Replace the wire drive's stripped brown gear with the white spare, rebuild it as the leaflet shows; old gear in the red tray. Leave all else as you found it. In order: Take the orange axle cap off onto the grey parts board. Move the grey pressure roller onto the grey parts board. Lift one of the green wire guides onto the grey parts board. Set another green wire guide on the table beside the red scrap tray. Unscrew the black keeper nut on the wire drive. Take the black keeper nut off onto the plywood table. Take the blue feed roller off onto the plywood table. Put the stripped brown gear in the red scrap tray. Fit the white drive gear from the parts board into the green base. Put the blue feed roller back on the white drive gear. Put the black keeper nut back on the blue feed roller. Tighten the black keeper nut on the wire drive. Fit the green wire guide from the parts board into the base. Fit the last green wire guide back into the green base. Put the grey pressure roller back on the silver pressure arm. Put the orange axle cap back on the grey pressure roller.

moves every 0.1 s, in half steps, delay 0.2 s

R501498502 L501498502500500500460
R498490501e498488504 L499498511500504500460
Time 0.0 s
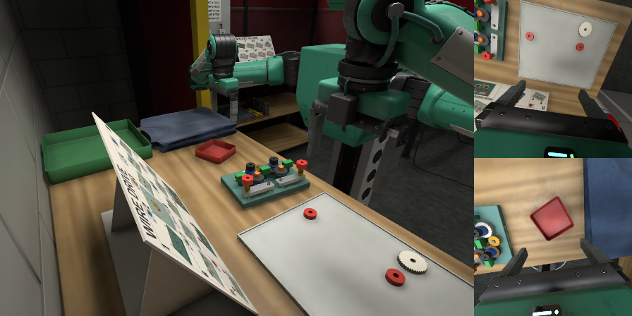C530 R490583460500600500444500583110e462568540 L543559335500600500557500418110e626543330

R494480502e498468510 L498498525500512500460e500484503
R474472506e499446524 L496498545500522500460e501472504
R446466510e502432540 L495496561500532500467e498462507
R422472512e507430546 L492498569500536500500e494460508
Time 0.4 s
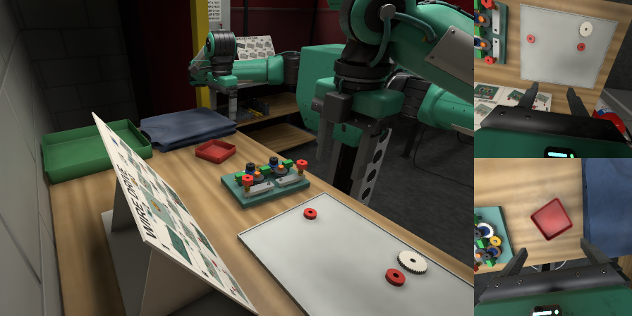C530 R487579460500600500444500583110e462560543 L542559340500600500549500413038e627540331

R408484514e510436544 L490498573500538500500e489462509
R402494513e510444538 L490498570500538500500e482468510
R402496513e509462524 L492498569500536500500e475480508
R402498513e505484512 L493498570500536500500
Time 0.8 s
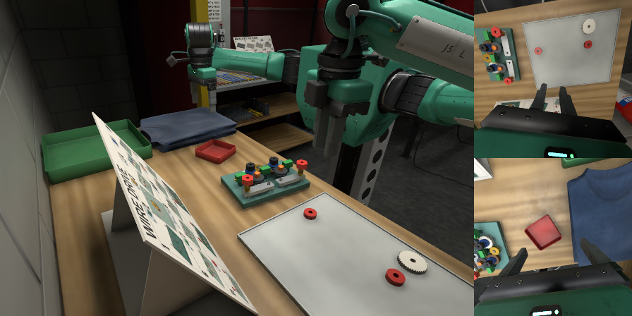C530 R467575463501600500444500583110e464546552 L540559356500600500522500402026e625532333

R401500512e500500500 L490498570500538500500
R401498512 L490500570502538499500
R402498513 L493500570502536499500
R404500512 L493502570501536502500
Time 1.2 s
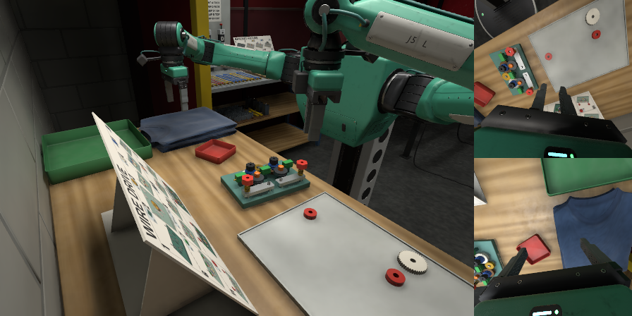C530 R447575465501600500444501583110e465544554 L538559369500600499497499400026e620530334

R402500510 L493504570501538502500
R405500511 L492508569500538500500
R412500510 L491514567500538500500e458494511
R433500506 L494520565502536499500
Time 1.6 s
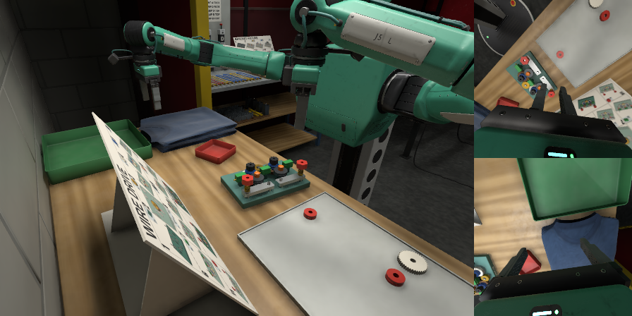C530 R422575469501600500444501583110e464544549 L535560387500600499464499407026e608529336

R457498504 L495526563502536499500
R478498502 L494534559501538502500
R494498499 L495542551501538502500
L496550542500536500500
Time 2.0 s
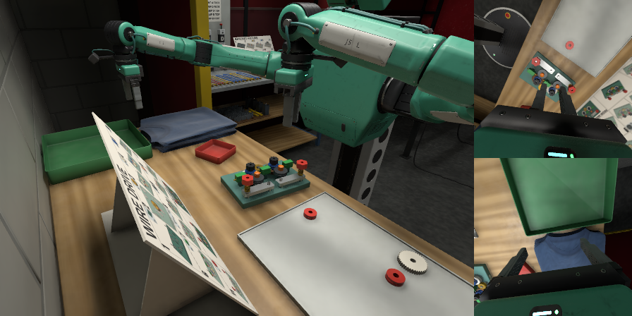C530 R411575470500600500444501583110e463544544 L533566401500600500439500421026e599529339

L498558535500536500500
L499562524500538500500
L501564514500538500500e485540497
L502556506503528500500e495532497
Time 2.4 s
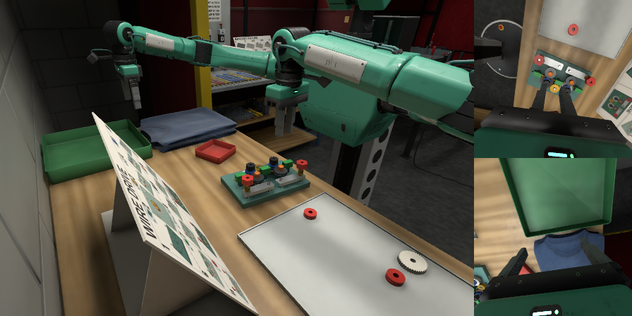C530 R411575470500600500444500583110e463544544 L532579409500600499419500442026e591536340

L503540503501518502500
L503522500
L503508500500502500500
hold
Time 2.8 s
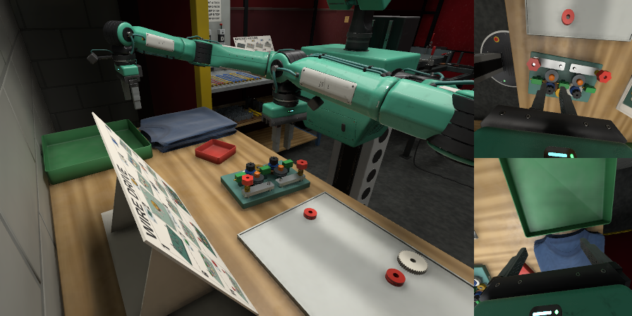C530 R411575470500600500444500583110e463544544 L532588410500600500411500455026e591541339

hold
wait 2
R504496499 L504496499
hold
R504496499
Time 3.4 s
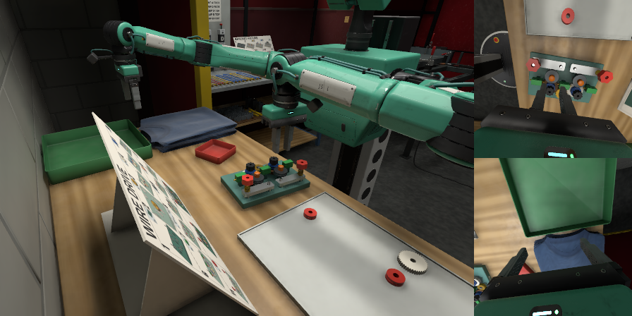C530 R411575470500600500444500583110e463544544 L532589409500600500411500455026e591542339

L503498500
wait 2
L503504500
L506512501
L506526501
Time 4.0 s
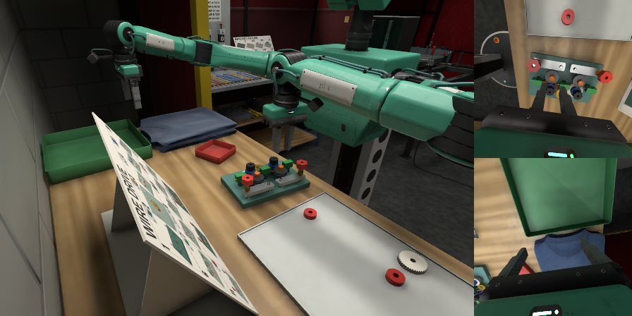C530 R411575470500600500444500583110e463544544 L532589409500600500411500455026e591542339

L506542501500498500500
L506550501
L504548499
L503536500
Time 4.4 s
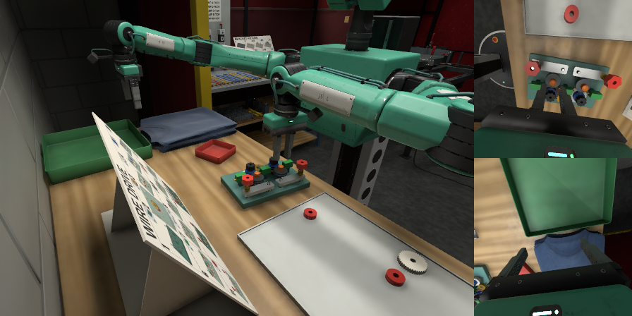C530 R411575470500600500444500583110e463544544 L533596409500600500411500454026e591545339

L504524502
L503512500
L502504499
hold
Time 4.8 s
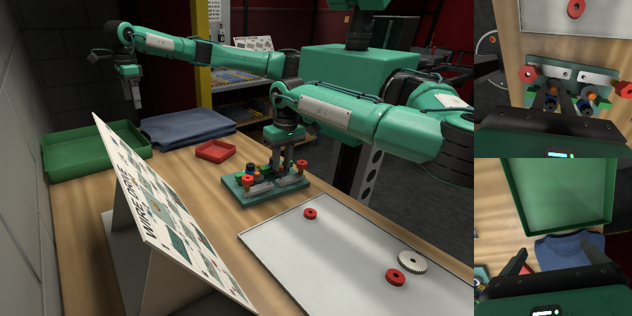C530 R411575470500600500444500583110e463544544 L533604409500600500411500454026e591550338

hold
L503498500500500500474
hold
hold
hold
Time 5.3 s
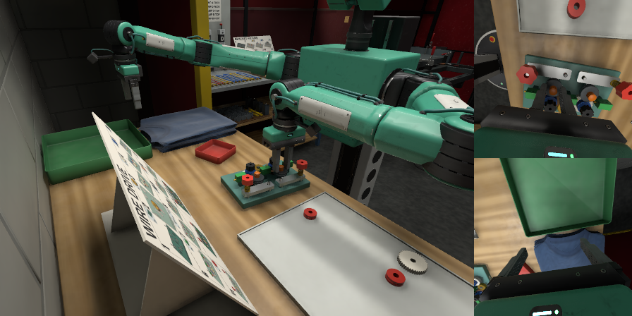C530 R411575470500600500444500583110e463544544 L533604409500600500411500454015e591550338

hold
L504490502
L504480502
L502468490
L501462476
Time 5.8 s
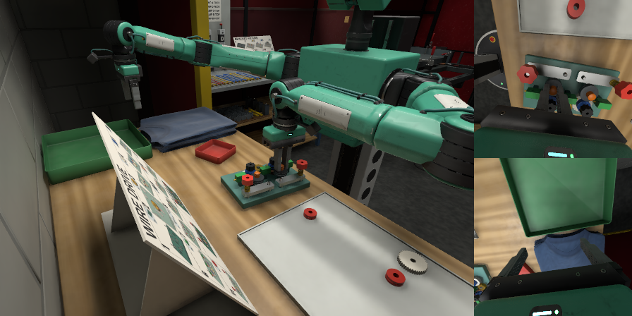C530 R411575470500600500444500583110e463544544 L533602409500600500411500454015e591549338

L501468448e540484485
L501482419
L501492401
L501498398
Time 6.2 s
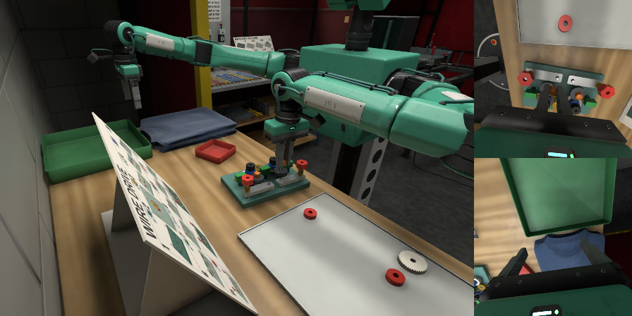C530 R411575470500600500444500583110e463544544 L533596401500600500411500454015e596547336

L500504399
L500512399498502501500
L501530406e548518489
L501550419e533522493
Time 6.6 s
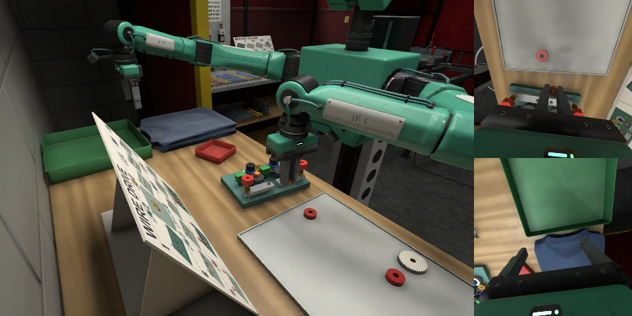C530 R411575470500600500444500583110e463544544 L532597375500600500411500455015e613550331

L500562443e522528495
L500568472e510530497
L500556490e502522499
L502534499
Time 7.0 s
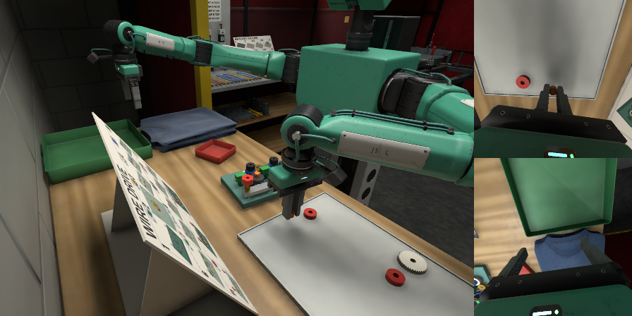C530 R411575470500600500444500583110e463543544 L532611362500600500411500455015e619556330

L501516502
hold
L501500502
hold
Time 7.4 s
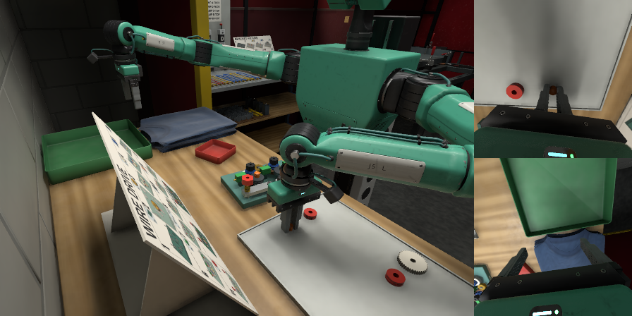C530 R411575470500600500444500583110e463543544 L532616361500600500411500455015e619557330

L501500502501500502533
hold
L501498502500500500500
hold
hold
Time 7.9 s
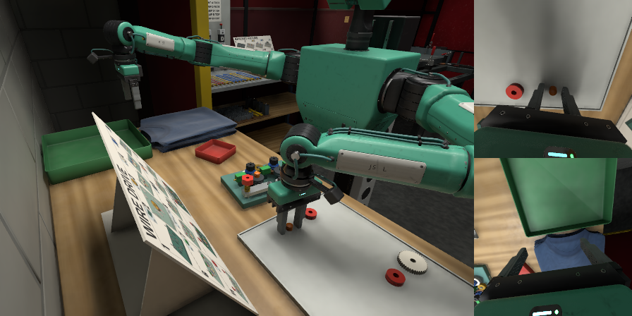C530 R411575470500600500444500583110e463543544 L532616361500600500411500455048e619557330

L503492500
L503480500
L501460504
L502440509
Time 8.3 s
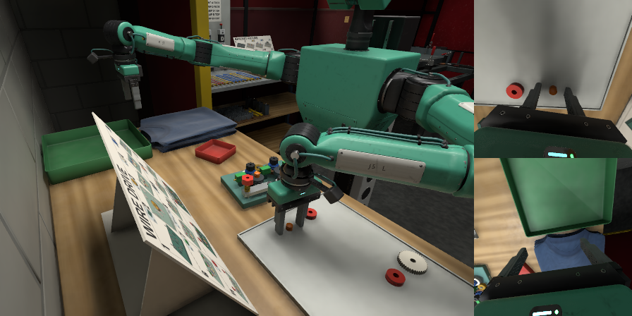C530 R411575470500600500444500583110e463543544 L532615362500600500411500455048e619557330

L503432529
L503434554
L501450574e462472508
L501468587e458474509
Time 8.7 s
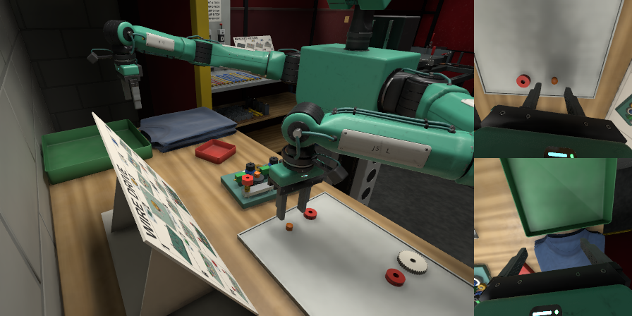C530 R411575470500600500444500583110e463543544 L533602366500600500411500455048e617552330

L504482593500498500500
L504492593
L504498593
L503498596
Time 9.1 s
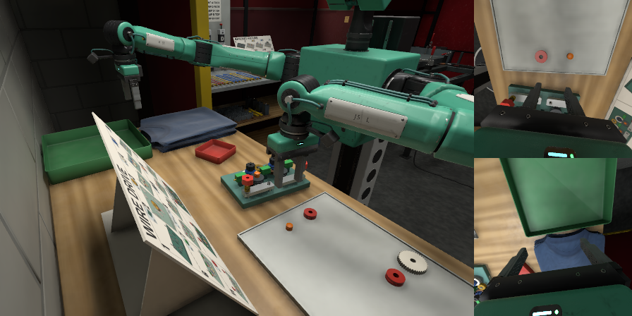C530 R411575470500600500444500583110e463544544 L533596385499600499411499454048e606547333

L503502588
L503510573
L502518547
L502520519
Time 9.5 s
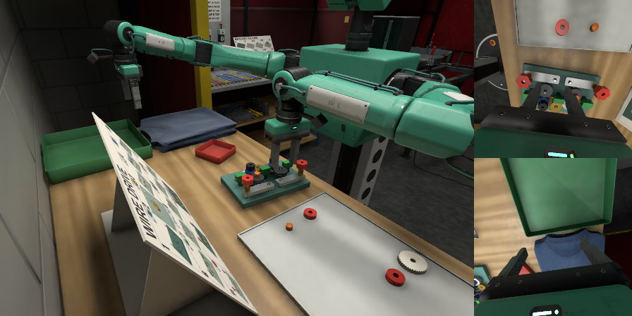C530 R411575470500600500444500583110e463544544 L533596405500600499411499454048e593547337

L504516502
hold
hold
hold
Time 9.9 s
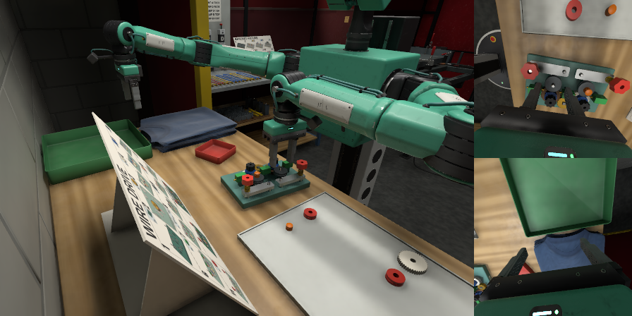C530 R411575470500600500444500583110e463544544 L533600409500600500411500454048e591549338

L502504499
L500512497
L500522497500498500500e498504501
L502526499e498508501
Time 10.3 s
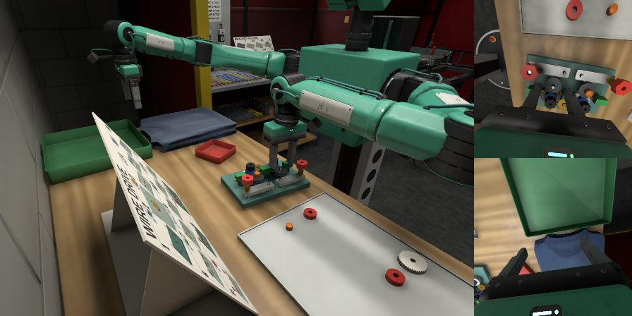C530 R411575470500600500444500583110e463544544 L533601409500600500411500454048e591549338

L503522500500500500500
L503516500
L503506500
hold
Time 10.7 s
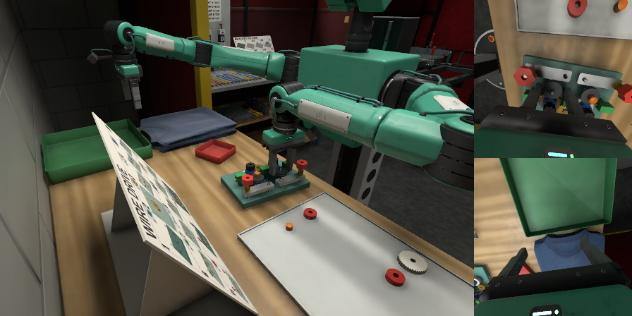C530 R411575470500600500444500583110e463544544 L533607409500600500411500454048e591551338

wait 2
L502500499500500500460
L503500500500500500460
L503498500500500500460
L501498502500500500490
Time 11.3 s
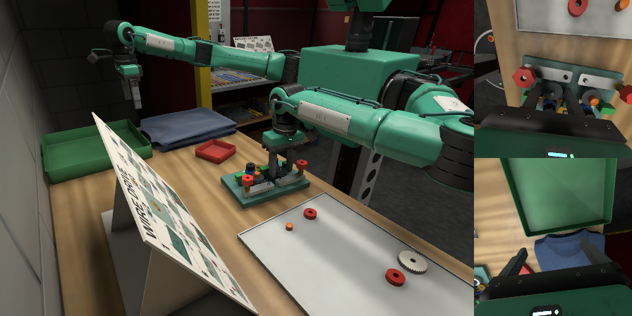C530 R411575470500600500444500583110e463544544 L533607409500600500411500454040e591552338

L501492502500500500490
L503482500500500500490
L502466499500502500500
L503452497500504500500
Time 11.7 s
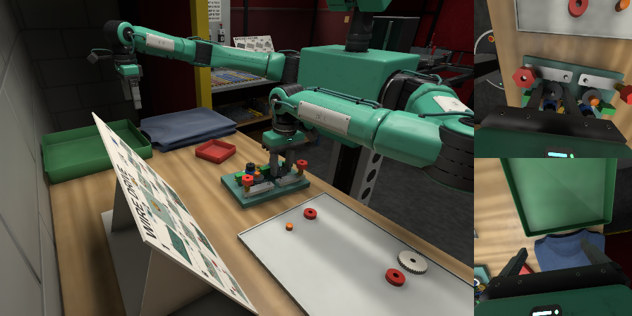C530 R411575470500600500444500583110e463544544 L533606409500600500411500454039e591551338

L514442486500512500500
L532438463500526500500
L550448444501532502500
L562468431500534500500e597494470
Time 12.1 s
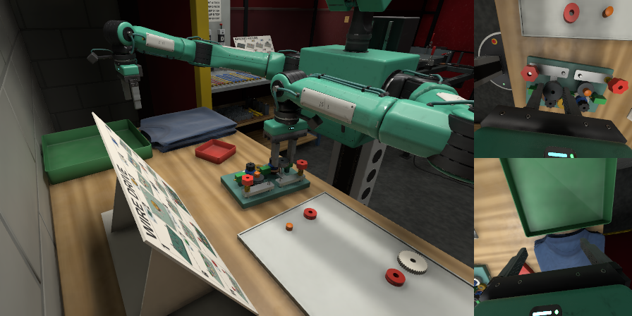C530 R411575470500600500444500583110e463544544 L534597408500600500409500458039e593547337

L567486424500536500500
L566498425500536500500
L564514427499534498500
L559532430499534498500
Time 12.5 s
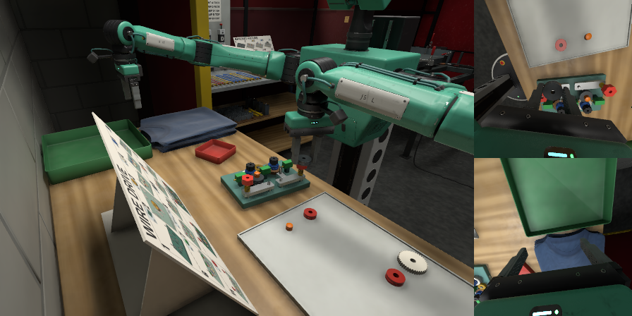C530 R411575470500600500444500583110e463544544 L548590391500600501401500487039e621547330

L550554441500536500500
L538574458500536500500
L525578474500532500500e544528503
L511572488498524501500e518518500
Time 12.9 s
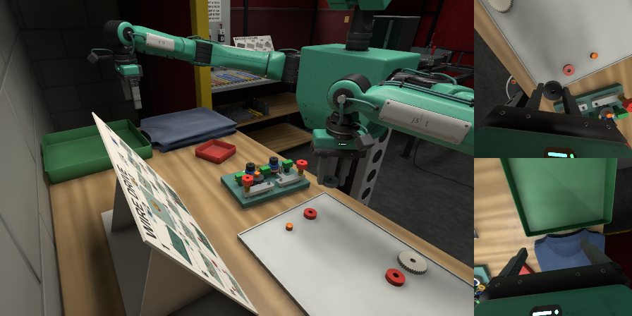C530 R411575470500600500444500583110e463544544 L560599377500600501401500514039e640555329

L504554499498516501500e504518502
L501534502
L501516502
L501504502
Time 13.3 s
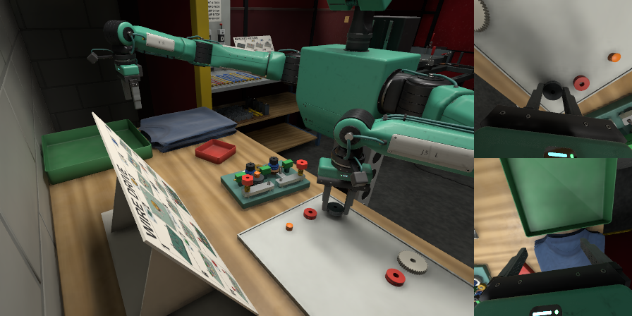C530 R411575470500600500444500583110e463544544 L562613374500600500404500530039e643558330

hold
hold
L501500502500500500514
L501500502500500500509
hold
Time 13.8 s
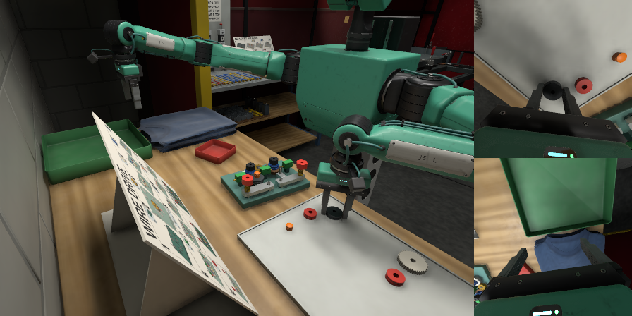C530 R411575470500600500444500583110e463544544 L562616374500600500405500530039e643559330

hold
L501490502
L501478502
L500456503500506500500
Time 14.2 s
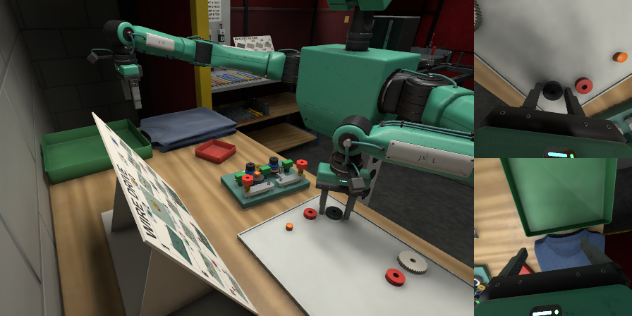C530 R411575470500600500444500583110e463544544 L562616374500600500405500530048e643559330

L498430507500518500500
L491416523500528500500
L480416542500534500500
L470430561500534500500e418464500
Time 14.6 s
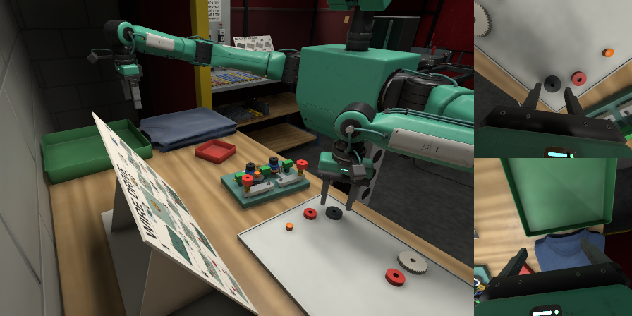C530 R411575470500600500444500583110e463544544 L562604375500600500408500539048e640555329

L461450579500534500500e397468504
L457470590500534500500e388474509
L454488592500534500500
L454500592502534499500
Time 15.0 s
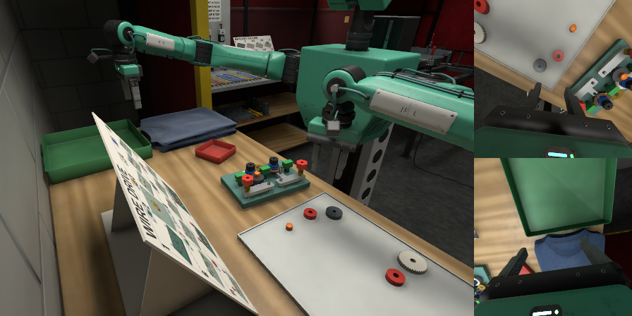C530 R411575470500600500444500583110e463544544 L554590390500600500421500562048e619547330

L455508594502536499500
L461522584501534502500
L468538568501530502500e422512531
L480542542501522502500e453520518
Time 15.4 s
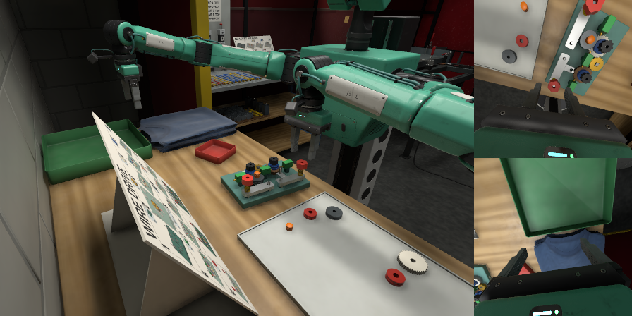C530 R411575470500600500444500583110e463544544 L543591411501600500441501581048e594547337

L494536518501512502500
L503524503501506502500
hold
hold
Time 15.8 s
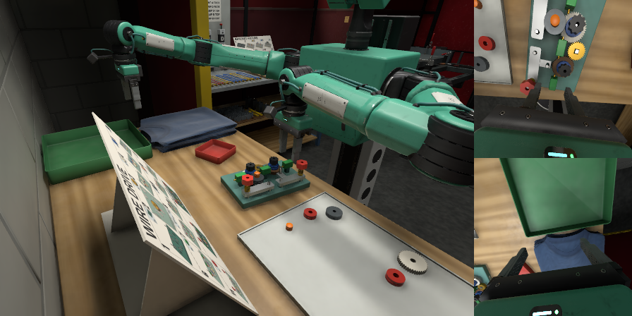C530 R411575470500600500444500583110e463543544 L539599419500600500453500588048e587550340

hold
L502498499
L502506499500500500478
L502518499
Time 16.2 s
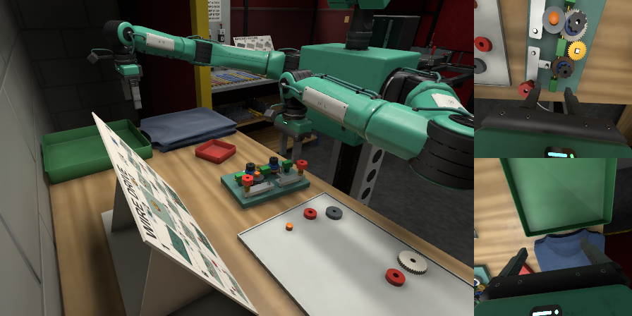C530 R411575470500600500444500583110e463543544 L539600418500600500454500589048e587551340

L500526500
L503526500
L503518500
L503508500
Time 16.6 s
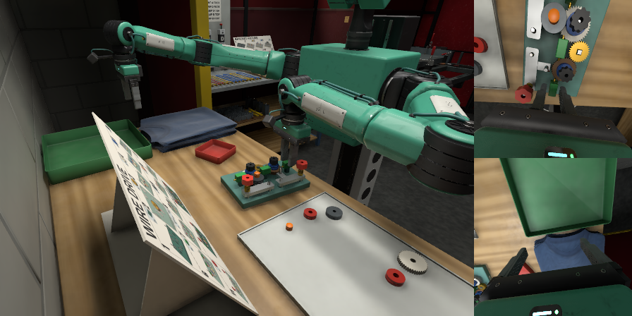C530 R411575470500600500444500583110e463543544 L539605418500600500454500589026e587554340

hold
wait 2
L503498500500500500474
hold
hold
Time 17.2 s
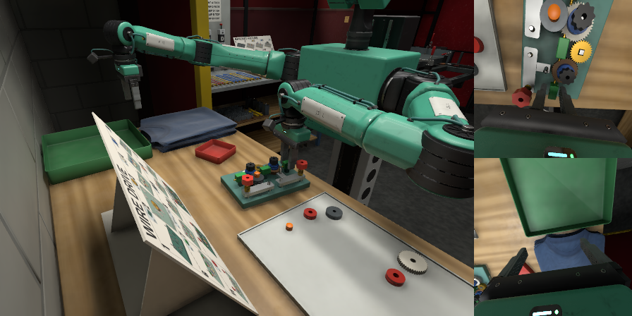C530 R411575470500600500444500583110e463543544 L539607418500600500454500589026e587555340

hold
L502492499
L502480499
L502464496
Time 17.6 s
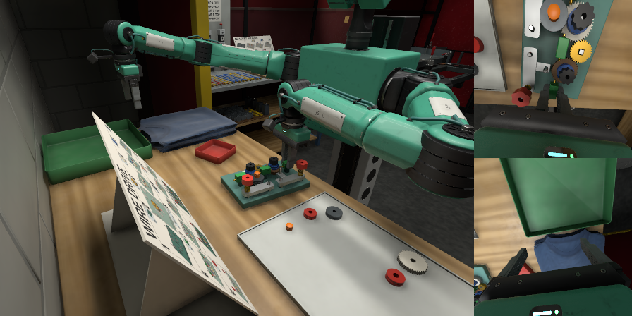C530 R411575470500600500444500583110e463543544 L539607418500600500454500589015e587555340

L504450492
L507442471
L513444440
L517454416e578484472
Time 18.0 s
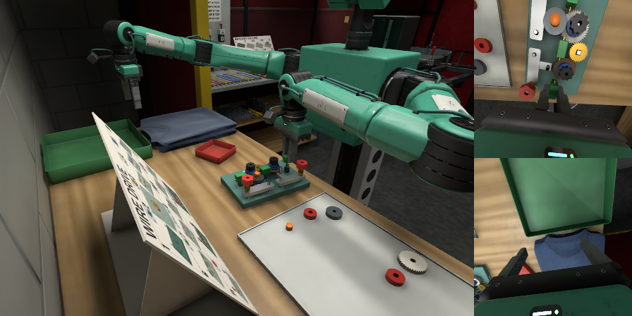C530 R411575470500600500444500583110e463543544 L539598417500600500454500589015e590550338

L518470405e586490473
L518482399
L517492398
L517500398
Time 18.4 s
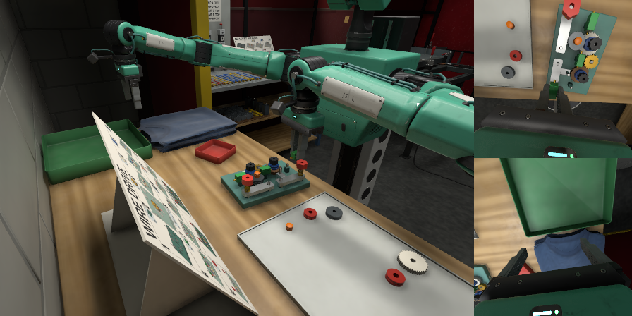C530 R411575470500600500444500583110e463544544 L542589398500600501454499589015e609548332

L517506398
L517518401
L518534405e564518496
L516552419e551518499
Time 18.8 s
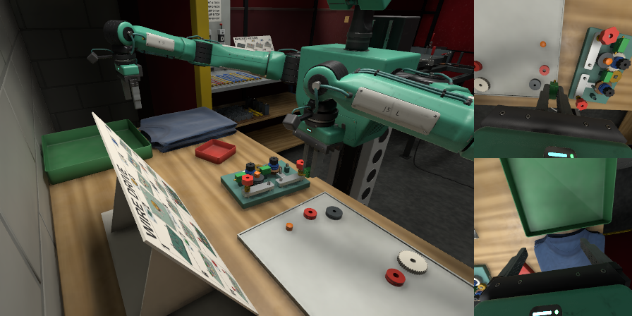C530 R411575470500600500444500583110e463544544 L546590375500600501454499589015e627552329

L512570436
L507580458
L503576479
L502558496
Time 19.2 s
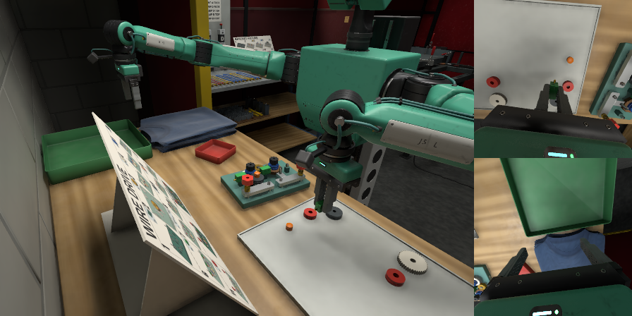C530 R411575470500600500444500583110e463544544 L549604358501600500454500589015e637558329

L501536502
L501516502
L501504502
hold
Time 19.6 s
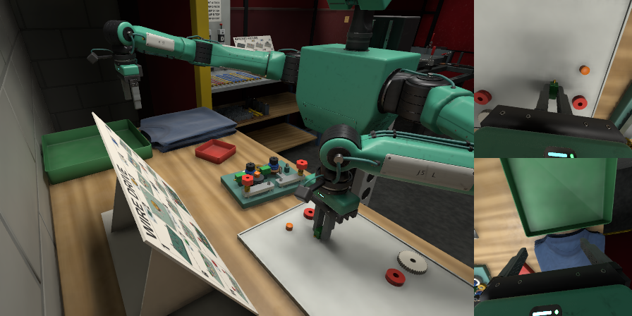C530 R411575470500600500444500583110e463544544 L549615356500600500454500589015e638561329

hold
L501502502500500500514
L501502502500500500511
hold
hold
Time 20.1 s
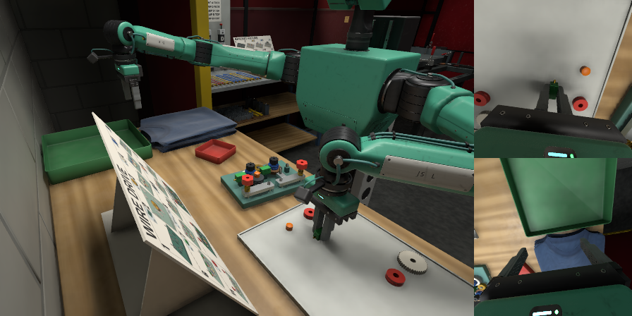C530 R411575470500600500444500583110e463544544 L549615356500600500454500589019e638561329

L501490502
L503476500
L498454507
Re498502491 L492430519e480474498
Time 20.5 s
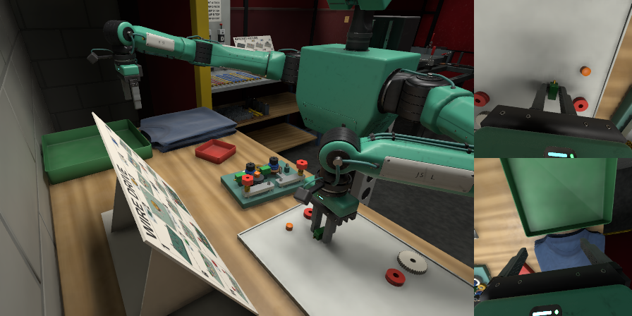C530 R411575470500600500444500583110e463544544 L549614356500600500454500589026e638561329

L483426540e460470499
L468438565e433474501
L458456584
L454474592
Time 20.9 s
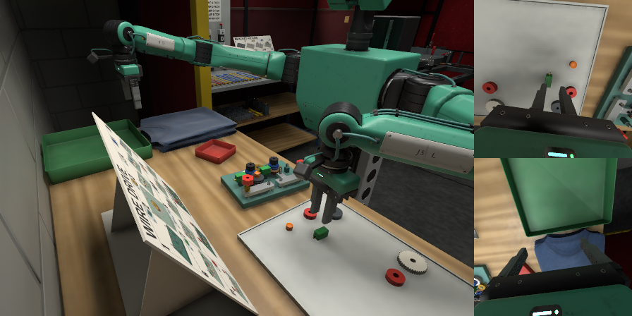C530 R411575470500600500444500583110e463544544 L546600362500600500454500589026e630555329

L452486593
L454494595
L452498596e401490524
L452500596
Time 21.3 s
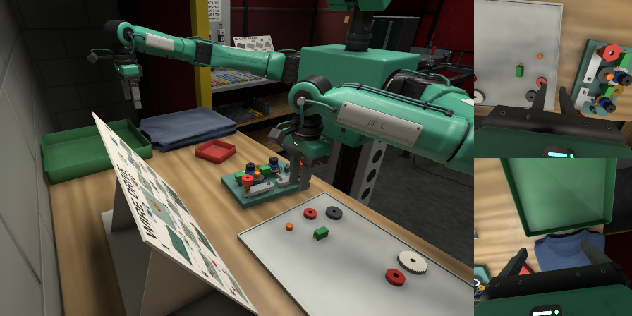C530 R411575470500600500444500583110e463544544 L535595383500600500454500589026e608553332

L456500591
L459506583
L471514560
L489522527
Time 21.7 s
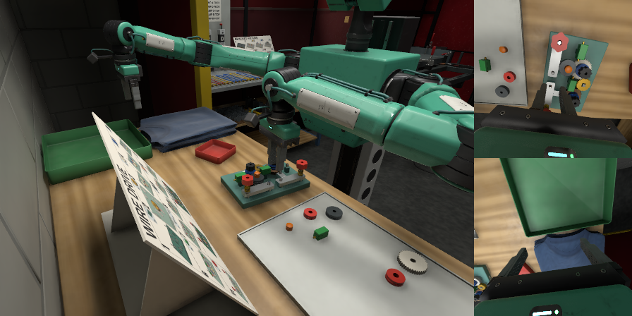C530 R411575470500600500444500583110e463544544 L524596403500600500454500589026e587551340

L499518506
L504508499
hold
hold
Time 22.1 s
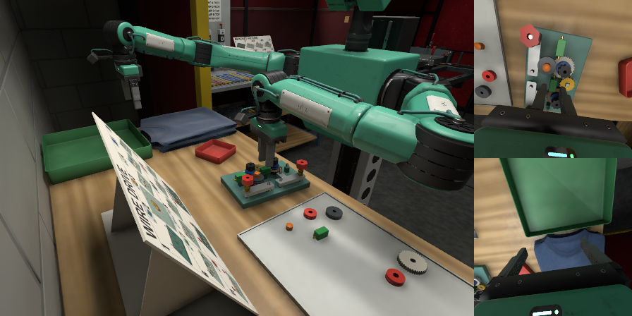C530 R411575470500600500444500583110e463544544 L521600409500600500454500589026e584553342

L501512502
L501526502
L502530499
L503524497
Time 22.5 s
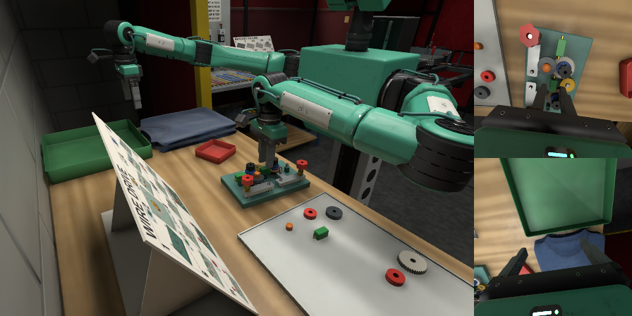C530 R411575470500600500444500583110e463544544 L521602409500600500454500589026e584555342

L503512500
hold
L503500500
hold
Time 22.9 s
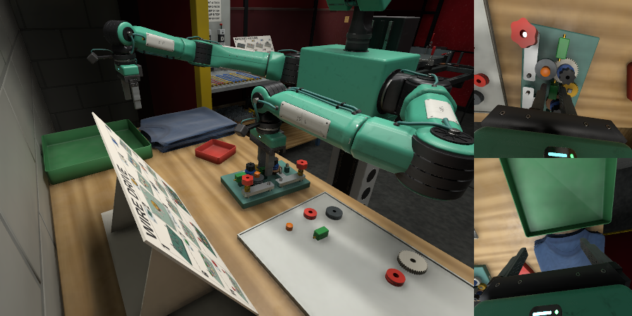C530 R411575470500600500444500583110e463544544 L521606409500600500454500589026e584557341

hold
hold
L503498500500500500474
hold
hold
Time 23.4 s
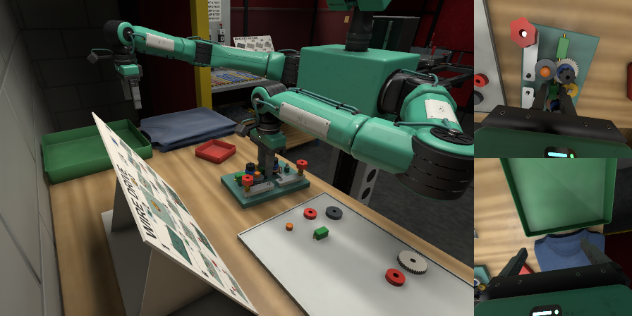C530 R411575470500600500444500583110e463544544 L522607409500600500454500589026e584557341

hold
L502492499e500490500
L502482499
L501466502
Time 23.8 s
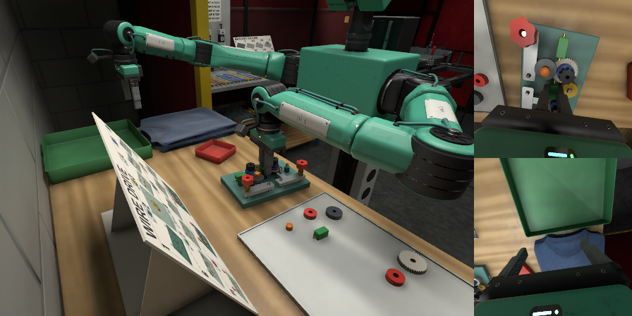C530 R411575470500600500444500583110e463544544 L522607409500600500454500589015e584557341

L497456503
L478450511
L451452522
L428464536
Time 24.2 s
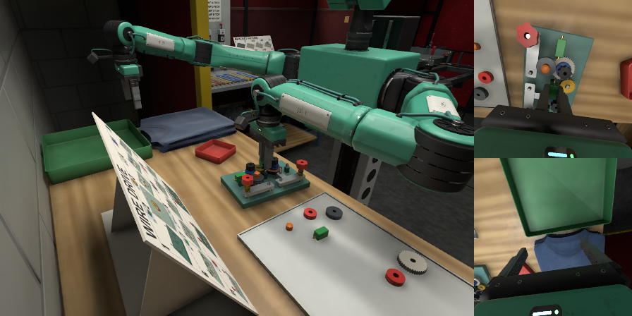C530 R411575470500600500444500583110e463544544 L520599410500600500454500589015e581552343

L416482540
L416504540e434498552
L422528538500498503500e438506554
L437552531
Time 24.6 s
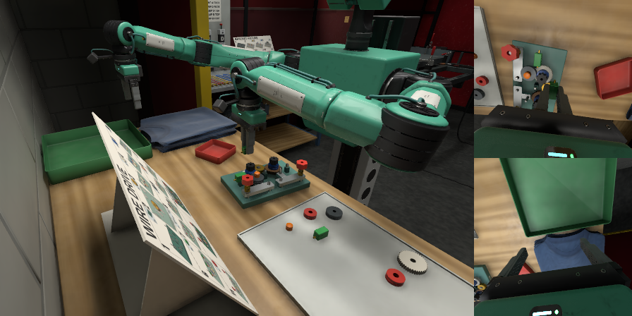C530 R411575470500600500444500583110e463544544 L506593416501600500454500589015e570549351

L455576521500500503500
L473582512
L491574505
L500556500
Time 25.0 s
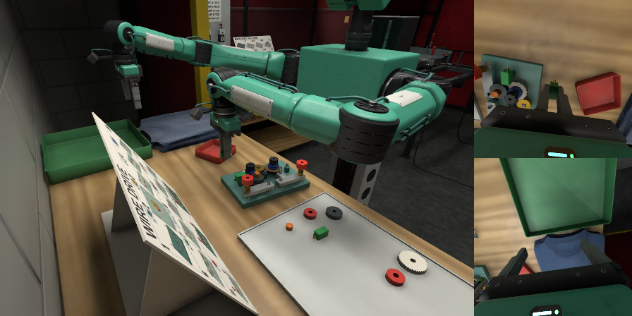C530 R411575470500600500444500583110e463544544 L491606423501600500453500588015e558556361

L503536500
L503518500
hold
hold
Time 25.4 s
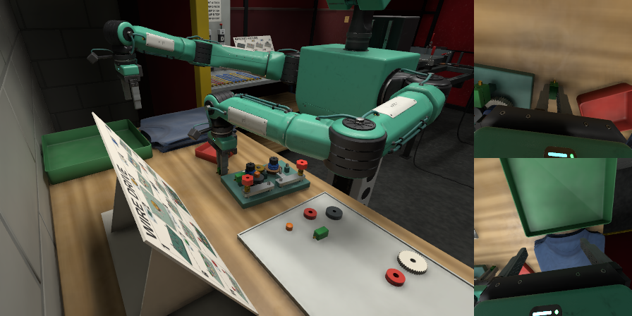C530 R411575470500600500444500583110e463544544 L490617424500600500453500588015e558561362

L503498500500500500519
hold
hold
hold
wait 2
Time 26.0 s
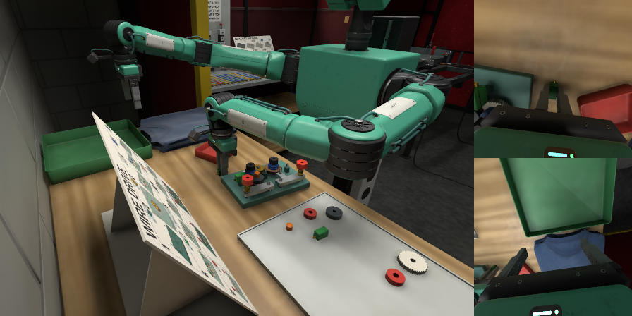C530 R411575470500600500444500583110e463544544 L490617424500600500453500588023e558561362

hold
L502486499
L504468499500502500500
L507442499500510500500e500468497
Re499500493 L514422499500518500500e505456493
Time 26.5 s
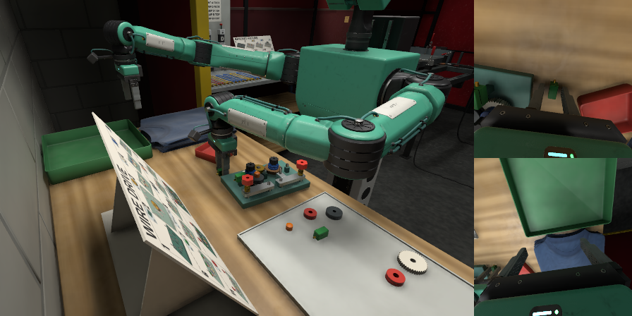C530 R411575470500600500444500583110e463544544 L490616424500600500453500589034e558560362

L533416493500524500500e517458483
L555422488500526500500e528462474
L577442486500528500500
L594464485500528500500
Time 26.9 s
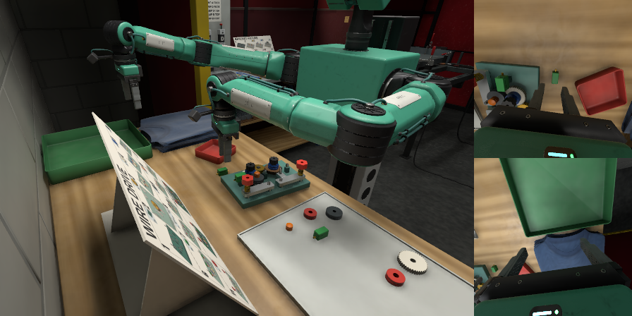C530 R411575470500600500444500583110e463543544 L495599423500600500467500594034e562550358

L601484481500528500500
L604496482502528499500
L595506484500526497500
L579512486500524497500
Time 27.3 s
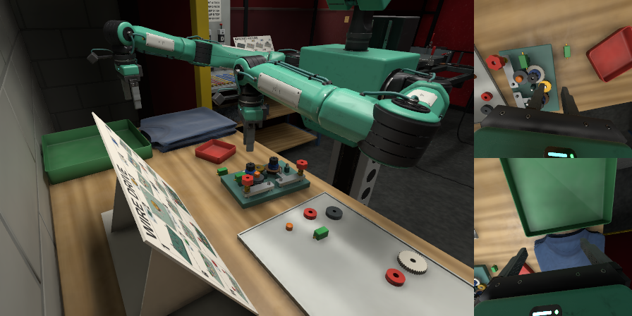C530 R411575470500600500444500583110e463544544 L515592419499600500488500599034e575549347

L549520493500516497500
L519524498500508500500
L503516500500502500500
hold
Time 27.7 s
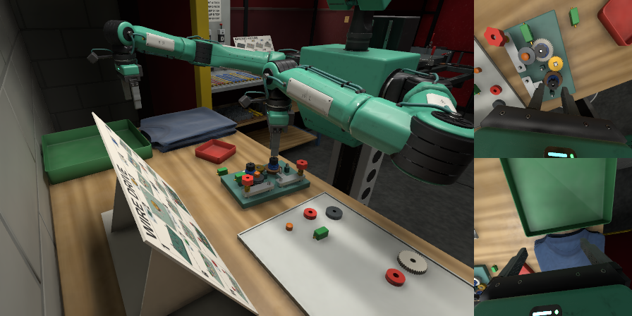C530 R411575470500600500444500583110e463544544 L529596417500600500503500600034e582552343

hold
hold
L503508500e502500499
L504520502
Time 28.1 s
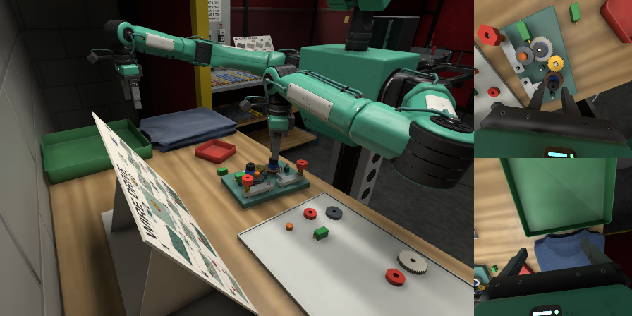C530 R411575470500600500444500583110e463544544 L528597417500600500504500600034e582553343

L504522499
L503520500
L503512500
L503502500
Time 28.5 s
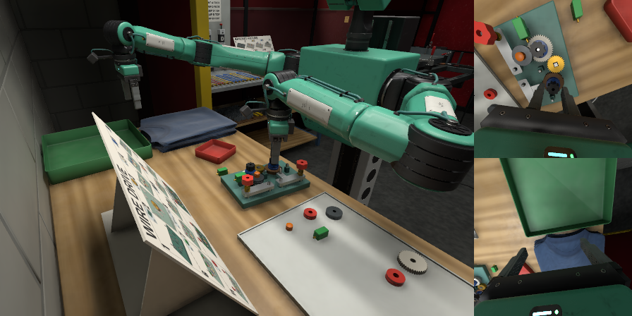C530 R411575470500600500444500583110e463544544 L529602417500600500504500600034e582555343

hold
hold
L503498500500502500466
hold
L502498499500500500500
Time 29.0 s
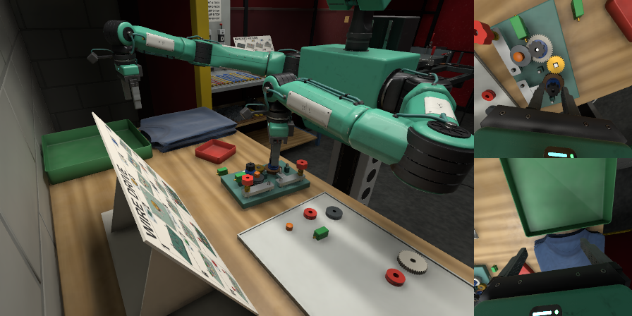C530 R411575470500600500444500583110e463544544 L529602417500600500504500600025e582555342

hold
L502498499500492500500
L502498499500456500500
L502498499500418500500
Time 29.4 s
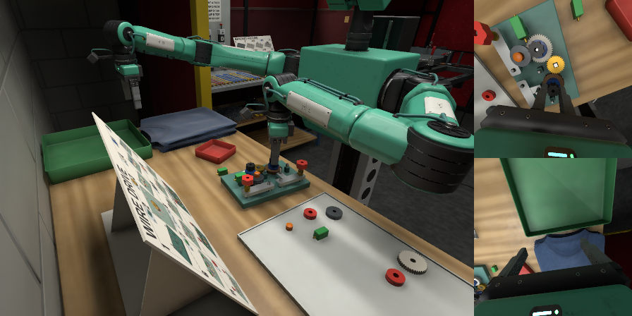C530 R411575470500600500444500583110e463544544 L529602417500600500502500600024e582555342

L502498499500400500500
L502498499500398500500e502492499
L502498499500398500500
L502498499500398500500
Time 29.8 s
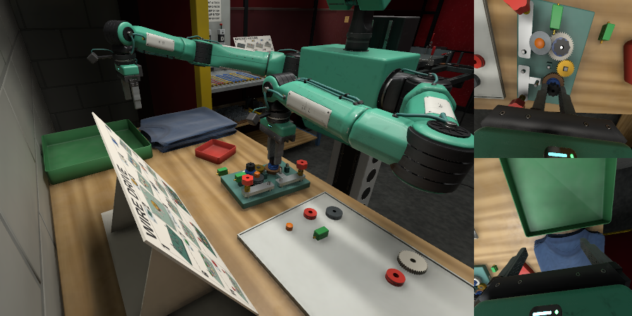C530 R411575470500600500444500583110e463543544 L529602418500600500438500579024e582554343

L503498497500398500500e500492503
L503498497498398501500
L503498497498398501500
L503498497500398500500
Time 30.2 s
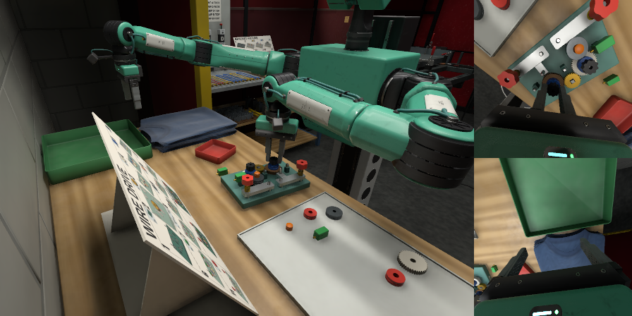C530 R411575470500600500444500583110e463544544 L529602418500600500401500512024e582552342

L503498497499398498500e500490500
L503498497499398498500
L506498498499398498500
L506498498499398498500
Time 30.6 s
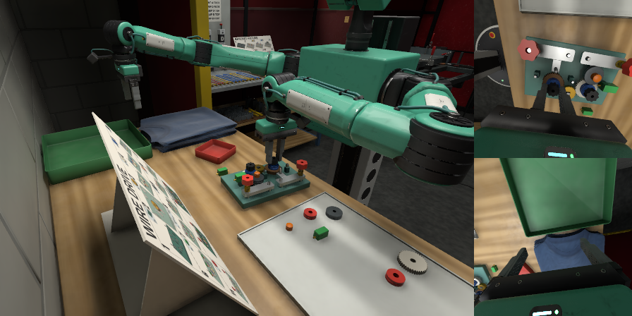C530 R411575470500600500444500583110e463543544 L528602418500600500421500439024e582551343

L506498498499398498500e502490499
L506498498499398498500
L506498498499398498500
L507498499499400498500e500488503
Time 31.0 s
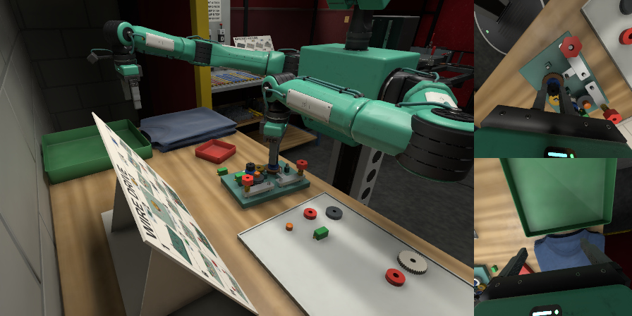C530 R411575470500600500444500583110e463543544 L528602417500600500487500401024e582549342

L507498499499400498500
L506498501499398498500
L506498501499398498500
L506498501499398498500
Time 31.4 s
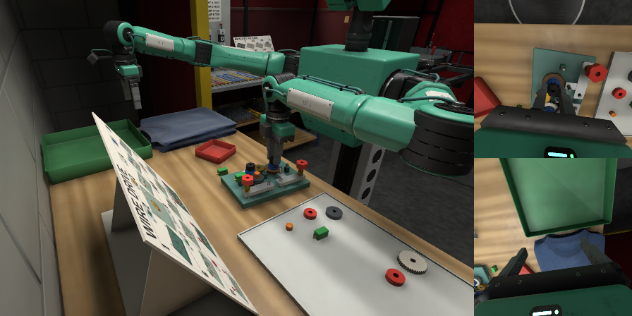C530 R411575470500600500444500583110e463544544 L528602417500600500560501420024e583547343

L506498501499398498500e500490500
L506498501499398498500
L506498501499400498500
L504498502499406498500e498488501
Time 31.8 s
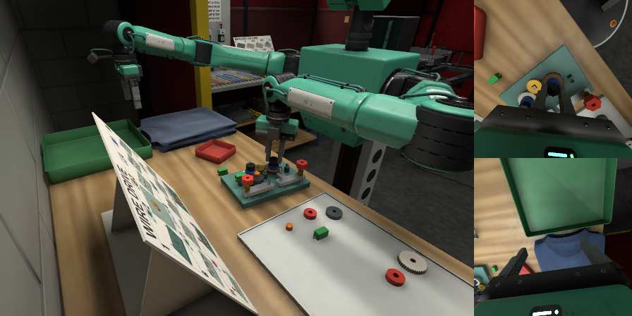C530 R411575470500600500444500583110e463543544 L528602417499600500599501485024e583545343

L504498502500442500500
L504498502500480500500
hold
hold
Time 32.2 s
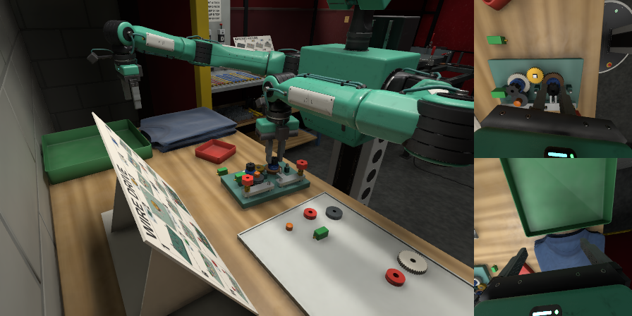C530 R411575470500600500444500583110e463543544 L529602417500600500595501530024e583543343

L504498502502502499515
L504498502502502499510
hold
hold
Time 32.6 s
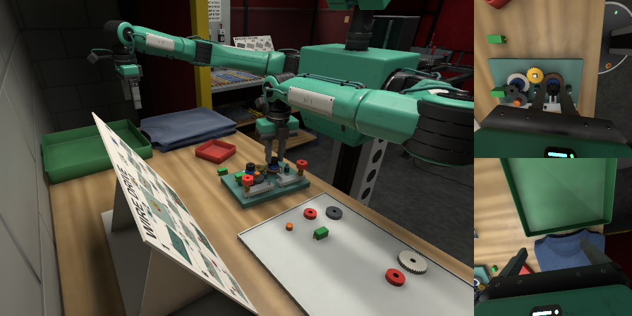C530 R411575470500600500444500583110e463543544 L529602417500600500595500530038e583543343

L502500499500508500500
L502500499500544500500
L503498500500584500500
L503498500500602500500e499510498
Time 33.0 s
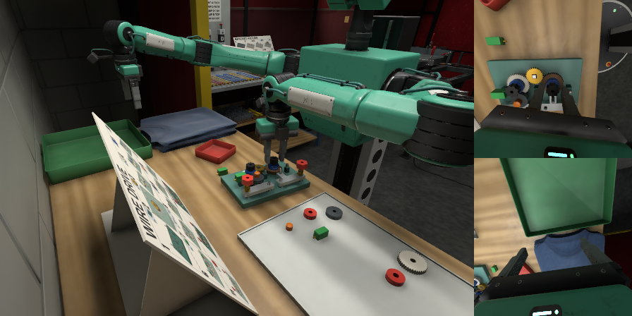C530 R411575470500600500444500583110e463543544 L529602417500600500599500515034e583544343

L503498500500604500500
L503498500500604500500
L503500500500604500500e500510497
L502500499500604500500
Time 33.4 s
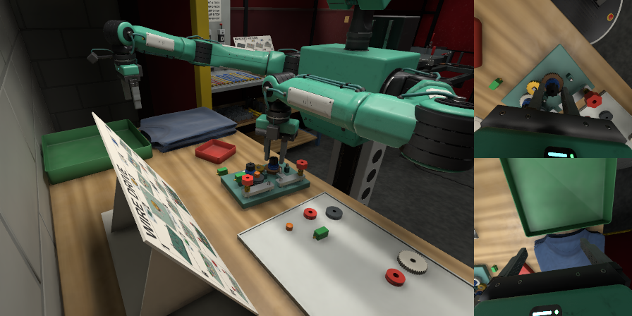C530 R411575470500600500444500583110e463543544 L529602417500600500580500440034e583546343

L502498499500604500500
L501498502502604499500
L503498500502604499500e498506501
L503498500500604500500
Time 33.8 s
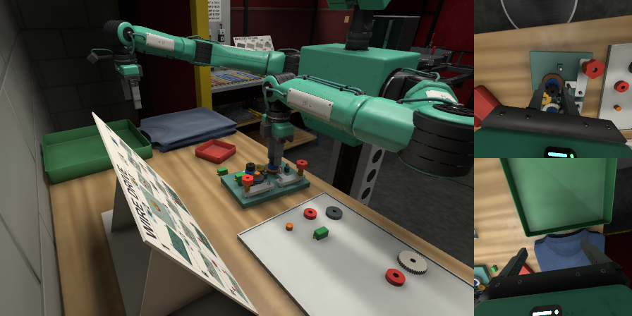C530 R411575470500600500444500583110e463543544 L529602417500600500513500401034e582549343

L503498500501604502500
L503500500500604500500
L502500499500602500500e497506503
L503498500500602500500
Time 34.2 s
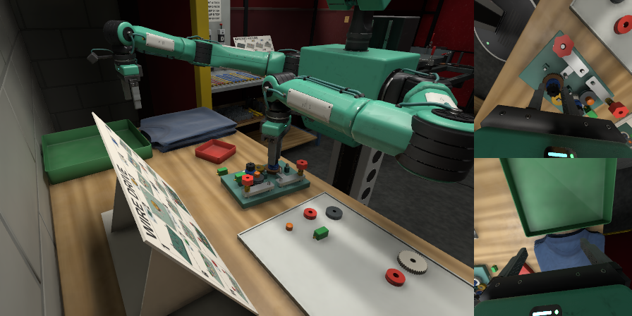C530 R411575470500600500444500583110e463544544 L529602417500600500437500422034e582551343

L503498500500604500500
L503498500500604500500
L503498500500604500500e500506497
L502498499501604502500
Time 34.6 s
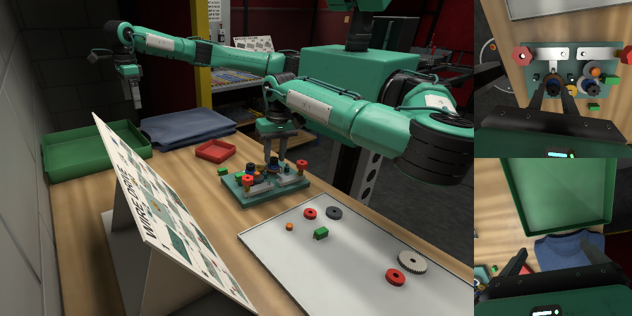C530 R411575470500600500444500583110e463544544 L529602417500600500400500491034e582552343

L502500499501604502500
L503500500500604500500
L501498502500604500500
L503498500500604500500e500506500
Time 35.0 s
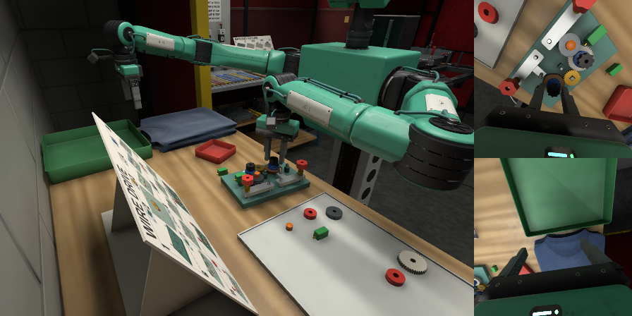C530 R411575470500600500444500583110e463543544 L529602417500600500424500565034e582554342

L503498500500596500500
L502498499500560500500
hold
hold
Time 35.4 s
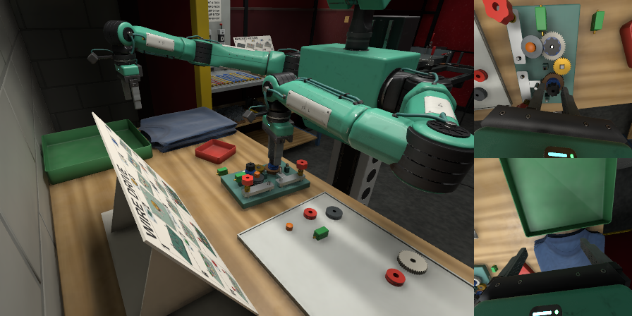C530 R411575470500600500444500583110e463543544 L529602417500600500480500598034e582555343

hold
L503498500500500500466
hold
hold
hold
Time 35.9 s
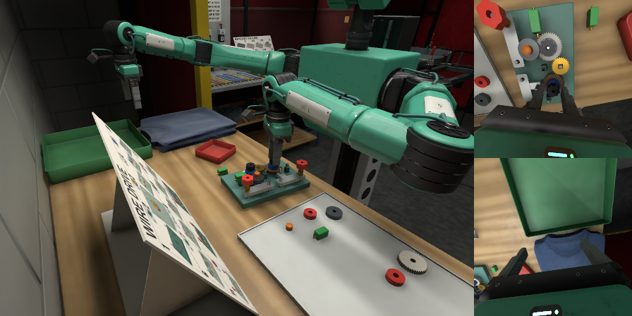C530 R411575470500600500444500583110e463543544 L529602417500600500481500598025e582555343

L503498500500476500500
L503498500500434500500e502496499
L503498500500404500500
L503498500500396500500
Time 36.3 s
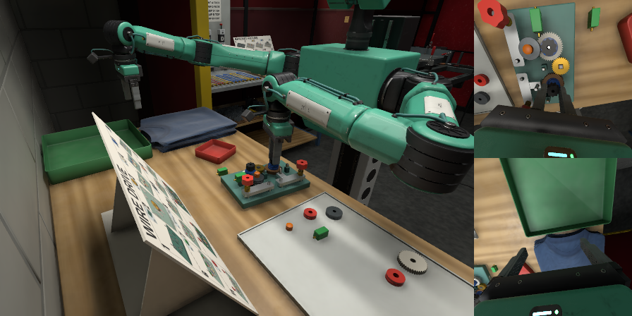C530 R411575470500600500444500583110e463543544 L529602417500600500467500594025e582554343

L504498499498396501500e503492497
L504498499498396501500
L504498499500396500500
L504498499500396500500e500492503
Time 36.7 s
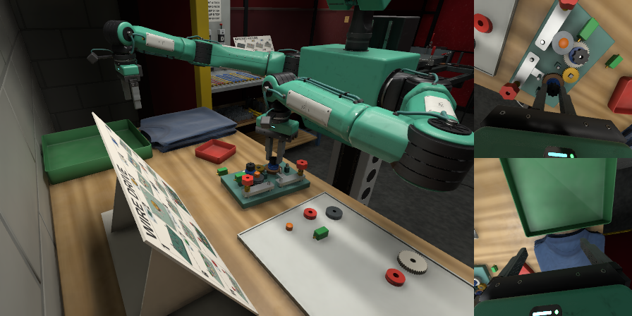C530 R411575470500600500444500583110e463543544 L529602417500600500409500542025e582553342

Re499500493 L504498499500396500500
L504498499500396500500
L504498499499396498500
L504498499499396498500
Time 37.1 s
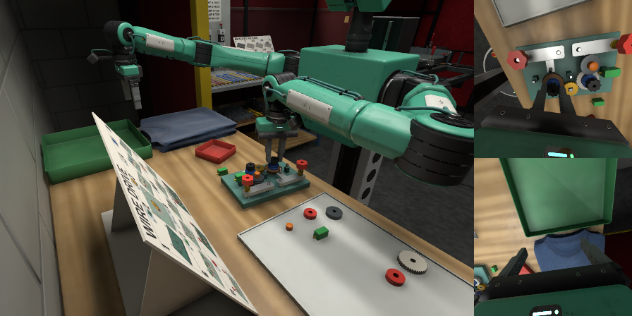C530 R411575470500600500444500583110e463543544 L528602418500600500407500464025e582550342

L504498499500396500500
L504498499500396500500
L504498499499396498500e500490500
L504498499499396498500
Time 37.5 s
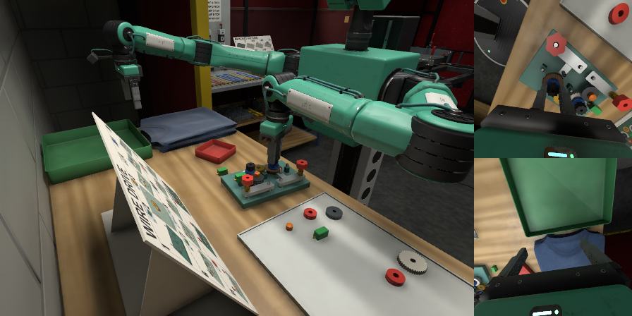C530 R411575470500600500444500583110e463543544 L528602417500600501461500408025e583550342

L504498499499396498500
L504498499499396498500e498486504
L504498499499396498500
L504498499499396498500
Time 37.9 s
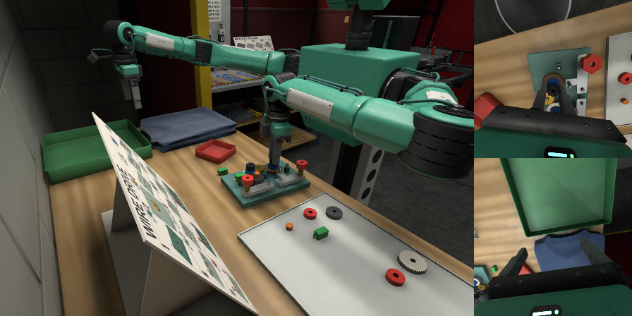C530 R411575470500600500444500583110e463543544 L528602417500600501539501408025e583547343

L504498499499396498500
L504498499499396498500
L504498499499396498500e500488500
L504498499499396498500
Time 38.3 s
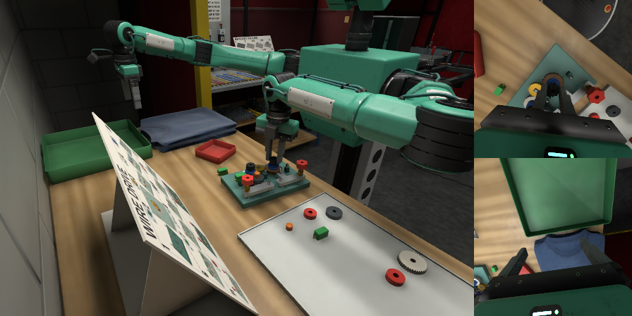C530 R411575470500600500444500583110e463543544 L528602417499600501593501464025e583545343

L504498499499420498500
L504498499499464498500
hold
hold
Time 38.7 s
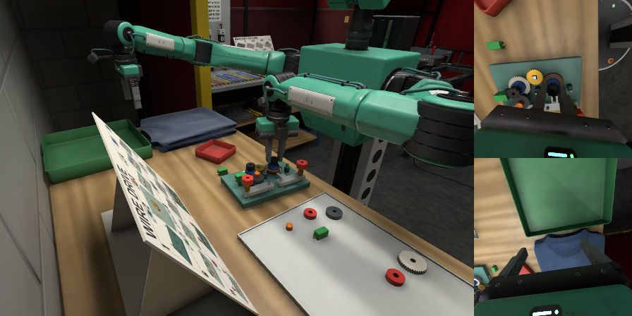C530 R411575470500600500444500583110e463543544 L528602417499600500596501529025e583543343

L504498499499500498515
L504498499499500498509
hold
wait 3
L503498500
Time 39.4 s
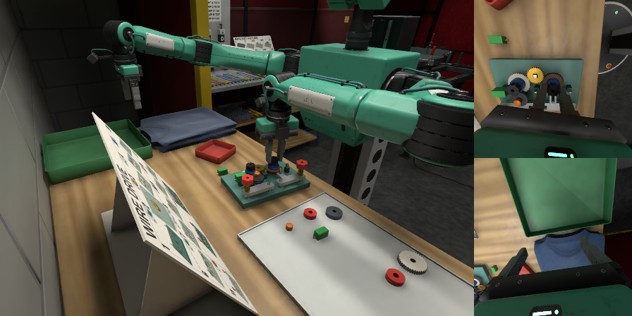C530 R411575470500600500444500583110e463543544 L528602417499600500595501530026e583543343

hold
L501500502500508500500
L503500500502544499500
L502498499502584499500e500506500
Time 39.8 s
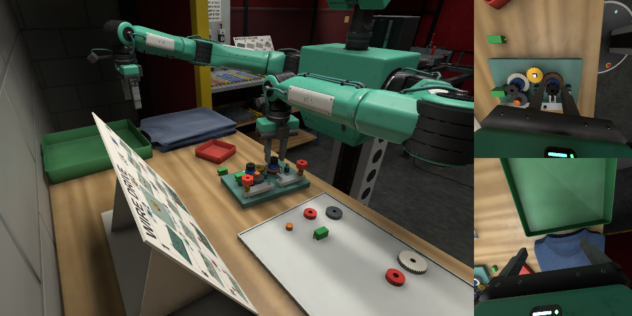C530 R411575470500600500444500583110e463543544 L529602417500600500596500529034e583543343

L502498499501600502500
L503498500501604502500
L503498500500604500500
L503498500500604500500e499510498
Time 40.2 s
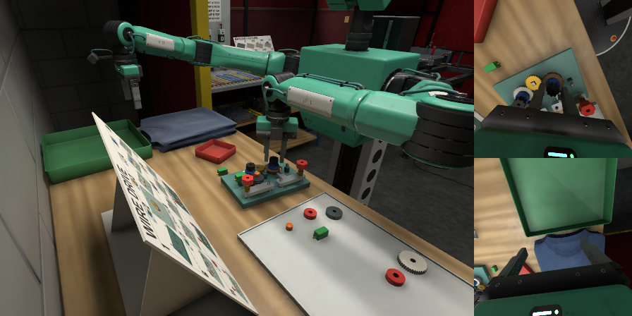C530 R411575470500600500444500583110e463543544 L529602417500600500594500467034e583545343

L503500500500604500500
L503500500500604500500
L503498500500604500500
L502498499500604500500e497504503
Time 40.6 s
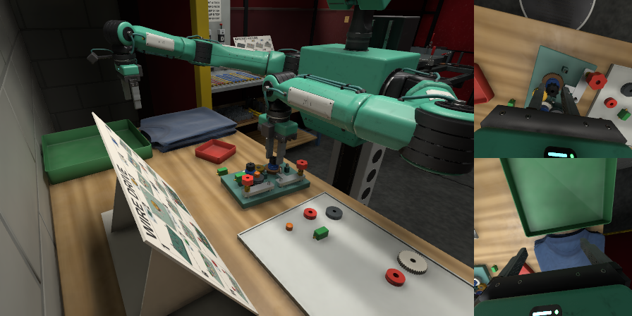C530 R411575470500600500444500583110e463543544 L529602417500600500542500409034e583548343

L502498499500604500500
L503498500500604500500
L503500500500604500500
L503498500500604500500
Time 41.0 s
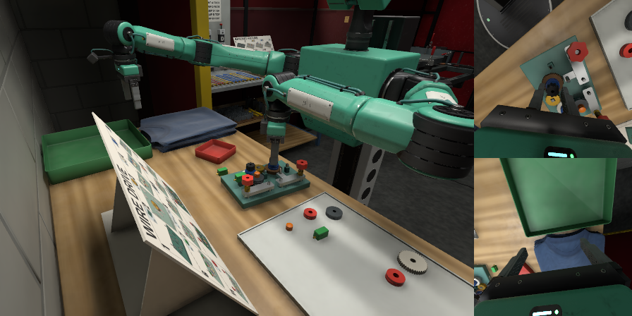C530 R411575470500600500444500583110e463543544 L529602417500600500463500407034e582550342

L503498500500604500500e497506503
L503500500500604500500
L503498500500604500500
L502498499500604500500
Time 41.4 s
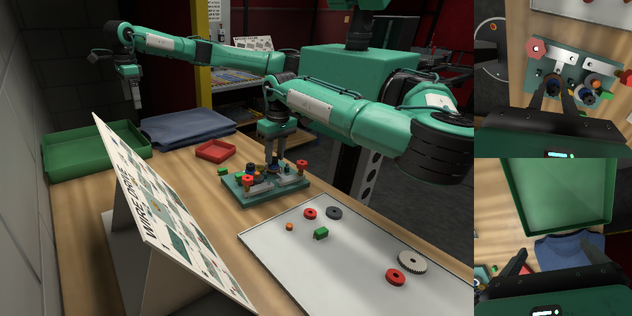C530 R411575470500600500444500583110e463543544 L529602417500600500408500462034e582551343

L500498500500604500500e500506497
L503500500500604500500
L503500500500604500500
L503500500502604499500
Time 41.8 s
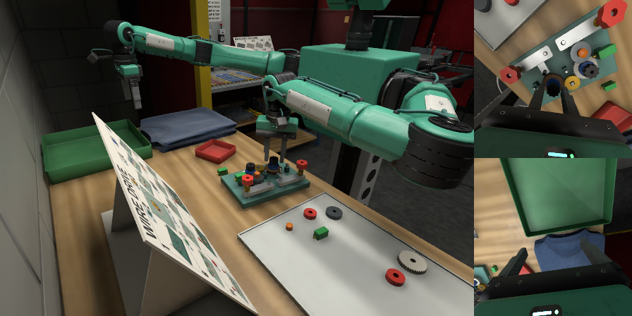C530 R411575470500600500444500583110e463542544 L528601417500600500408500540034e582553343

L502498499502602499500e502506499
L503498500501596502500
L503496500501560502500
hold
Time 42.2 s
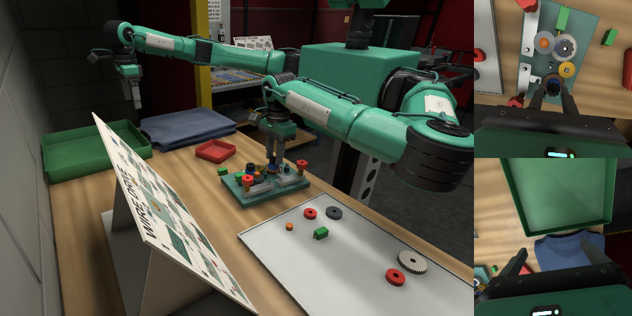C530 R411575470500600500444500583110e463543544 L529602417501600500464500593034e582555343

L503500500500502500500
hold
L503498500500500500466
hold
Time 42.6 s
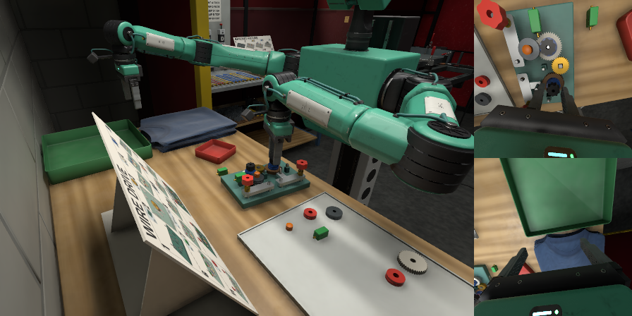C530 R411575470500600500444500583110e463543544 L529602417500600500481500598034e582555343

hold
L502498499
L502498499500492500500
L502498499498454501500
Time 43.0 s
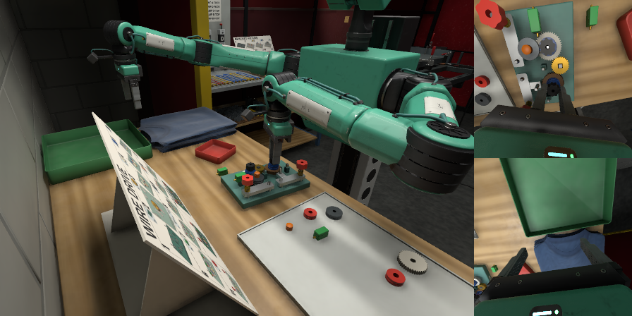C530 R411575470500600500444500583110e463543544 L529602417500600500481500598024e582555343

L502498499498416501500e502492499
L502498499500400500500
L502498499498396501500
L502498499498396501500
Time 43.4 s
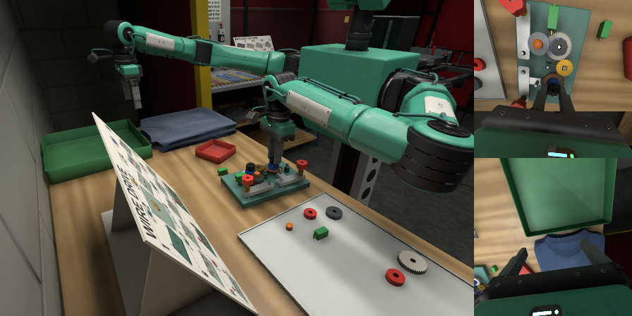C530 R411575470500600500444500583110e463543544 L529602418500600500442500581024e582554343

L503498497500396500500e500490503
L503498497499396498500
L503498497497396500500
L503498497497396500500
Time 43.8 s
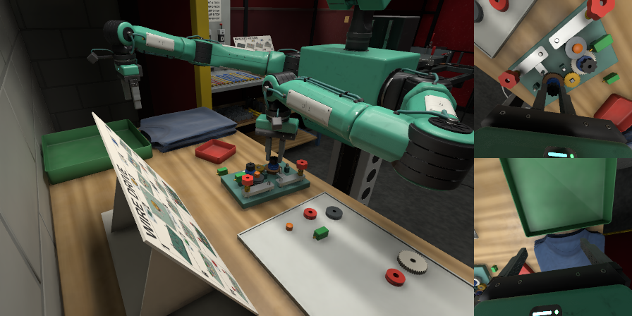C530 R411575470500600500444500583110e463543544 L529602418500600501401500514024e582552342

L503498497499396498500e502488499
L504498499500396500500
L504498499499396498500
L504498499499396498500
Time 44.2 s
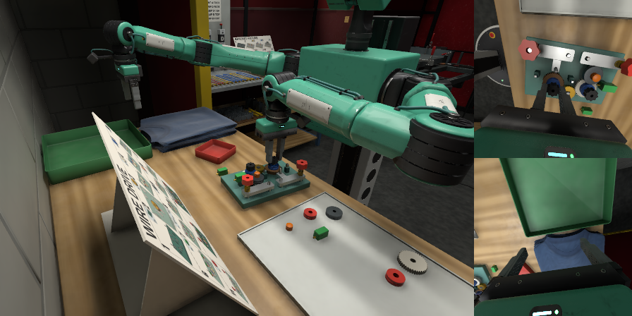C530 R411575470500600500444500583110e463543544 L528602418500600500421500438024e582550342

L506498498500396500500
L506498498500396500500e503488500
L504498499499396498500
L506498501499396498500
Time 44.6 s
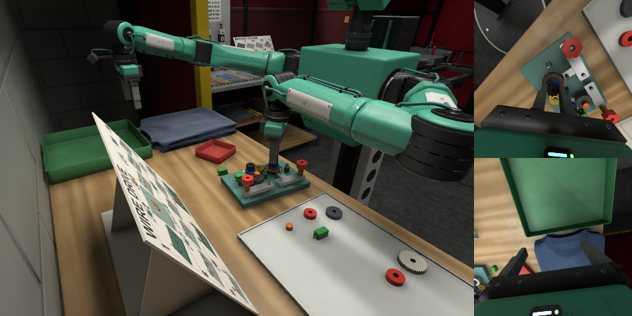C530 R411575470500600500444500583110e463543544 L528602417500600500490500401024e583548342

L506498501500396500500
L506498501500396500500e501488502
L506498501499396498500
L506498501499396498500
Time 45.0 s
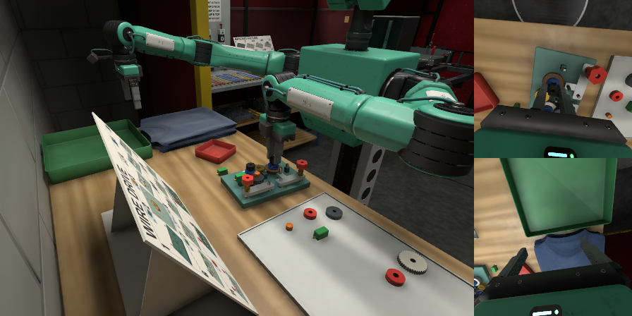C530 R411575470500600500444500583110e463543544 L528602417500600500565501424024e583546343

L506498501500396500500
L506498501499396498500e498484504
L504498502499404498500
L504498502500442500500
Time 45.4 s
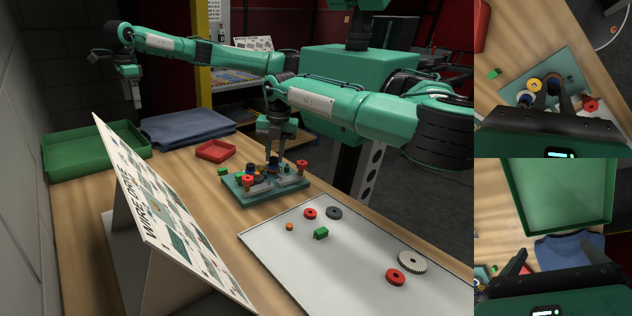C530 R411575470500600500444500583110e463543544 L528601417500600500600500494024e583543343

L504498502500480500500
hold
hold
L503498500500502500515
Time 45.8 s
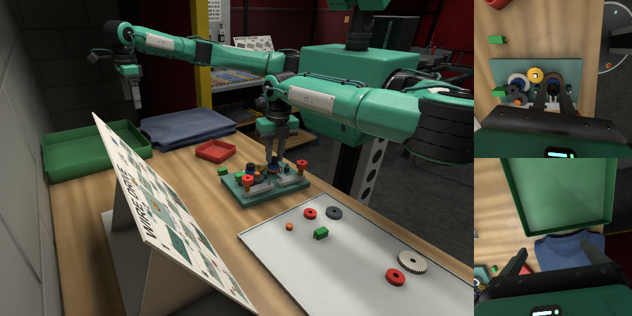C530 R411575470500600500444500583110e463543544 L529601417500600500595500530024e583542343

L503498500500502500510
hold
hold
L503500500500508500500
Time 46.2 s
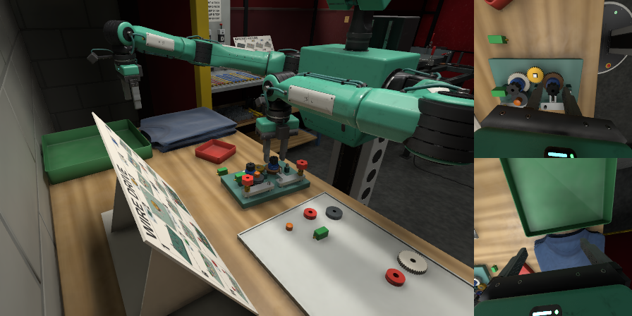C530 R411575470500600500444500583110e463543544 L529601417500600500595500530034e583542343

L503498500500546500500
L503498500500586500500
L503500500500604500500
L503498500500606500500e499512498
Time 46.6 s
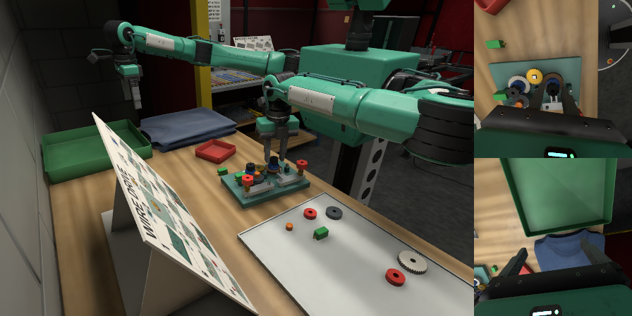C530 R411575470500600500444500583110e463543544 L529601417500600500600500505034e583544343

L503498500500606500500
L503498500500608500500
L502500499502608499500e497508503
L502498499500606500500
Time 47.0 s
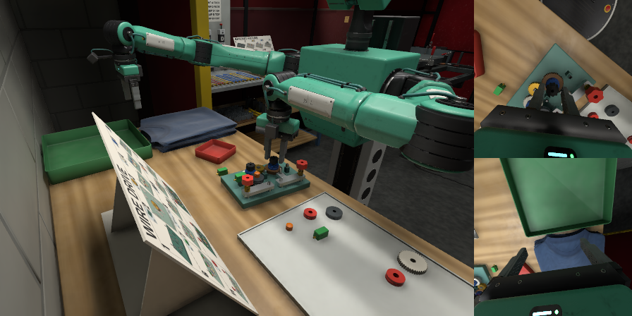C530 R411575470500600500444500583110e463543544 L529601417500600500572500431034e583547343

L503498500500606500500
L503498500500608500500
L503500500500608500500e499512498
L503500500500606500500
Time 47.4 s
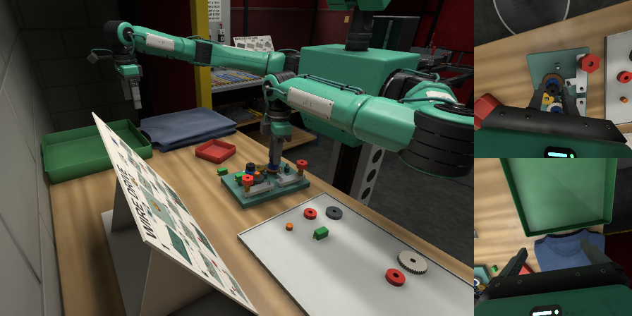C530 R411575470500600500444500583110e463543544 L529601417500600500497500400034e583549343

L501498502500606500500
L501498502500606500500e499508498
L502498499500608500500
L503500497500608500500
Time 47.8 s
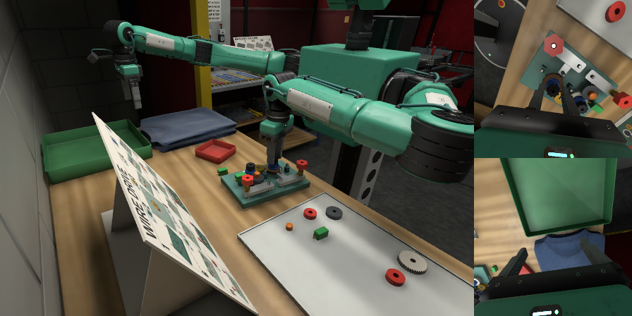C530 R411575470500600500444500583110e463543544 L529601418500600500425500434034e582551343

L503500500500606500500
L503498500500606500500e498506501
L503498500500608500500
L503498500500608500500
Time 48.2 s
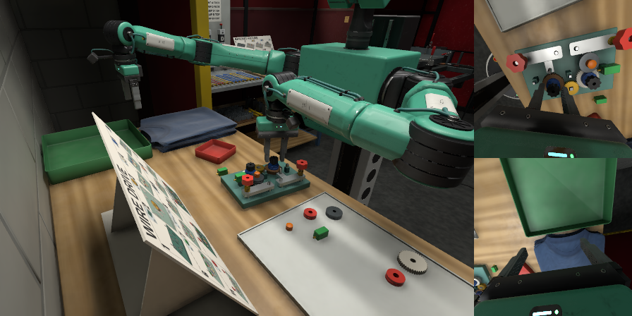C530 R411575470500600500444500583110e463543544 L529602417500600500401500511034e582553343

L503498500500606500500e498504501
L502498499502606499500
L502498499503606500500
L503500500501606502500
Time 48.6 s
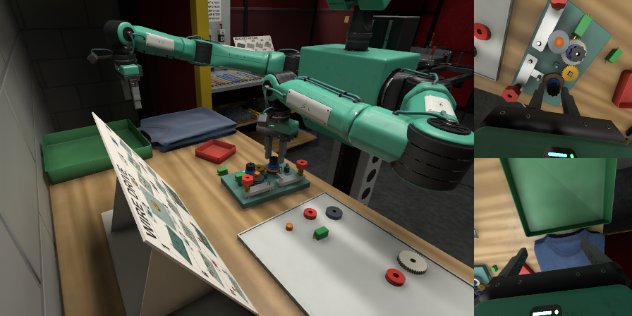C530 R411575470500600500444500583110e463544544 L529601417500600499441501581034e582554343

L503498500500608500500e497502503
L501498502500608500500
L501498502501606502500
L503498500501598502500
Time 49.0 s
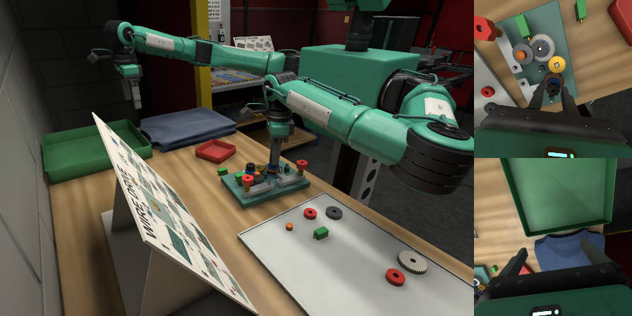C530 R411575470500600500444500583110e463544544 L529601417500600500520500598034e582555343

L503500497500562500500
hold
hold
hold
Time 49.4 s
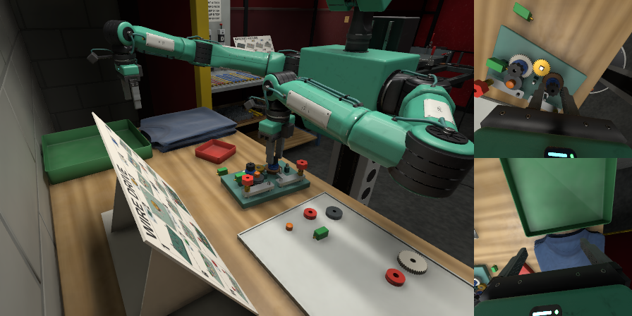C530 R411575470500600500444500583110e463544544 L529601417500600500570500571034e582557343

L503498500500500500466
hold
hold
hold
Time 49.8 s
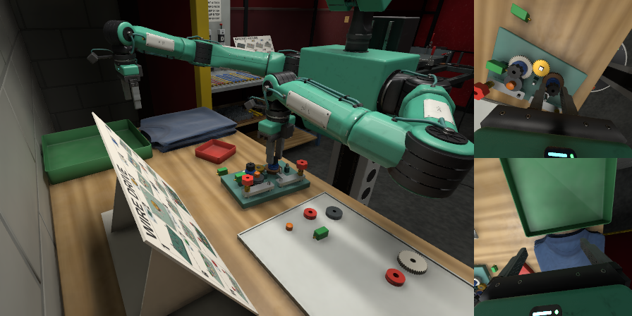C530 R411575470500600500444500583110e463544544 L529602417500600500570500571025e582557343

L503498500500476500500e500494500
L503498500500436500500
L503498500500408500500
L503498500500400500500
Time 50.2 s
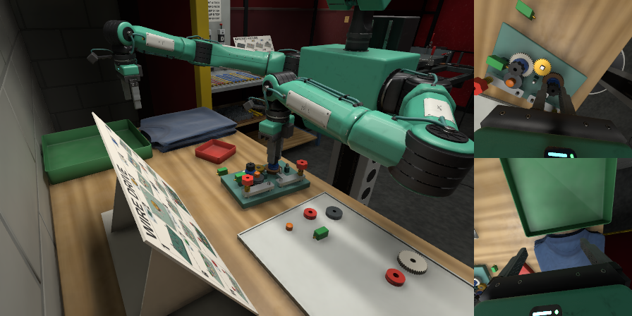C530 R411575470500600500444500583110e463543544 L529601417500600500552500585025e582556343

L503498500500400500500e502492499
L503498500498400501500
L503498500498400501500
L502498499500400500500e501492502
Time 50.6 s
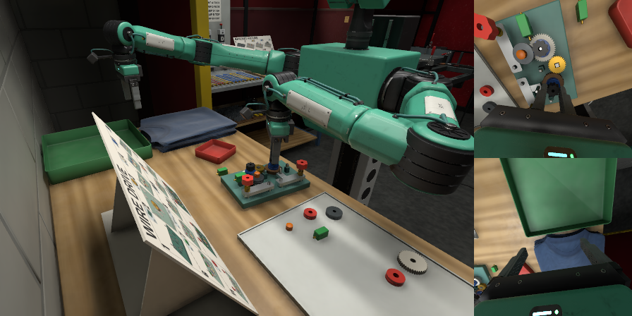C530 R411575470500600500444500583110e463542545 L529601417500600500477500597025e582555342

L502498499499400498500
L502498499499398498500
L502498499498398501500
L503498497497400500500
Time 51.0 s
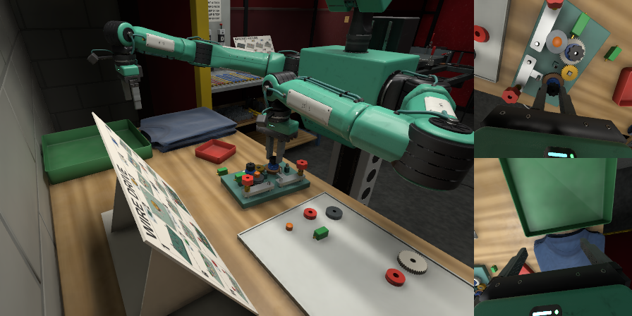C530 R411575470500600500444500583110e463544544 L529601418500600500416500554025e582553343

L503498497499400498500
L503498497500400500500e500488503
L504498499499400498500
L504496499499398498500
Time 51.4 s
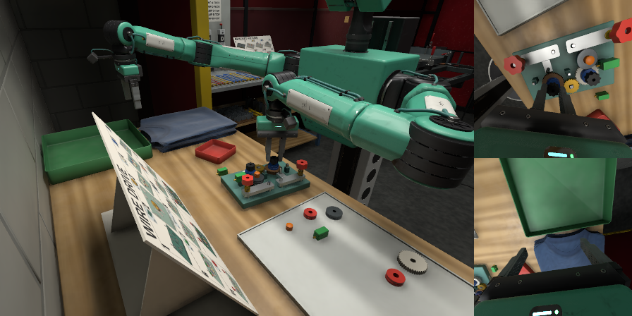C530 R411575470500600500444500583110e463544544 L528601418500600500402500479025e582552342

L504496499499398498500
L504496499499400498500
L504494499500400500500e500486503
L504494499500400500500
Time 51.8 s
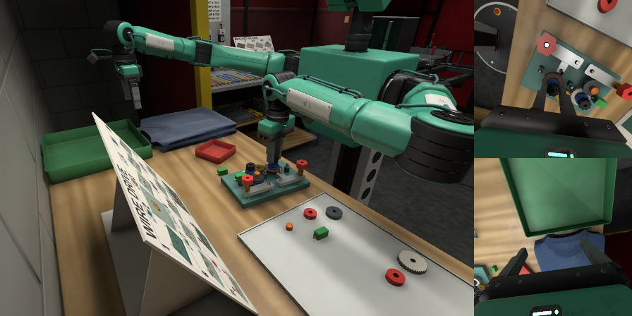C530 R411575470500600500444500583110e463544544 L528601418500600500445500416025e582550343

L504492499499400498500
L504492499499400498500
L504492499500400500500
L504490499500398500500e503482500
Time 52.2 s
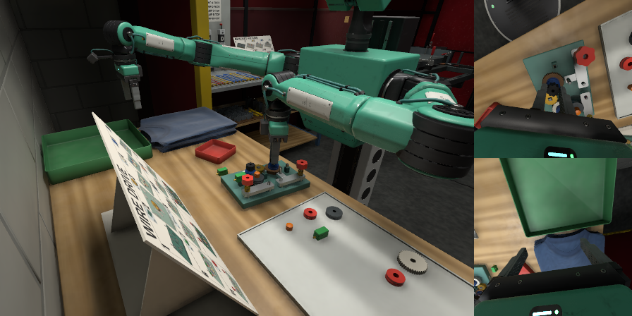C530 R411575470500600500444500583110e463544544 L528601417500600500519500402025e583548343

L504496499500422500500
L503498500500464500500
hold
hold
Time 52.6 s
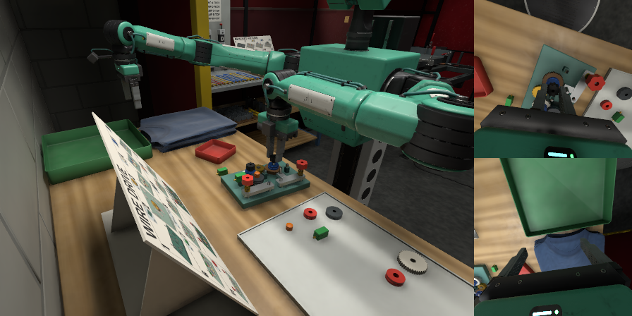C530 R411575470500600500444500583110e463543544 L529600417500600500568500427025e583545343

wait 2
L503498500
L503488500
L501480502500502500500
L486476511500508500500
L467478522500518500500
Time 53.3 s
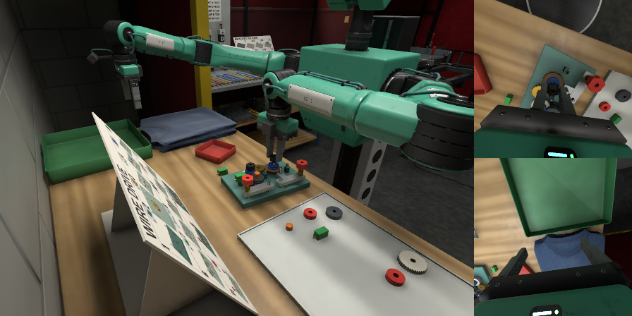C530 R411575470500600500444500583110e463543544 L529599417500600500568500427025e583545343

L444486533500526500500
L431498542498530501500
L427510544498532501500
L432524543501534502500
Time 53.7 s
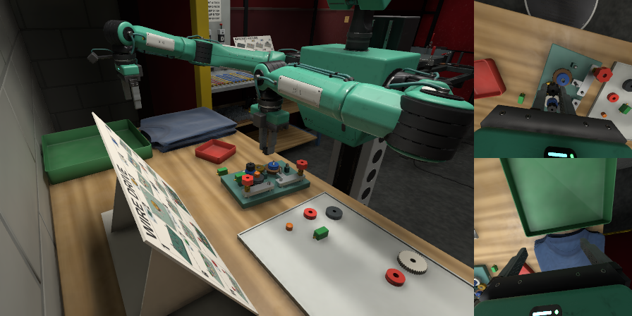C530 R411575470500600500444500583110e463543544 L519595423501600500556500417025e571543351

L447548533501534502500e454526538
L464568522500532503500
L483568511500524503500
L495558504501516502500
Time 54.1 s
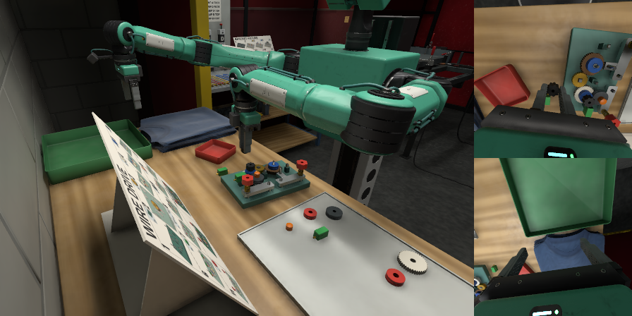C530 R411575470500600500444500583110e463543544 L505603432501600500533499405025e561549359

L501538502501510502500
L503522500
hold
hold
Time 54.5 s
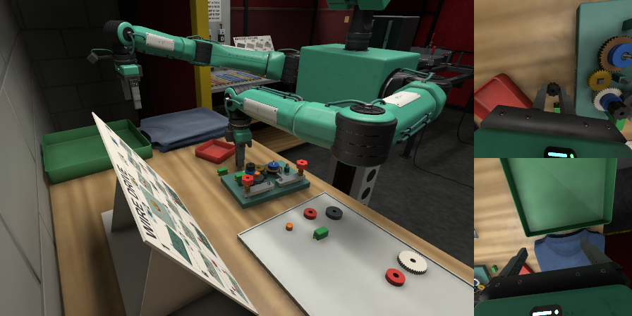C530 R411575470500600500444500583110e463543544 L503615433500600500522500402025e560555360

hold
L503498497500500500515
hold
L503500500
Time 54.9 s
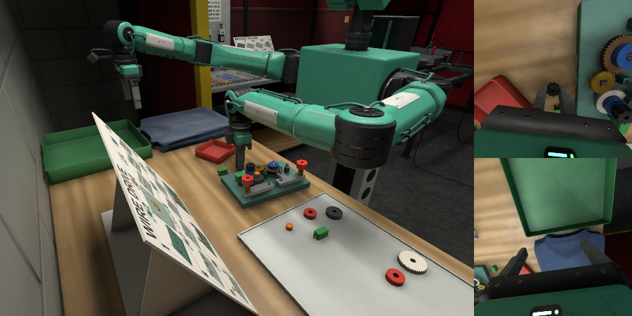C530 R411575470500600500444500583110e463543544 L503616432500600500522500402033e560555360

hold
L503492500
L503478500
L506456498500506500500
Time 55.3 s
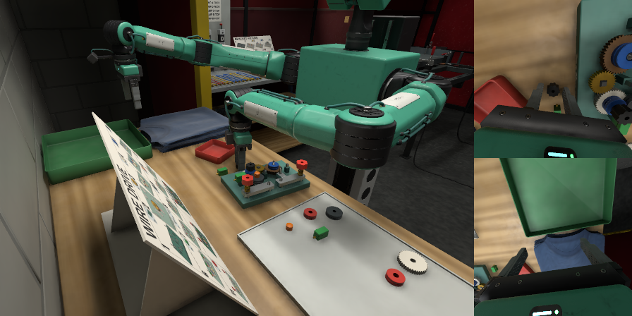C530 R411575470500600500444500583110e463543544 L503615433500600500522500402040e560555360

L509434495500518500500
L523424487500528500500
L545426473500534500500e537460470
L566446461500536500500
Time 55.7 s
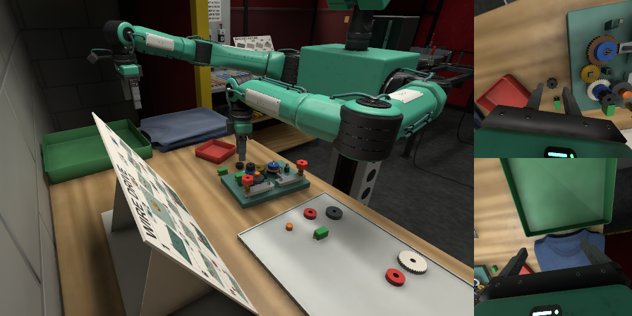C530 R411575470500600500444500583110e463543544 L505602431500600500509500400040e562548358

L582472451500536500500
L582492451500534500500
L574506455499530498500
L554516468500522497500
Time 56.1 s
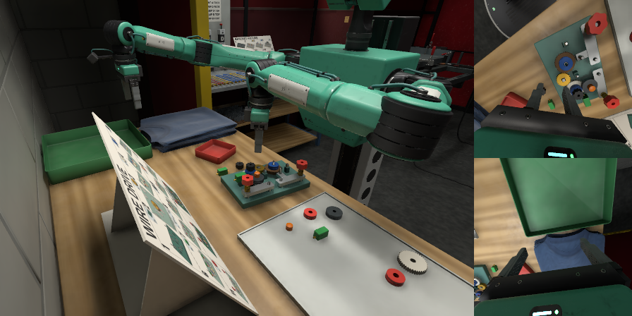C530 R411575470500600500444500583110e463543544 L521595422499600500482500402040e576545347

L527522486500514497500
L507520496
L503510500500502500500
hold
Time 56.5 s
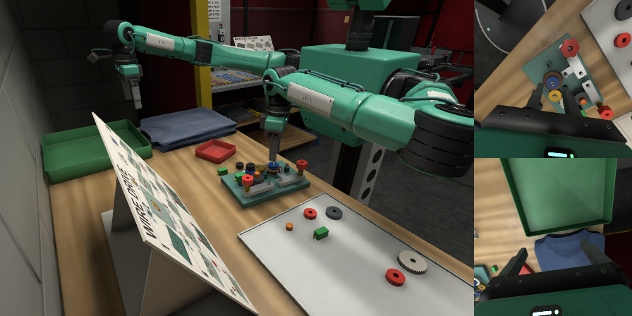C530 R411575470500600500444500583110e463543544 L528599417500600500470500404040e582548343

hold
hold
L503506500
L503516500
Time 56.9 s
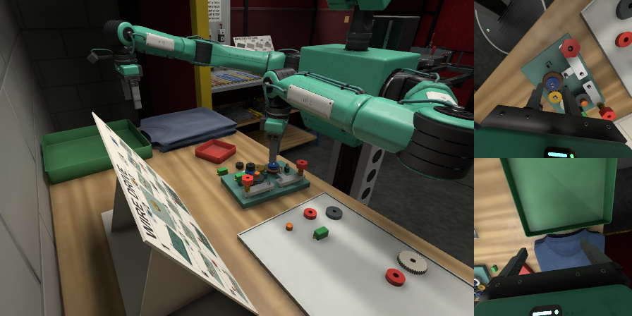C530 R411575470500600500444500583110e463543544 L528599417500600500470500405040e582549343

L504526499
L503530500
L503526500
L503518500
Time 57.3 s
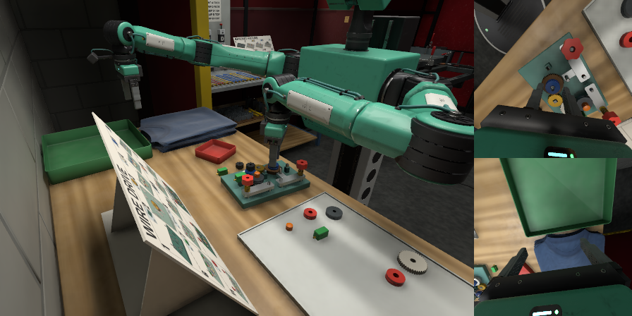C530 R411575470500600500444500583110e463543544 L529605417500600500470500405040e582552342

L503508500e500500500
hold
hold
hold
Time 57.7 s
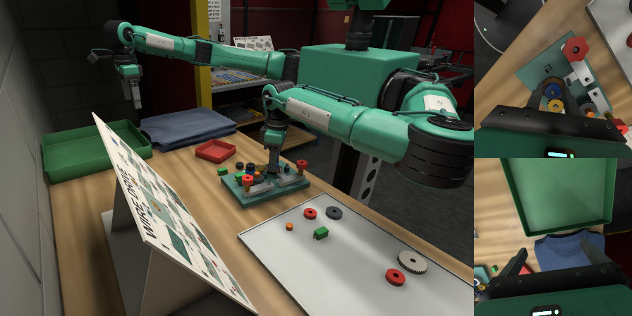C530 R411575470500600500444500583110e463543544 L529607417500600500470500405040e582552342

L502498499500500500460
hold
hold
hold
hold
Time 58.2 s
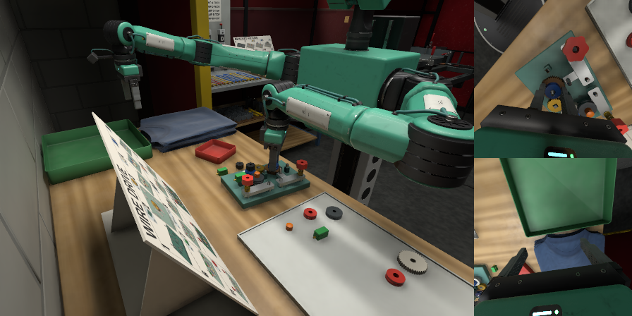C530 R411575470500600500444500583110e463543544 L529607417500600500470500405030e582552342

L503488500
L503476500
L501462502
L498456507
L482466535
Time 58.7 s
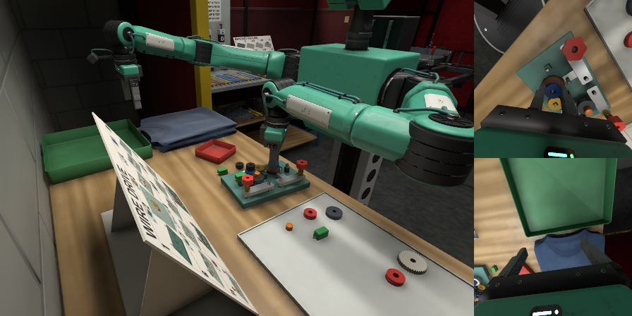C530 R411575470500600500444500583110e463543544 L529604417500600500470500405030e582550342

L465482565
L455500578
L455518578e428502557
L466544562
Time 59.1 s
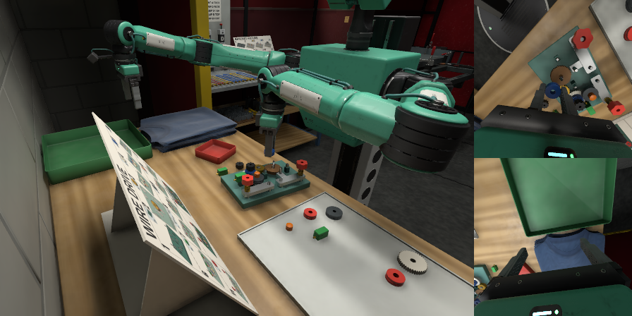C530 R411575470500600500444500583110e463543544 L523598427500600500470500405030e570547351

L479566543
L492570522
L498560507
L501542502
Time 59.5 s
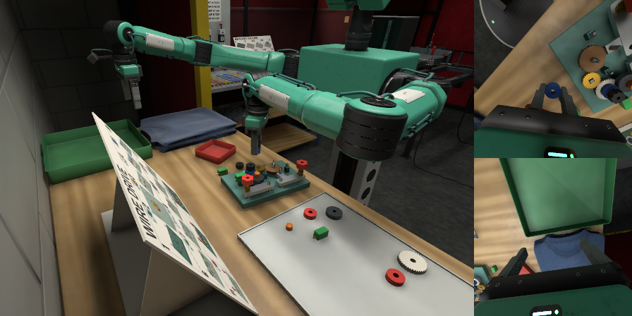C530 R411575470500600500444500583110e463543544 L516610440501600500470500405030e560553359

L503524500
L503508500
hold
hold
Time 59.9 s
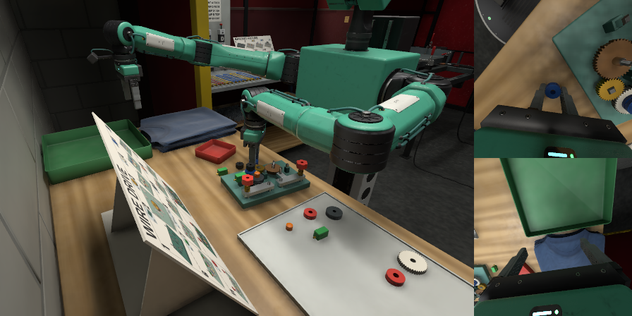C530 R411575470500600500444500583110e463543544 L515618440500600500470500405030e560557360

L503500500500500500527
hold
hold
hold
L503492497
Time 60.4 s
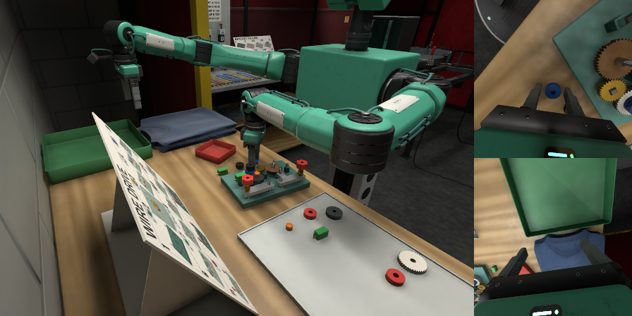C530 R411575470500600500444500583110e463543544 L515618440500600500470500405057e560558360

L502480499
L503460497
L506436495500498500500
L513420484e517452486
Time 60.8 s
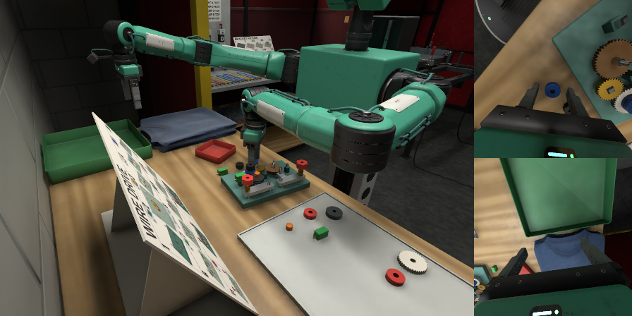C530 R411575470500600500444500583110e463543544 L515615440500600500470500405057e560555359

L522418467500498500500
L532434445
L544464428500498500500
L546488423
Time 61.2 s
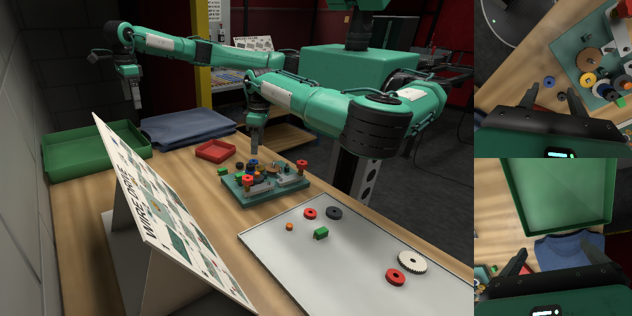C530 R411575470500600500444500583110e463543544 L519598435500600500471500404057e567546354

L542504429500498500500
L531514449
L515522477499498498500
L505518496
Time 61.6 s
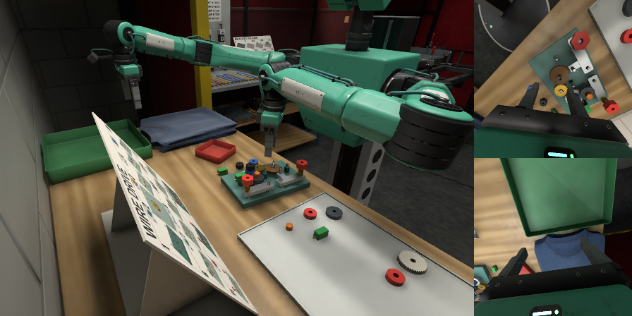C530 R411575470500600500444500583110e463543544 L528597419500600501473500404057e582548343

L503508503
hold
hold
hold
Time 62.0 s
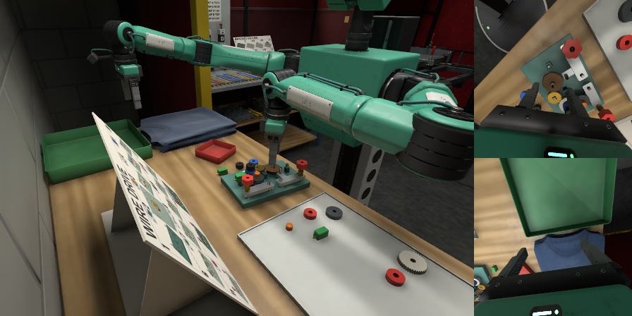C530 R411575470500600500444500583110e463543544 L529600417500600500473500404057e582549343

L502508499
L502518499
L502530499
L502538499e500516500
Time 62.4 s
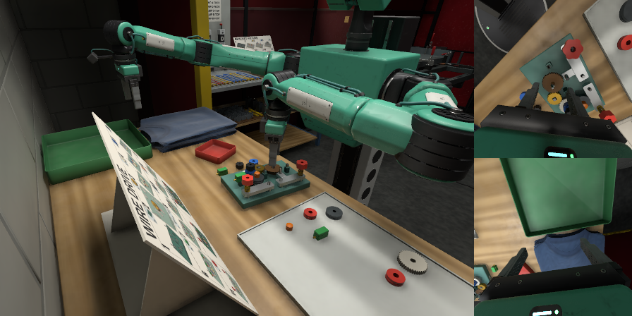C530 R411575470500600500444500583110e463543544 L528602417500600500473500404057e582550343

L503534500
L503520500
L503510500
hold
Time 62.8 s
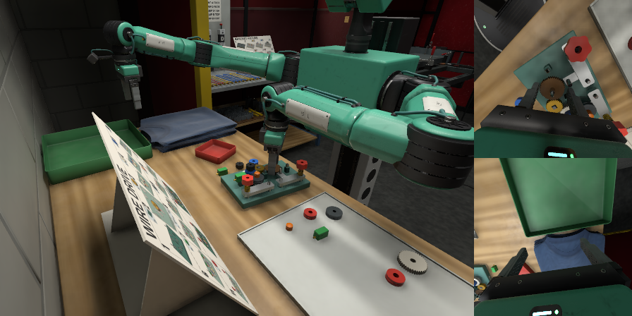C530 R411575470500600500444500583110e463544544 L528609417500600500473500404057e582553342

hold
hold
L503498500500500500460
L503498500500500500460
L502498499498500501460
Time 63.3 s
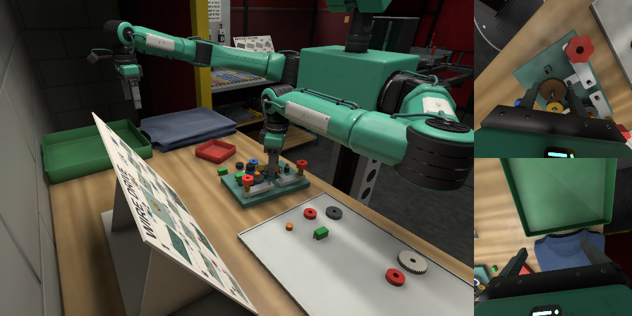C530 R411575470500600500444500583110e463544544 L528610417500600500473500404055e582554342

L502498499501500502490
L502492499501500502490
L502482499500500500490
L502468499
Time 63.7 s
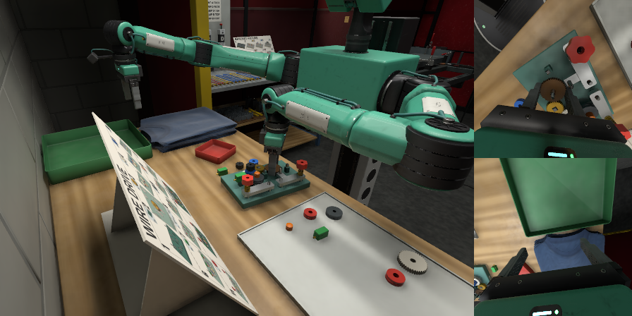C530 R411575470500600500444500583110e463544544 L529610417500600500473500404049e582554342

L502454499
L489446509498498501500
L469446528498492501500
L447460549500488500500
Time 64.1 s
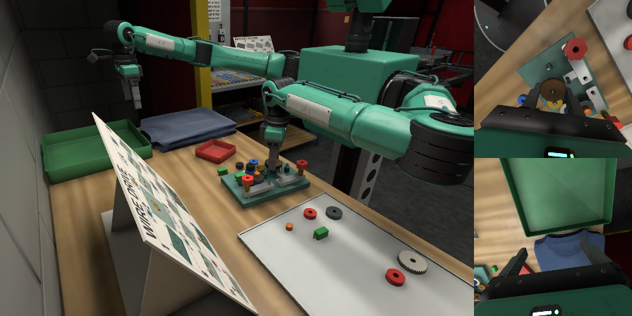C530 R411575470500600500444500583110e463544544 L528602417500600500474500404049e581549343

L433482560500488500500
L428496564500488500500e424490562
L428498564501488502500e430488566
L428498564501486502500e434496567
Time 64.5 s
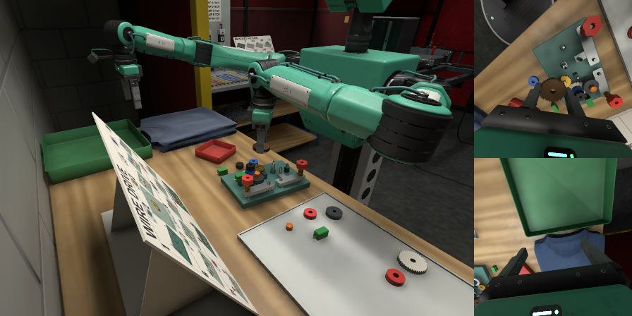C530 R411575470500600500444500583110e463544544 L515595428501600500482500402049e566545355

L427498565500486503500
L427502565500488503500
L428508564500488503500
L435520559501488502500
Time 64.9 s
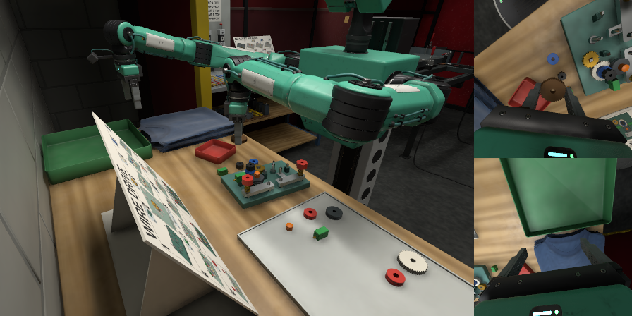C530 R411575470500600500444500583110e463544544 L498595443501600500492500400049e552544371

L443534550501488502500
L461540535500490503500e473520546
L484534516500494503500e488514520
L498520501
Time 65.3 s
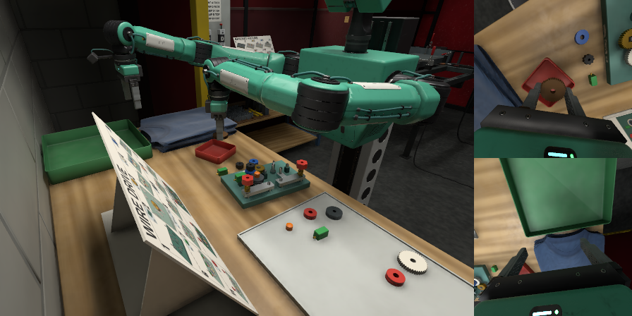C530 R411575470500600500444500583110e463544544 L485600454501600500500500400049e544547383

L502508499
hold
hold
hold
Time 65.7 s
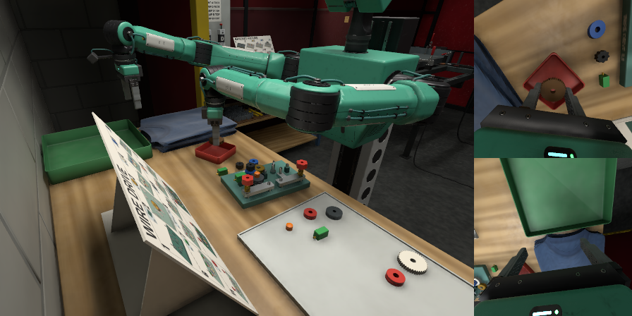C530 R411575470500600500444500583110e463544544 L483605456500600500503500400049e542549386

L503510497
L502524496
L502540496e499518498
L503548497
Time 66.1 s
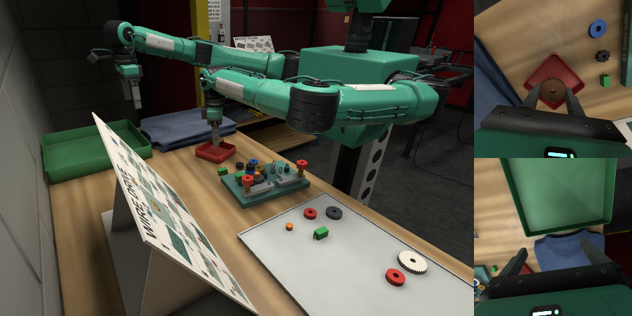C530 R411575470500600500444500583110e463544544 L483606456500600500503500400049e542549386

L503542500
L502526499
L502510499
L503504500500498500500
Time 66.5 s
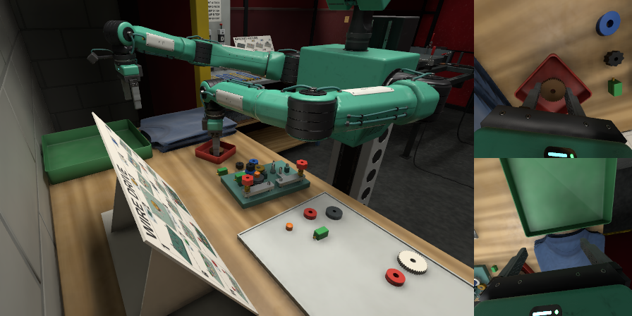C530 R411575470500600500444500583110e463543544 L483617456500600500503500400049e542554385

hold
hold
L503504500500500500514
L503504500500500500506
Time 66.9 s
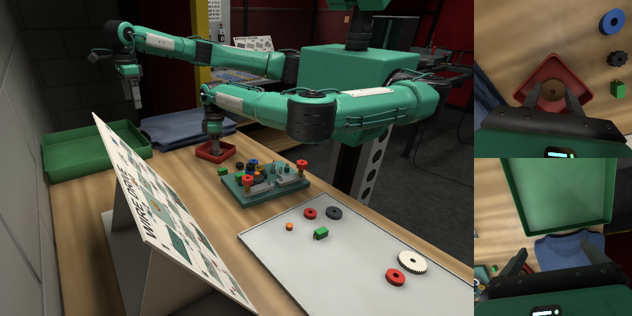C530 R411575470500600500444500583110e463543544 L483617456500600500503500400049e542555385

hold
hold
L503494497
L503480497
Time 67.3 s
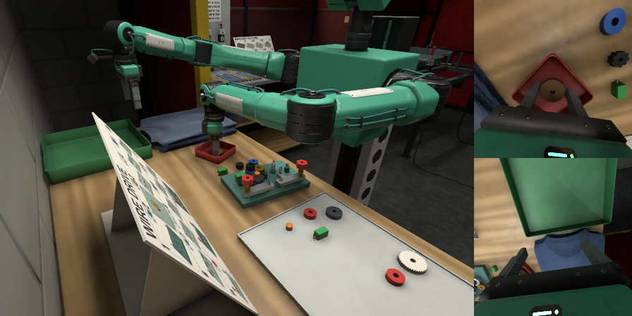C530 R411575470500600500444500583110e463543544 L483617456500600500503500400055e542555385

L505454496
L509430492
L525426477500496500500e518460472
L547440451500494500500e534464446
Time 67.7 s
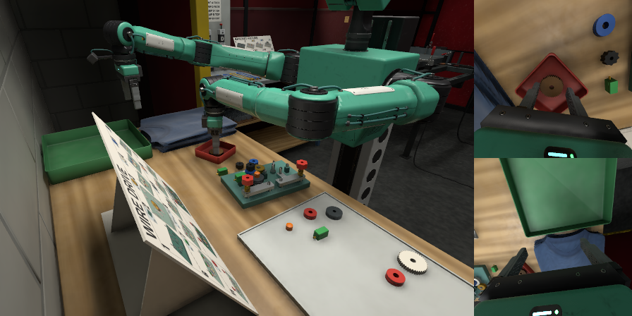C530 R411575470500600500444500583110e463543544 L483611455500600500503500400055e542553385

L563458432500494500500e548476427
L571476423500494500500
L573488422500494500500
L573494422
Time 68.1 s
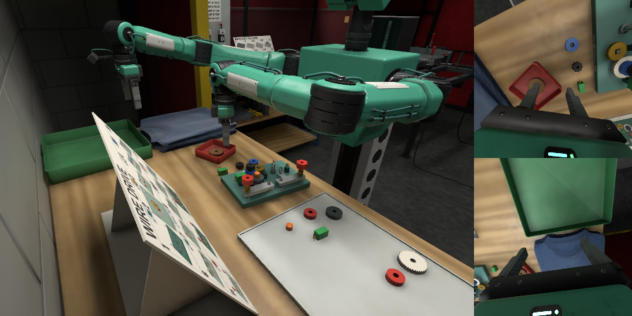C530 R411575470500600500444500583110e463543544 L496599442499600500508500400055e553544369

L573498422499496498500
L573500419499494498500e576500432
L573500419502494499500e583500434
L573500422502494499500
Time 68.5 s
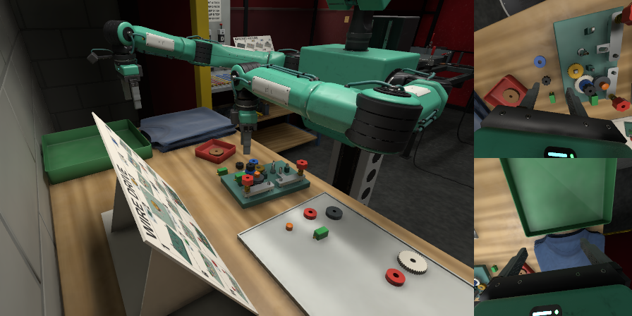C530 R411575470500600500444500583110e463543544 L511598424499600500512500401055e569544352

L573500422499494498500
L573500422499494498500
L573498422499494498500
L573498422502494499500
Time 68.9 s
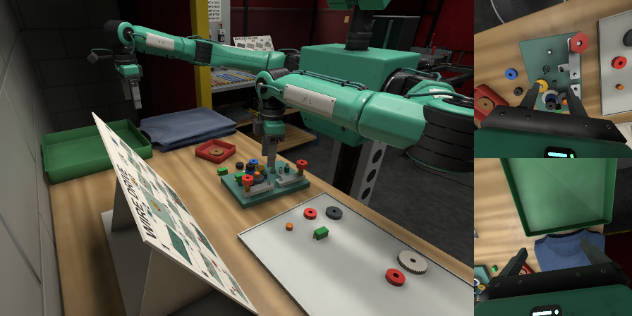C530 R411575470500600500444500583110e463543544 L527598407499600500516500401055e590546339

L572500420502494499500e610506467
L572500420499494498500
L571498423499494498500
L573498425500494500500
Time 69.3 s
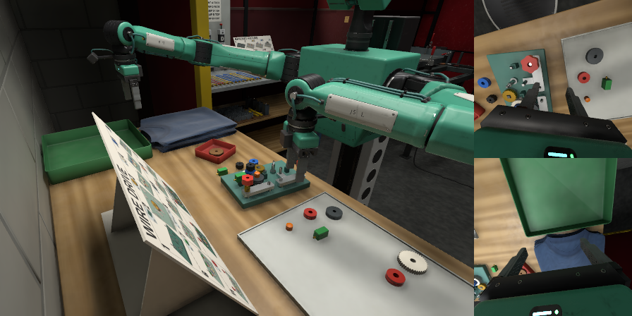C530 R411575470500600500444500583110e463543544 L541598391500600500520501402055e609547332

L574500423500496500500
L573500422499496498500
L571498423499494498500e607506510
L571498426499494498500
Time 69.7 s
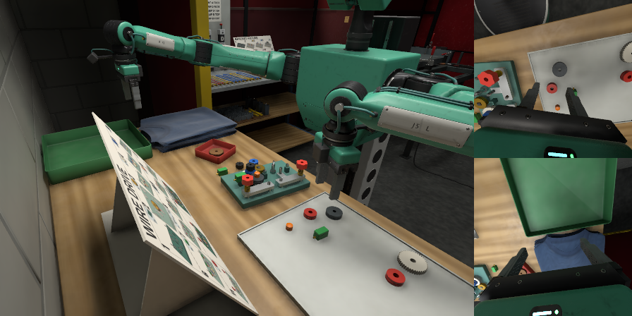C530 R411575470500600500444500583110e463543544 L559598371500600500525501403055e642551330

L572498428500494500500
L574498426500494500500
L574502426499494498500
L572508428499494498500
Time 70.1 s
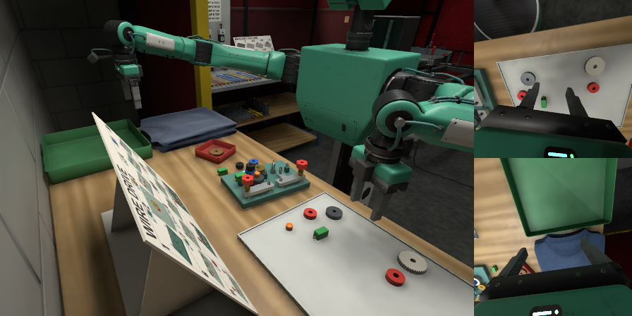C530 R411575470500600500444500583110e463543544 L575598355499600501529501404055e666553335

L565520434497494500500
L553536448498494501500
L535542466500496500500
L514536486
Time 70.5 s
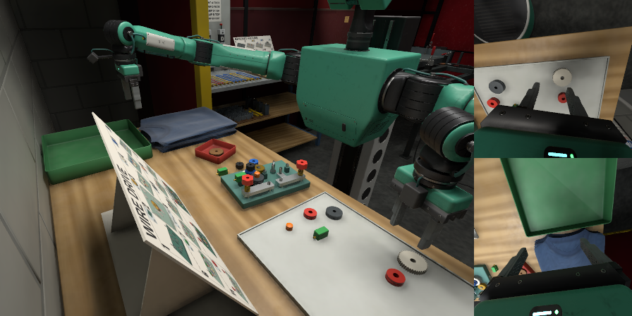C530 R411575470500600500444500583110e463543544 L590603340499600500533500406055e682556343

L503522497
L500508503
hold
hold
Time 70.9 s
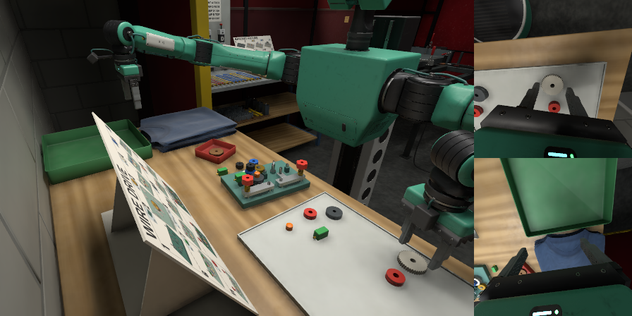C530 R411575469500600500444500583110e463543544 L592609338500600500534500406055e684557344

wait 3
L500498503
L498498504
hold
hold
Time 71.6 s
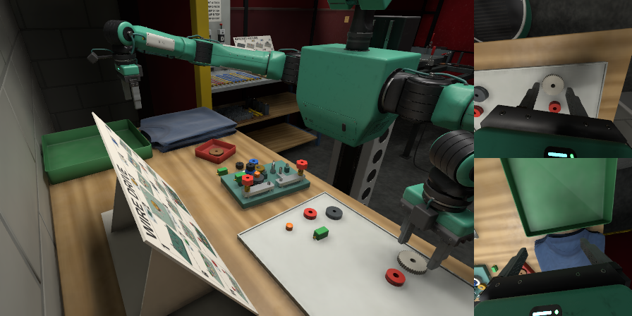C530 R411575470500600500444500583110e463543544 L591609338500600500534500406055e684557343

hold
L503512500500504500503
L503524497500508500500
L502528499500508500500
L501526502500508500500
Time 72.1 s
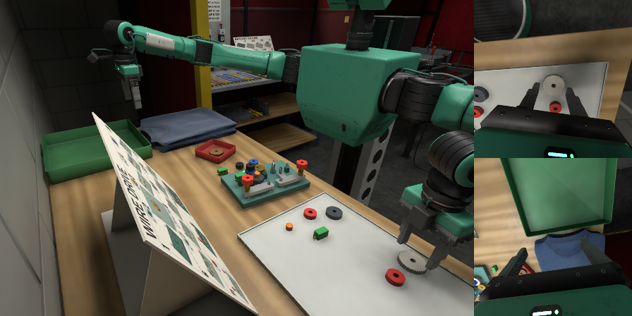C530 R411575470500600500444500583110e463543544 L591610338500600500533500406057e684557344

L501514502
hold
L501498502
hold
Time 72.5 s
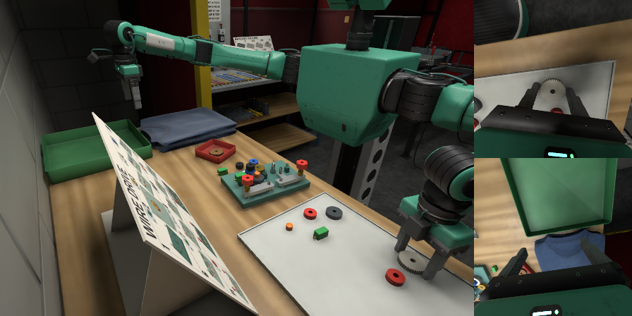C530 R411575470500600500444500583110e463543544 L591616338500600500528500404058e684557343

L501498502500500500460
L501498502500500500460
L501498502500500500490
L501498502500500500490
L501496502500500500490
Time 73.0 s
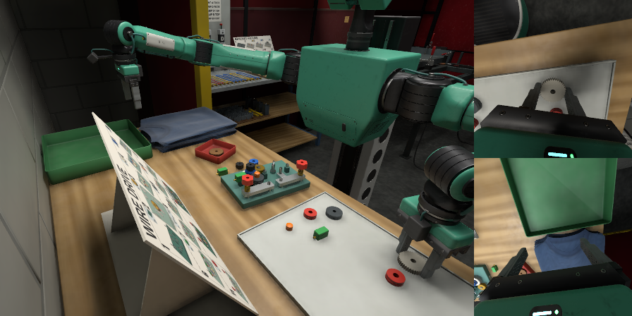C530 R411575470500600500444500583110e463543544 L591616338500600500528500404049e684557344

L501486502
L498472504
L490454510498504501500
L481438521500510500500
L462436539499514498500
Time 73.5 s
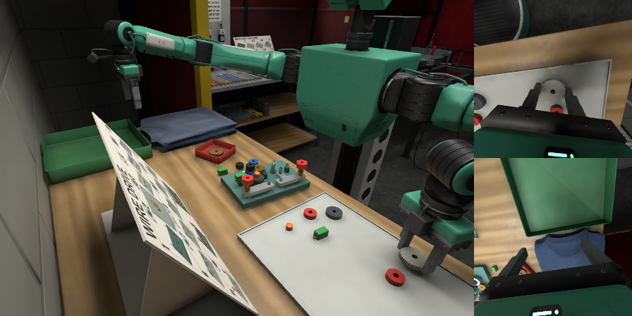C530 R411575469500600500444500583110e463543544 L590610338499600500527500404049e683557343

L446444557499514498500
L437458568500514500500e420482465
L433470573500514500500e412474466
L434480577500514500500
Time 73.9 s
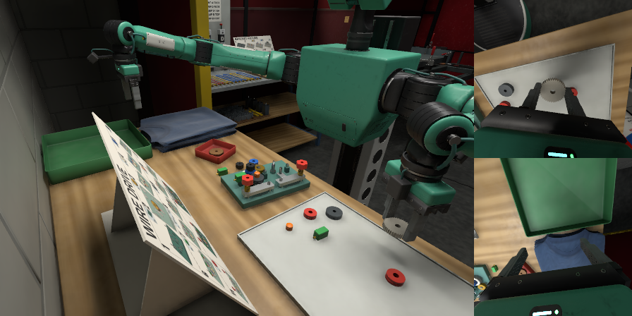C530 R411575469500600500444500583110e463543544 L579598350500600500516500401049e670554337

L435486579501514502500
L437492580501516502500
L438496582500516500500
L438496582500514500500
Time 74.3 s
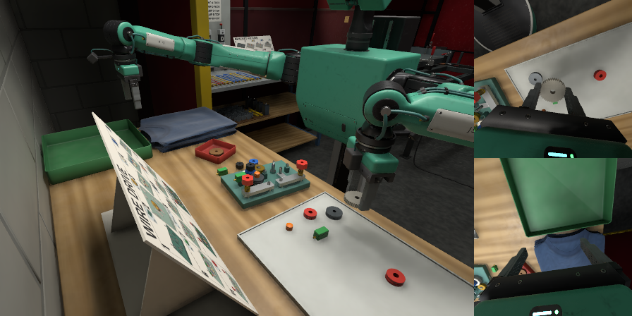C530 R411575470500600500444500583110e463543544 L564595367500600499505499400049e648550331

L439498584501514502500e389484498
L441498585501514502500e387484505
L442498584501514502500e386484513
L443500585501516502500
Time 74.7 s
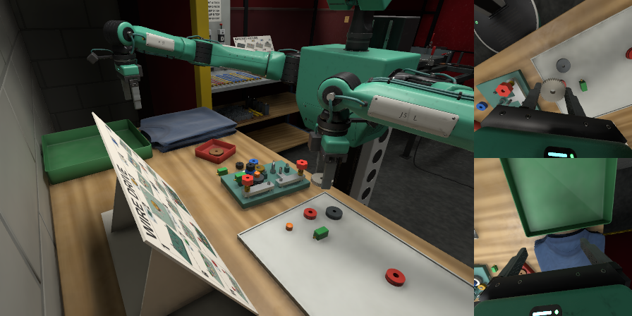C530 R411575470500600500444500583110e463543544 L550595385500600499494499400049e623547330

L443498585500516500500
L445498587500514500500
L448500584501514502500
L454508574501514502500
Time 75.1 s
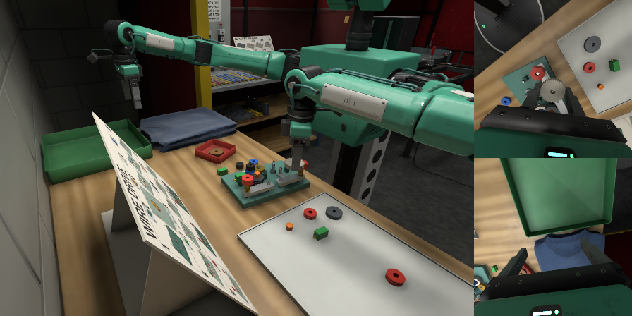C530 R411575470500600500444500583110e463543544 L538595402501600499483499401049e604544334

L463516559501512502500e431504533
L481524534
L498524510501502502500
L504514499
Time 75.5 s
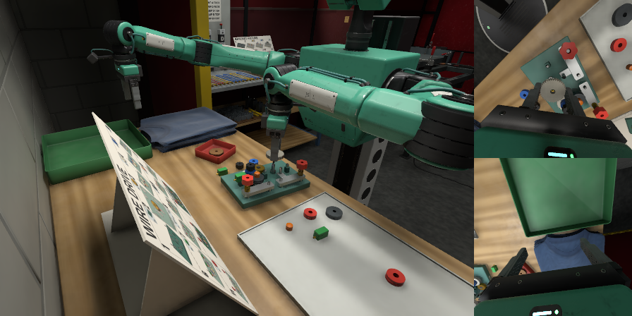C530 R411575470500600500444500583110e463543544 L528598418500600500474500403049e583545343

hold
hold
hold
hold
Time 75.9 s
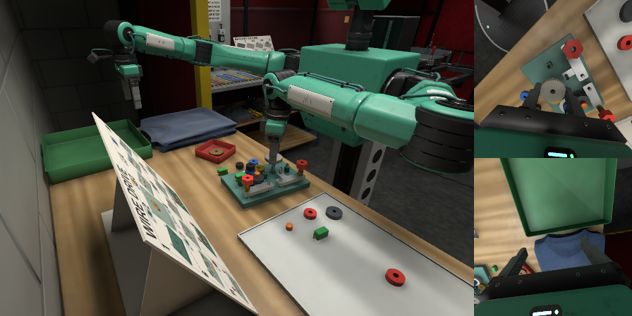C530 R411575470500600500444500583110e463543544 L528600417500600500474500403049e583546343

hold
L505500496
hold
hold
hold
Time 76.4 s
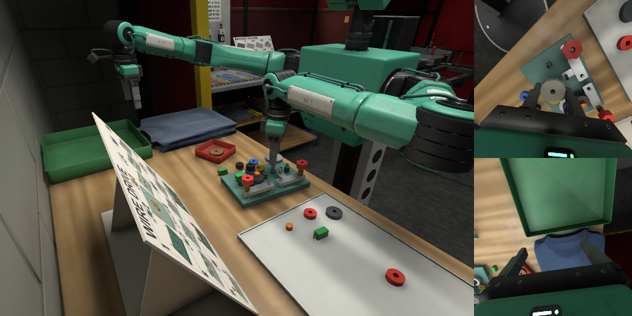C530 R411575470500600500444500583110e463543544 L529600417500600500474500403049e583546342

L503506500
L504514502
L503520500500502500500
L501522502
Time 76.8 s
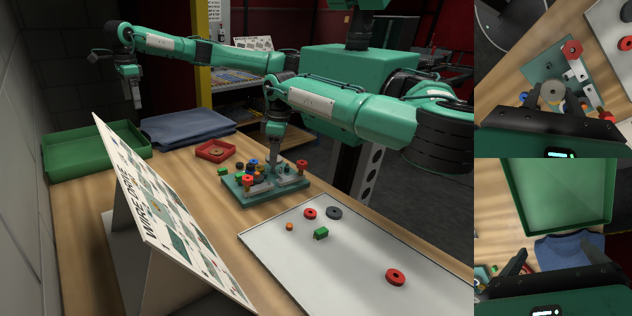C530 R411575470500600500444500583110e463543544 L529602417500600500474500403049e583547342

L503524500
L503524500
L502520499
L503516500
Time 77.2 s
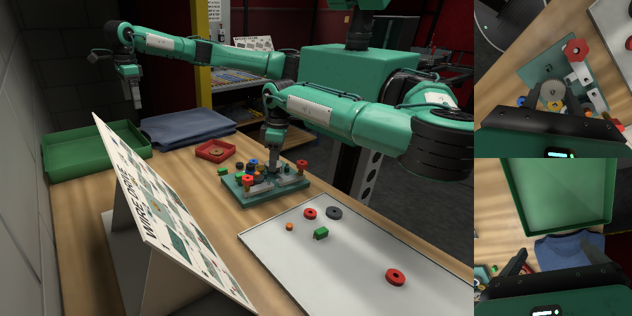C530 R411575470500600500444500583110e463543544 L529608417500600500473500404049e583550342

L503508500
hold
hold
L502502499500500500514
L502502499500500500509
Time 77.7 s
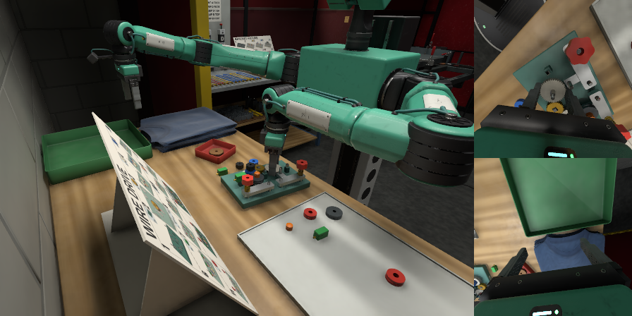C530 R411575470500600500444500583110e463543544 L529610417500600500473500404049e582552342

L503500500
hold
L503492500
L503482500
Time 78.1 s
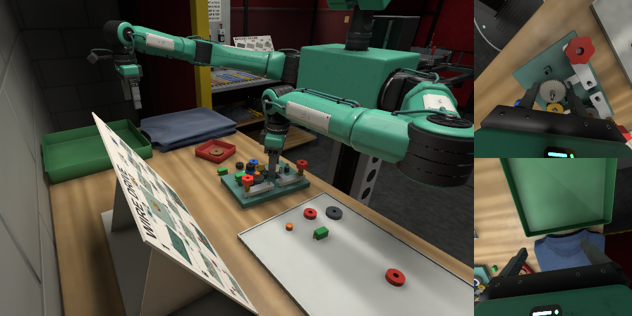C530 R411575470500600500444500583110e463543544 L529610417500600500473500404058e582552342

L502464499
L500444500e501468502
L493436516e486462511
L479442541e459462531
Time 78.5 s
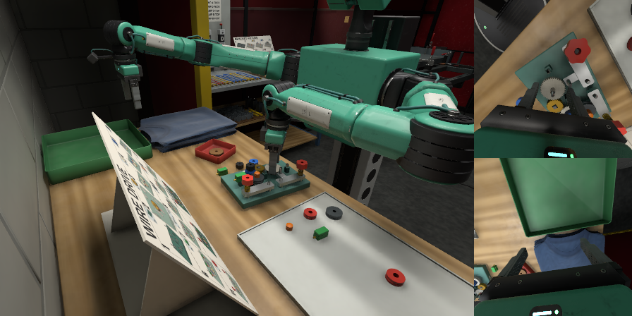C530 R411575470500600500444500583110e463543544 L529605417500600500473500404058e583547342

L466462562500502500500
L459484573
L460512571500502500500
L466540562500502500500
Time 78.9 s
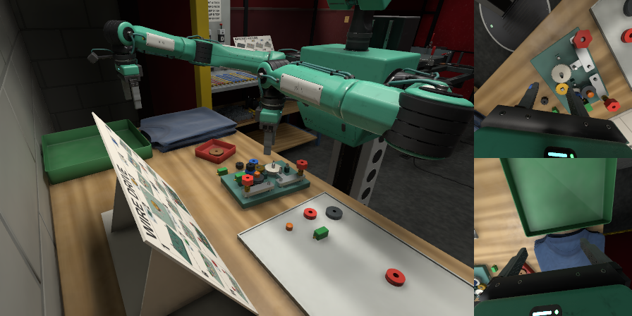C530 R411575470500600500444500583110e463543544 L524594425500600500472500404058e575542348

L474558544500502500500
L488562523501502502500
L499552508
L503536503
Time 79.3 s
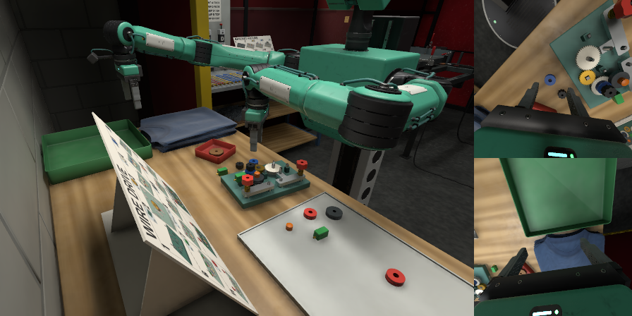C530 R411575470500600500444500583110e463543544 L515604440501600500471500404058e561548360

L503520500
hold
hold
hold
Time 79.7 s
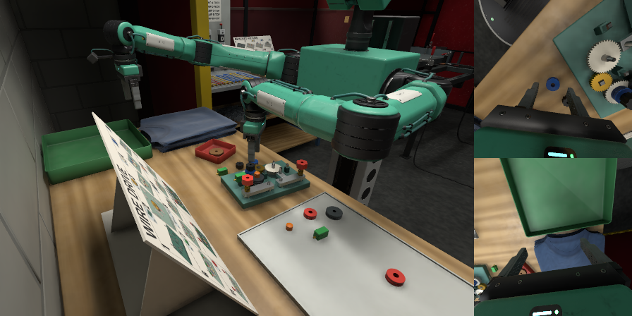C530 R411575470500600500444500583110e463543544 L515611440500600500471500404058e560551360

L502512499498502501482
L502526499
L503530500e497516503
L503524500e498508501
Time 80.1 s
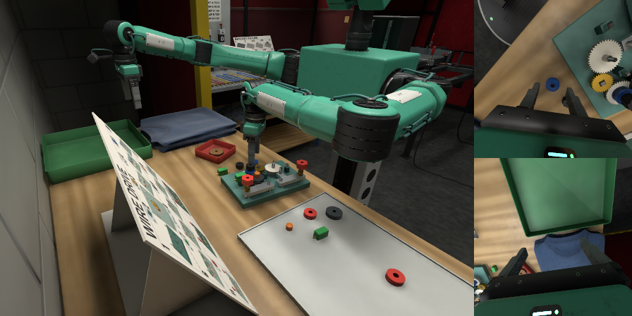C530 R411575470500600500444500583110e463543544 L515613440500600499470499405040e560553360

L503514500
hold
hold
hold
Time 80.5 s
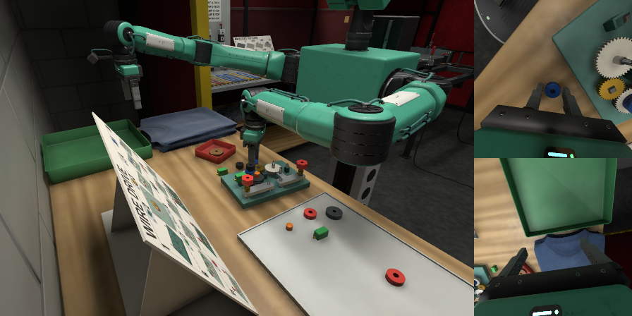C530 R411575470500600500444500583110e463543544 L515618440500600499470499405040e560554360

L502498499500500500460
hold
hold
hold
L503492500
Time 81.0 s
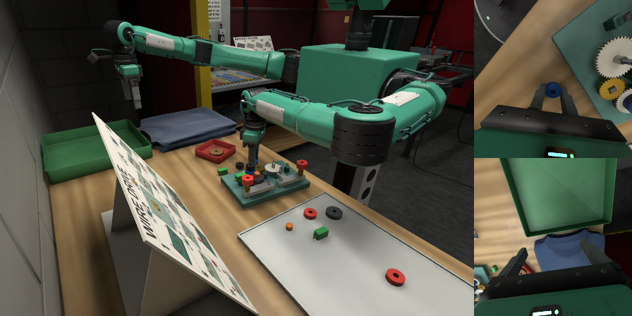C530 R411575470500600500444500583110e463543544 L515618440500600499470499405030e560554360

L503480500
L504460499
L506436495
L512420483
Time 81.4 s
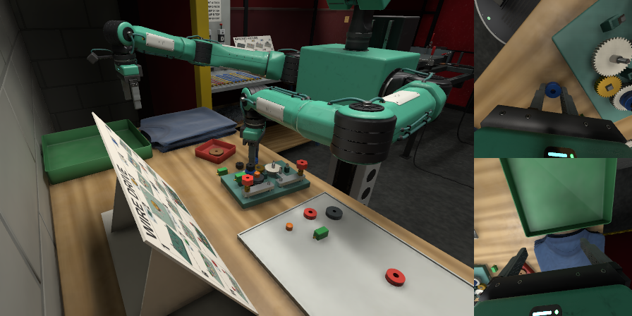C530 R411575470500600500444500583110e463543544 L515613440500600499470499405030e560551360

L520414468
L532430448
L546458426e571480444
L549488418e578498441
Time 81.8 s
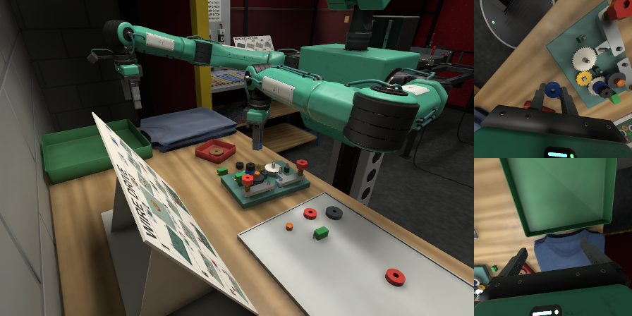C530 R411575470500600500444500583110e463543544 L519596433500600500470499405030e567543354

L546508426502500499500e573516447
L532520451e550518467
L515526480
L503522497
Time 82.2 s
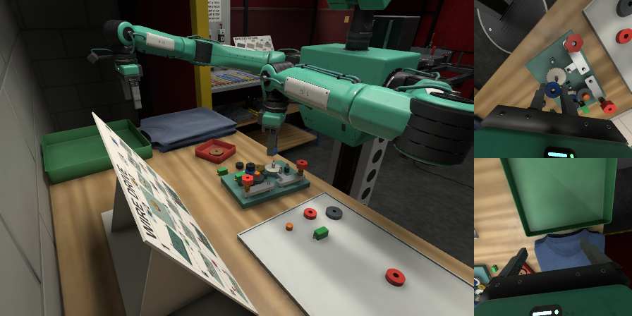C530 R411575470500600500444500583110e463543544 L528596418500600501470501405030e580544344

L501508502
hold
hold
L503506500
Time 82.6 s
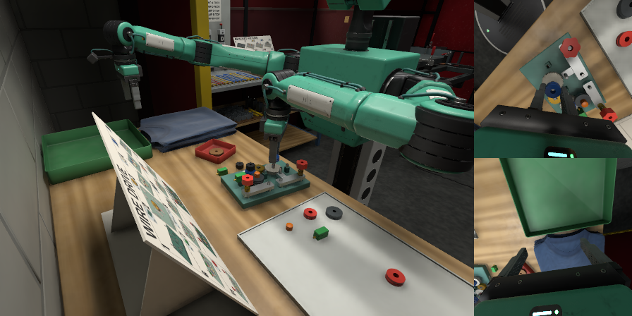C530 R411575470500600500444500583110e463543544 L528600417500600500470500405030e583546343

L503516500
L504522502
L503522500
L503520500
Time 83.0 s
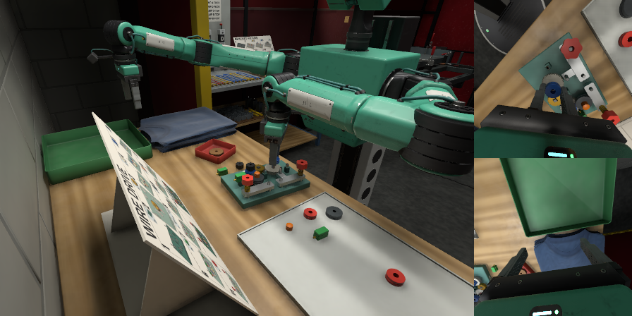C530 R411575470500600500444500583110e463543544 L529603417500600500470500405030e583548343

L503518500
L504510499
hold
hold
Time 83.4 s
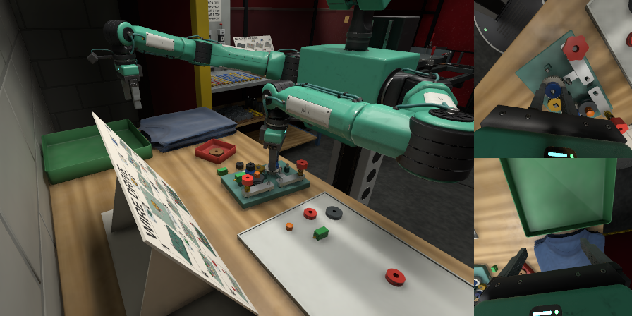C530 R411575470500600500444500583110e463543544 L528607417500600500470500405030e582550342

L504500499500500500515
L504500499500500500510
hold
hold
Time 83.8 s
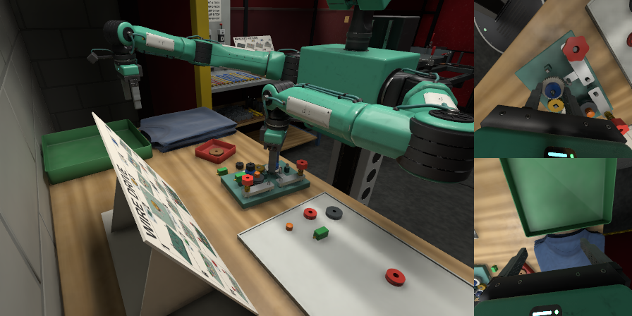C530 R411575470500600500444500583110e463543544 L529607417500600500470500405040e583550342

L500492500
L500482500
L501464502500496500500
L498444504498492501500
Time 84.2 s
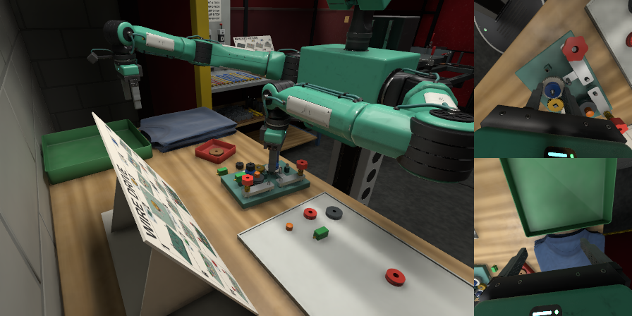C530 R411575470500600500444500583110e463543544 L529606417500600500470500405040e583549342

L480440514498484501500
L453450531500474500500
L433470542500470500500e437476546
L424490547500468500500e432484553
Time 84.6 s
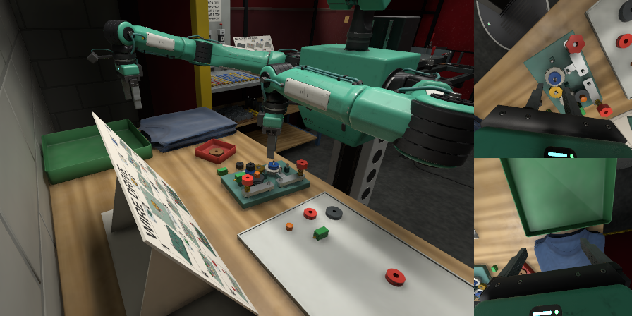C530 R411575470500600500444500583110e463543544 L525595420499600500479500402040e581544344

L429516546500468500500e438502548
L439542540501468502500
L458558527500470503500
L477564513500474503500
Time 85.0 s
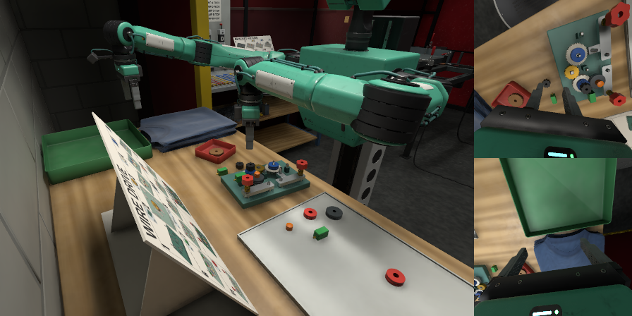C530 R411575470500600500444500583110e463543544 L507597431500600500507500400040e563542358

L494554505501482502500
L501538502501490502500
L503520500
L503508500
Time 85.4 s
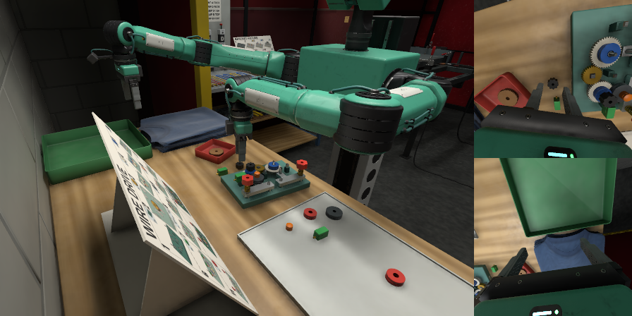C530 R411575470500600500444500583110e463543544 L504609433500600500521500402040e560549360

L503500500500500500500
hold
hold
L500510497500500500494
L499522496
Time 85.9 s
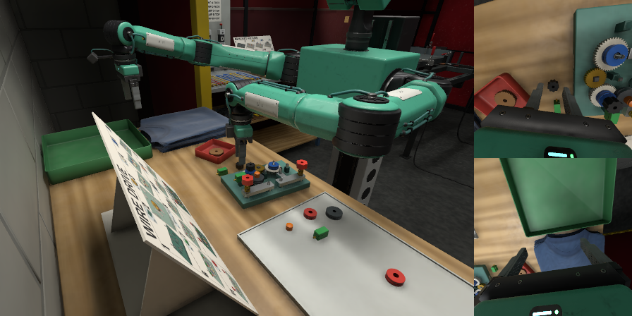C530 R411575470500600500444500583110e463543544 L504610433500600500522500402040e560549360

L500526497
L502522499
L503512500
hold
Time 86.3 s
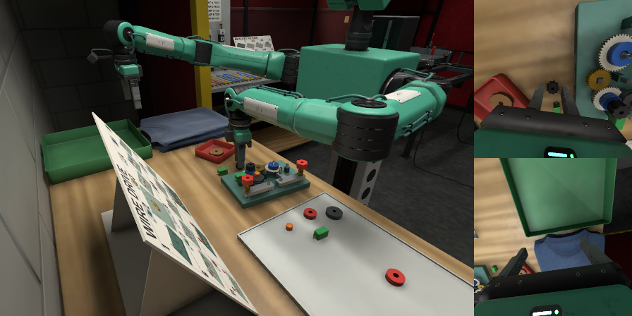C530 R411575470500600500444500583110e463543544 L503615432500600500522500402034e560552360

hold
hold
L503498497500500500466
hold
hold
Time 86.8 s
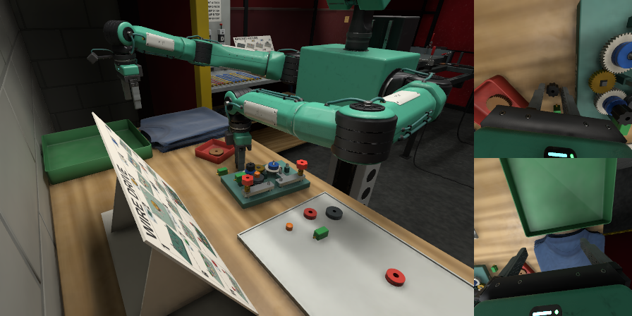C530 R411575470500600500444500583110e463543544 L503616432500600500522500402034e560553360

hold
L503494500
L503484500e502490499
L503468500500494500500e500476503
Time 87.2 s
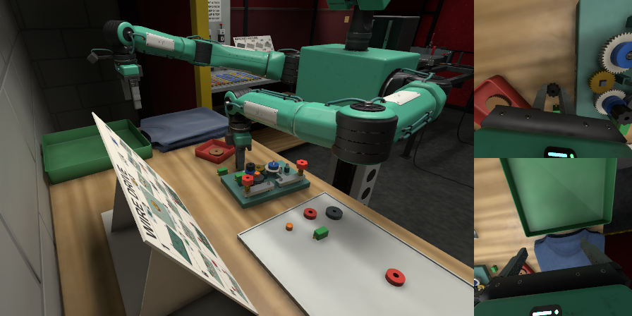C530 R411575470500600500444500583110e463543544 L503616432500600500522500402025e560552360

L504450499500486500500
L511434494500480500500
L523420487500474500500
L541426477500470500500
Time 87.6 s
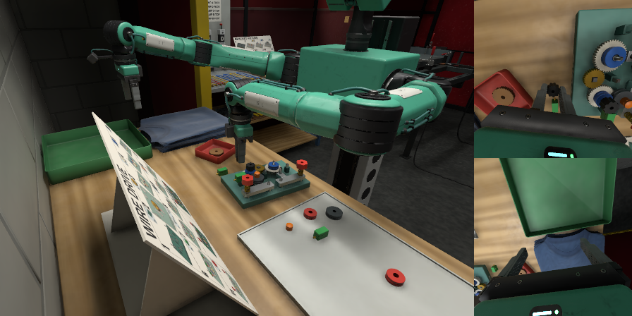C530 R411575470500600500444500583110e463543544 L504606432500600500531500405025e561546359

L560444466500470500500
L573466456500470500500
L578486454500470500500e567486453
L572502459500472500500
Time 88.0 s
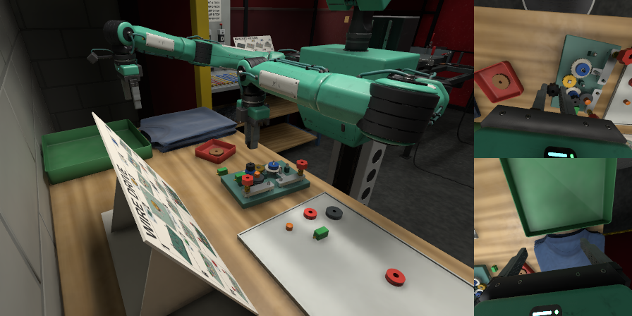C530 R411575470500600500444500583110e463543544 L516593425499600500552500415025e572539351

L559516467499476498500
L539524478500482497500
L518524490
L504518499500498500500
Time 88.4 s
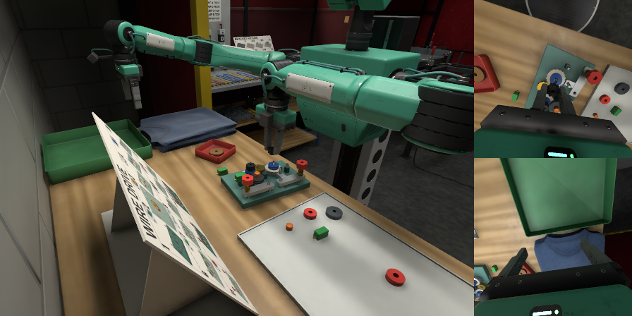C530 R411575470500600500444500583110e463543544 L528596417500600500567500426025e583539343

L501508502
hold
hold
L503506500
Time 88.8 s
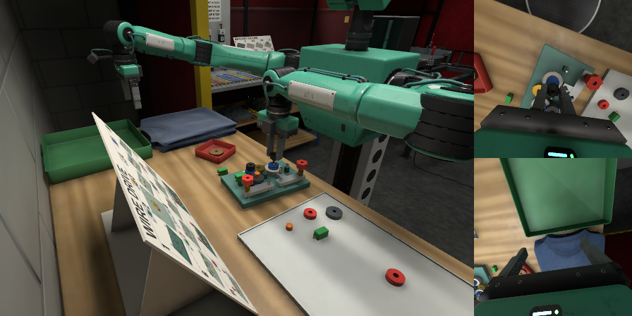C530 R411575470500600500444500583110e463543544 L529598417500600500568500426025e583541343

L503512500
L501514502
L501516502500506500500
L501518502500542500500
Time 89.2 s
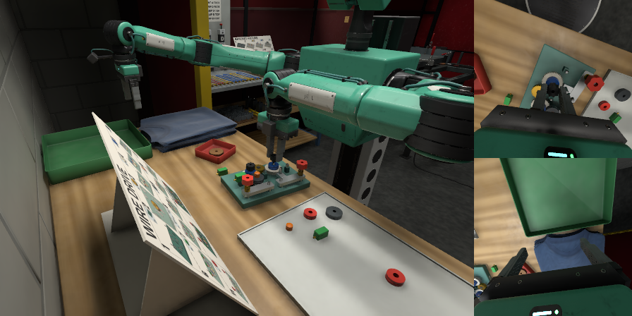C530 R411575470500600500444500583110e463543544 L529600417500600500568500426025e583542343

L503512500500580500500
L504500499500598500500e500512497
L504500499500600500500
L504500499500600500500
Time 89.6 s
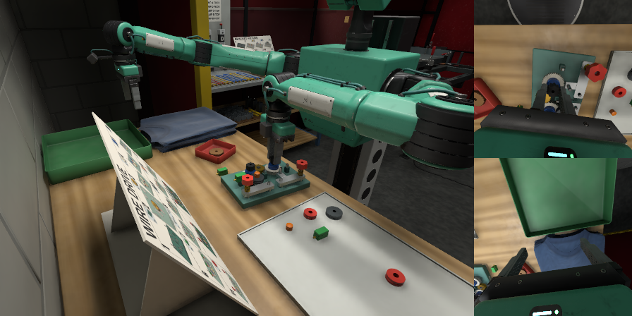C530 R411575470500600500444500583110e463543544 L528602417499600500523500403025e583545343

L504500499500602500500e498510501
L504500499499602498500
L504500499499600498500
L504500499500600500500
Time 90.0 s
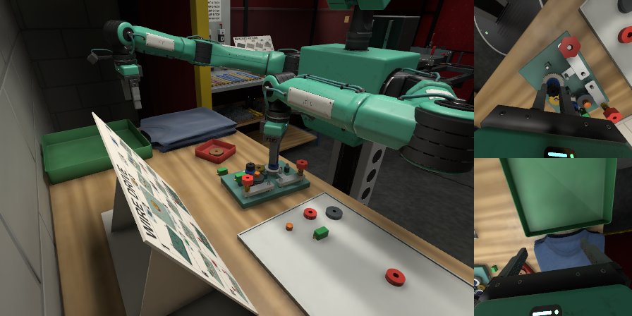C530 R411575470500600500444500583110e463543544 L528602418499600500448500414025e583547343

L504500499500600500500e498506501
L504500499499600498500
L504500499500600500500
L504500499500602500500
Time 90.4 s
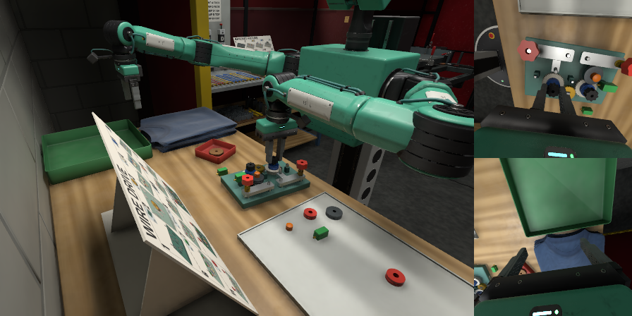C530 R411575470500600500444500583110e463543544 L528602418500600500403500474025e582548343

L504500499499602498500e499510498
L503500497500600500500
L503500497500600500500
L503500497499600498500e497502503
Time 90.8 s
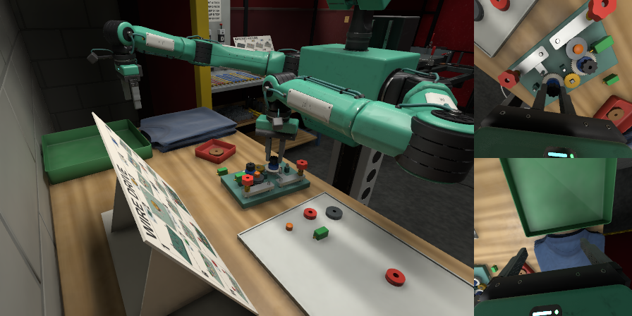C530 R411575470500600500444500583110e463543544 L529602418499600500413499550025e583551342

L503500497500600500500
L503500497500600500500
L503500497500600500500
L503500497500600500500e498506501
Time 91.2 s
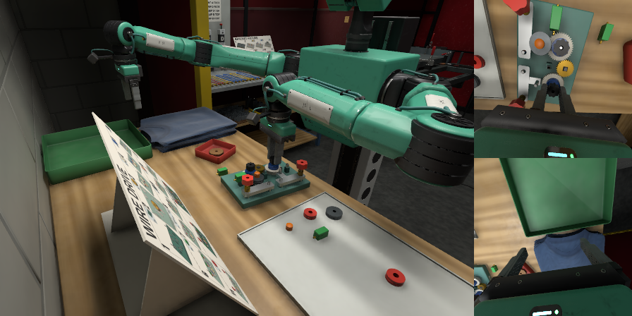C530 R411575470500600500444500583110e463544544 L529602417500600500473500596025e582552342

L502500499500600500500
L502500499500598500500
L502498499500592500500
L502498499500558500500
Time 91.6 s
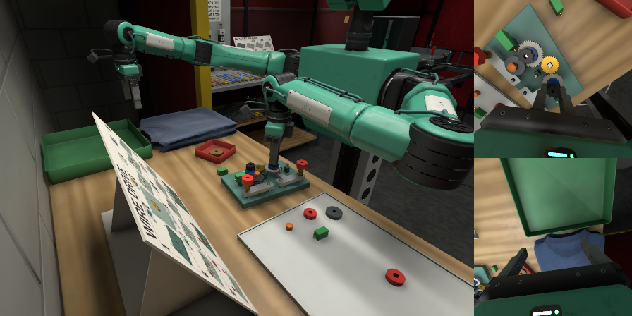C530 R411575470500600500444500583110e463543544 L529602417500600500547500588025e582554342

hold
hold
hold
L503498500500500500514
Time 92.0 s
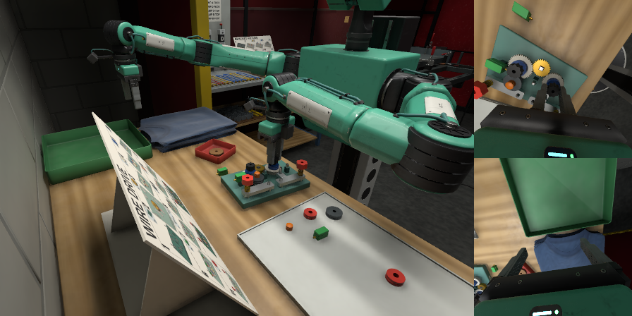C530 R411575470500600500444500583110e463543544 L529602417500600500568500573025e582555342

L503498500500500500509
hold
hold
L503500500500476500500e502494499
L502500499500432500500
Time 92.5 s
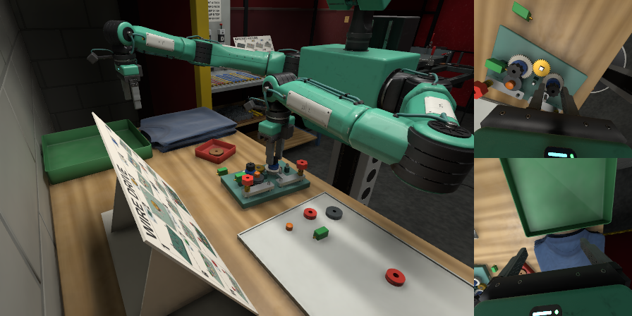C530 R411575470500600500444500583110e463543544 L529602417500600500568500573034e582555342

L502498499500404500500
L503498500500396500500
L503498500498396501500e502490499
L503498500498396501500
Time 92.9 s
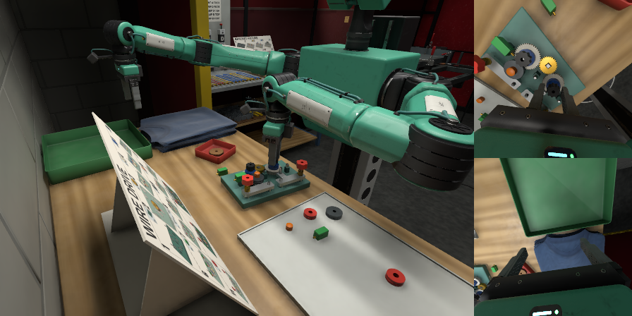C530 R411575470500600500444500583110e463543544 L529602417500600500520500598034e582553342

L503498500500396500500
L503498500500396500500
L502498499500394500500e502492499
L503498500500394500500
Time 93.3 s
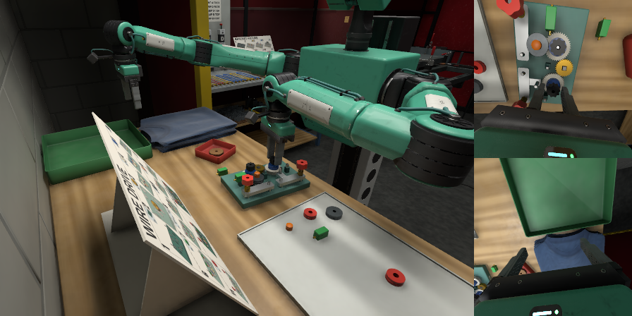C530 R411575470500600500444500583110e463543544 L529602417500600500452500588034e582552342

L503500500500396500500
L503500500500396500500e500490503
L502498499500396500500
L503496500500396500500
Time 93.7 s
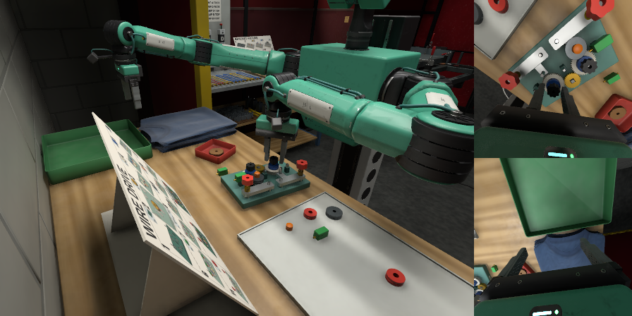C530 R411575470500600500444500583110e463543544 L529602417500600500401500516034e583549342

L503498500500394500500
L503500500500394500500e500492500
L503498500500396500500
L503498500500396500500
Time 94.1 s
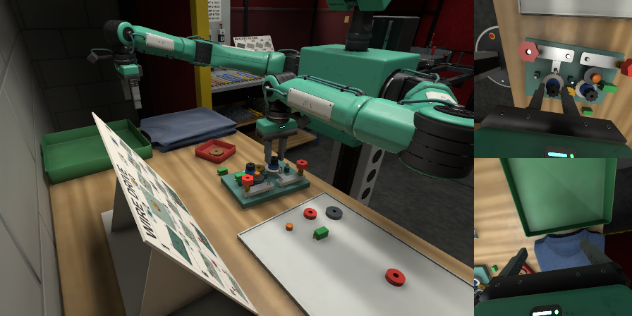C530 R411575470500600500444500583110e463543544 L529602417500600500421500439034e583547342

L503500500500396500500e500488503
L502498499500396500500
L502496499500396500500
L503498500500394500500
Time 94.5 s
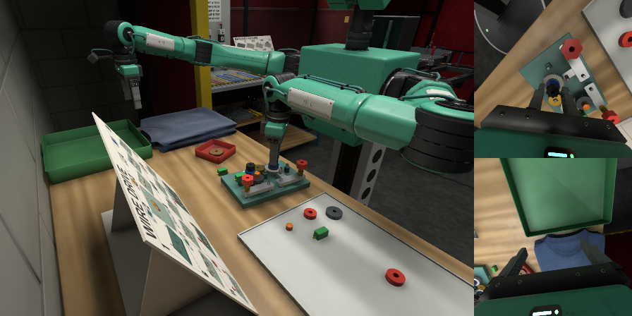C530 R411575470500600500444500583110e463543544 L529602417500600500489500401034e583545343

L503500500500394500500
L503498500500396500500e501486502
L503498500500420500500
L503498500500462500500
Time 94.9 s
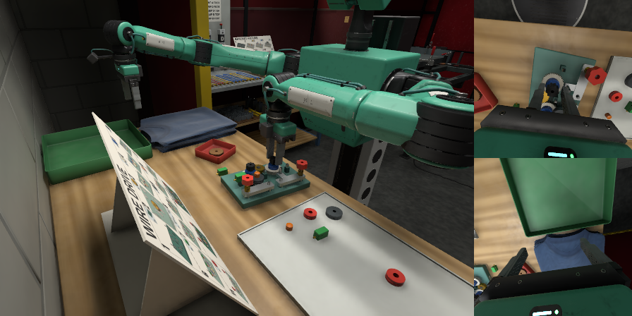C530 R411575470500600500444500583110e463543544 L529602417500600500557500418034e583544343

hold
hold
L502498499498502501466
hold
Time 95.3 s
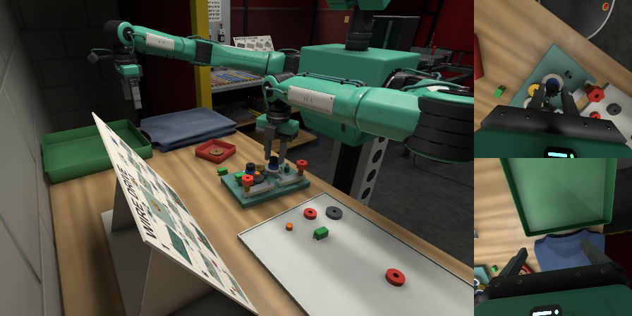C530 R411575470500600500444500583110e463543544 L529602417500600500583500444034e583542343

L504498499500500500500
hold
L503498500500508500500
L503498500500546500500
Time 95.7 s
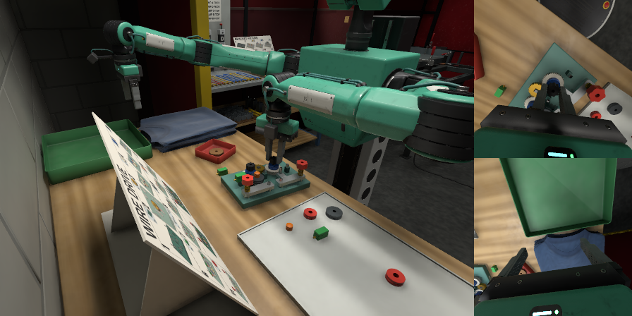C530 R411575470500600500444500583110e463543544 L528602417500600500583500444024e583542343

L503498500500584500500
L504498499500600500500e500514497
L504498499500604500500
L504500499500606500500e498510501
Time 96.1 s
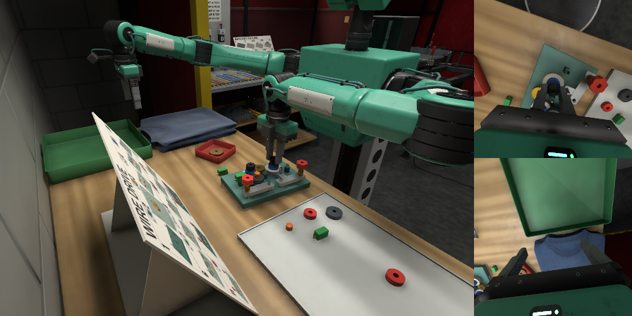C530 R411575470500600500444500583110e463543544 L528602417500600500559500419024e583543343

L504498499500606500500
L504498499502604499500
L504500499500604500500e500512497
L504500499500606500500
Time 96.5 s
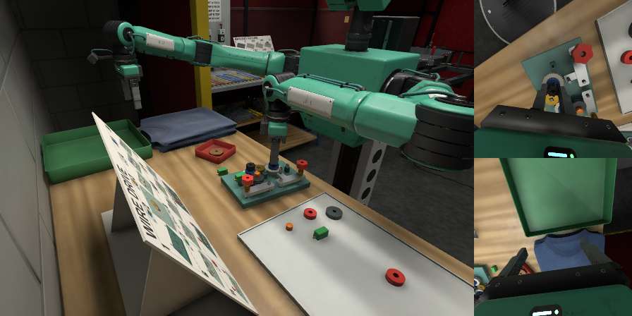C530 R411575470500600500444500583110e463544544 L528602417499600500472500404024e583546343

L504500499499606498500
L503500497499604498500
L503500497500604500500e500508500
L503500497500604500500
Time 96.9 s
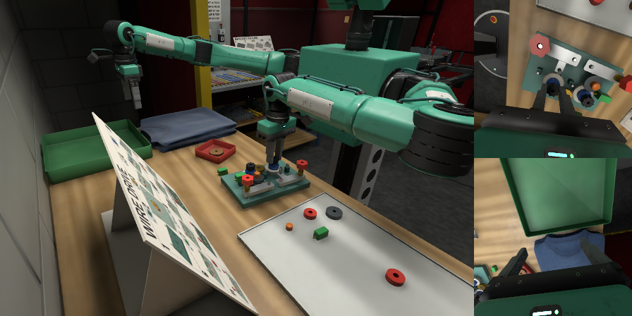C530 R411575470500600500444500583110e463543544 L528602418499600500411500454024e582549343

L503500497499604498500
L503500497500604500500
L503500497500606500500e500506500
L503500497500606500500
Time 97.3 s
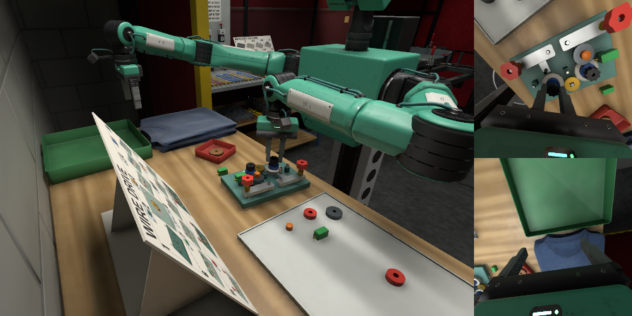C530 R411575470500600500444500583110e463543544 L529602418499600500405499532024e583551342

L502500499500604500500
L502500499500604500500
L502500499500604500500e497506503
L502500499500604500500
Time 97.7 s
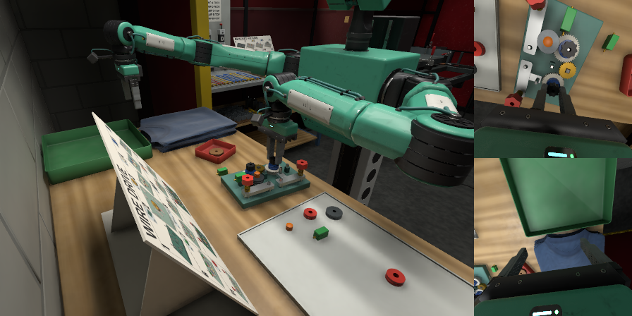C530 R411575470500600500444500583110e463543544 L529602417500600500458500591024e582553342

L502500499500606500500
L502500499500606500500e497508503
L502500499500598500500
L502500499500560500500
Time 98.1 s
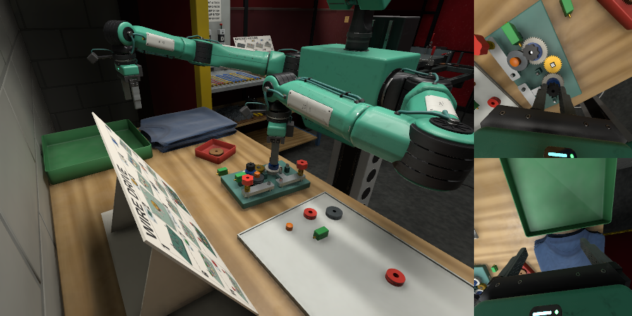C530 R411575470500600500444500583110e463543544 L529602417500600500537500593024e582554342

hold
hold
L501500502500500500500
L501500502500500500515
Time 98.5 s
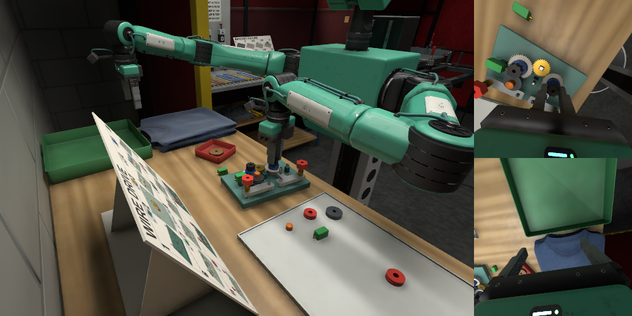C530 R411575470500600500444500583110e463543544 L529602417500600500568500573024e582555342

L500500500500500500509
hold
L503498500
L506498501500492500500
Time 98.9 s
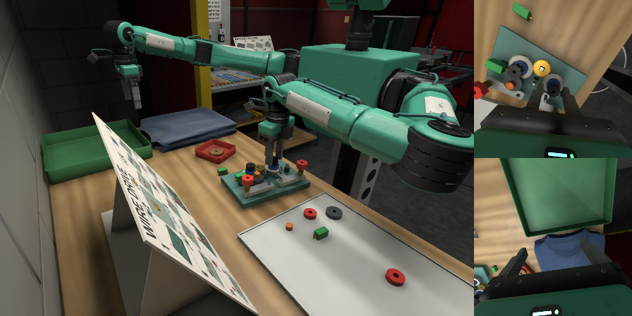C530 R411575470500600500444500583110e463543544 L528602417500600500568500573033e582555342

L504498499500454500500
L503498500500416500500e503492497
L503498500498400501500
L503498500498396501500
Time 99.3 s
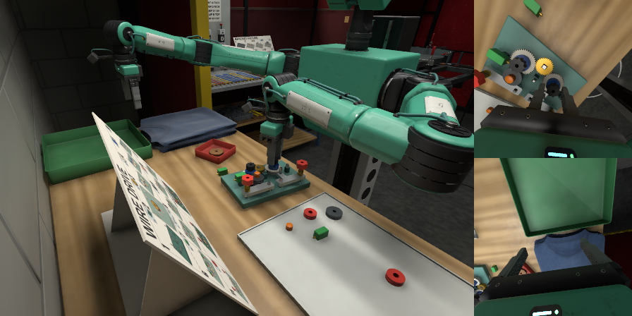C530 R411575470500600500444500583110e463543544 L529602417500600500548500588033e582555342

L501498502500394500500
L500498500500394500500e500492500
L502498499500396500500
L503498500500396500500
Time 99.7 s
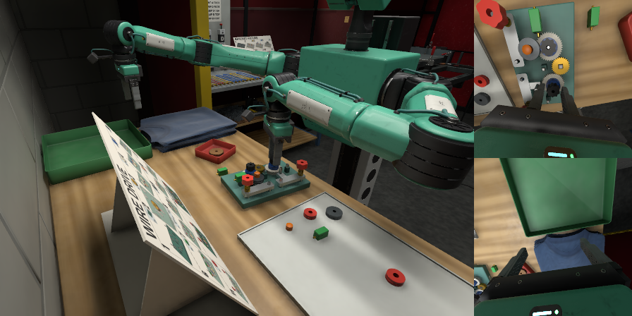C530 R411575470500600500444500583110e463543544 L529602417500600500470500595033e582553342

L503500500498396501500
L503500500498396501500e502490499
L503498500500394500500
L503498500500394500500
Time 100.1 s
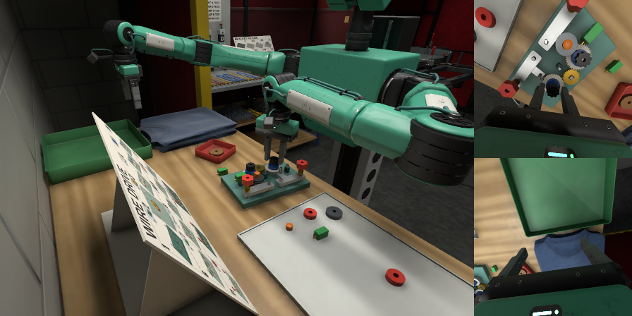C530 R411575470500600500444500583110e463543544 L529602417500600500407500535033e582550342

L503498500500396500500e502494499
L503498500500396500500
L503498500500396500500e503490497
L502500499500396500500
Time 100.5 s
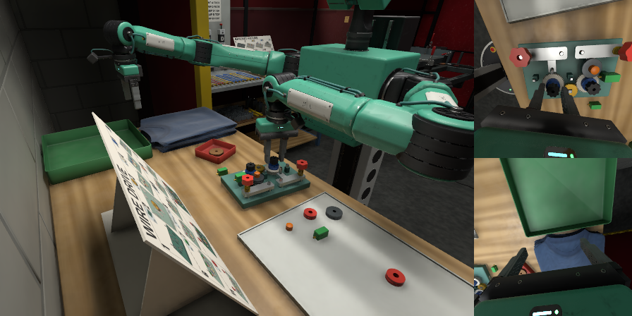C530 R411575470500600500444500583110e463543544 L529602417500600500410500456033e583549342

L502498499500394500500
L503498500500394500500e500490503
L503498500500396500500
L503498500500396500500
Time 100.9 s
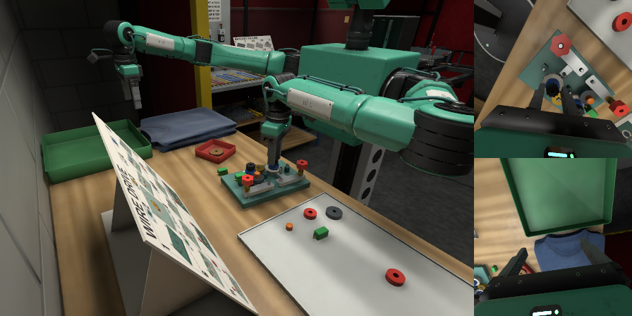C530 R411575470500600500444500583110e463543544 L529602417500600500460500408033e583547343

L503498500500396500500
L503500500498396501500e502488499
L503500500498396501500
L503498500500402500500
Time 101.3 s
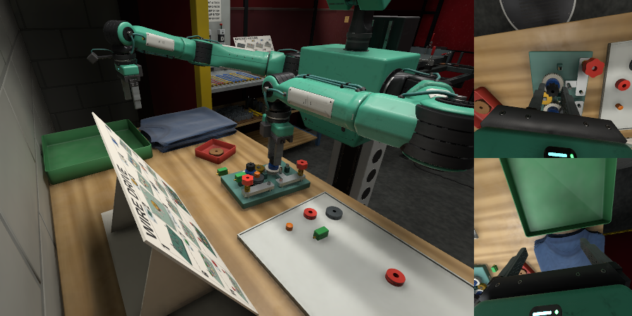C530 R411575470500600500444500583110e463543544 L529602417500600500548500412033e583544343

L502498499500440500500
L502498499500480500500
hold
hold
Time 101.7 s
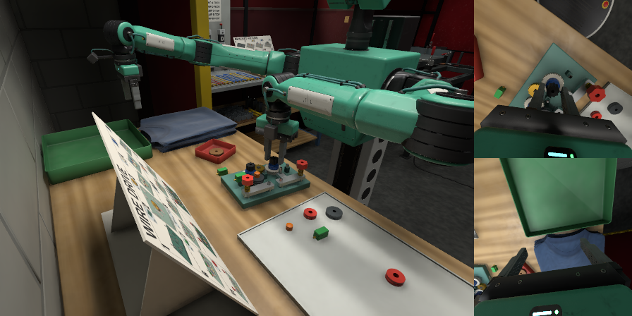C530 R411575470500600500444500583110e463543544 L529602417500600500583500444033e583543343

L503498500501500502466
hold
hold
hold
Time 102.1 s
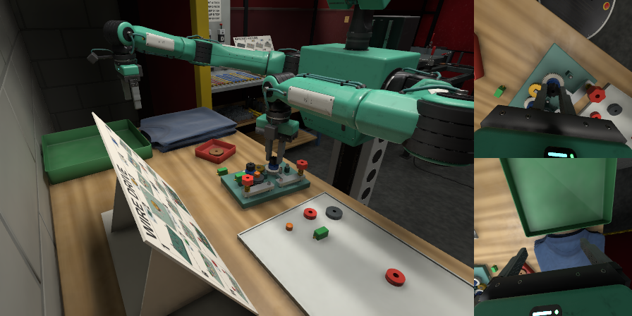C530 R411575470500600500444500583110e463543544 L528602417500600500583500444024e583543343

L503500500500508500500
L503500500500546500500e500502500
L503500500500586500500
L503500500500602500500
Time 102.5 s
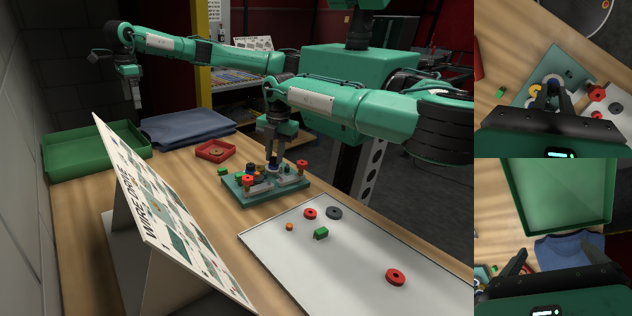C530 R411575470500600500444500583110e463543544 L528602417500600500573500432024e583543343

L504500499500604500500
L504500499500604500500e500510497
L504500499500604500500
L504500499500606500500
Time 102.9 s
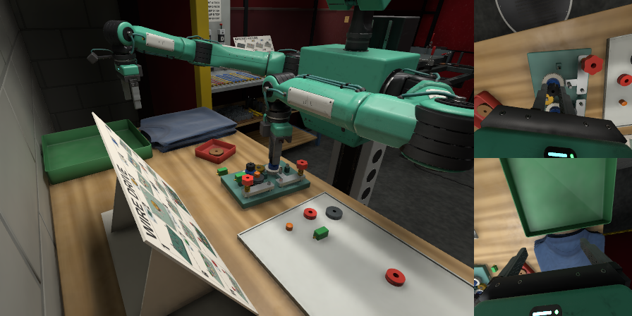C530 R411575470500600500444500583110e463543544 L528602417500600500502500400024e583545343

L504500499500606500500e498510501
L504500499500604500500
L503500497500604500500
L503500497502604499500
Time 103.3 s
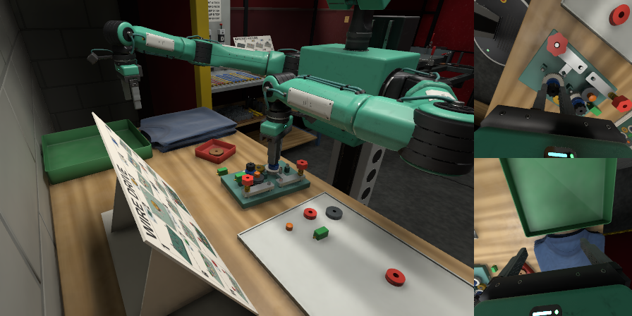C530 R411575470500600500444500583110e463543544 L528602417499600500429499429024e583548342

L503500497500604500500e498508501
L503500497499606498500
L503500497499606498500
L503500497500604500500
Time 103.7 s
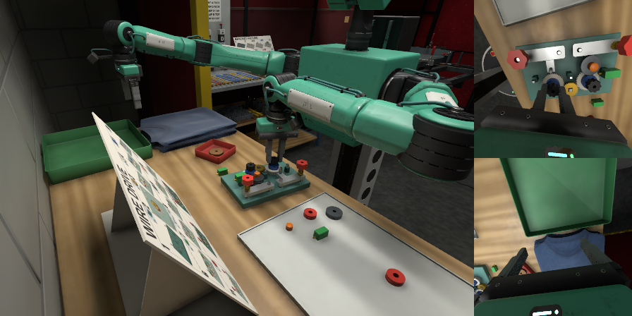C530 R411575470500600500444500583110e463543544 L529602417499600500400499492024e583549342

L502500499500604500500e497506503
L502500499500604500500
L502500499500604500500
L502500499500606500500
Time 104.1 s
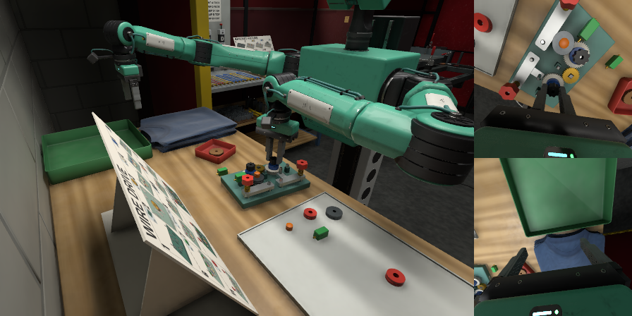C530 R411575470500600500444500583110e463543544 L529602417500600500426499567024e582551342

L502500499500606500500e498504501
L502500499500604500500
L502500499500604500500
L502500499500604500500
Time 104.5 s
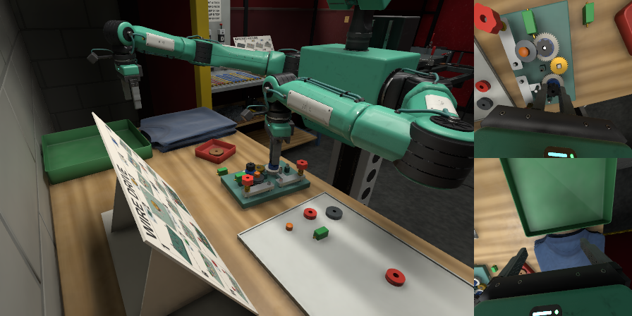C530 R411575470500600500444500583110e463543544 L529602417500600500498500600024e582553342

L502500499500598500500e498502501
L502500499500560500500
L502500499500520500500
hold
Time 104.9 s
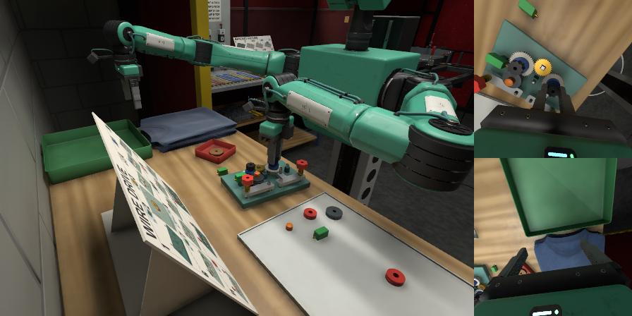C530 R411575470500600500444500583110e463543544 L529602417500600500567500574024e582554342

hold
L502500499500500500515
L502500499500500500510
hold
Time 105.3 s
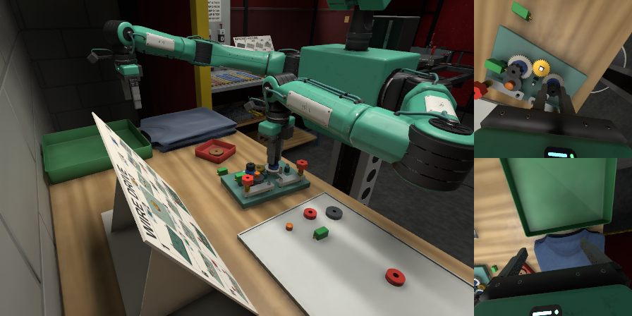C530 R411575470500600500444500583110e463543544 L529602417500600500569500573036e582554342

hold
L504498502498492501500
L504498502498454501500
L503498500500414500500
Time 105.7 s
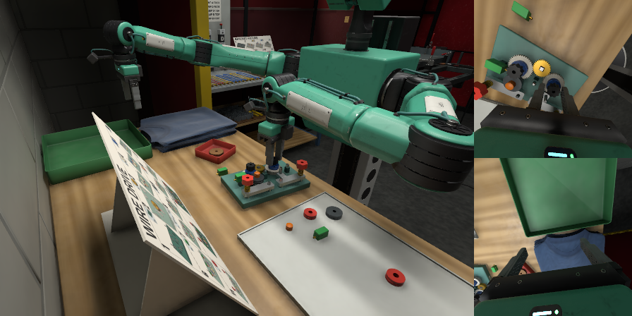C530 R411575470500600500444500583110e463543544 L529602417500600500568500574034e582554342

L502498499500398500500
L502498499500394500500
L503498500500394500500e503492497
L503498500500394500500
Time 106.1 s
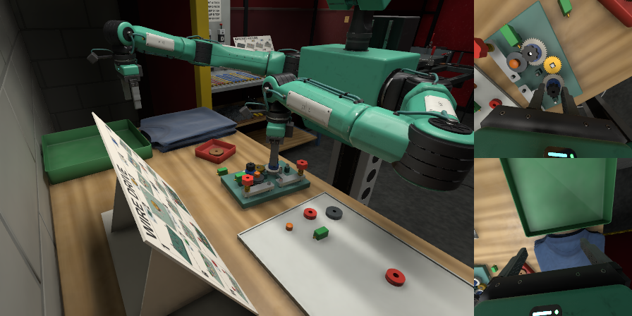C530 R411575470500600500444500583110e463543544 L529602417500600500500500600034e582554342

L503498500498394501500
L503500500498394501500
L503500500500396500500e502492499
L502498499500396500500
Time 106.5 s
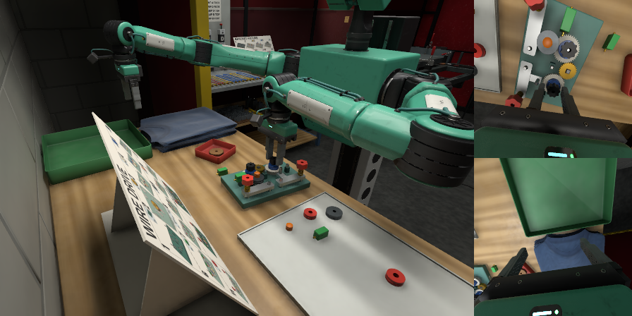C530 R411575470500600500444500583110e463543544 L529602417500600500427500568034e582552342

L502498499500394500500
L501500502500394500500e502494499
L503498500500394500500
L503498500500394500500
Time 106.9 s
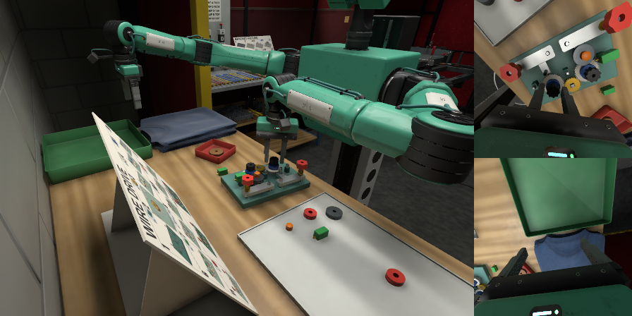C530 R411575470500600500444500583110e463543544 L529603417500600500400500494034e583550342

L503498500500394500500e502492499
L503498500500396500500
L503498500500396500500
L503500500500394500500e500490503
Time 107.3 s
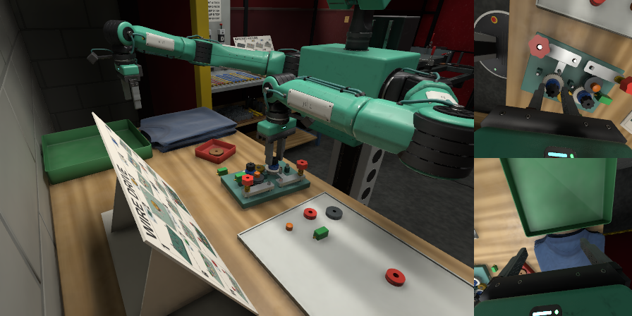C530 R411575470500600500444500583110e463543544 L529602417500600500436500423034e583548342

L503498500500394500500
L503498500500394500500
L502498499500394500500
L502498499500394500500e500486503
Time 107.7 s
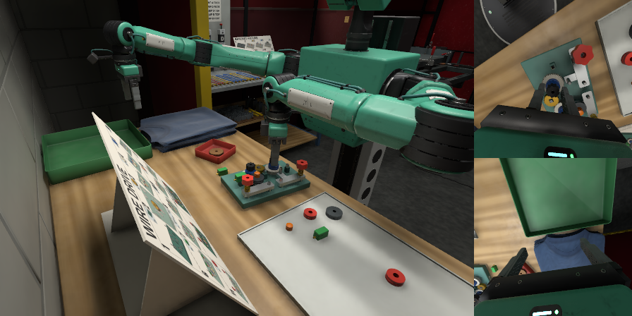C530 R411575470500600500444500583110e463543544 L529602417500600500513500401034e583546343

L503498500500396500500
L503500500500396500500
L503500500500394500500
L503498500498402501500
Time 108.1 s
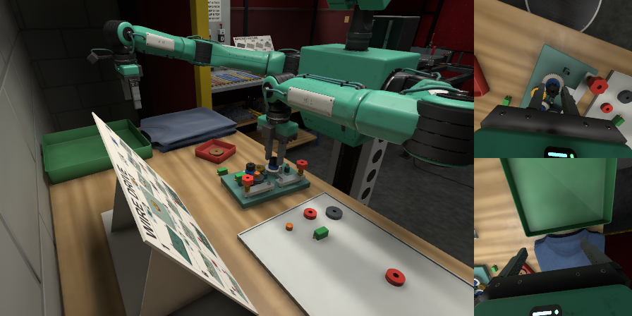C530 R411575470500600500444500583110e463543544 L529602417500600500581500441034e583543343

L503498500498440501500
L503498500500480500500
hold
hold
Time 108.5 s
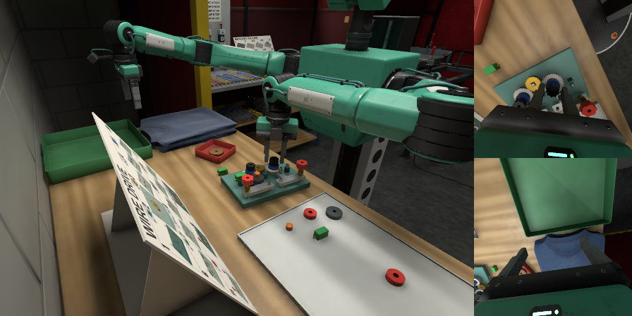C530 R411575470500600500444500583110e463543544 L529602417500600500599500485034e583542343

L502500499500500500466
hold
L503498500
hold
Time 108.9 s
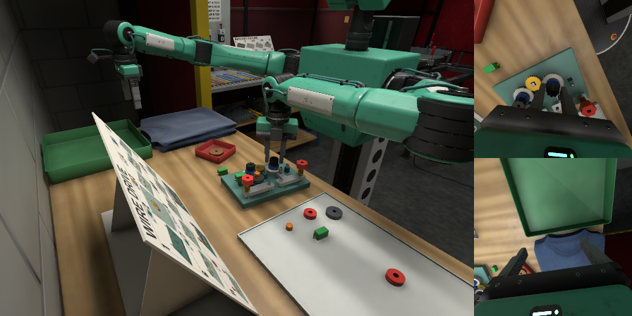C530 R411575470500600500444500583110e463543544 L529602417500600500599500485025e583542343

L503498500501524502500e503500497
L503498500501568502500
L503498500500596500500
L503498500500604500500e499512498
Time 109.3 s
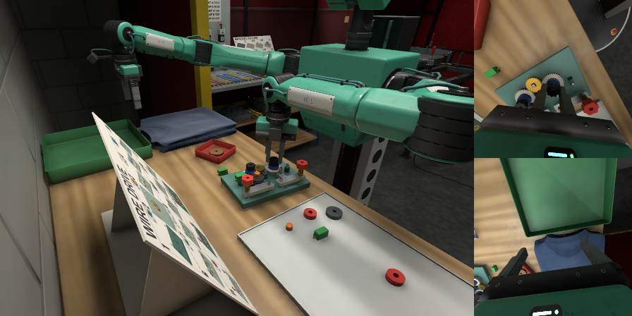C530 R411575470500600500444500583110e463543544 L528602417500600500592500461025e583542343

L503498500500606500500
L503498500500604500500
L504498499500604500500e500508500
L504498499500604500500
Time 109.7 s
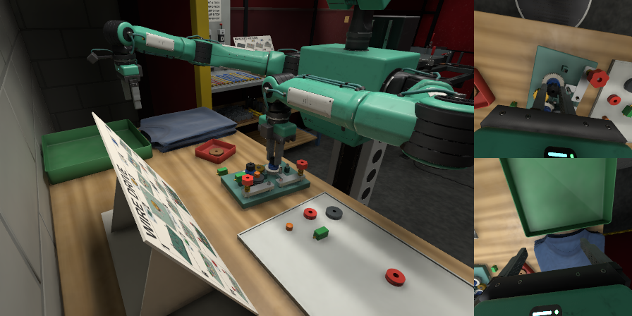C530 R411575470500600500444500583110e463543544 L528602417500600500545500411025e583544343

L504498499502604499500
L504498499502606499500
L504498499500606500500e500512497
L504498499500604500500
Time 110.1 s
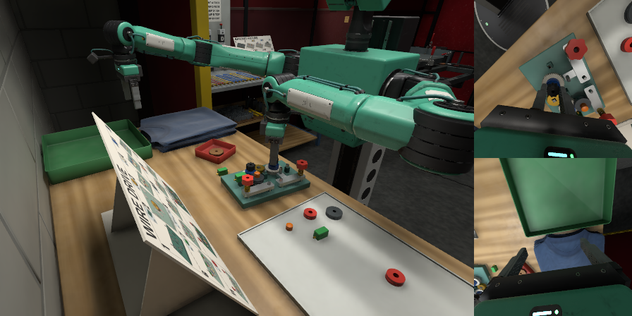C530 R411575470500600500444500583110e463543544 L528603418500600500457500410025e583548343

L504498499502604499500e500506500
L503498497500604500500
L503498497500604500500
L503498497499606498500
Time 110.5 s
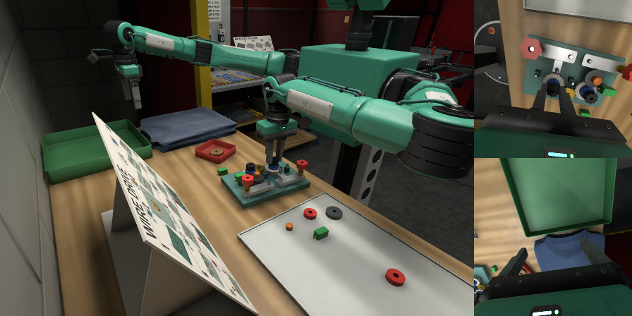C530 R411575470500600500444500583110e463543544 L528603418499600500409499459025e583548343

L503498497499606498500e499506498
L503498497500604500500
L503498497500604500500
L503498497499604498500
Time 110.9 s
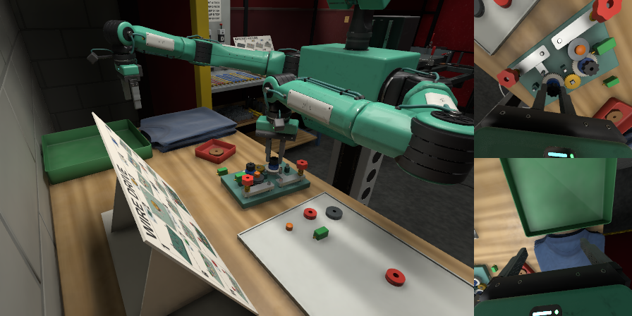C530 R411575470500600500444500583110e463543544 L529603418499600500412499547025e583551342

L502498499500604500500e498506501
L502498499500606500500
L502498499500606500500
L502498499500604500500e498504501
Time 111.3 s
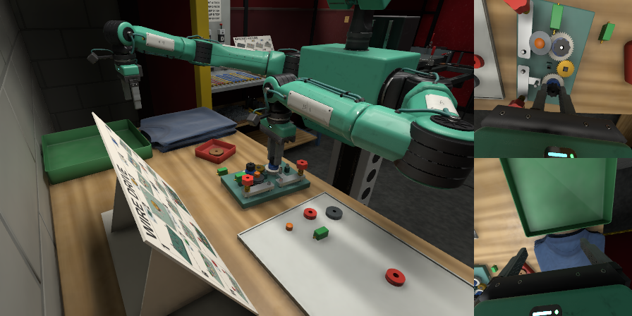C530 R411575470500600500444500583110e463543544 L529603417500600500474500596025e582553342

L502498499500580500500
L502498499500540500500
hold
hold
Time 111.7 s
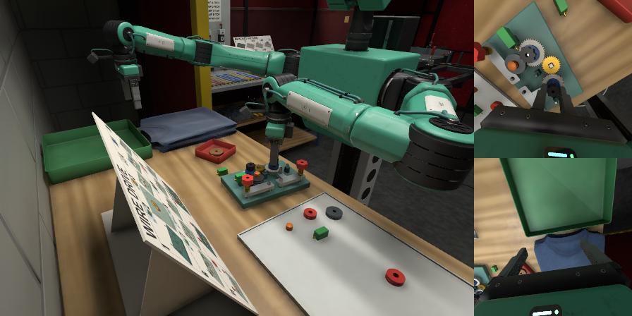C530 R411575470500600500444500583110e463543544 L529603417500600500529500596024e582554342

L502498499498500501515
L502498499498500501510
L503498500500500500500
hold
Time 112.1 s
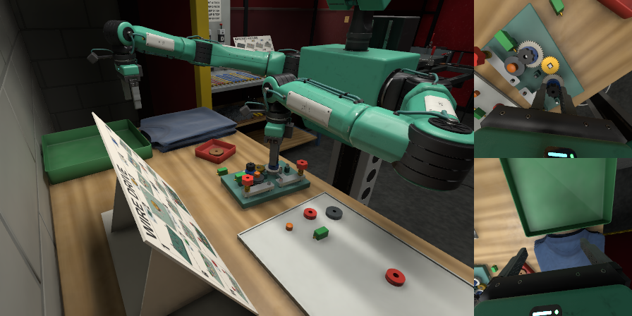C530 R411575470500600500444500583110e463543544 L528603417500600500530500595034e582553342

L503498500
L503488500
L505474496500498500500
L511460478500490500500
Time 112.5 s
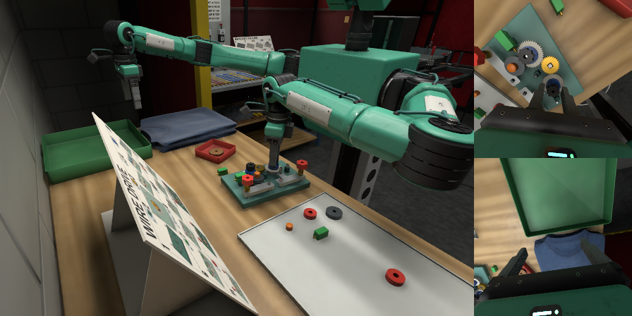C530 R411575470500600500444500583110e463543544 L529602417500600500530500595034e582553342

L517454455500482500500
L525466430500476500500
L533484414500470500500e586494463
L533494405500468500500
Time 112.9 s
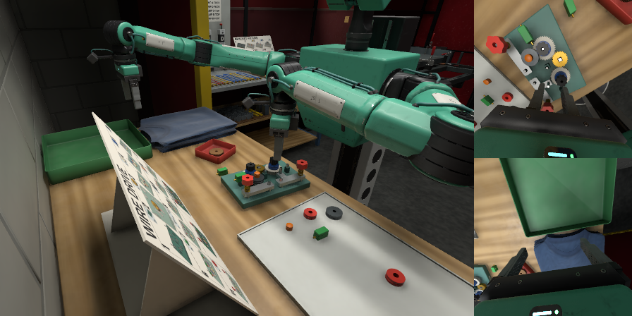C530 R411575470500600500444500583110e463543544 L532593408500600500518500598034e591550338

L533498405500470500500
L533500408500470500500
L533500408498470501500
L532504406497470500500
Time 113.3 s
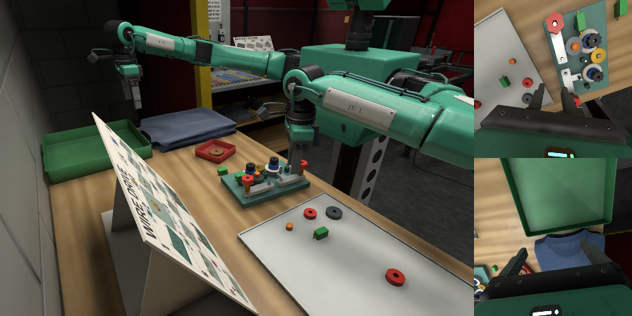C530 R411575470500600500444500583110e463543544 L539593387500600501494499600034e612551331

L533510408499470498500e576506492
L531520412500470500500e571510496
L530532416500472500500e566516498
L523546437500474500500
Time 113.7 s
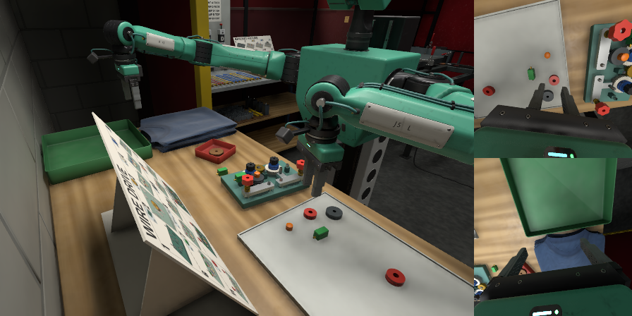C530 R411575470500600500444500583110e463543544 L546596366500600500471500596034e630553329

L514552460498476501500
L508546481497484500500
L503530495
L501512502500498500500
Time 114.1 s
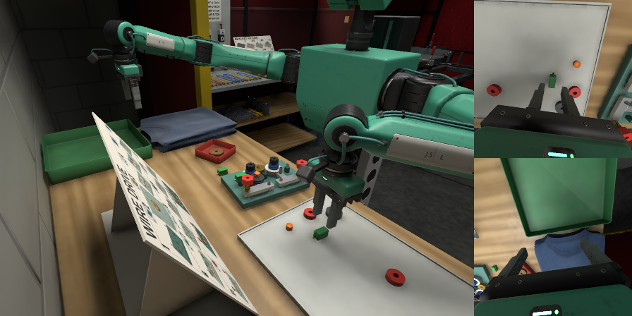C530 R411575470500600500444500583110e463543544 L550607356500600500455500589034e638557329

hold
L501498502
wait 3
L500498503
hold
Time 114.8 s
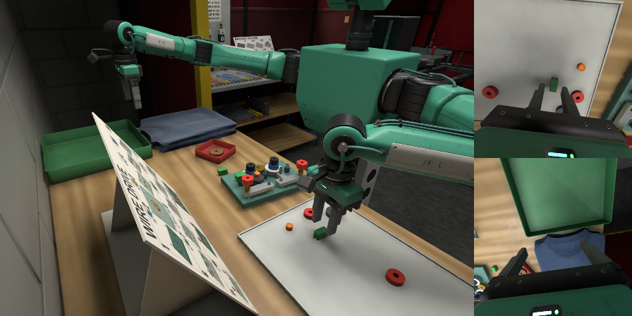C530 R411575470500600500444500583110e463543544 L549608356500600500454500589034e638558329

hold
hold
L501512502500500500492
L501526502
L501530502500498500500
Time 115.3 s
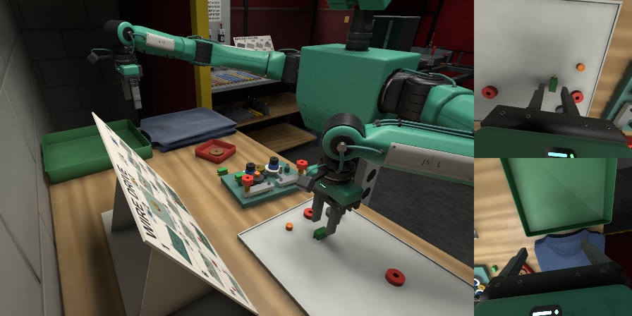C530 R411575470500600500444500583110e463543544 L549609356500600500454500589033e638558329

L501524502
L501514502
hold
hold
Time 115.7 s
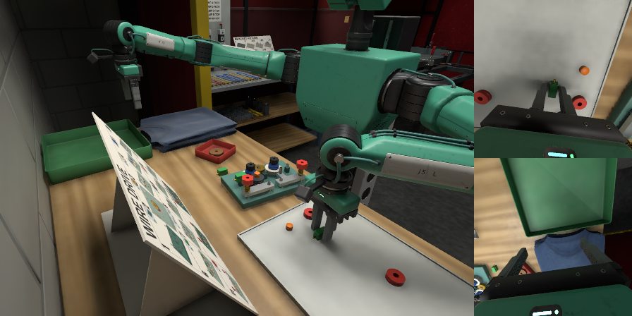C530 R411575470500600500444500583110e463543544 L549615356500600500453500588026e638560329

hold
L501498502498500501474
hold
hold
hold
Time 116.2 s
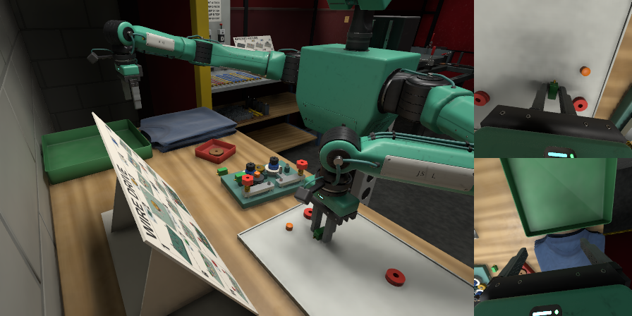C530 R411575470500600500444500583110e463543544 L549615356500600500453500588015e638560329

L501492502
L501480502
L501458504
Re498502491 L500436513e489474499
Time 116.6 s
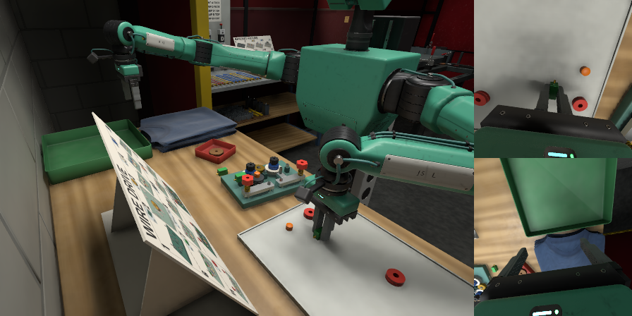C530 R411575470500600500444500583110e463543544 L549614356500600500453500588015e638560329

L497424531e480470498
L493422555e463470499
L490434576
L487452591
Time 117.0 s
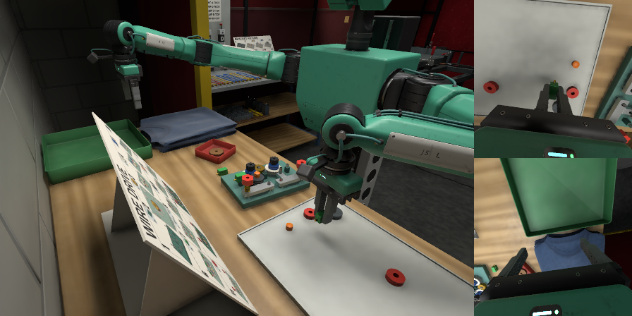C530 R411575470500600500444500583110e463543544 L548600361499600500453500588015e634553329

L486470600
L487484604
L487492607e413484514
L485498608e410480520
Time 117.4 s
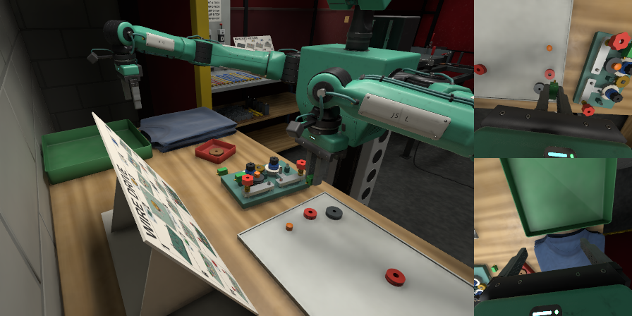C530 R411575470500600500444500583110e463543544 L545591381500600499453501588015e618549330

L485504605
L485510605
L488522593
L492542572
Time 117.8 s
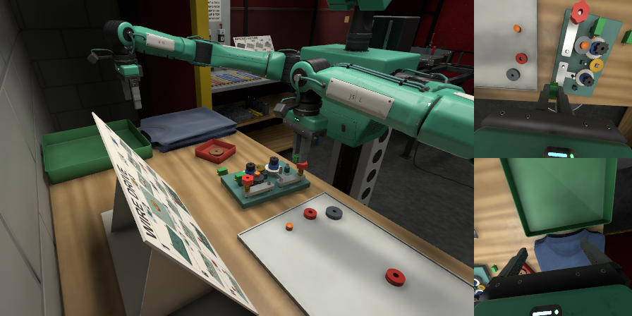C530 R411575470500600500444500583110e463544544 L541591405500600499453500588015e597546336

L494550543501502502500
L500540516
L504524502
hold
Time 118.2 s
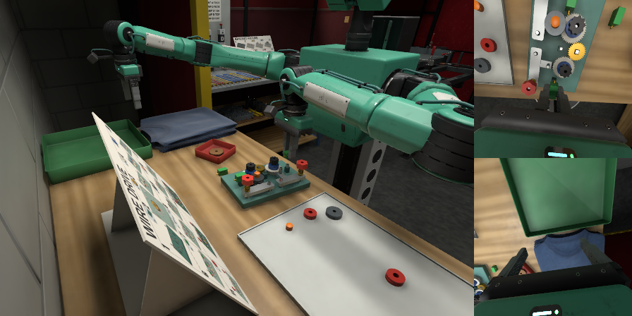C530 R411575470500600500444500583110e463544544 L539600419500600499454500589015e587551340

L503500500
hold
hold
hold
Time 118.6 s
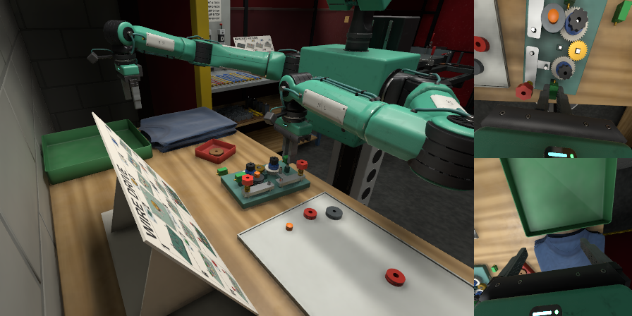C530 R411575470500600500444500583110e463544544 L539602419499600500454500589015e587551340

hold
L503498497
hold
hold
hold
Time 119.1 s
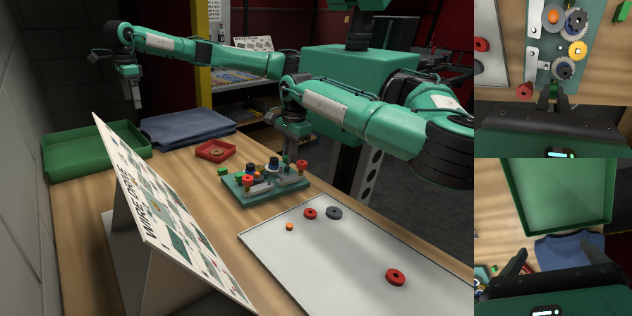C530 R411575470500600500444500583110e463544544 L539602419499600500454500589015e587551340

L502506499
L502514499
L502518499e502504499
L503520500500500500500e500504500
L503518500e498514501
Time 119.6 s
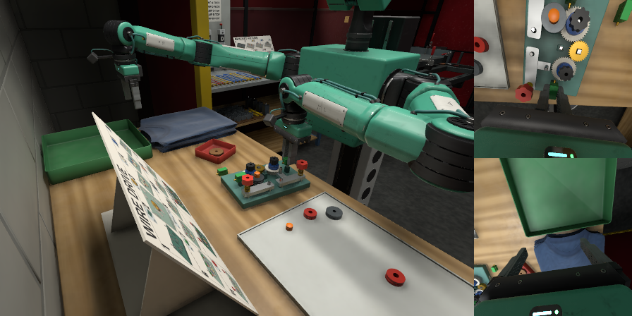C530 R411575470500600500444500583110e463543544 L539604418500600500454500589015e587552340

L503514500e498514501
L503512500
hold
hold
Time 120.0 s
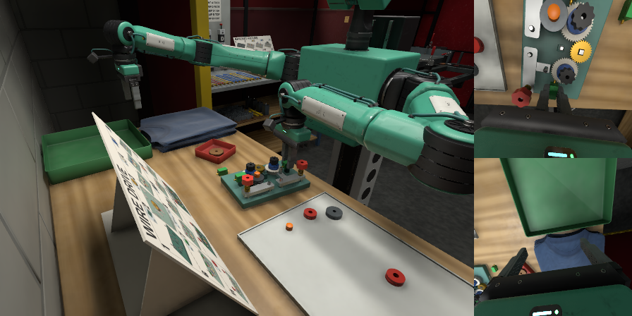C530 R411575470500600500444500583110e463543544 L539607418499600500454500589015e587553340

L503504500
L503498500
L503496500
hold
L503496500500500500500
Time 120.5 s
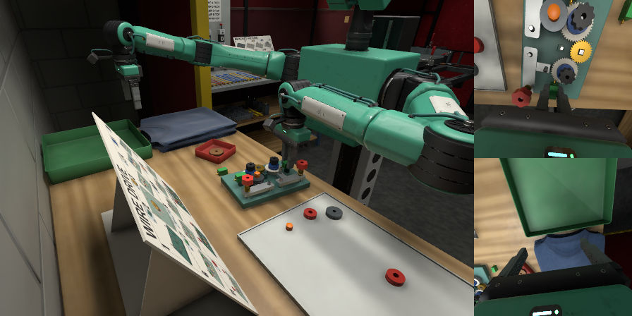C530 R411575470500600500444500583110e463543544 L539607418500600500454500589015e587553340

hold
L503496500500500500514
L503496500500500500511
hold
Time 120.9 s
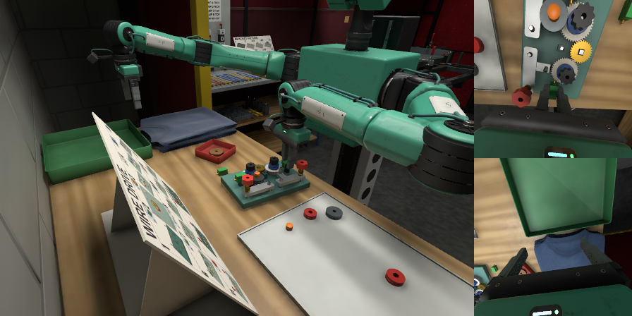C530 R411575470500600500444500583110e463543544 L539607418500600500454500589015e587553340

hold
L502496499
L502488499
L503474500
L496452501
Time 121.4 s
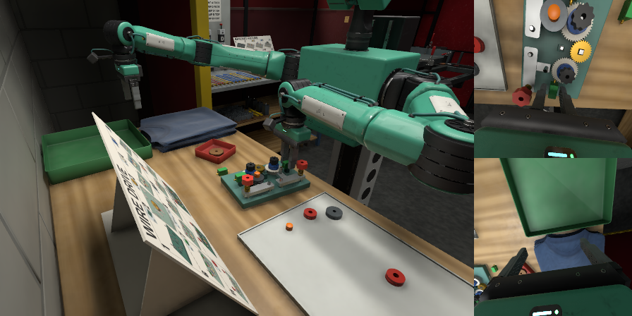C530 R411575470500600500444500583110e463543544 L539606418500600500454500589026e587553340

L484436503
L460438505
L434448508
L416464512e447476536
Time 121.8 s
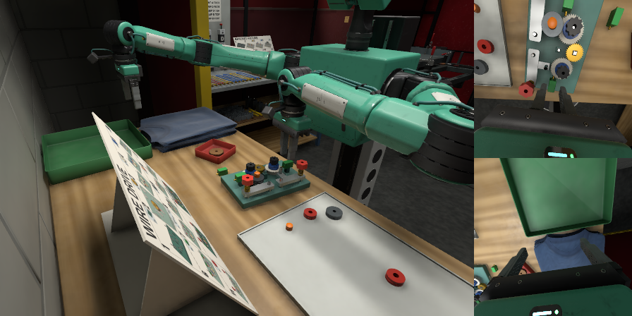C530 R411575470500600500444500583110e463543544 L536595419500600500454500589026e584546342

L409480512
L408492511
L410500510
L412514510
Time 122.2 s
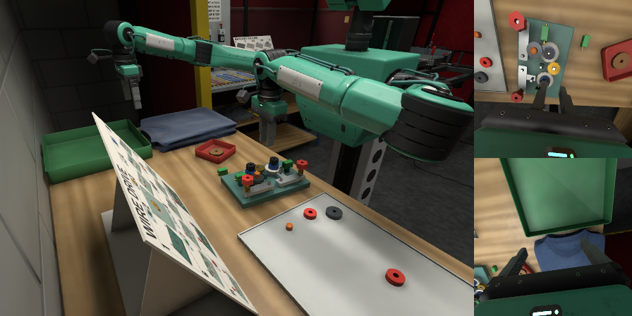C530 R411575470500600500444500583110e463544544 L517588421500600500454500589026e572543350

L414530509
L427550508e458528534
L441566507e466534528
L464570504e478538518
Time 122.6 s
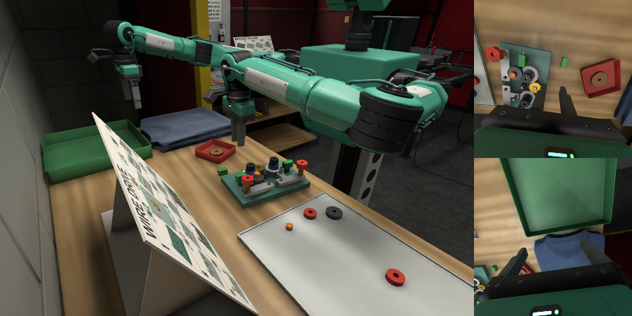C530 R411575470500600500444500583110e463543544 L497593423501600500454500589026e561547359

L486568501e489536509
L497552500
L500530500
L503514500
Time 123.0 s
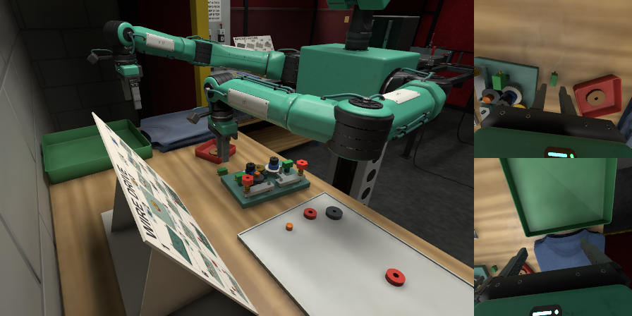C530 R411575470500600500444500583110e463543544 L490608424501600500454500589026e558553362

hold
hold
L502512499
L502526499500498500500
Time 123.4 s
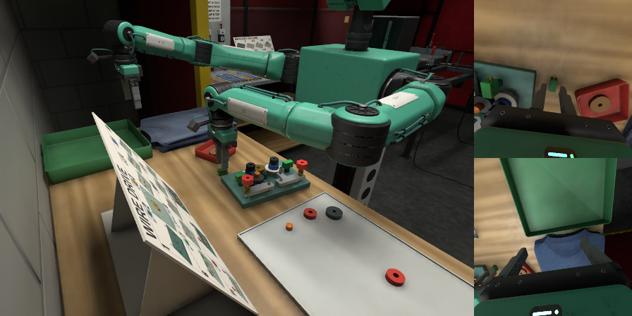C530 R411575470500600500444500583110e463543544 L490610424500600500454500589026e558555362

L503530500
L503526500501498502500
L504516499
L503504497500500500500
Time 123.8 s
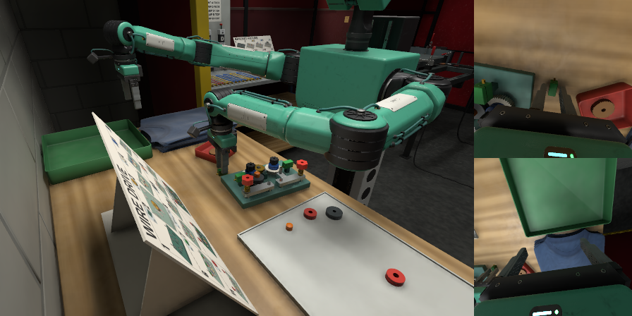C530 R411575470500600500444500583110e463543544 L490616424500600500453500588026e558558362

hold
hold
L503498500500500500474
hold
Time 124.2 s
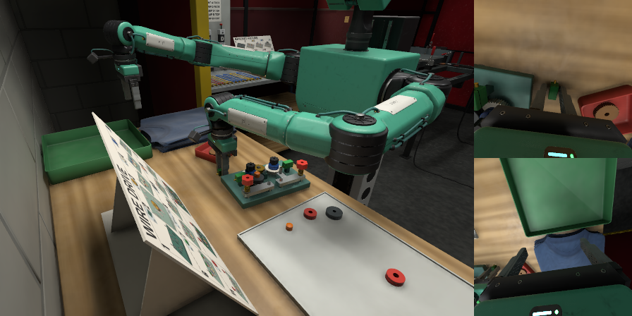C530 R411575470500600500444500583110e463543544 L490618424500600500453500588026e558559362

hold
hold
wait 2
L503496500
L503486500
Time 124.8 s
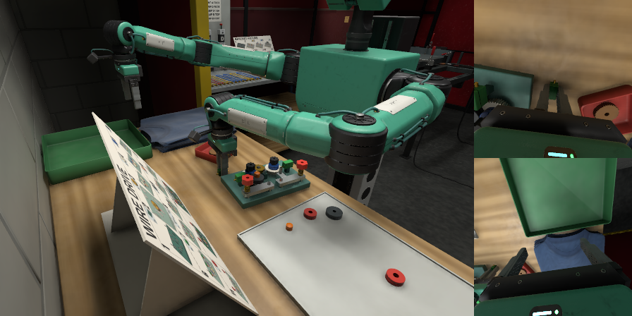C530 R411575470500600500444500583110e463543544 L490618424500600500453500588015e558559362

L503472500
L506452498
L512434495e505462496
L528422487
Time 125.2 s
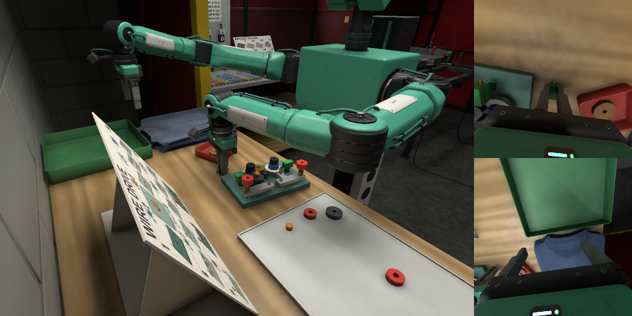C530 R411575470500600500444500583110e463543544 L490613424500600500453500588015e558556361

L546420478
L568440470500502500500
L583466463
L591486459
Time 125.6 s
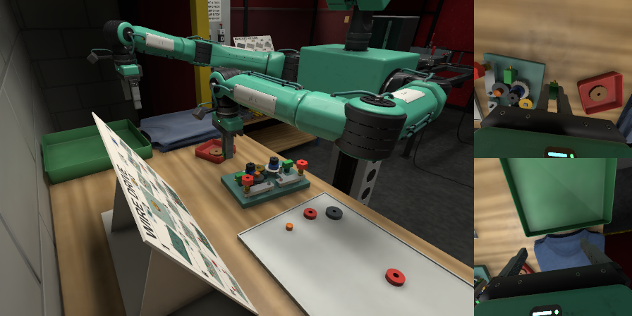C530 R411575470500600500444500583110e463543544 L497597420499600500453500588015e566547355

L591500459e570500450
L577520465
L559534475
L531536487
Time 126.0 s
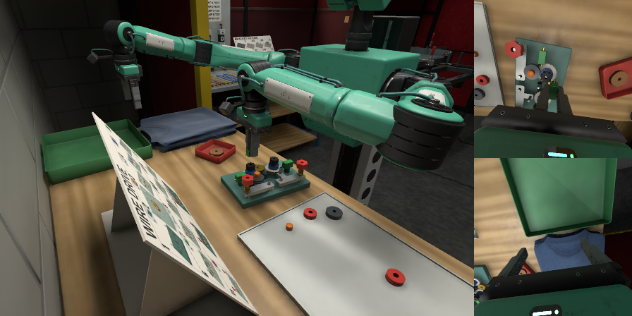C530 R411575470500600500444500583110e463543544 L516595412499600500454500589015e581548344

L510528497
L503516500
hold
hold
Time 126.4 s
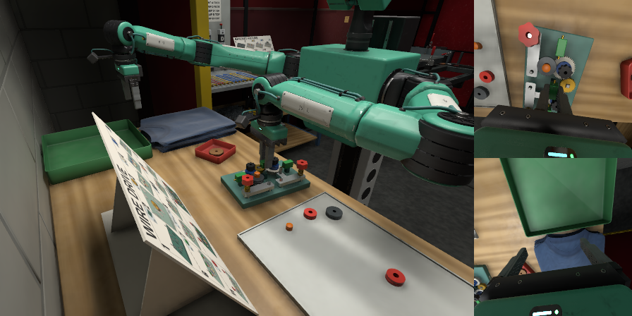C530 R411575470500600500444500583110e463543544 L522602409500600500454500589015e584551341

hold
L503504500
L502512499
L503518497
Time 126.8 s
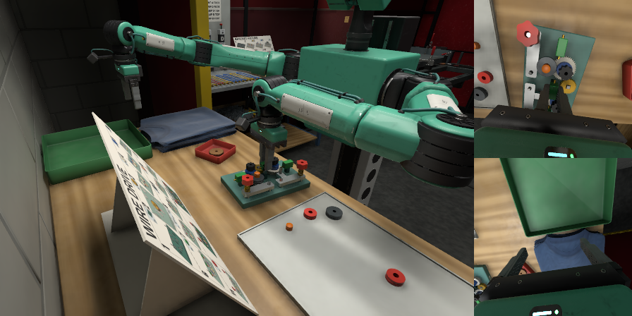C530 R411575470500600500444500583110e463543544 L522603409500600500454500589015e584552341

L503518500
L503518500
L503514500
L504510499
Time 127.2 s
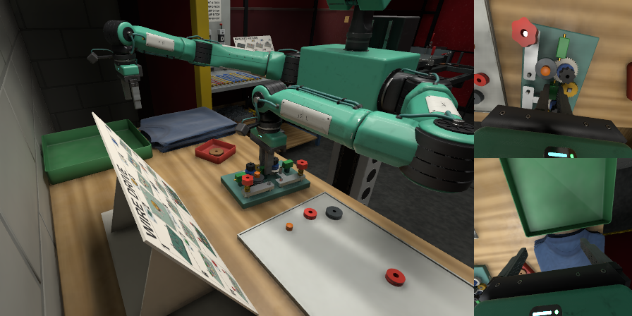C530 R411575470500600500444500583110e463543544 L522607409500600500454500589015e584554341

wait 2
L504502499
L504496499
L504494499
hold
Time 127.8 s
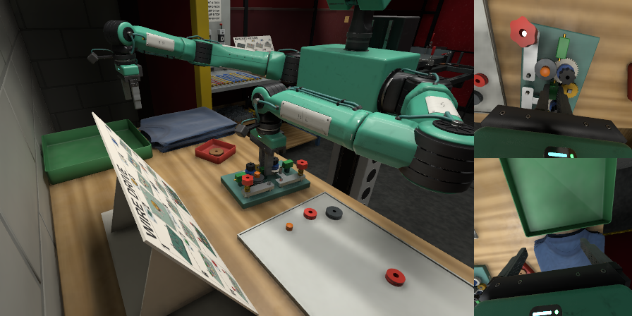C530 R411575470500600500444500583110e463544544 L522607409500600500454500589015e584554341

hold
hold
L504494499498502501533
hold
hold
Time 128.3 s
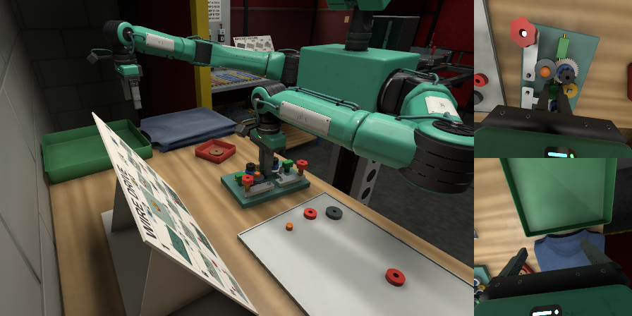C530 R411575470500600500444500583110e463543544 L522607409500600500454500589015e584554341

hold
L500498500
L500486500
L503468500500498500500
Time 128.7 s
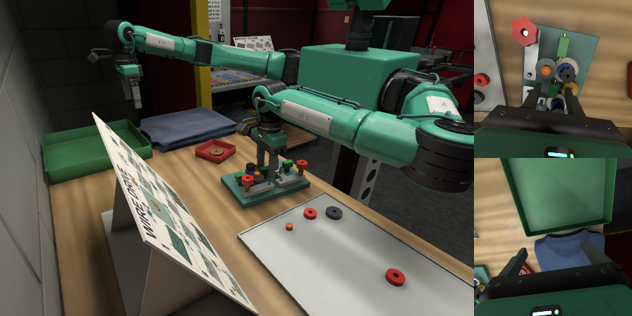C530 R411575470500600500444500583110e463543544 L522606409500600500454500589048e584554341

L509442495500490500500e506466501
L517422489500482500500e518458493
L536420471500476500500e541460484
L556432454500472500500
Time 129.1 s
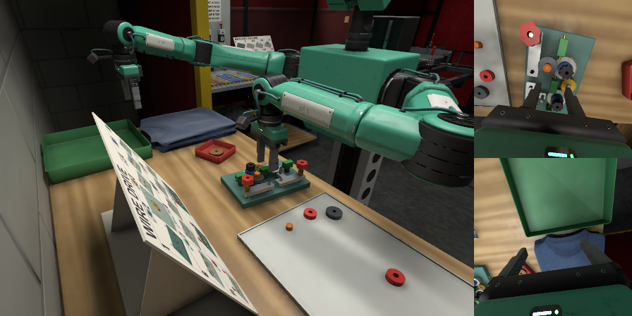C530 R411575470500600500444500583110e463543544 L523597408500600500450500586048e586547341

L568452441500470500500
L576470435500470500500
L582488433502470499500
L582502430502470499500e612512475
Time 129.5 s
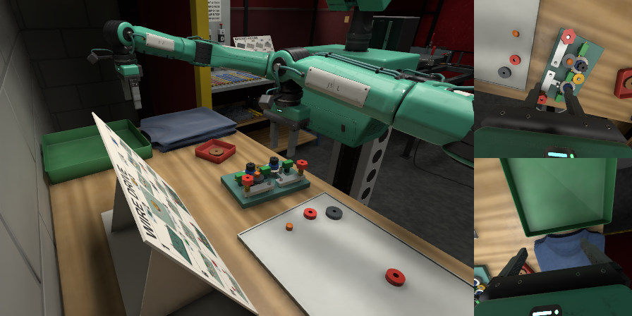C530 R411575470500600500444500583110e463544544 L535584398499600500432500574048e604543334

L579516432499470498500e616512480
L576530438499470498500
L565554447500470500500
L551572455500470500500
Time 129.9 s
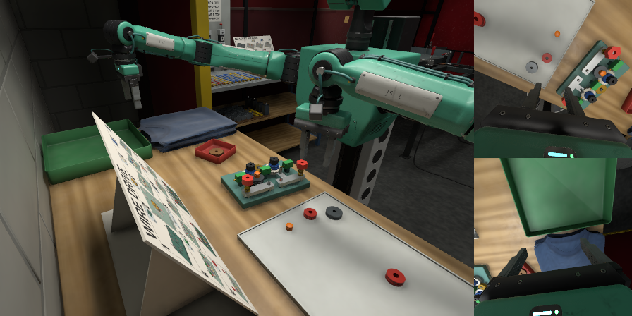C530 R411575470500600500444500583110e463543544 L550585384499600500419499558048e624545330

L534580472499472498500
L518578488499476498500
L506558498500484500500
L503534500500492500500
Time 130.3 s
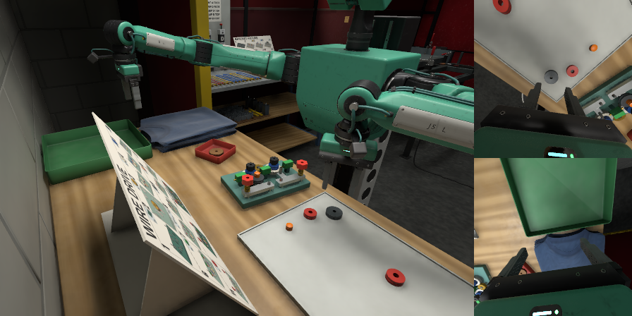C530 R411575470500600500444500583110e463543544 L562600374500600500407500538048e642553330

L501514502
hold
hold
hold
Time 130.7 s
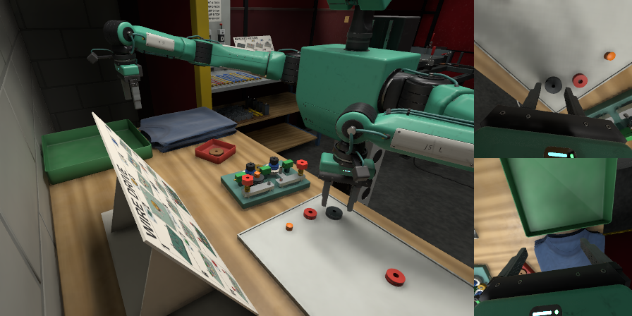C530 R411575470500600500444500583110e463543544 L562609374500600500405500530048e644556330

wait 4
L500512503
L500526503
L500530503e496506498
L501526502e497506500
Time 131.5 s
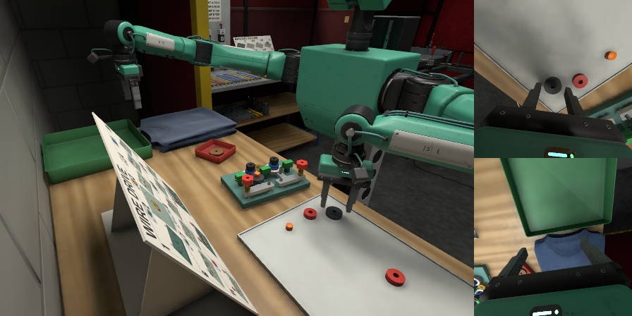C530 R411575470500600500444500583110e463543544 L562612374500600500405500531048e643558330

L501514502e499502498
hold
L501498502
hold
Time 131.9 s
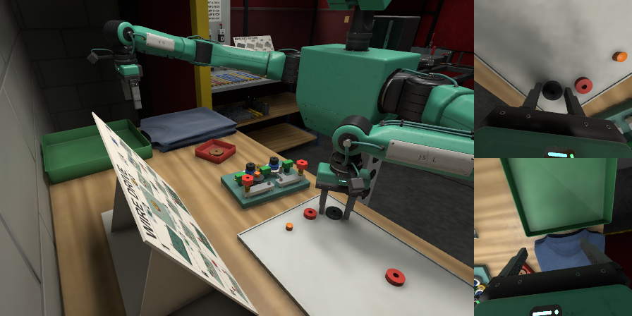C530 R411575470500600500444500583110e463544544 L562616374500600500405500531048e643558330

L501498502500500500460
L501498502500500500460
L501498502500500500461
hold
hold
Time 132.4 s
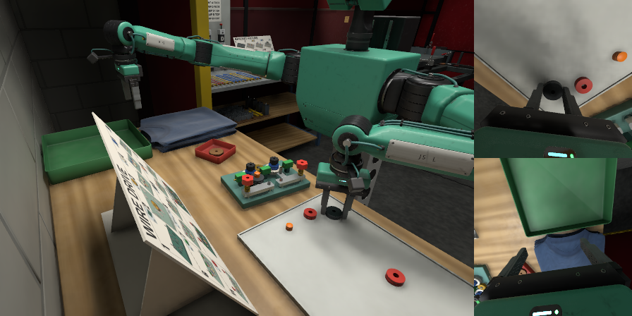C530 R411575470500600500444500583110e463543544 L562616374500600500405500530039e643558330

L501488502
L501472502498496501500
L500450503498486501500
L495432509500478500500
L482422522500472500500
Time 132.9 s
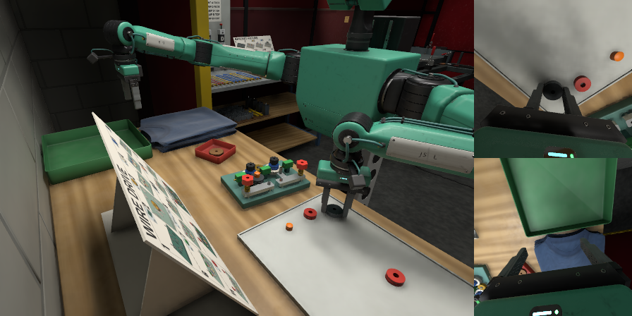C530 R411575470500600500444500583110e463543544 L562612374500600500404500528039e643556330

L469422538500466500500
L458438556500464500500
L447458567500464500500e399464506
L439478574500464500500
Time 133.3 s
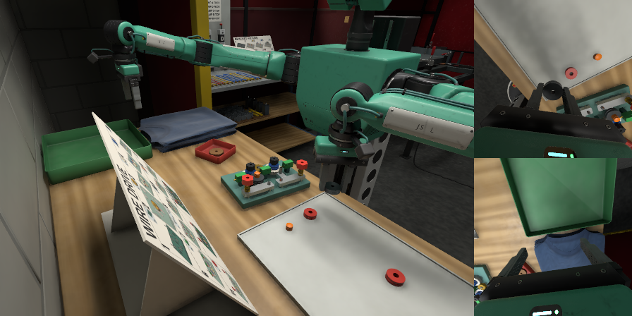C530 R411575470500600500444500583110e463543544 L558597379499600500400500508039e636551329

L439490576500464500500
L440500578501466502500
L440508575501466502500
L451524561500468500500
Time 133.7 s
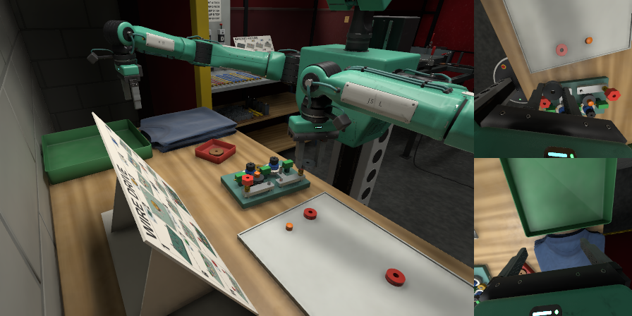C530 R411575470500600500444500583110e463544544 L545591395500600499402500480039e612545332

L466538544500472500500e441510520
L485538523501482502500e472510510
L499528506501492502500e496516498
L504514499e500510500
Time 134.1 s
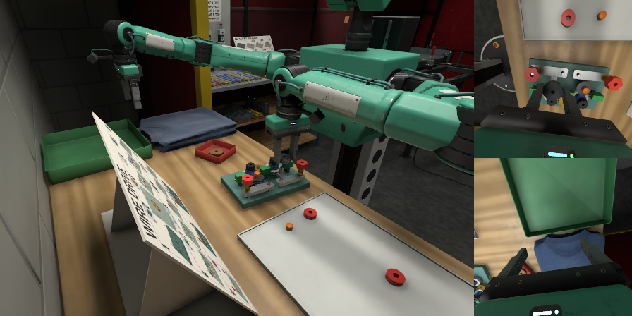C530 R411575470500600500444500583110e463543544 L533597409501600500410500457039e592545338

Le502504499
hold
hold
hold
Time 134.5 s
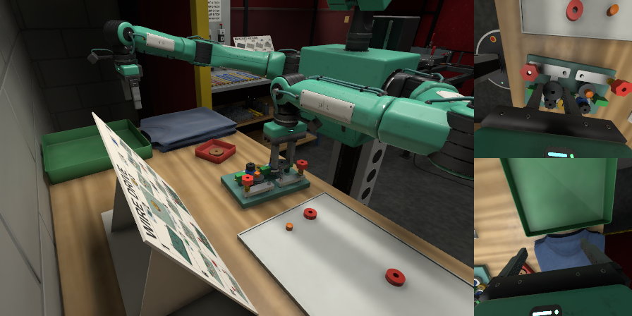C530 R411575470500600500444500583110e463543544 L533601409500600500411500454039e592546338

hold
hold
L503498497
hold
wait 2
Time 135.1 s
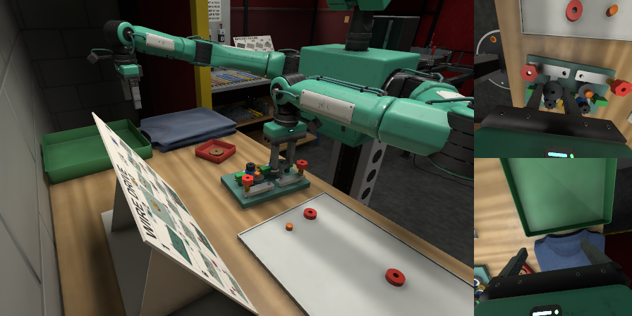C530 R411575470500600500444500583110e463543544 L533601409500600500411500454039e592546338

L501506502
L501514502
L503518500
L503520500
L503520500
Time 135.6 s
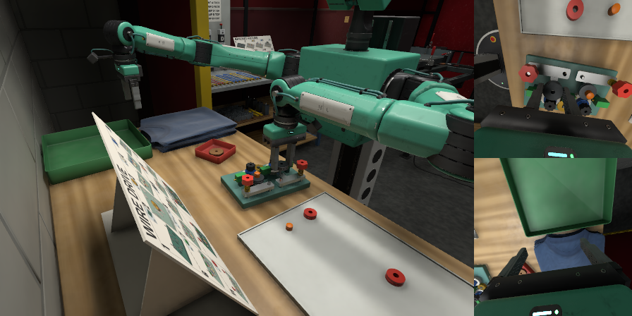C530 R411575470500600500444500583110e463543544 L533603409500600500411500454039e592548338

L503516500
hold
L503500500
hold
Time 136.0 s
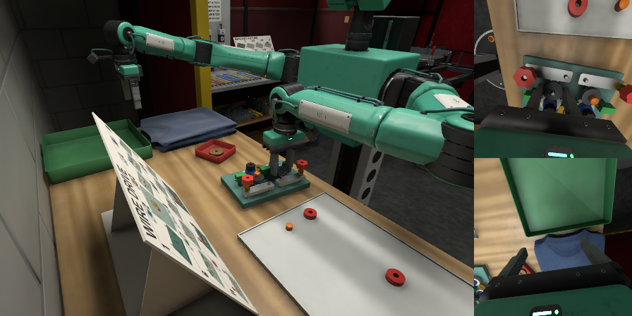C530 R411575470500600500444500583110e463543544 L533607409500600500411500454039e592550338

hold
L503500500500500500514
L503500500500500500509
hold
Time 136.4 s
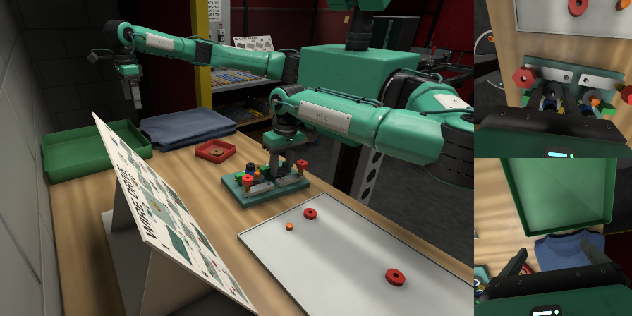C530 R411575470500600500444500583110e463543544 L533607409500600500411500454047e592550338

hold
L502492499
L502480499
L502460499
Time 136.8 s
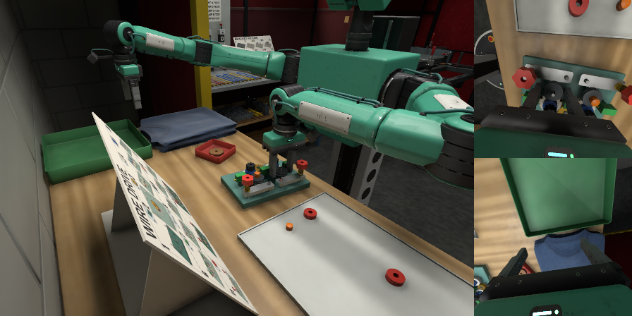C530 R411575470500600500444500583110e463543544 L533607409500600500411500454048e592550338

L502438496
L502428480
L502428455e536464491
L501442432
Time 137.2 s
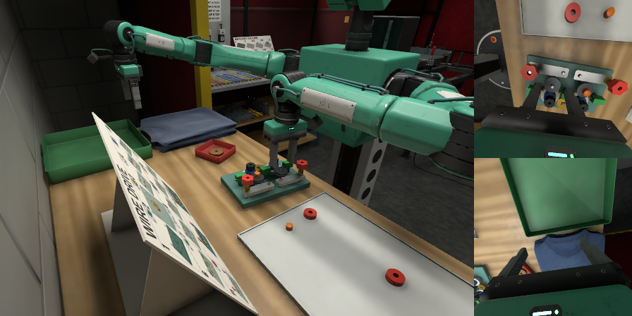C530 R411575470500600500444500583110e463543544 L533595407500600500411500454048e594544338

L501460416
L502480408
L501494403
L499506405
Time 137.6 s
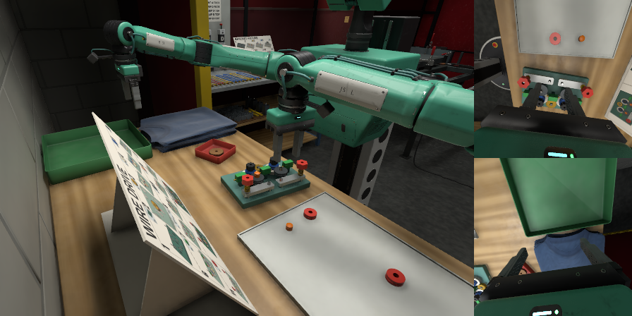C530 R411575470500600500444500583110e463544544 L533586389500600501411500454048e606542334

L499518408e542516489
L500538418e538522490
L501558432e529532491
L500570453e521530493
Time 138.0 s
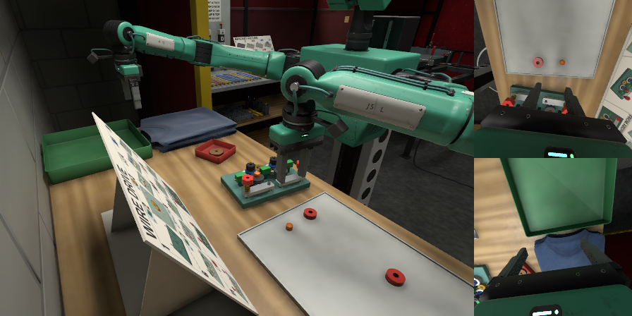C530 R411575470500600500444500583110e463543544 L532589371500600501411500454048e614545331

L500570474
L500558490
L503540497
L503520500
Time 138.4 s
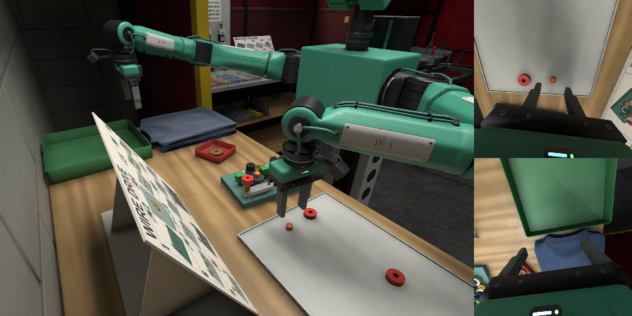C530 R411575470500600500444500583110e463543544 L532606361500600500411500454048e619552330

L501506502
hold
L501498502
hold
hold
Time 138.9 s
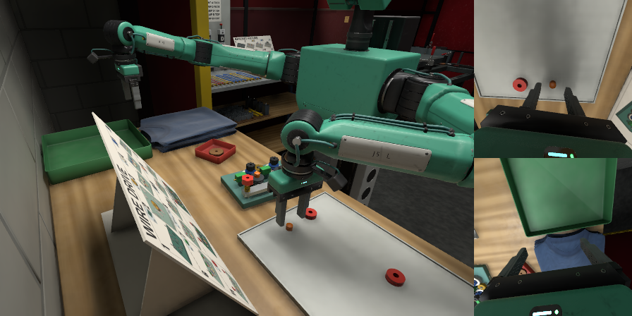C530 R411575470500600500444500583110e463543544 L532609361500600500411500454048e619554330

hold
L501498502
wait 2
L501504502500500500478
L501512502
L501522502
L501528502
L501524502
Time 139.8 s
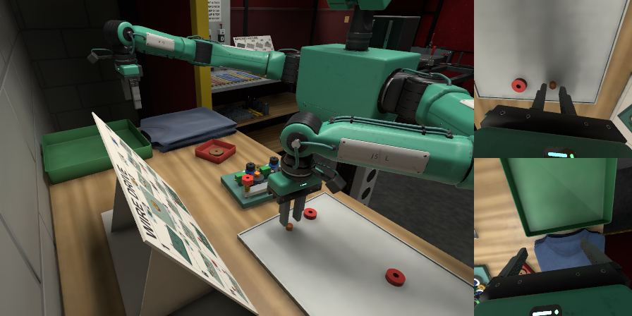C530 R411575470500600500444500583110e463543544 L532611362500600500411500454026e619555330

L501516502
hold
hold
hold
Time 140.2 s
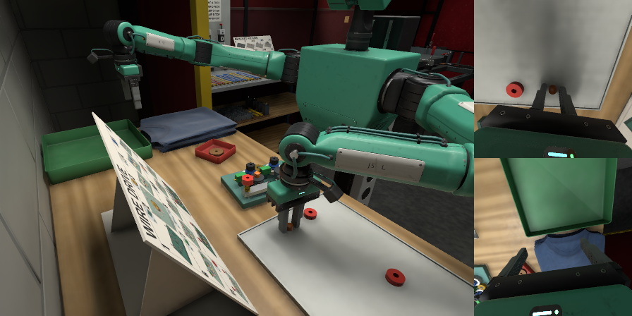C530 R411575470500600500444500583110e463543544 L532616362500600500411500454026e619557330

L503500500500500503474
hold
L503498500500500500500
L501498502
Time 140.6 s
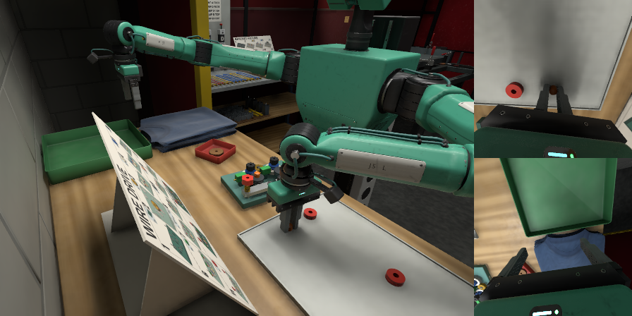C530 R411575470500600500444500583110e463543544 L532616362499600500411499454015e620557330

L501492502
L501482502
L503466503
L502446509
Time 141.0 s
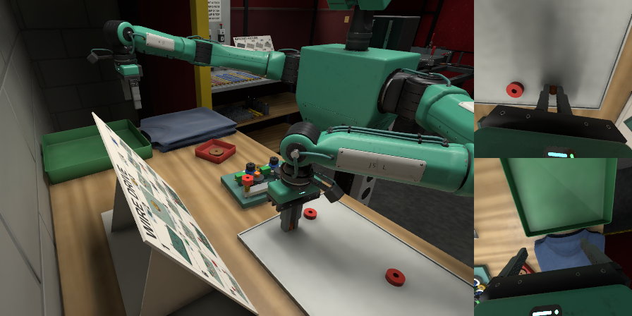C530 R411575470500600500444500583110e463543544 L532614362500600500411500454015e619556330

L502434524e487468503
L502430547
L503440570
L503460586
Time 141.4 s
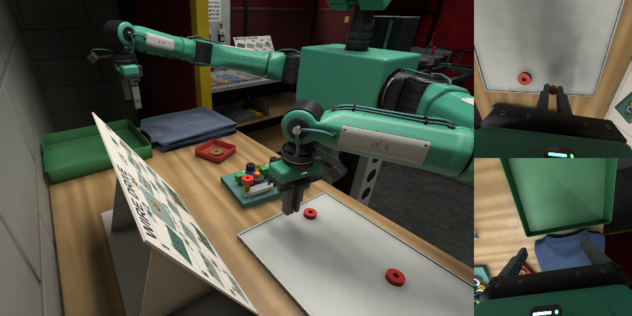C530 R411575470500600500444500583110e463543544 L532601367499600500411499454015e617550330

L504476593
L503490596
L503498598e437490518
L503498598e435484522
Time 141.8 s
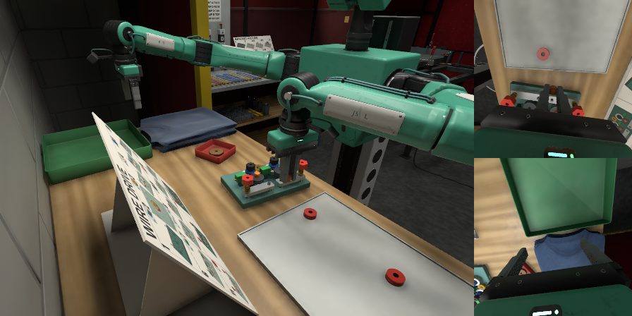C530 R411575470500600500444500583110e463543544 L533595387499600500411499454015e607547333

L504504590
L504516571
L502522547
L504524520
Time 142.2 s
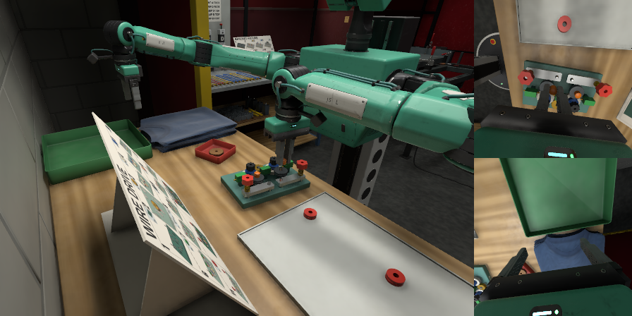C530 R411575470500600500444500583110e463544544 L533596405499600500411499454015e596544336

L503518503
hold
L503500500
hold
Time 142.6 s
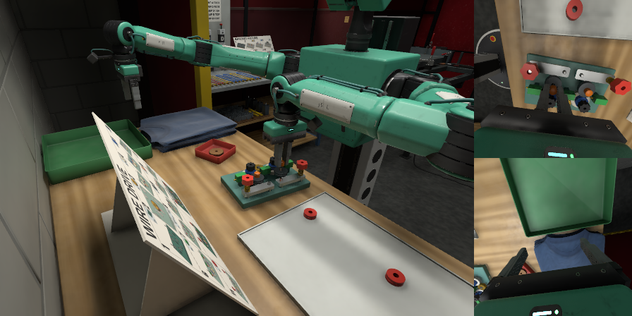C530 R411575470500600500444500583110e463544544 L533601409500600500411500454015e592547338

hold
L502506499
L502512499
L502516499
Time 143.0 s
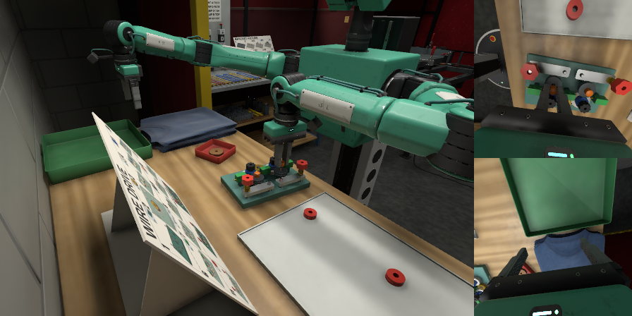C530 R411575470500600500444500583110e463544544 L533601410499600500411500454015e592547338

L502518499
L503518500
L503516500
L502516499
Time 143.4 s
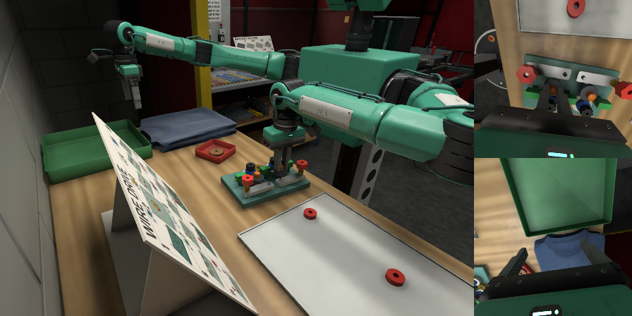C530 R411575470500600500444500583110e463544544 L533604409499600500411499454015e592549338

hold
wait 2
L502506499
L502498499
L502496499
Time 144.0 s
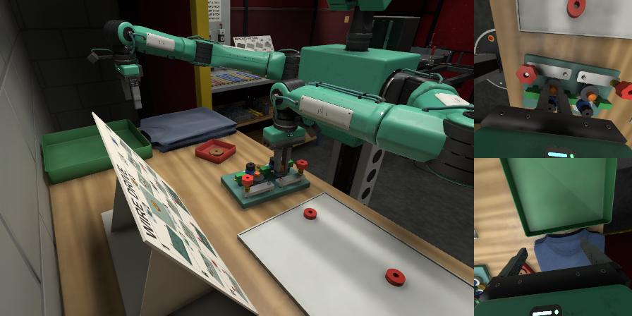C530 R411575470500600500444500583110e463544544 L533604409499600500411499454015e592549338

hold
hold
hold
L502494499500500500530
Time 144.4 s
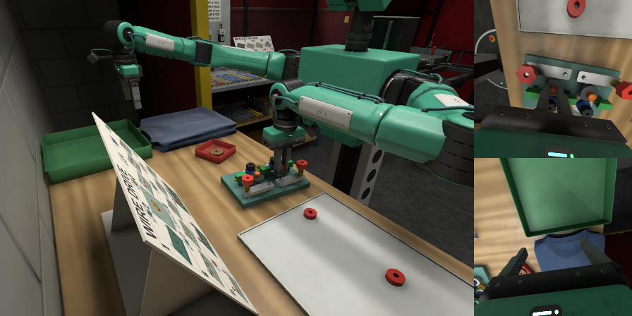C530 R411575470500600500444500583110e463544544 L533604409500600500411500454015e592549338

hold
hold
hold
hold
L503496500
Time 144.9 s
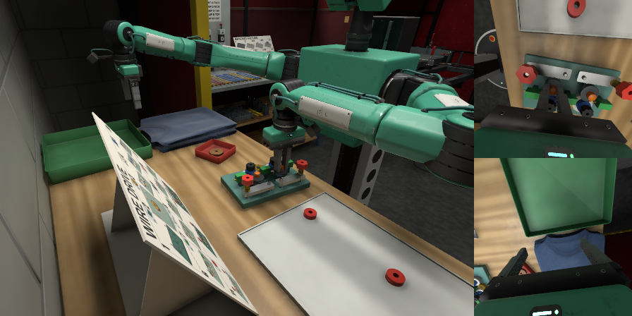C530 R411575470500600500444500583110e463544544 L533604409500600501411500454015e592549338

hold
hold
L503498500
L503486500
L502470499498498501500
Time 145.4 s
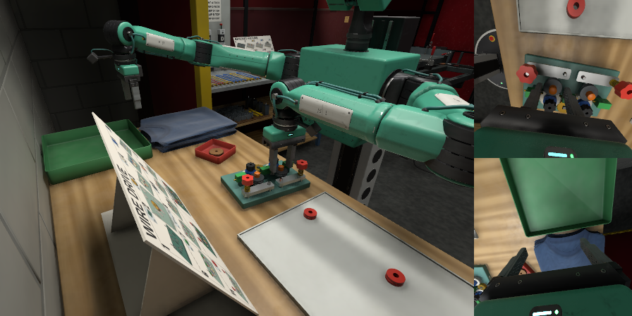C530 R411575470500600500444500583110e463544544 L533604409500600500411500454045e592549338

L505444496498490501500
L511422494500484500500e513456500
L523416481500478500500e532452495
L539418465500474500500e552460488
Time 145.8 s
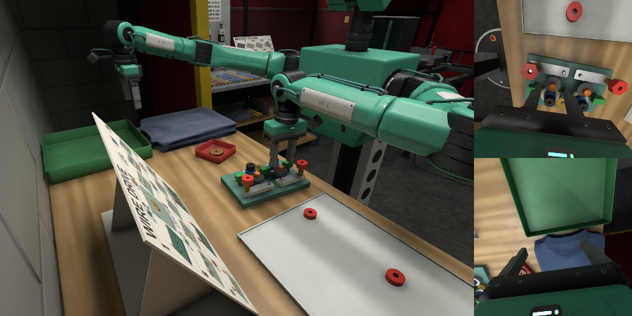C530 R411575470500600500444500583110e463543544 L533595409499600500414499450045e593543338

L555434450500474500500e574476480
L564454439500474500500e590488478
L572474433502472499500
L575486431499474498500
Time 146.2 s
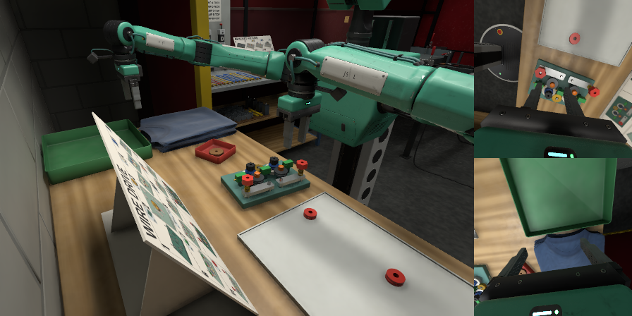C530 R411575470500600500444500583110e463543544 L542579400499600500425499434045e610536334

L577494429499474498500
L573498432500474500500
L570500434500476500500
L563500441499478498500
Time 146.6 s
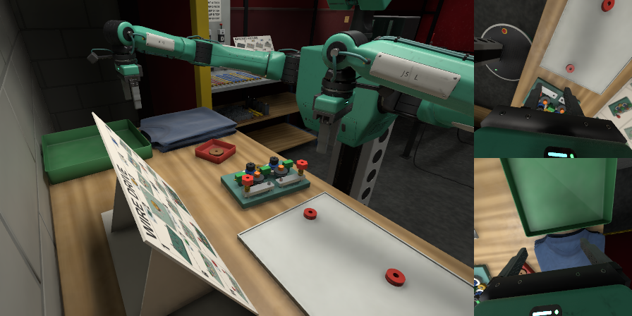C530 R411575470500600500444500583110e463543544 L559576384499600500440500420045e635541330

L548498458499482498500
L529498476499490498500e536504506
L512500490499496498500e515498503
L503498497
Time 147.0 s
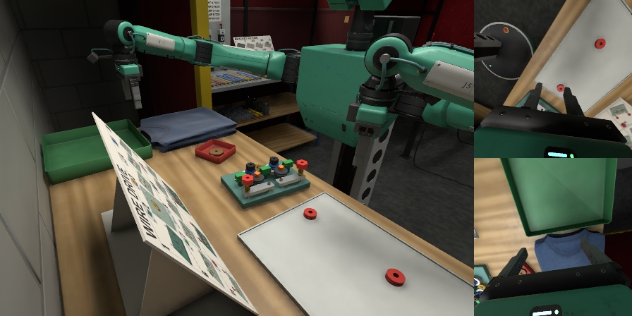C530 R411575470500600500444500583110e463543544 L571576373499600500453500412045e651544332

hold
L501498502500500500500
hold
hold
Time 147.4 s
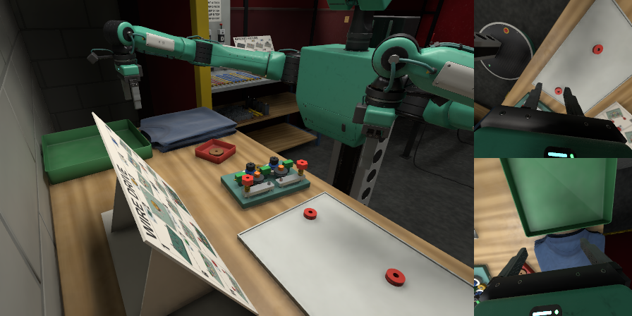C530 R411575470500600500444500583110e463544544 L572576372500600500454500411045e652544332

hold
hold
hold
hold
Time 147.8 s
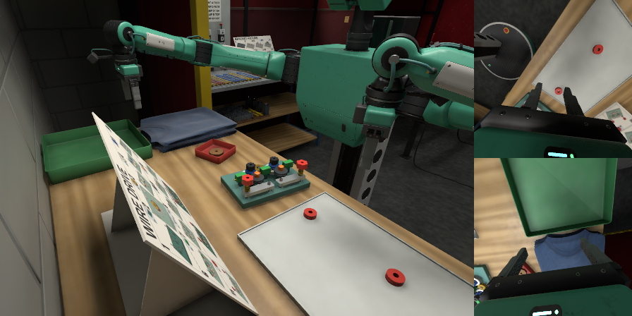C530 R411575470500600500444500583110e463544544 L572576372500600500454500411045e652544332

hold
hold
hold
hold
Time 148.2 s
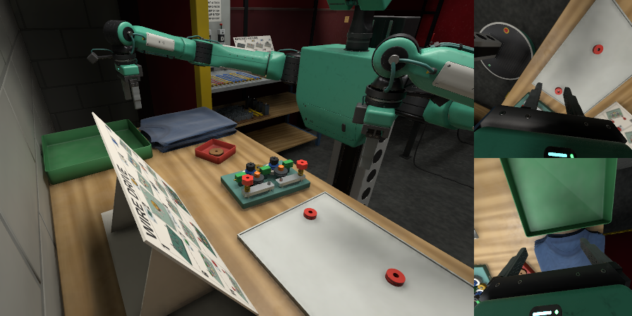C530 R411575470500600500444500583110e463544544 L572576372500600500454500411045e652544332

done
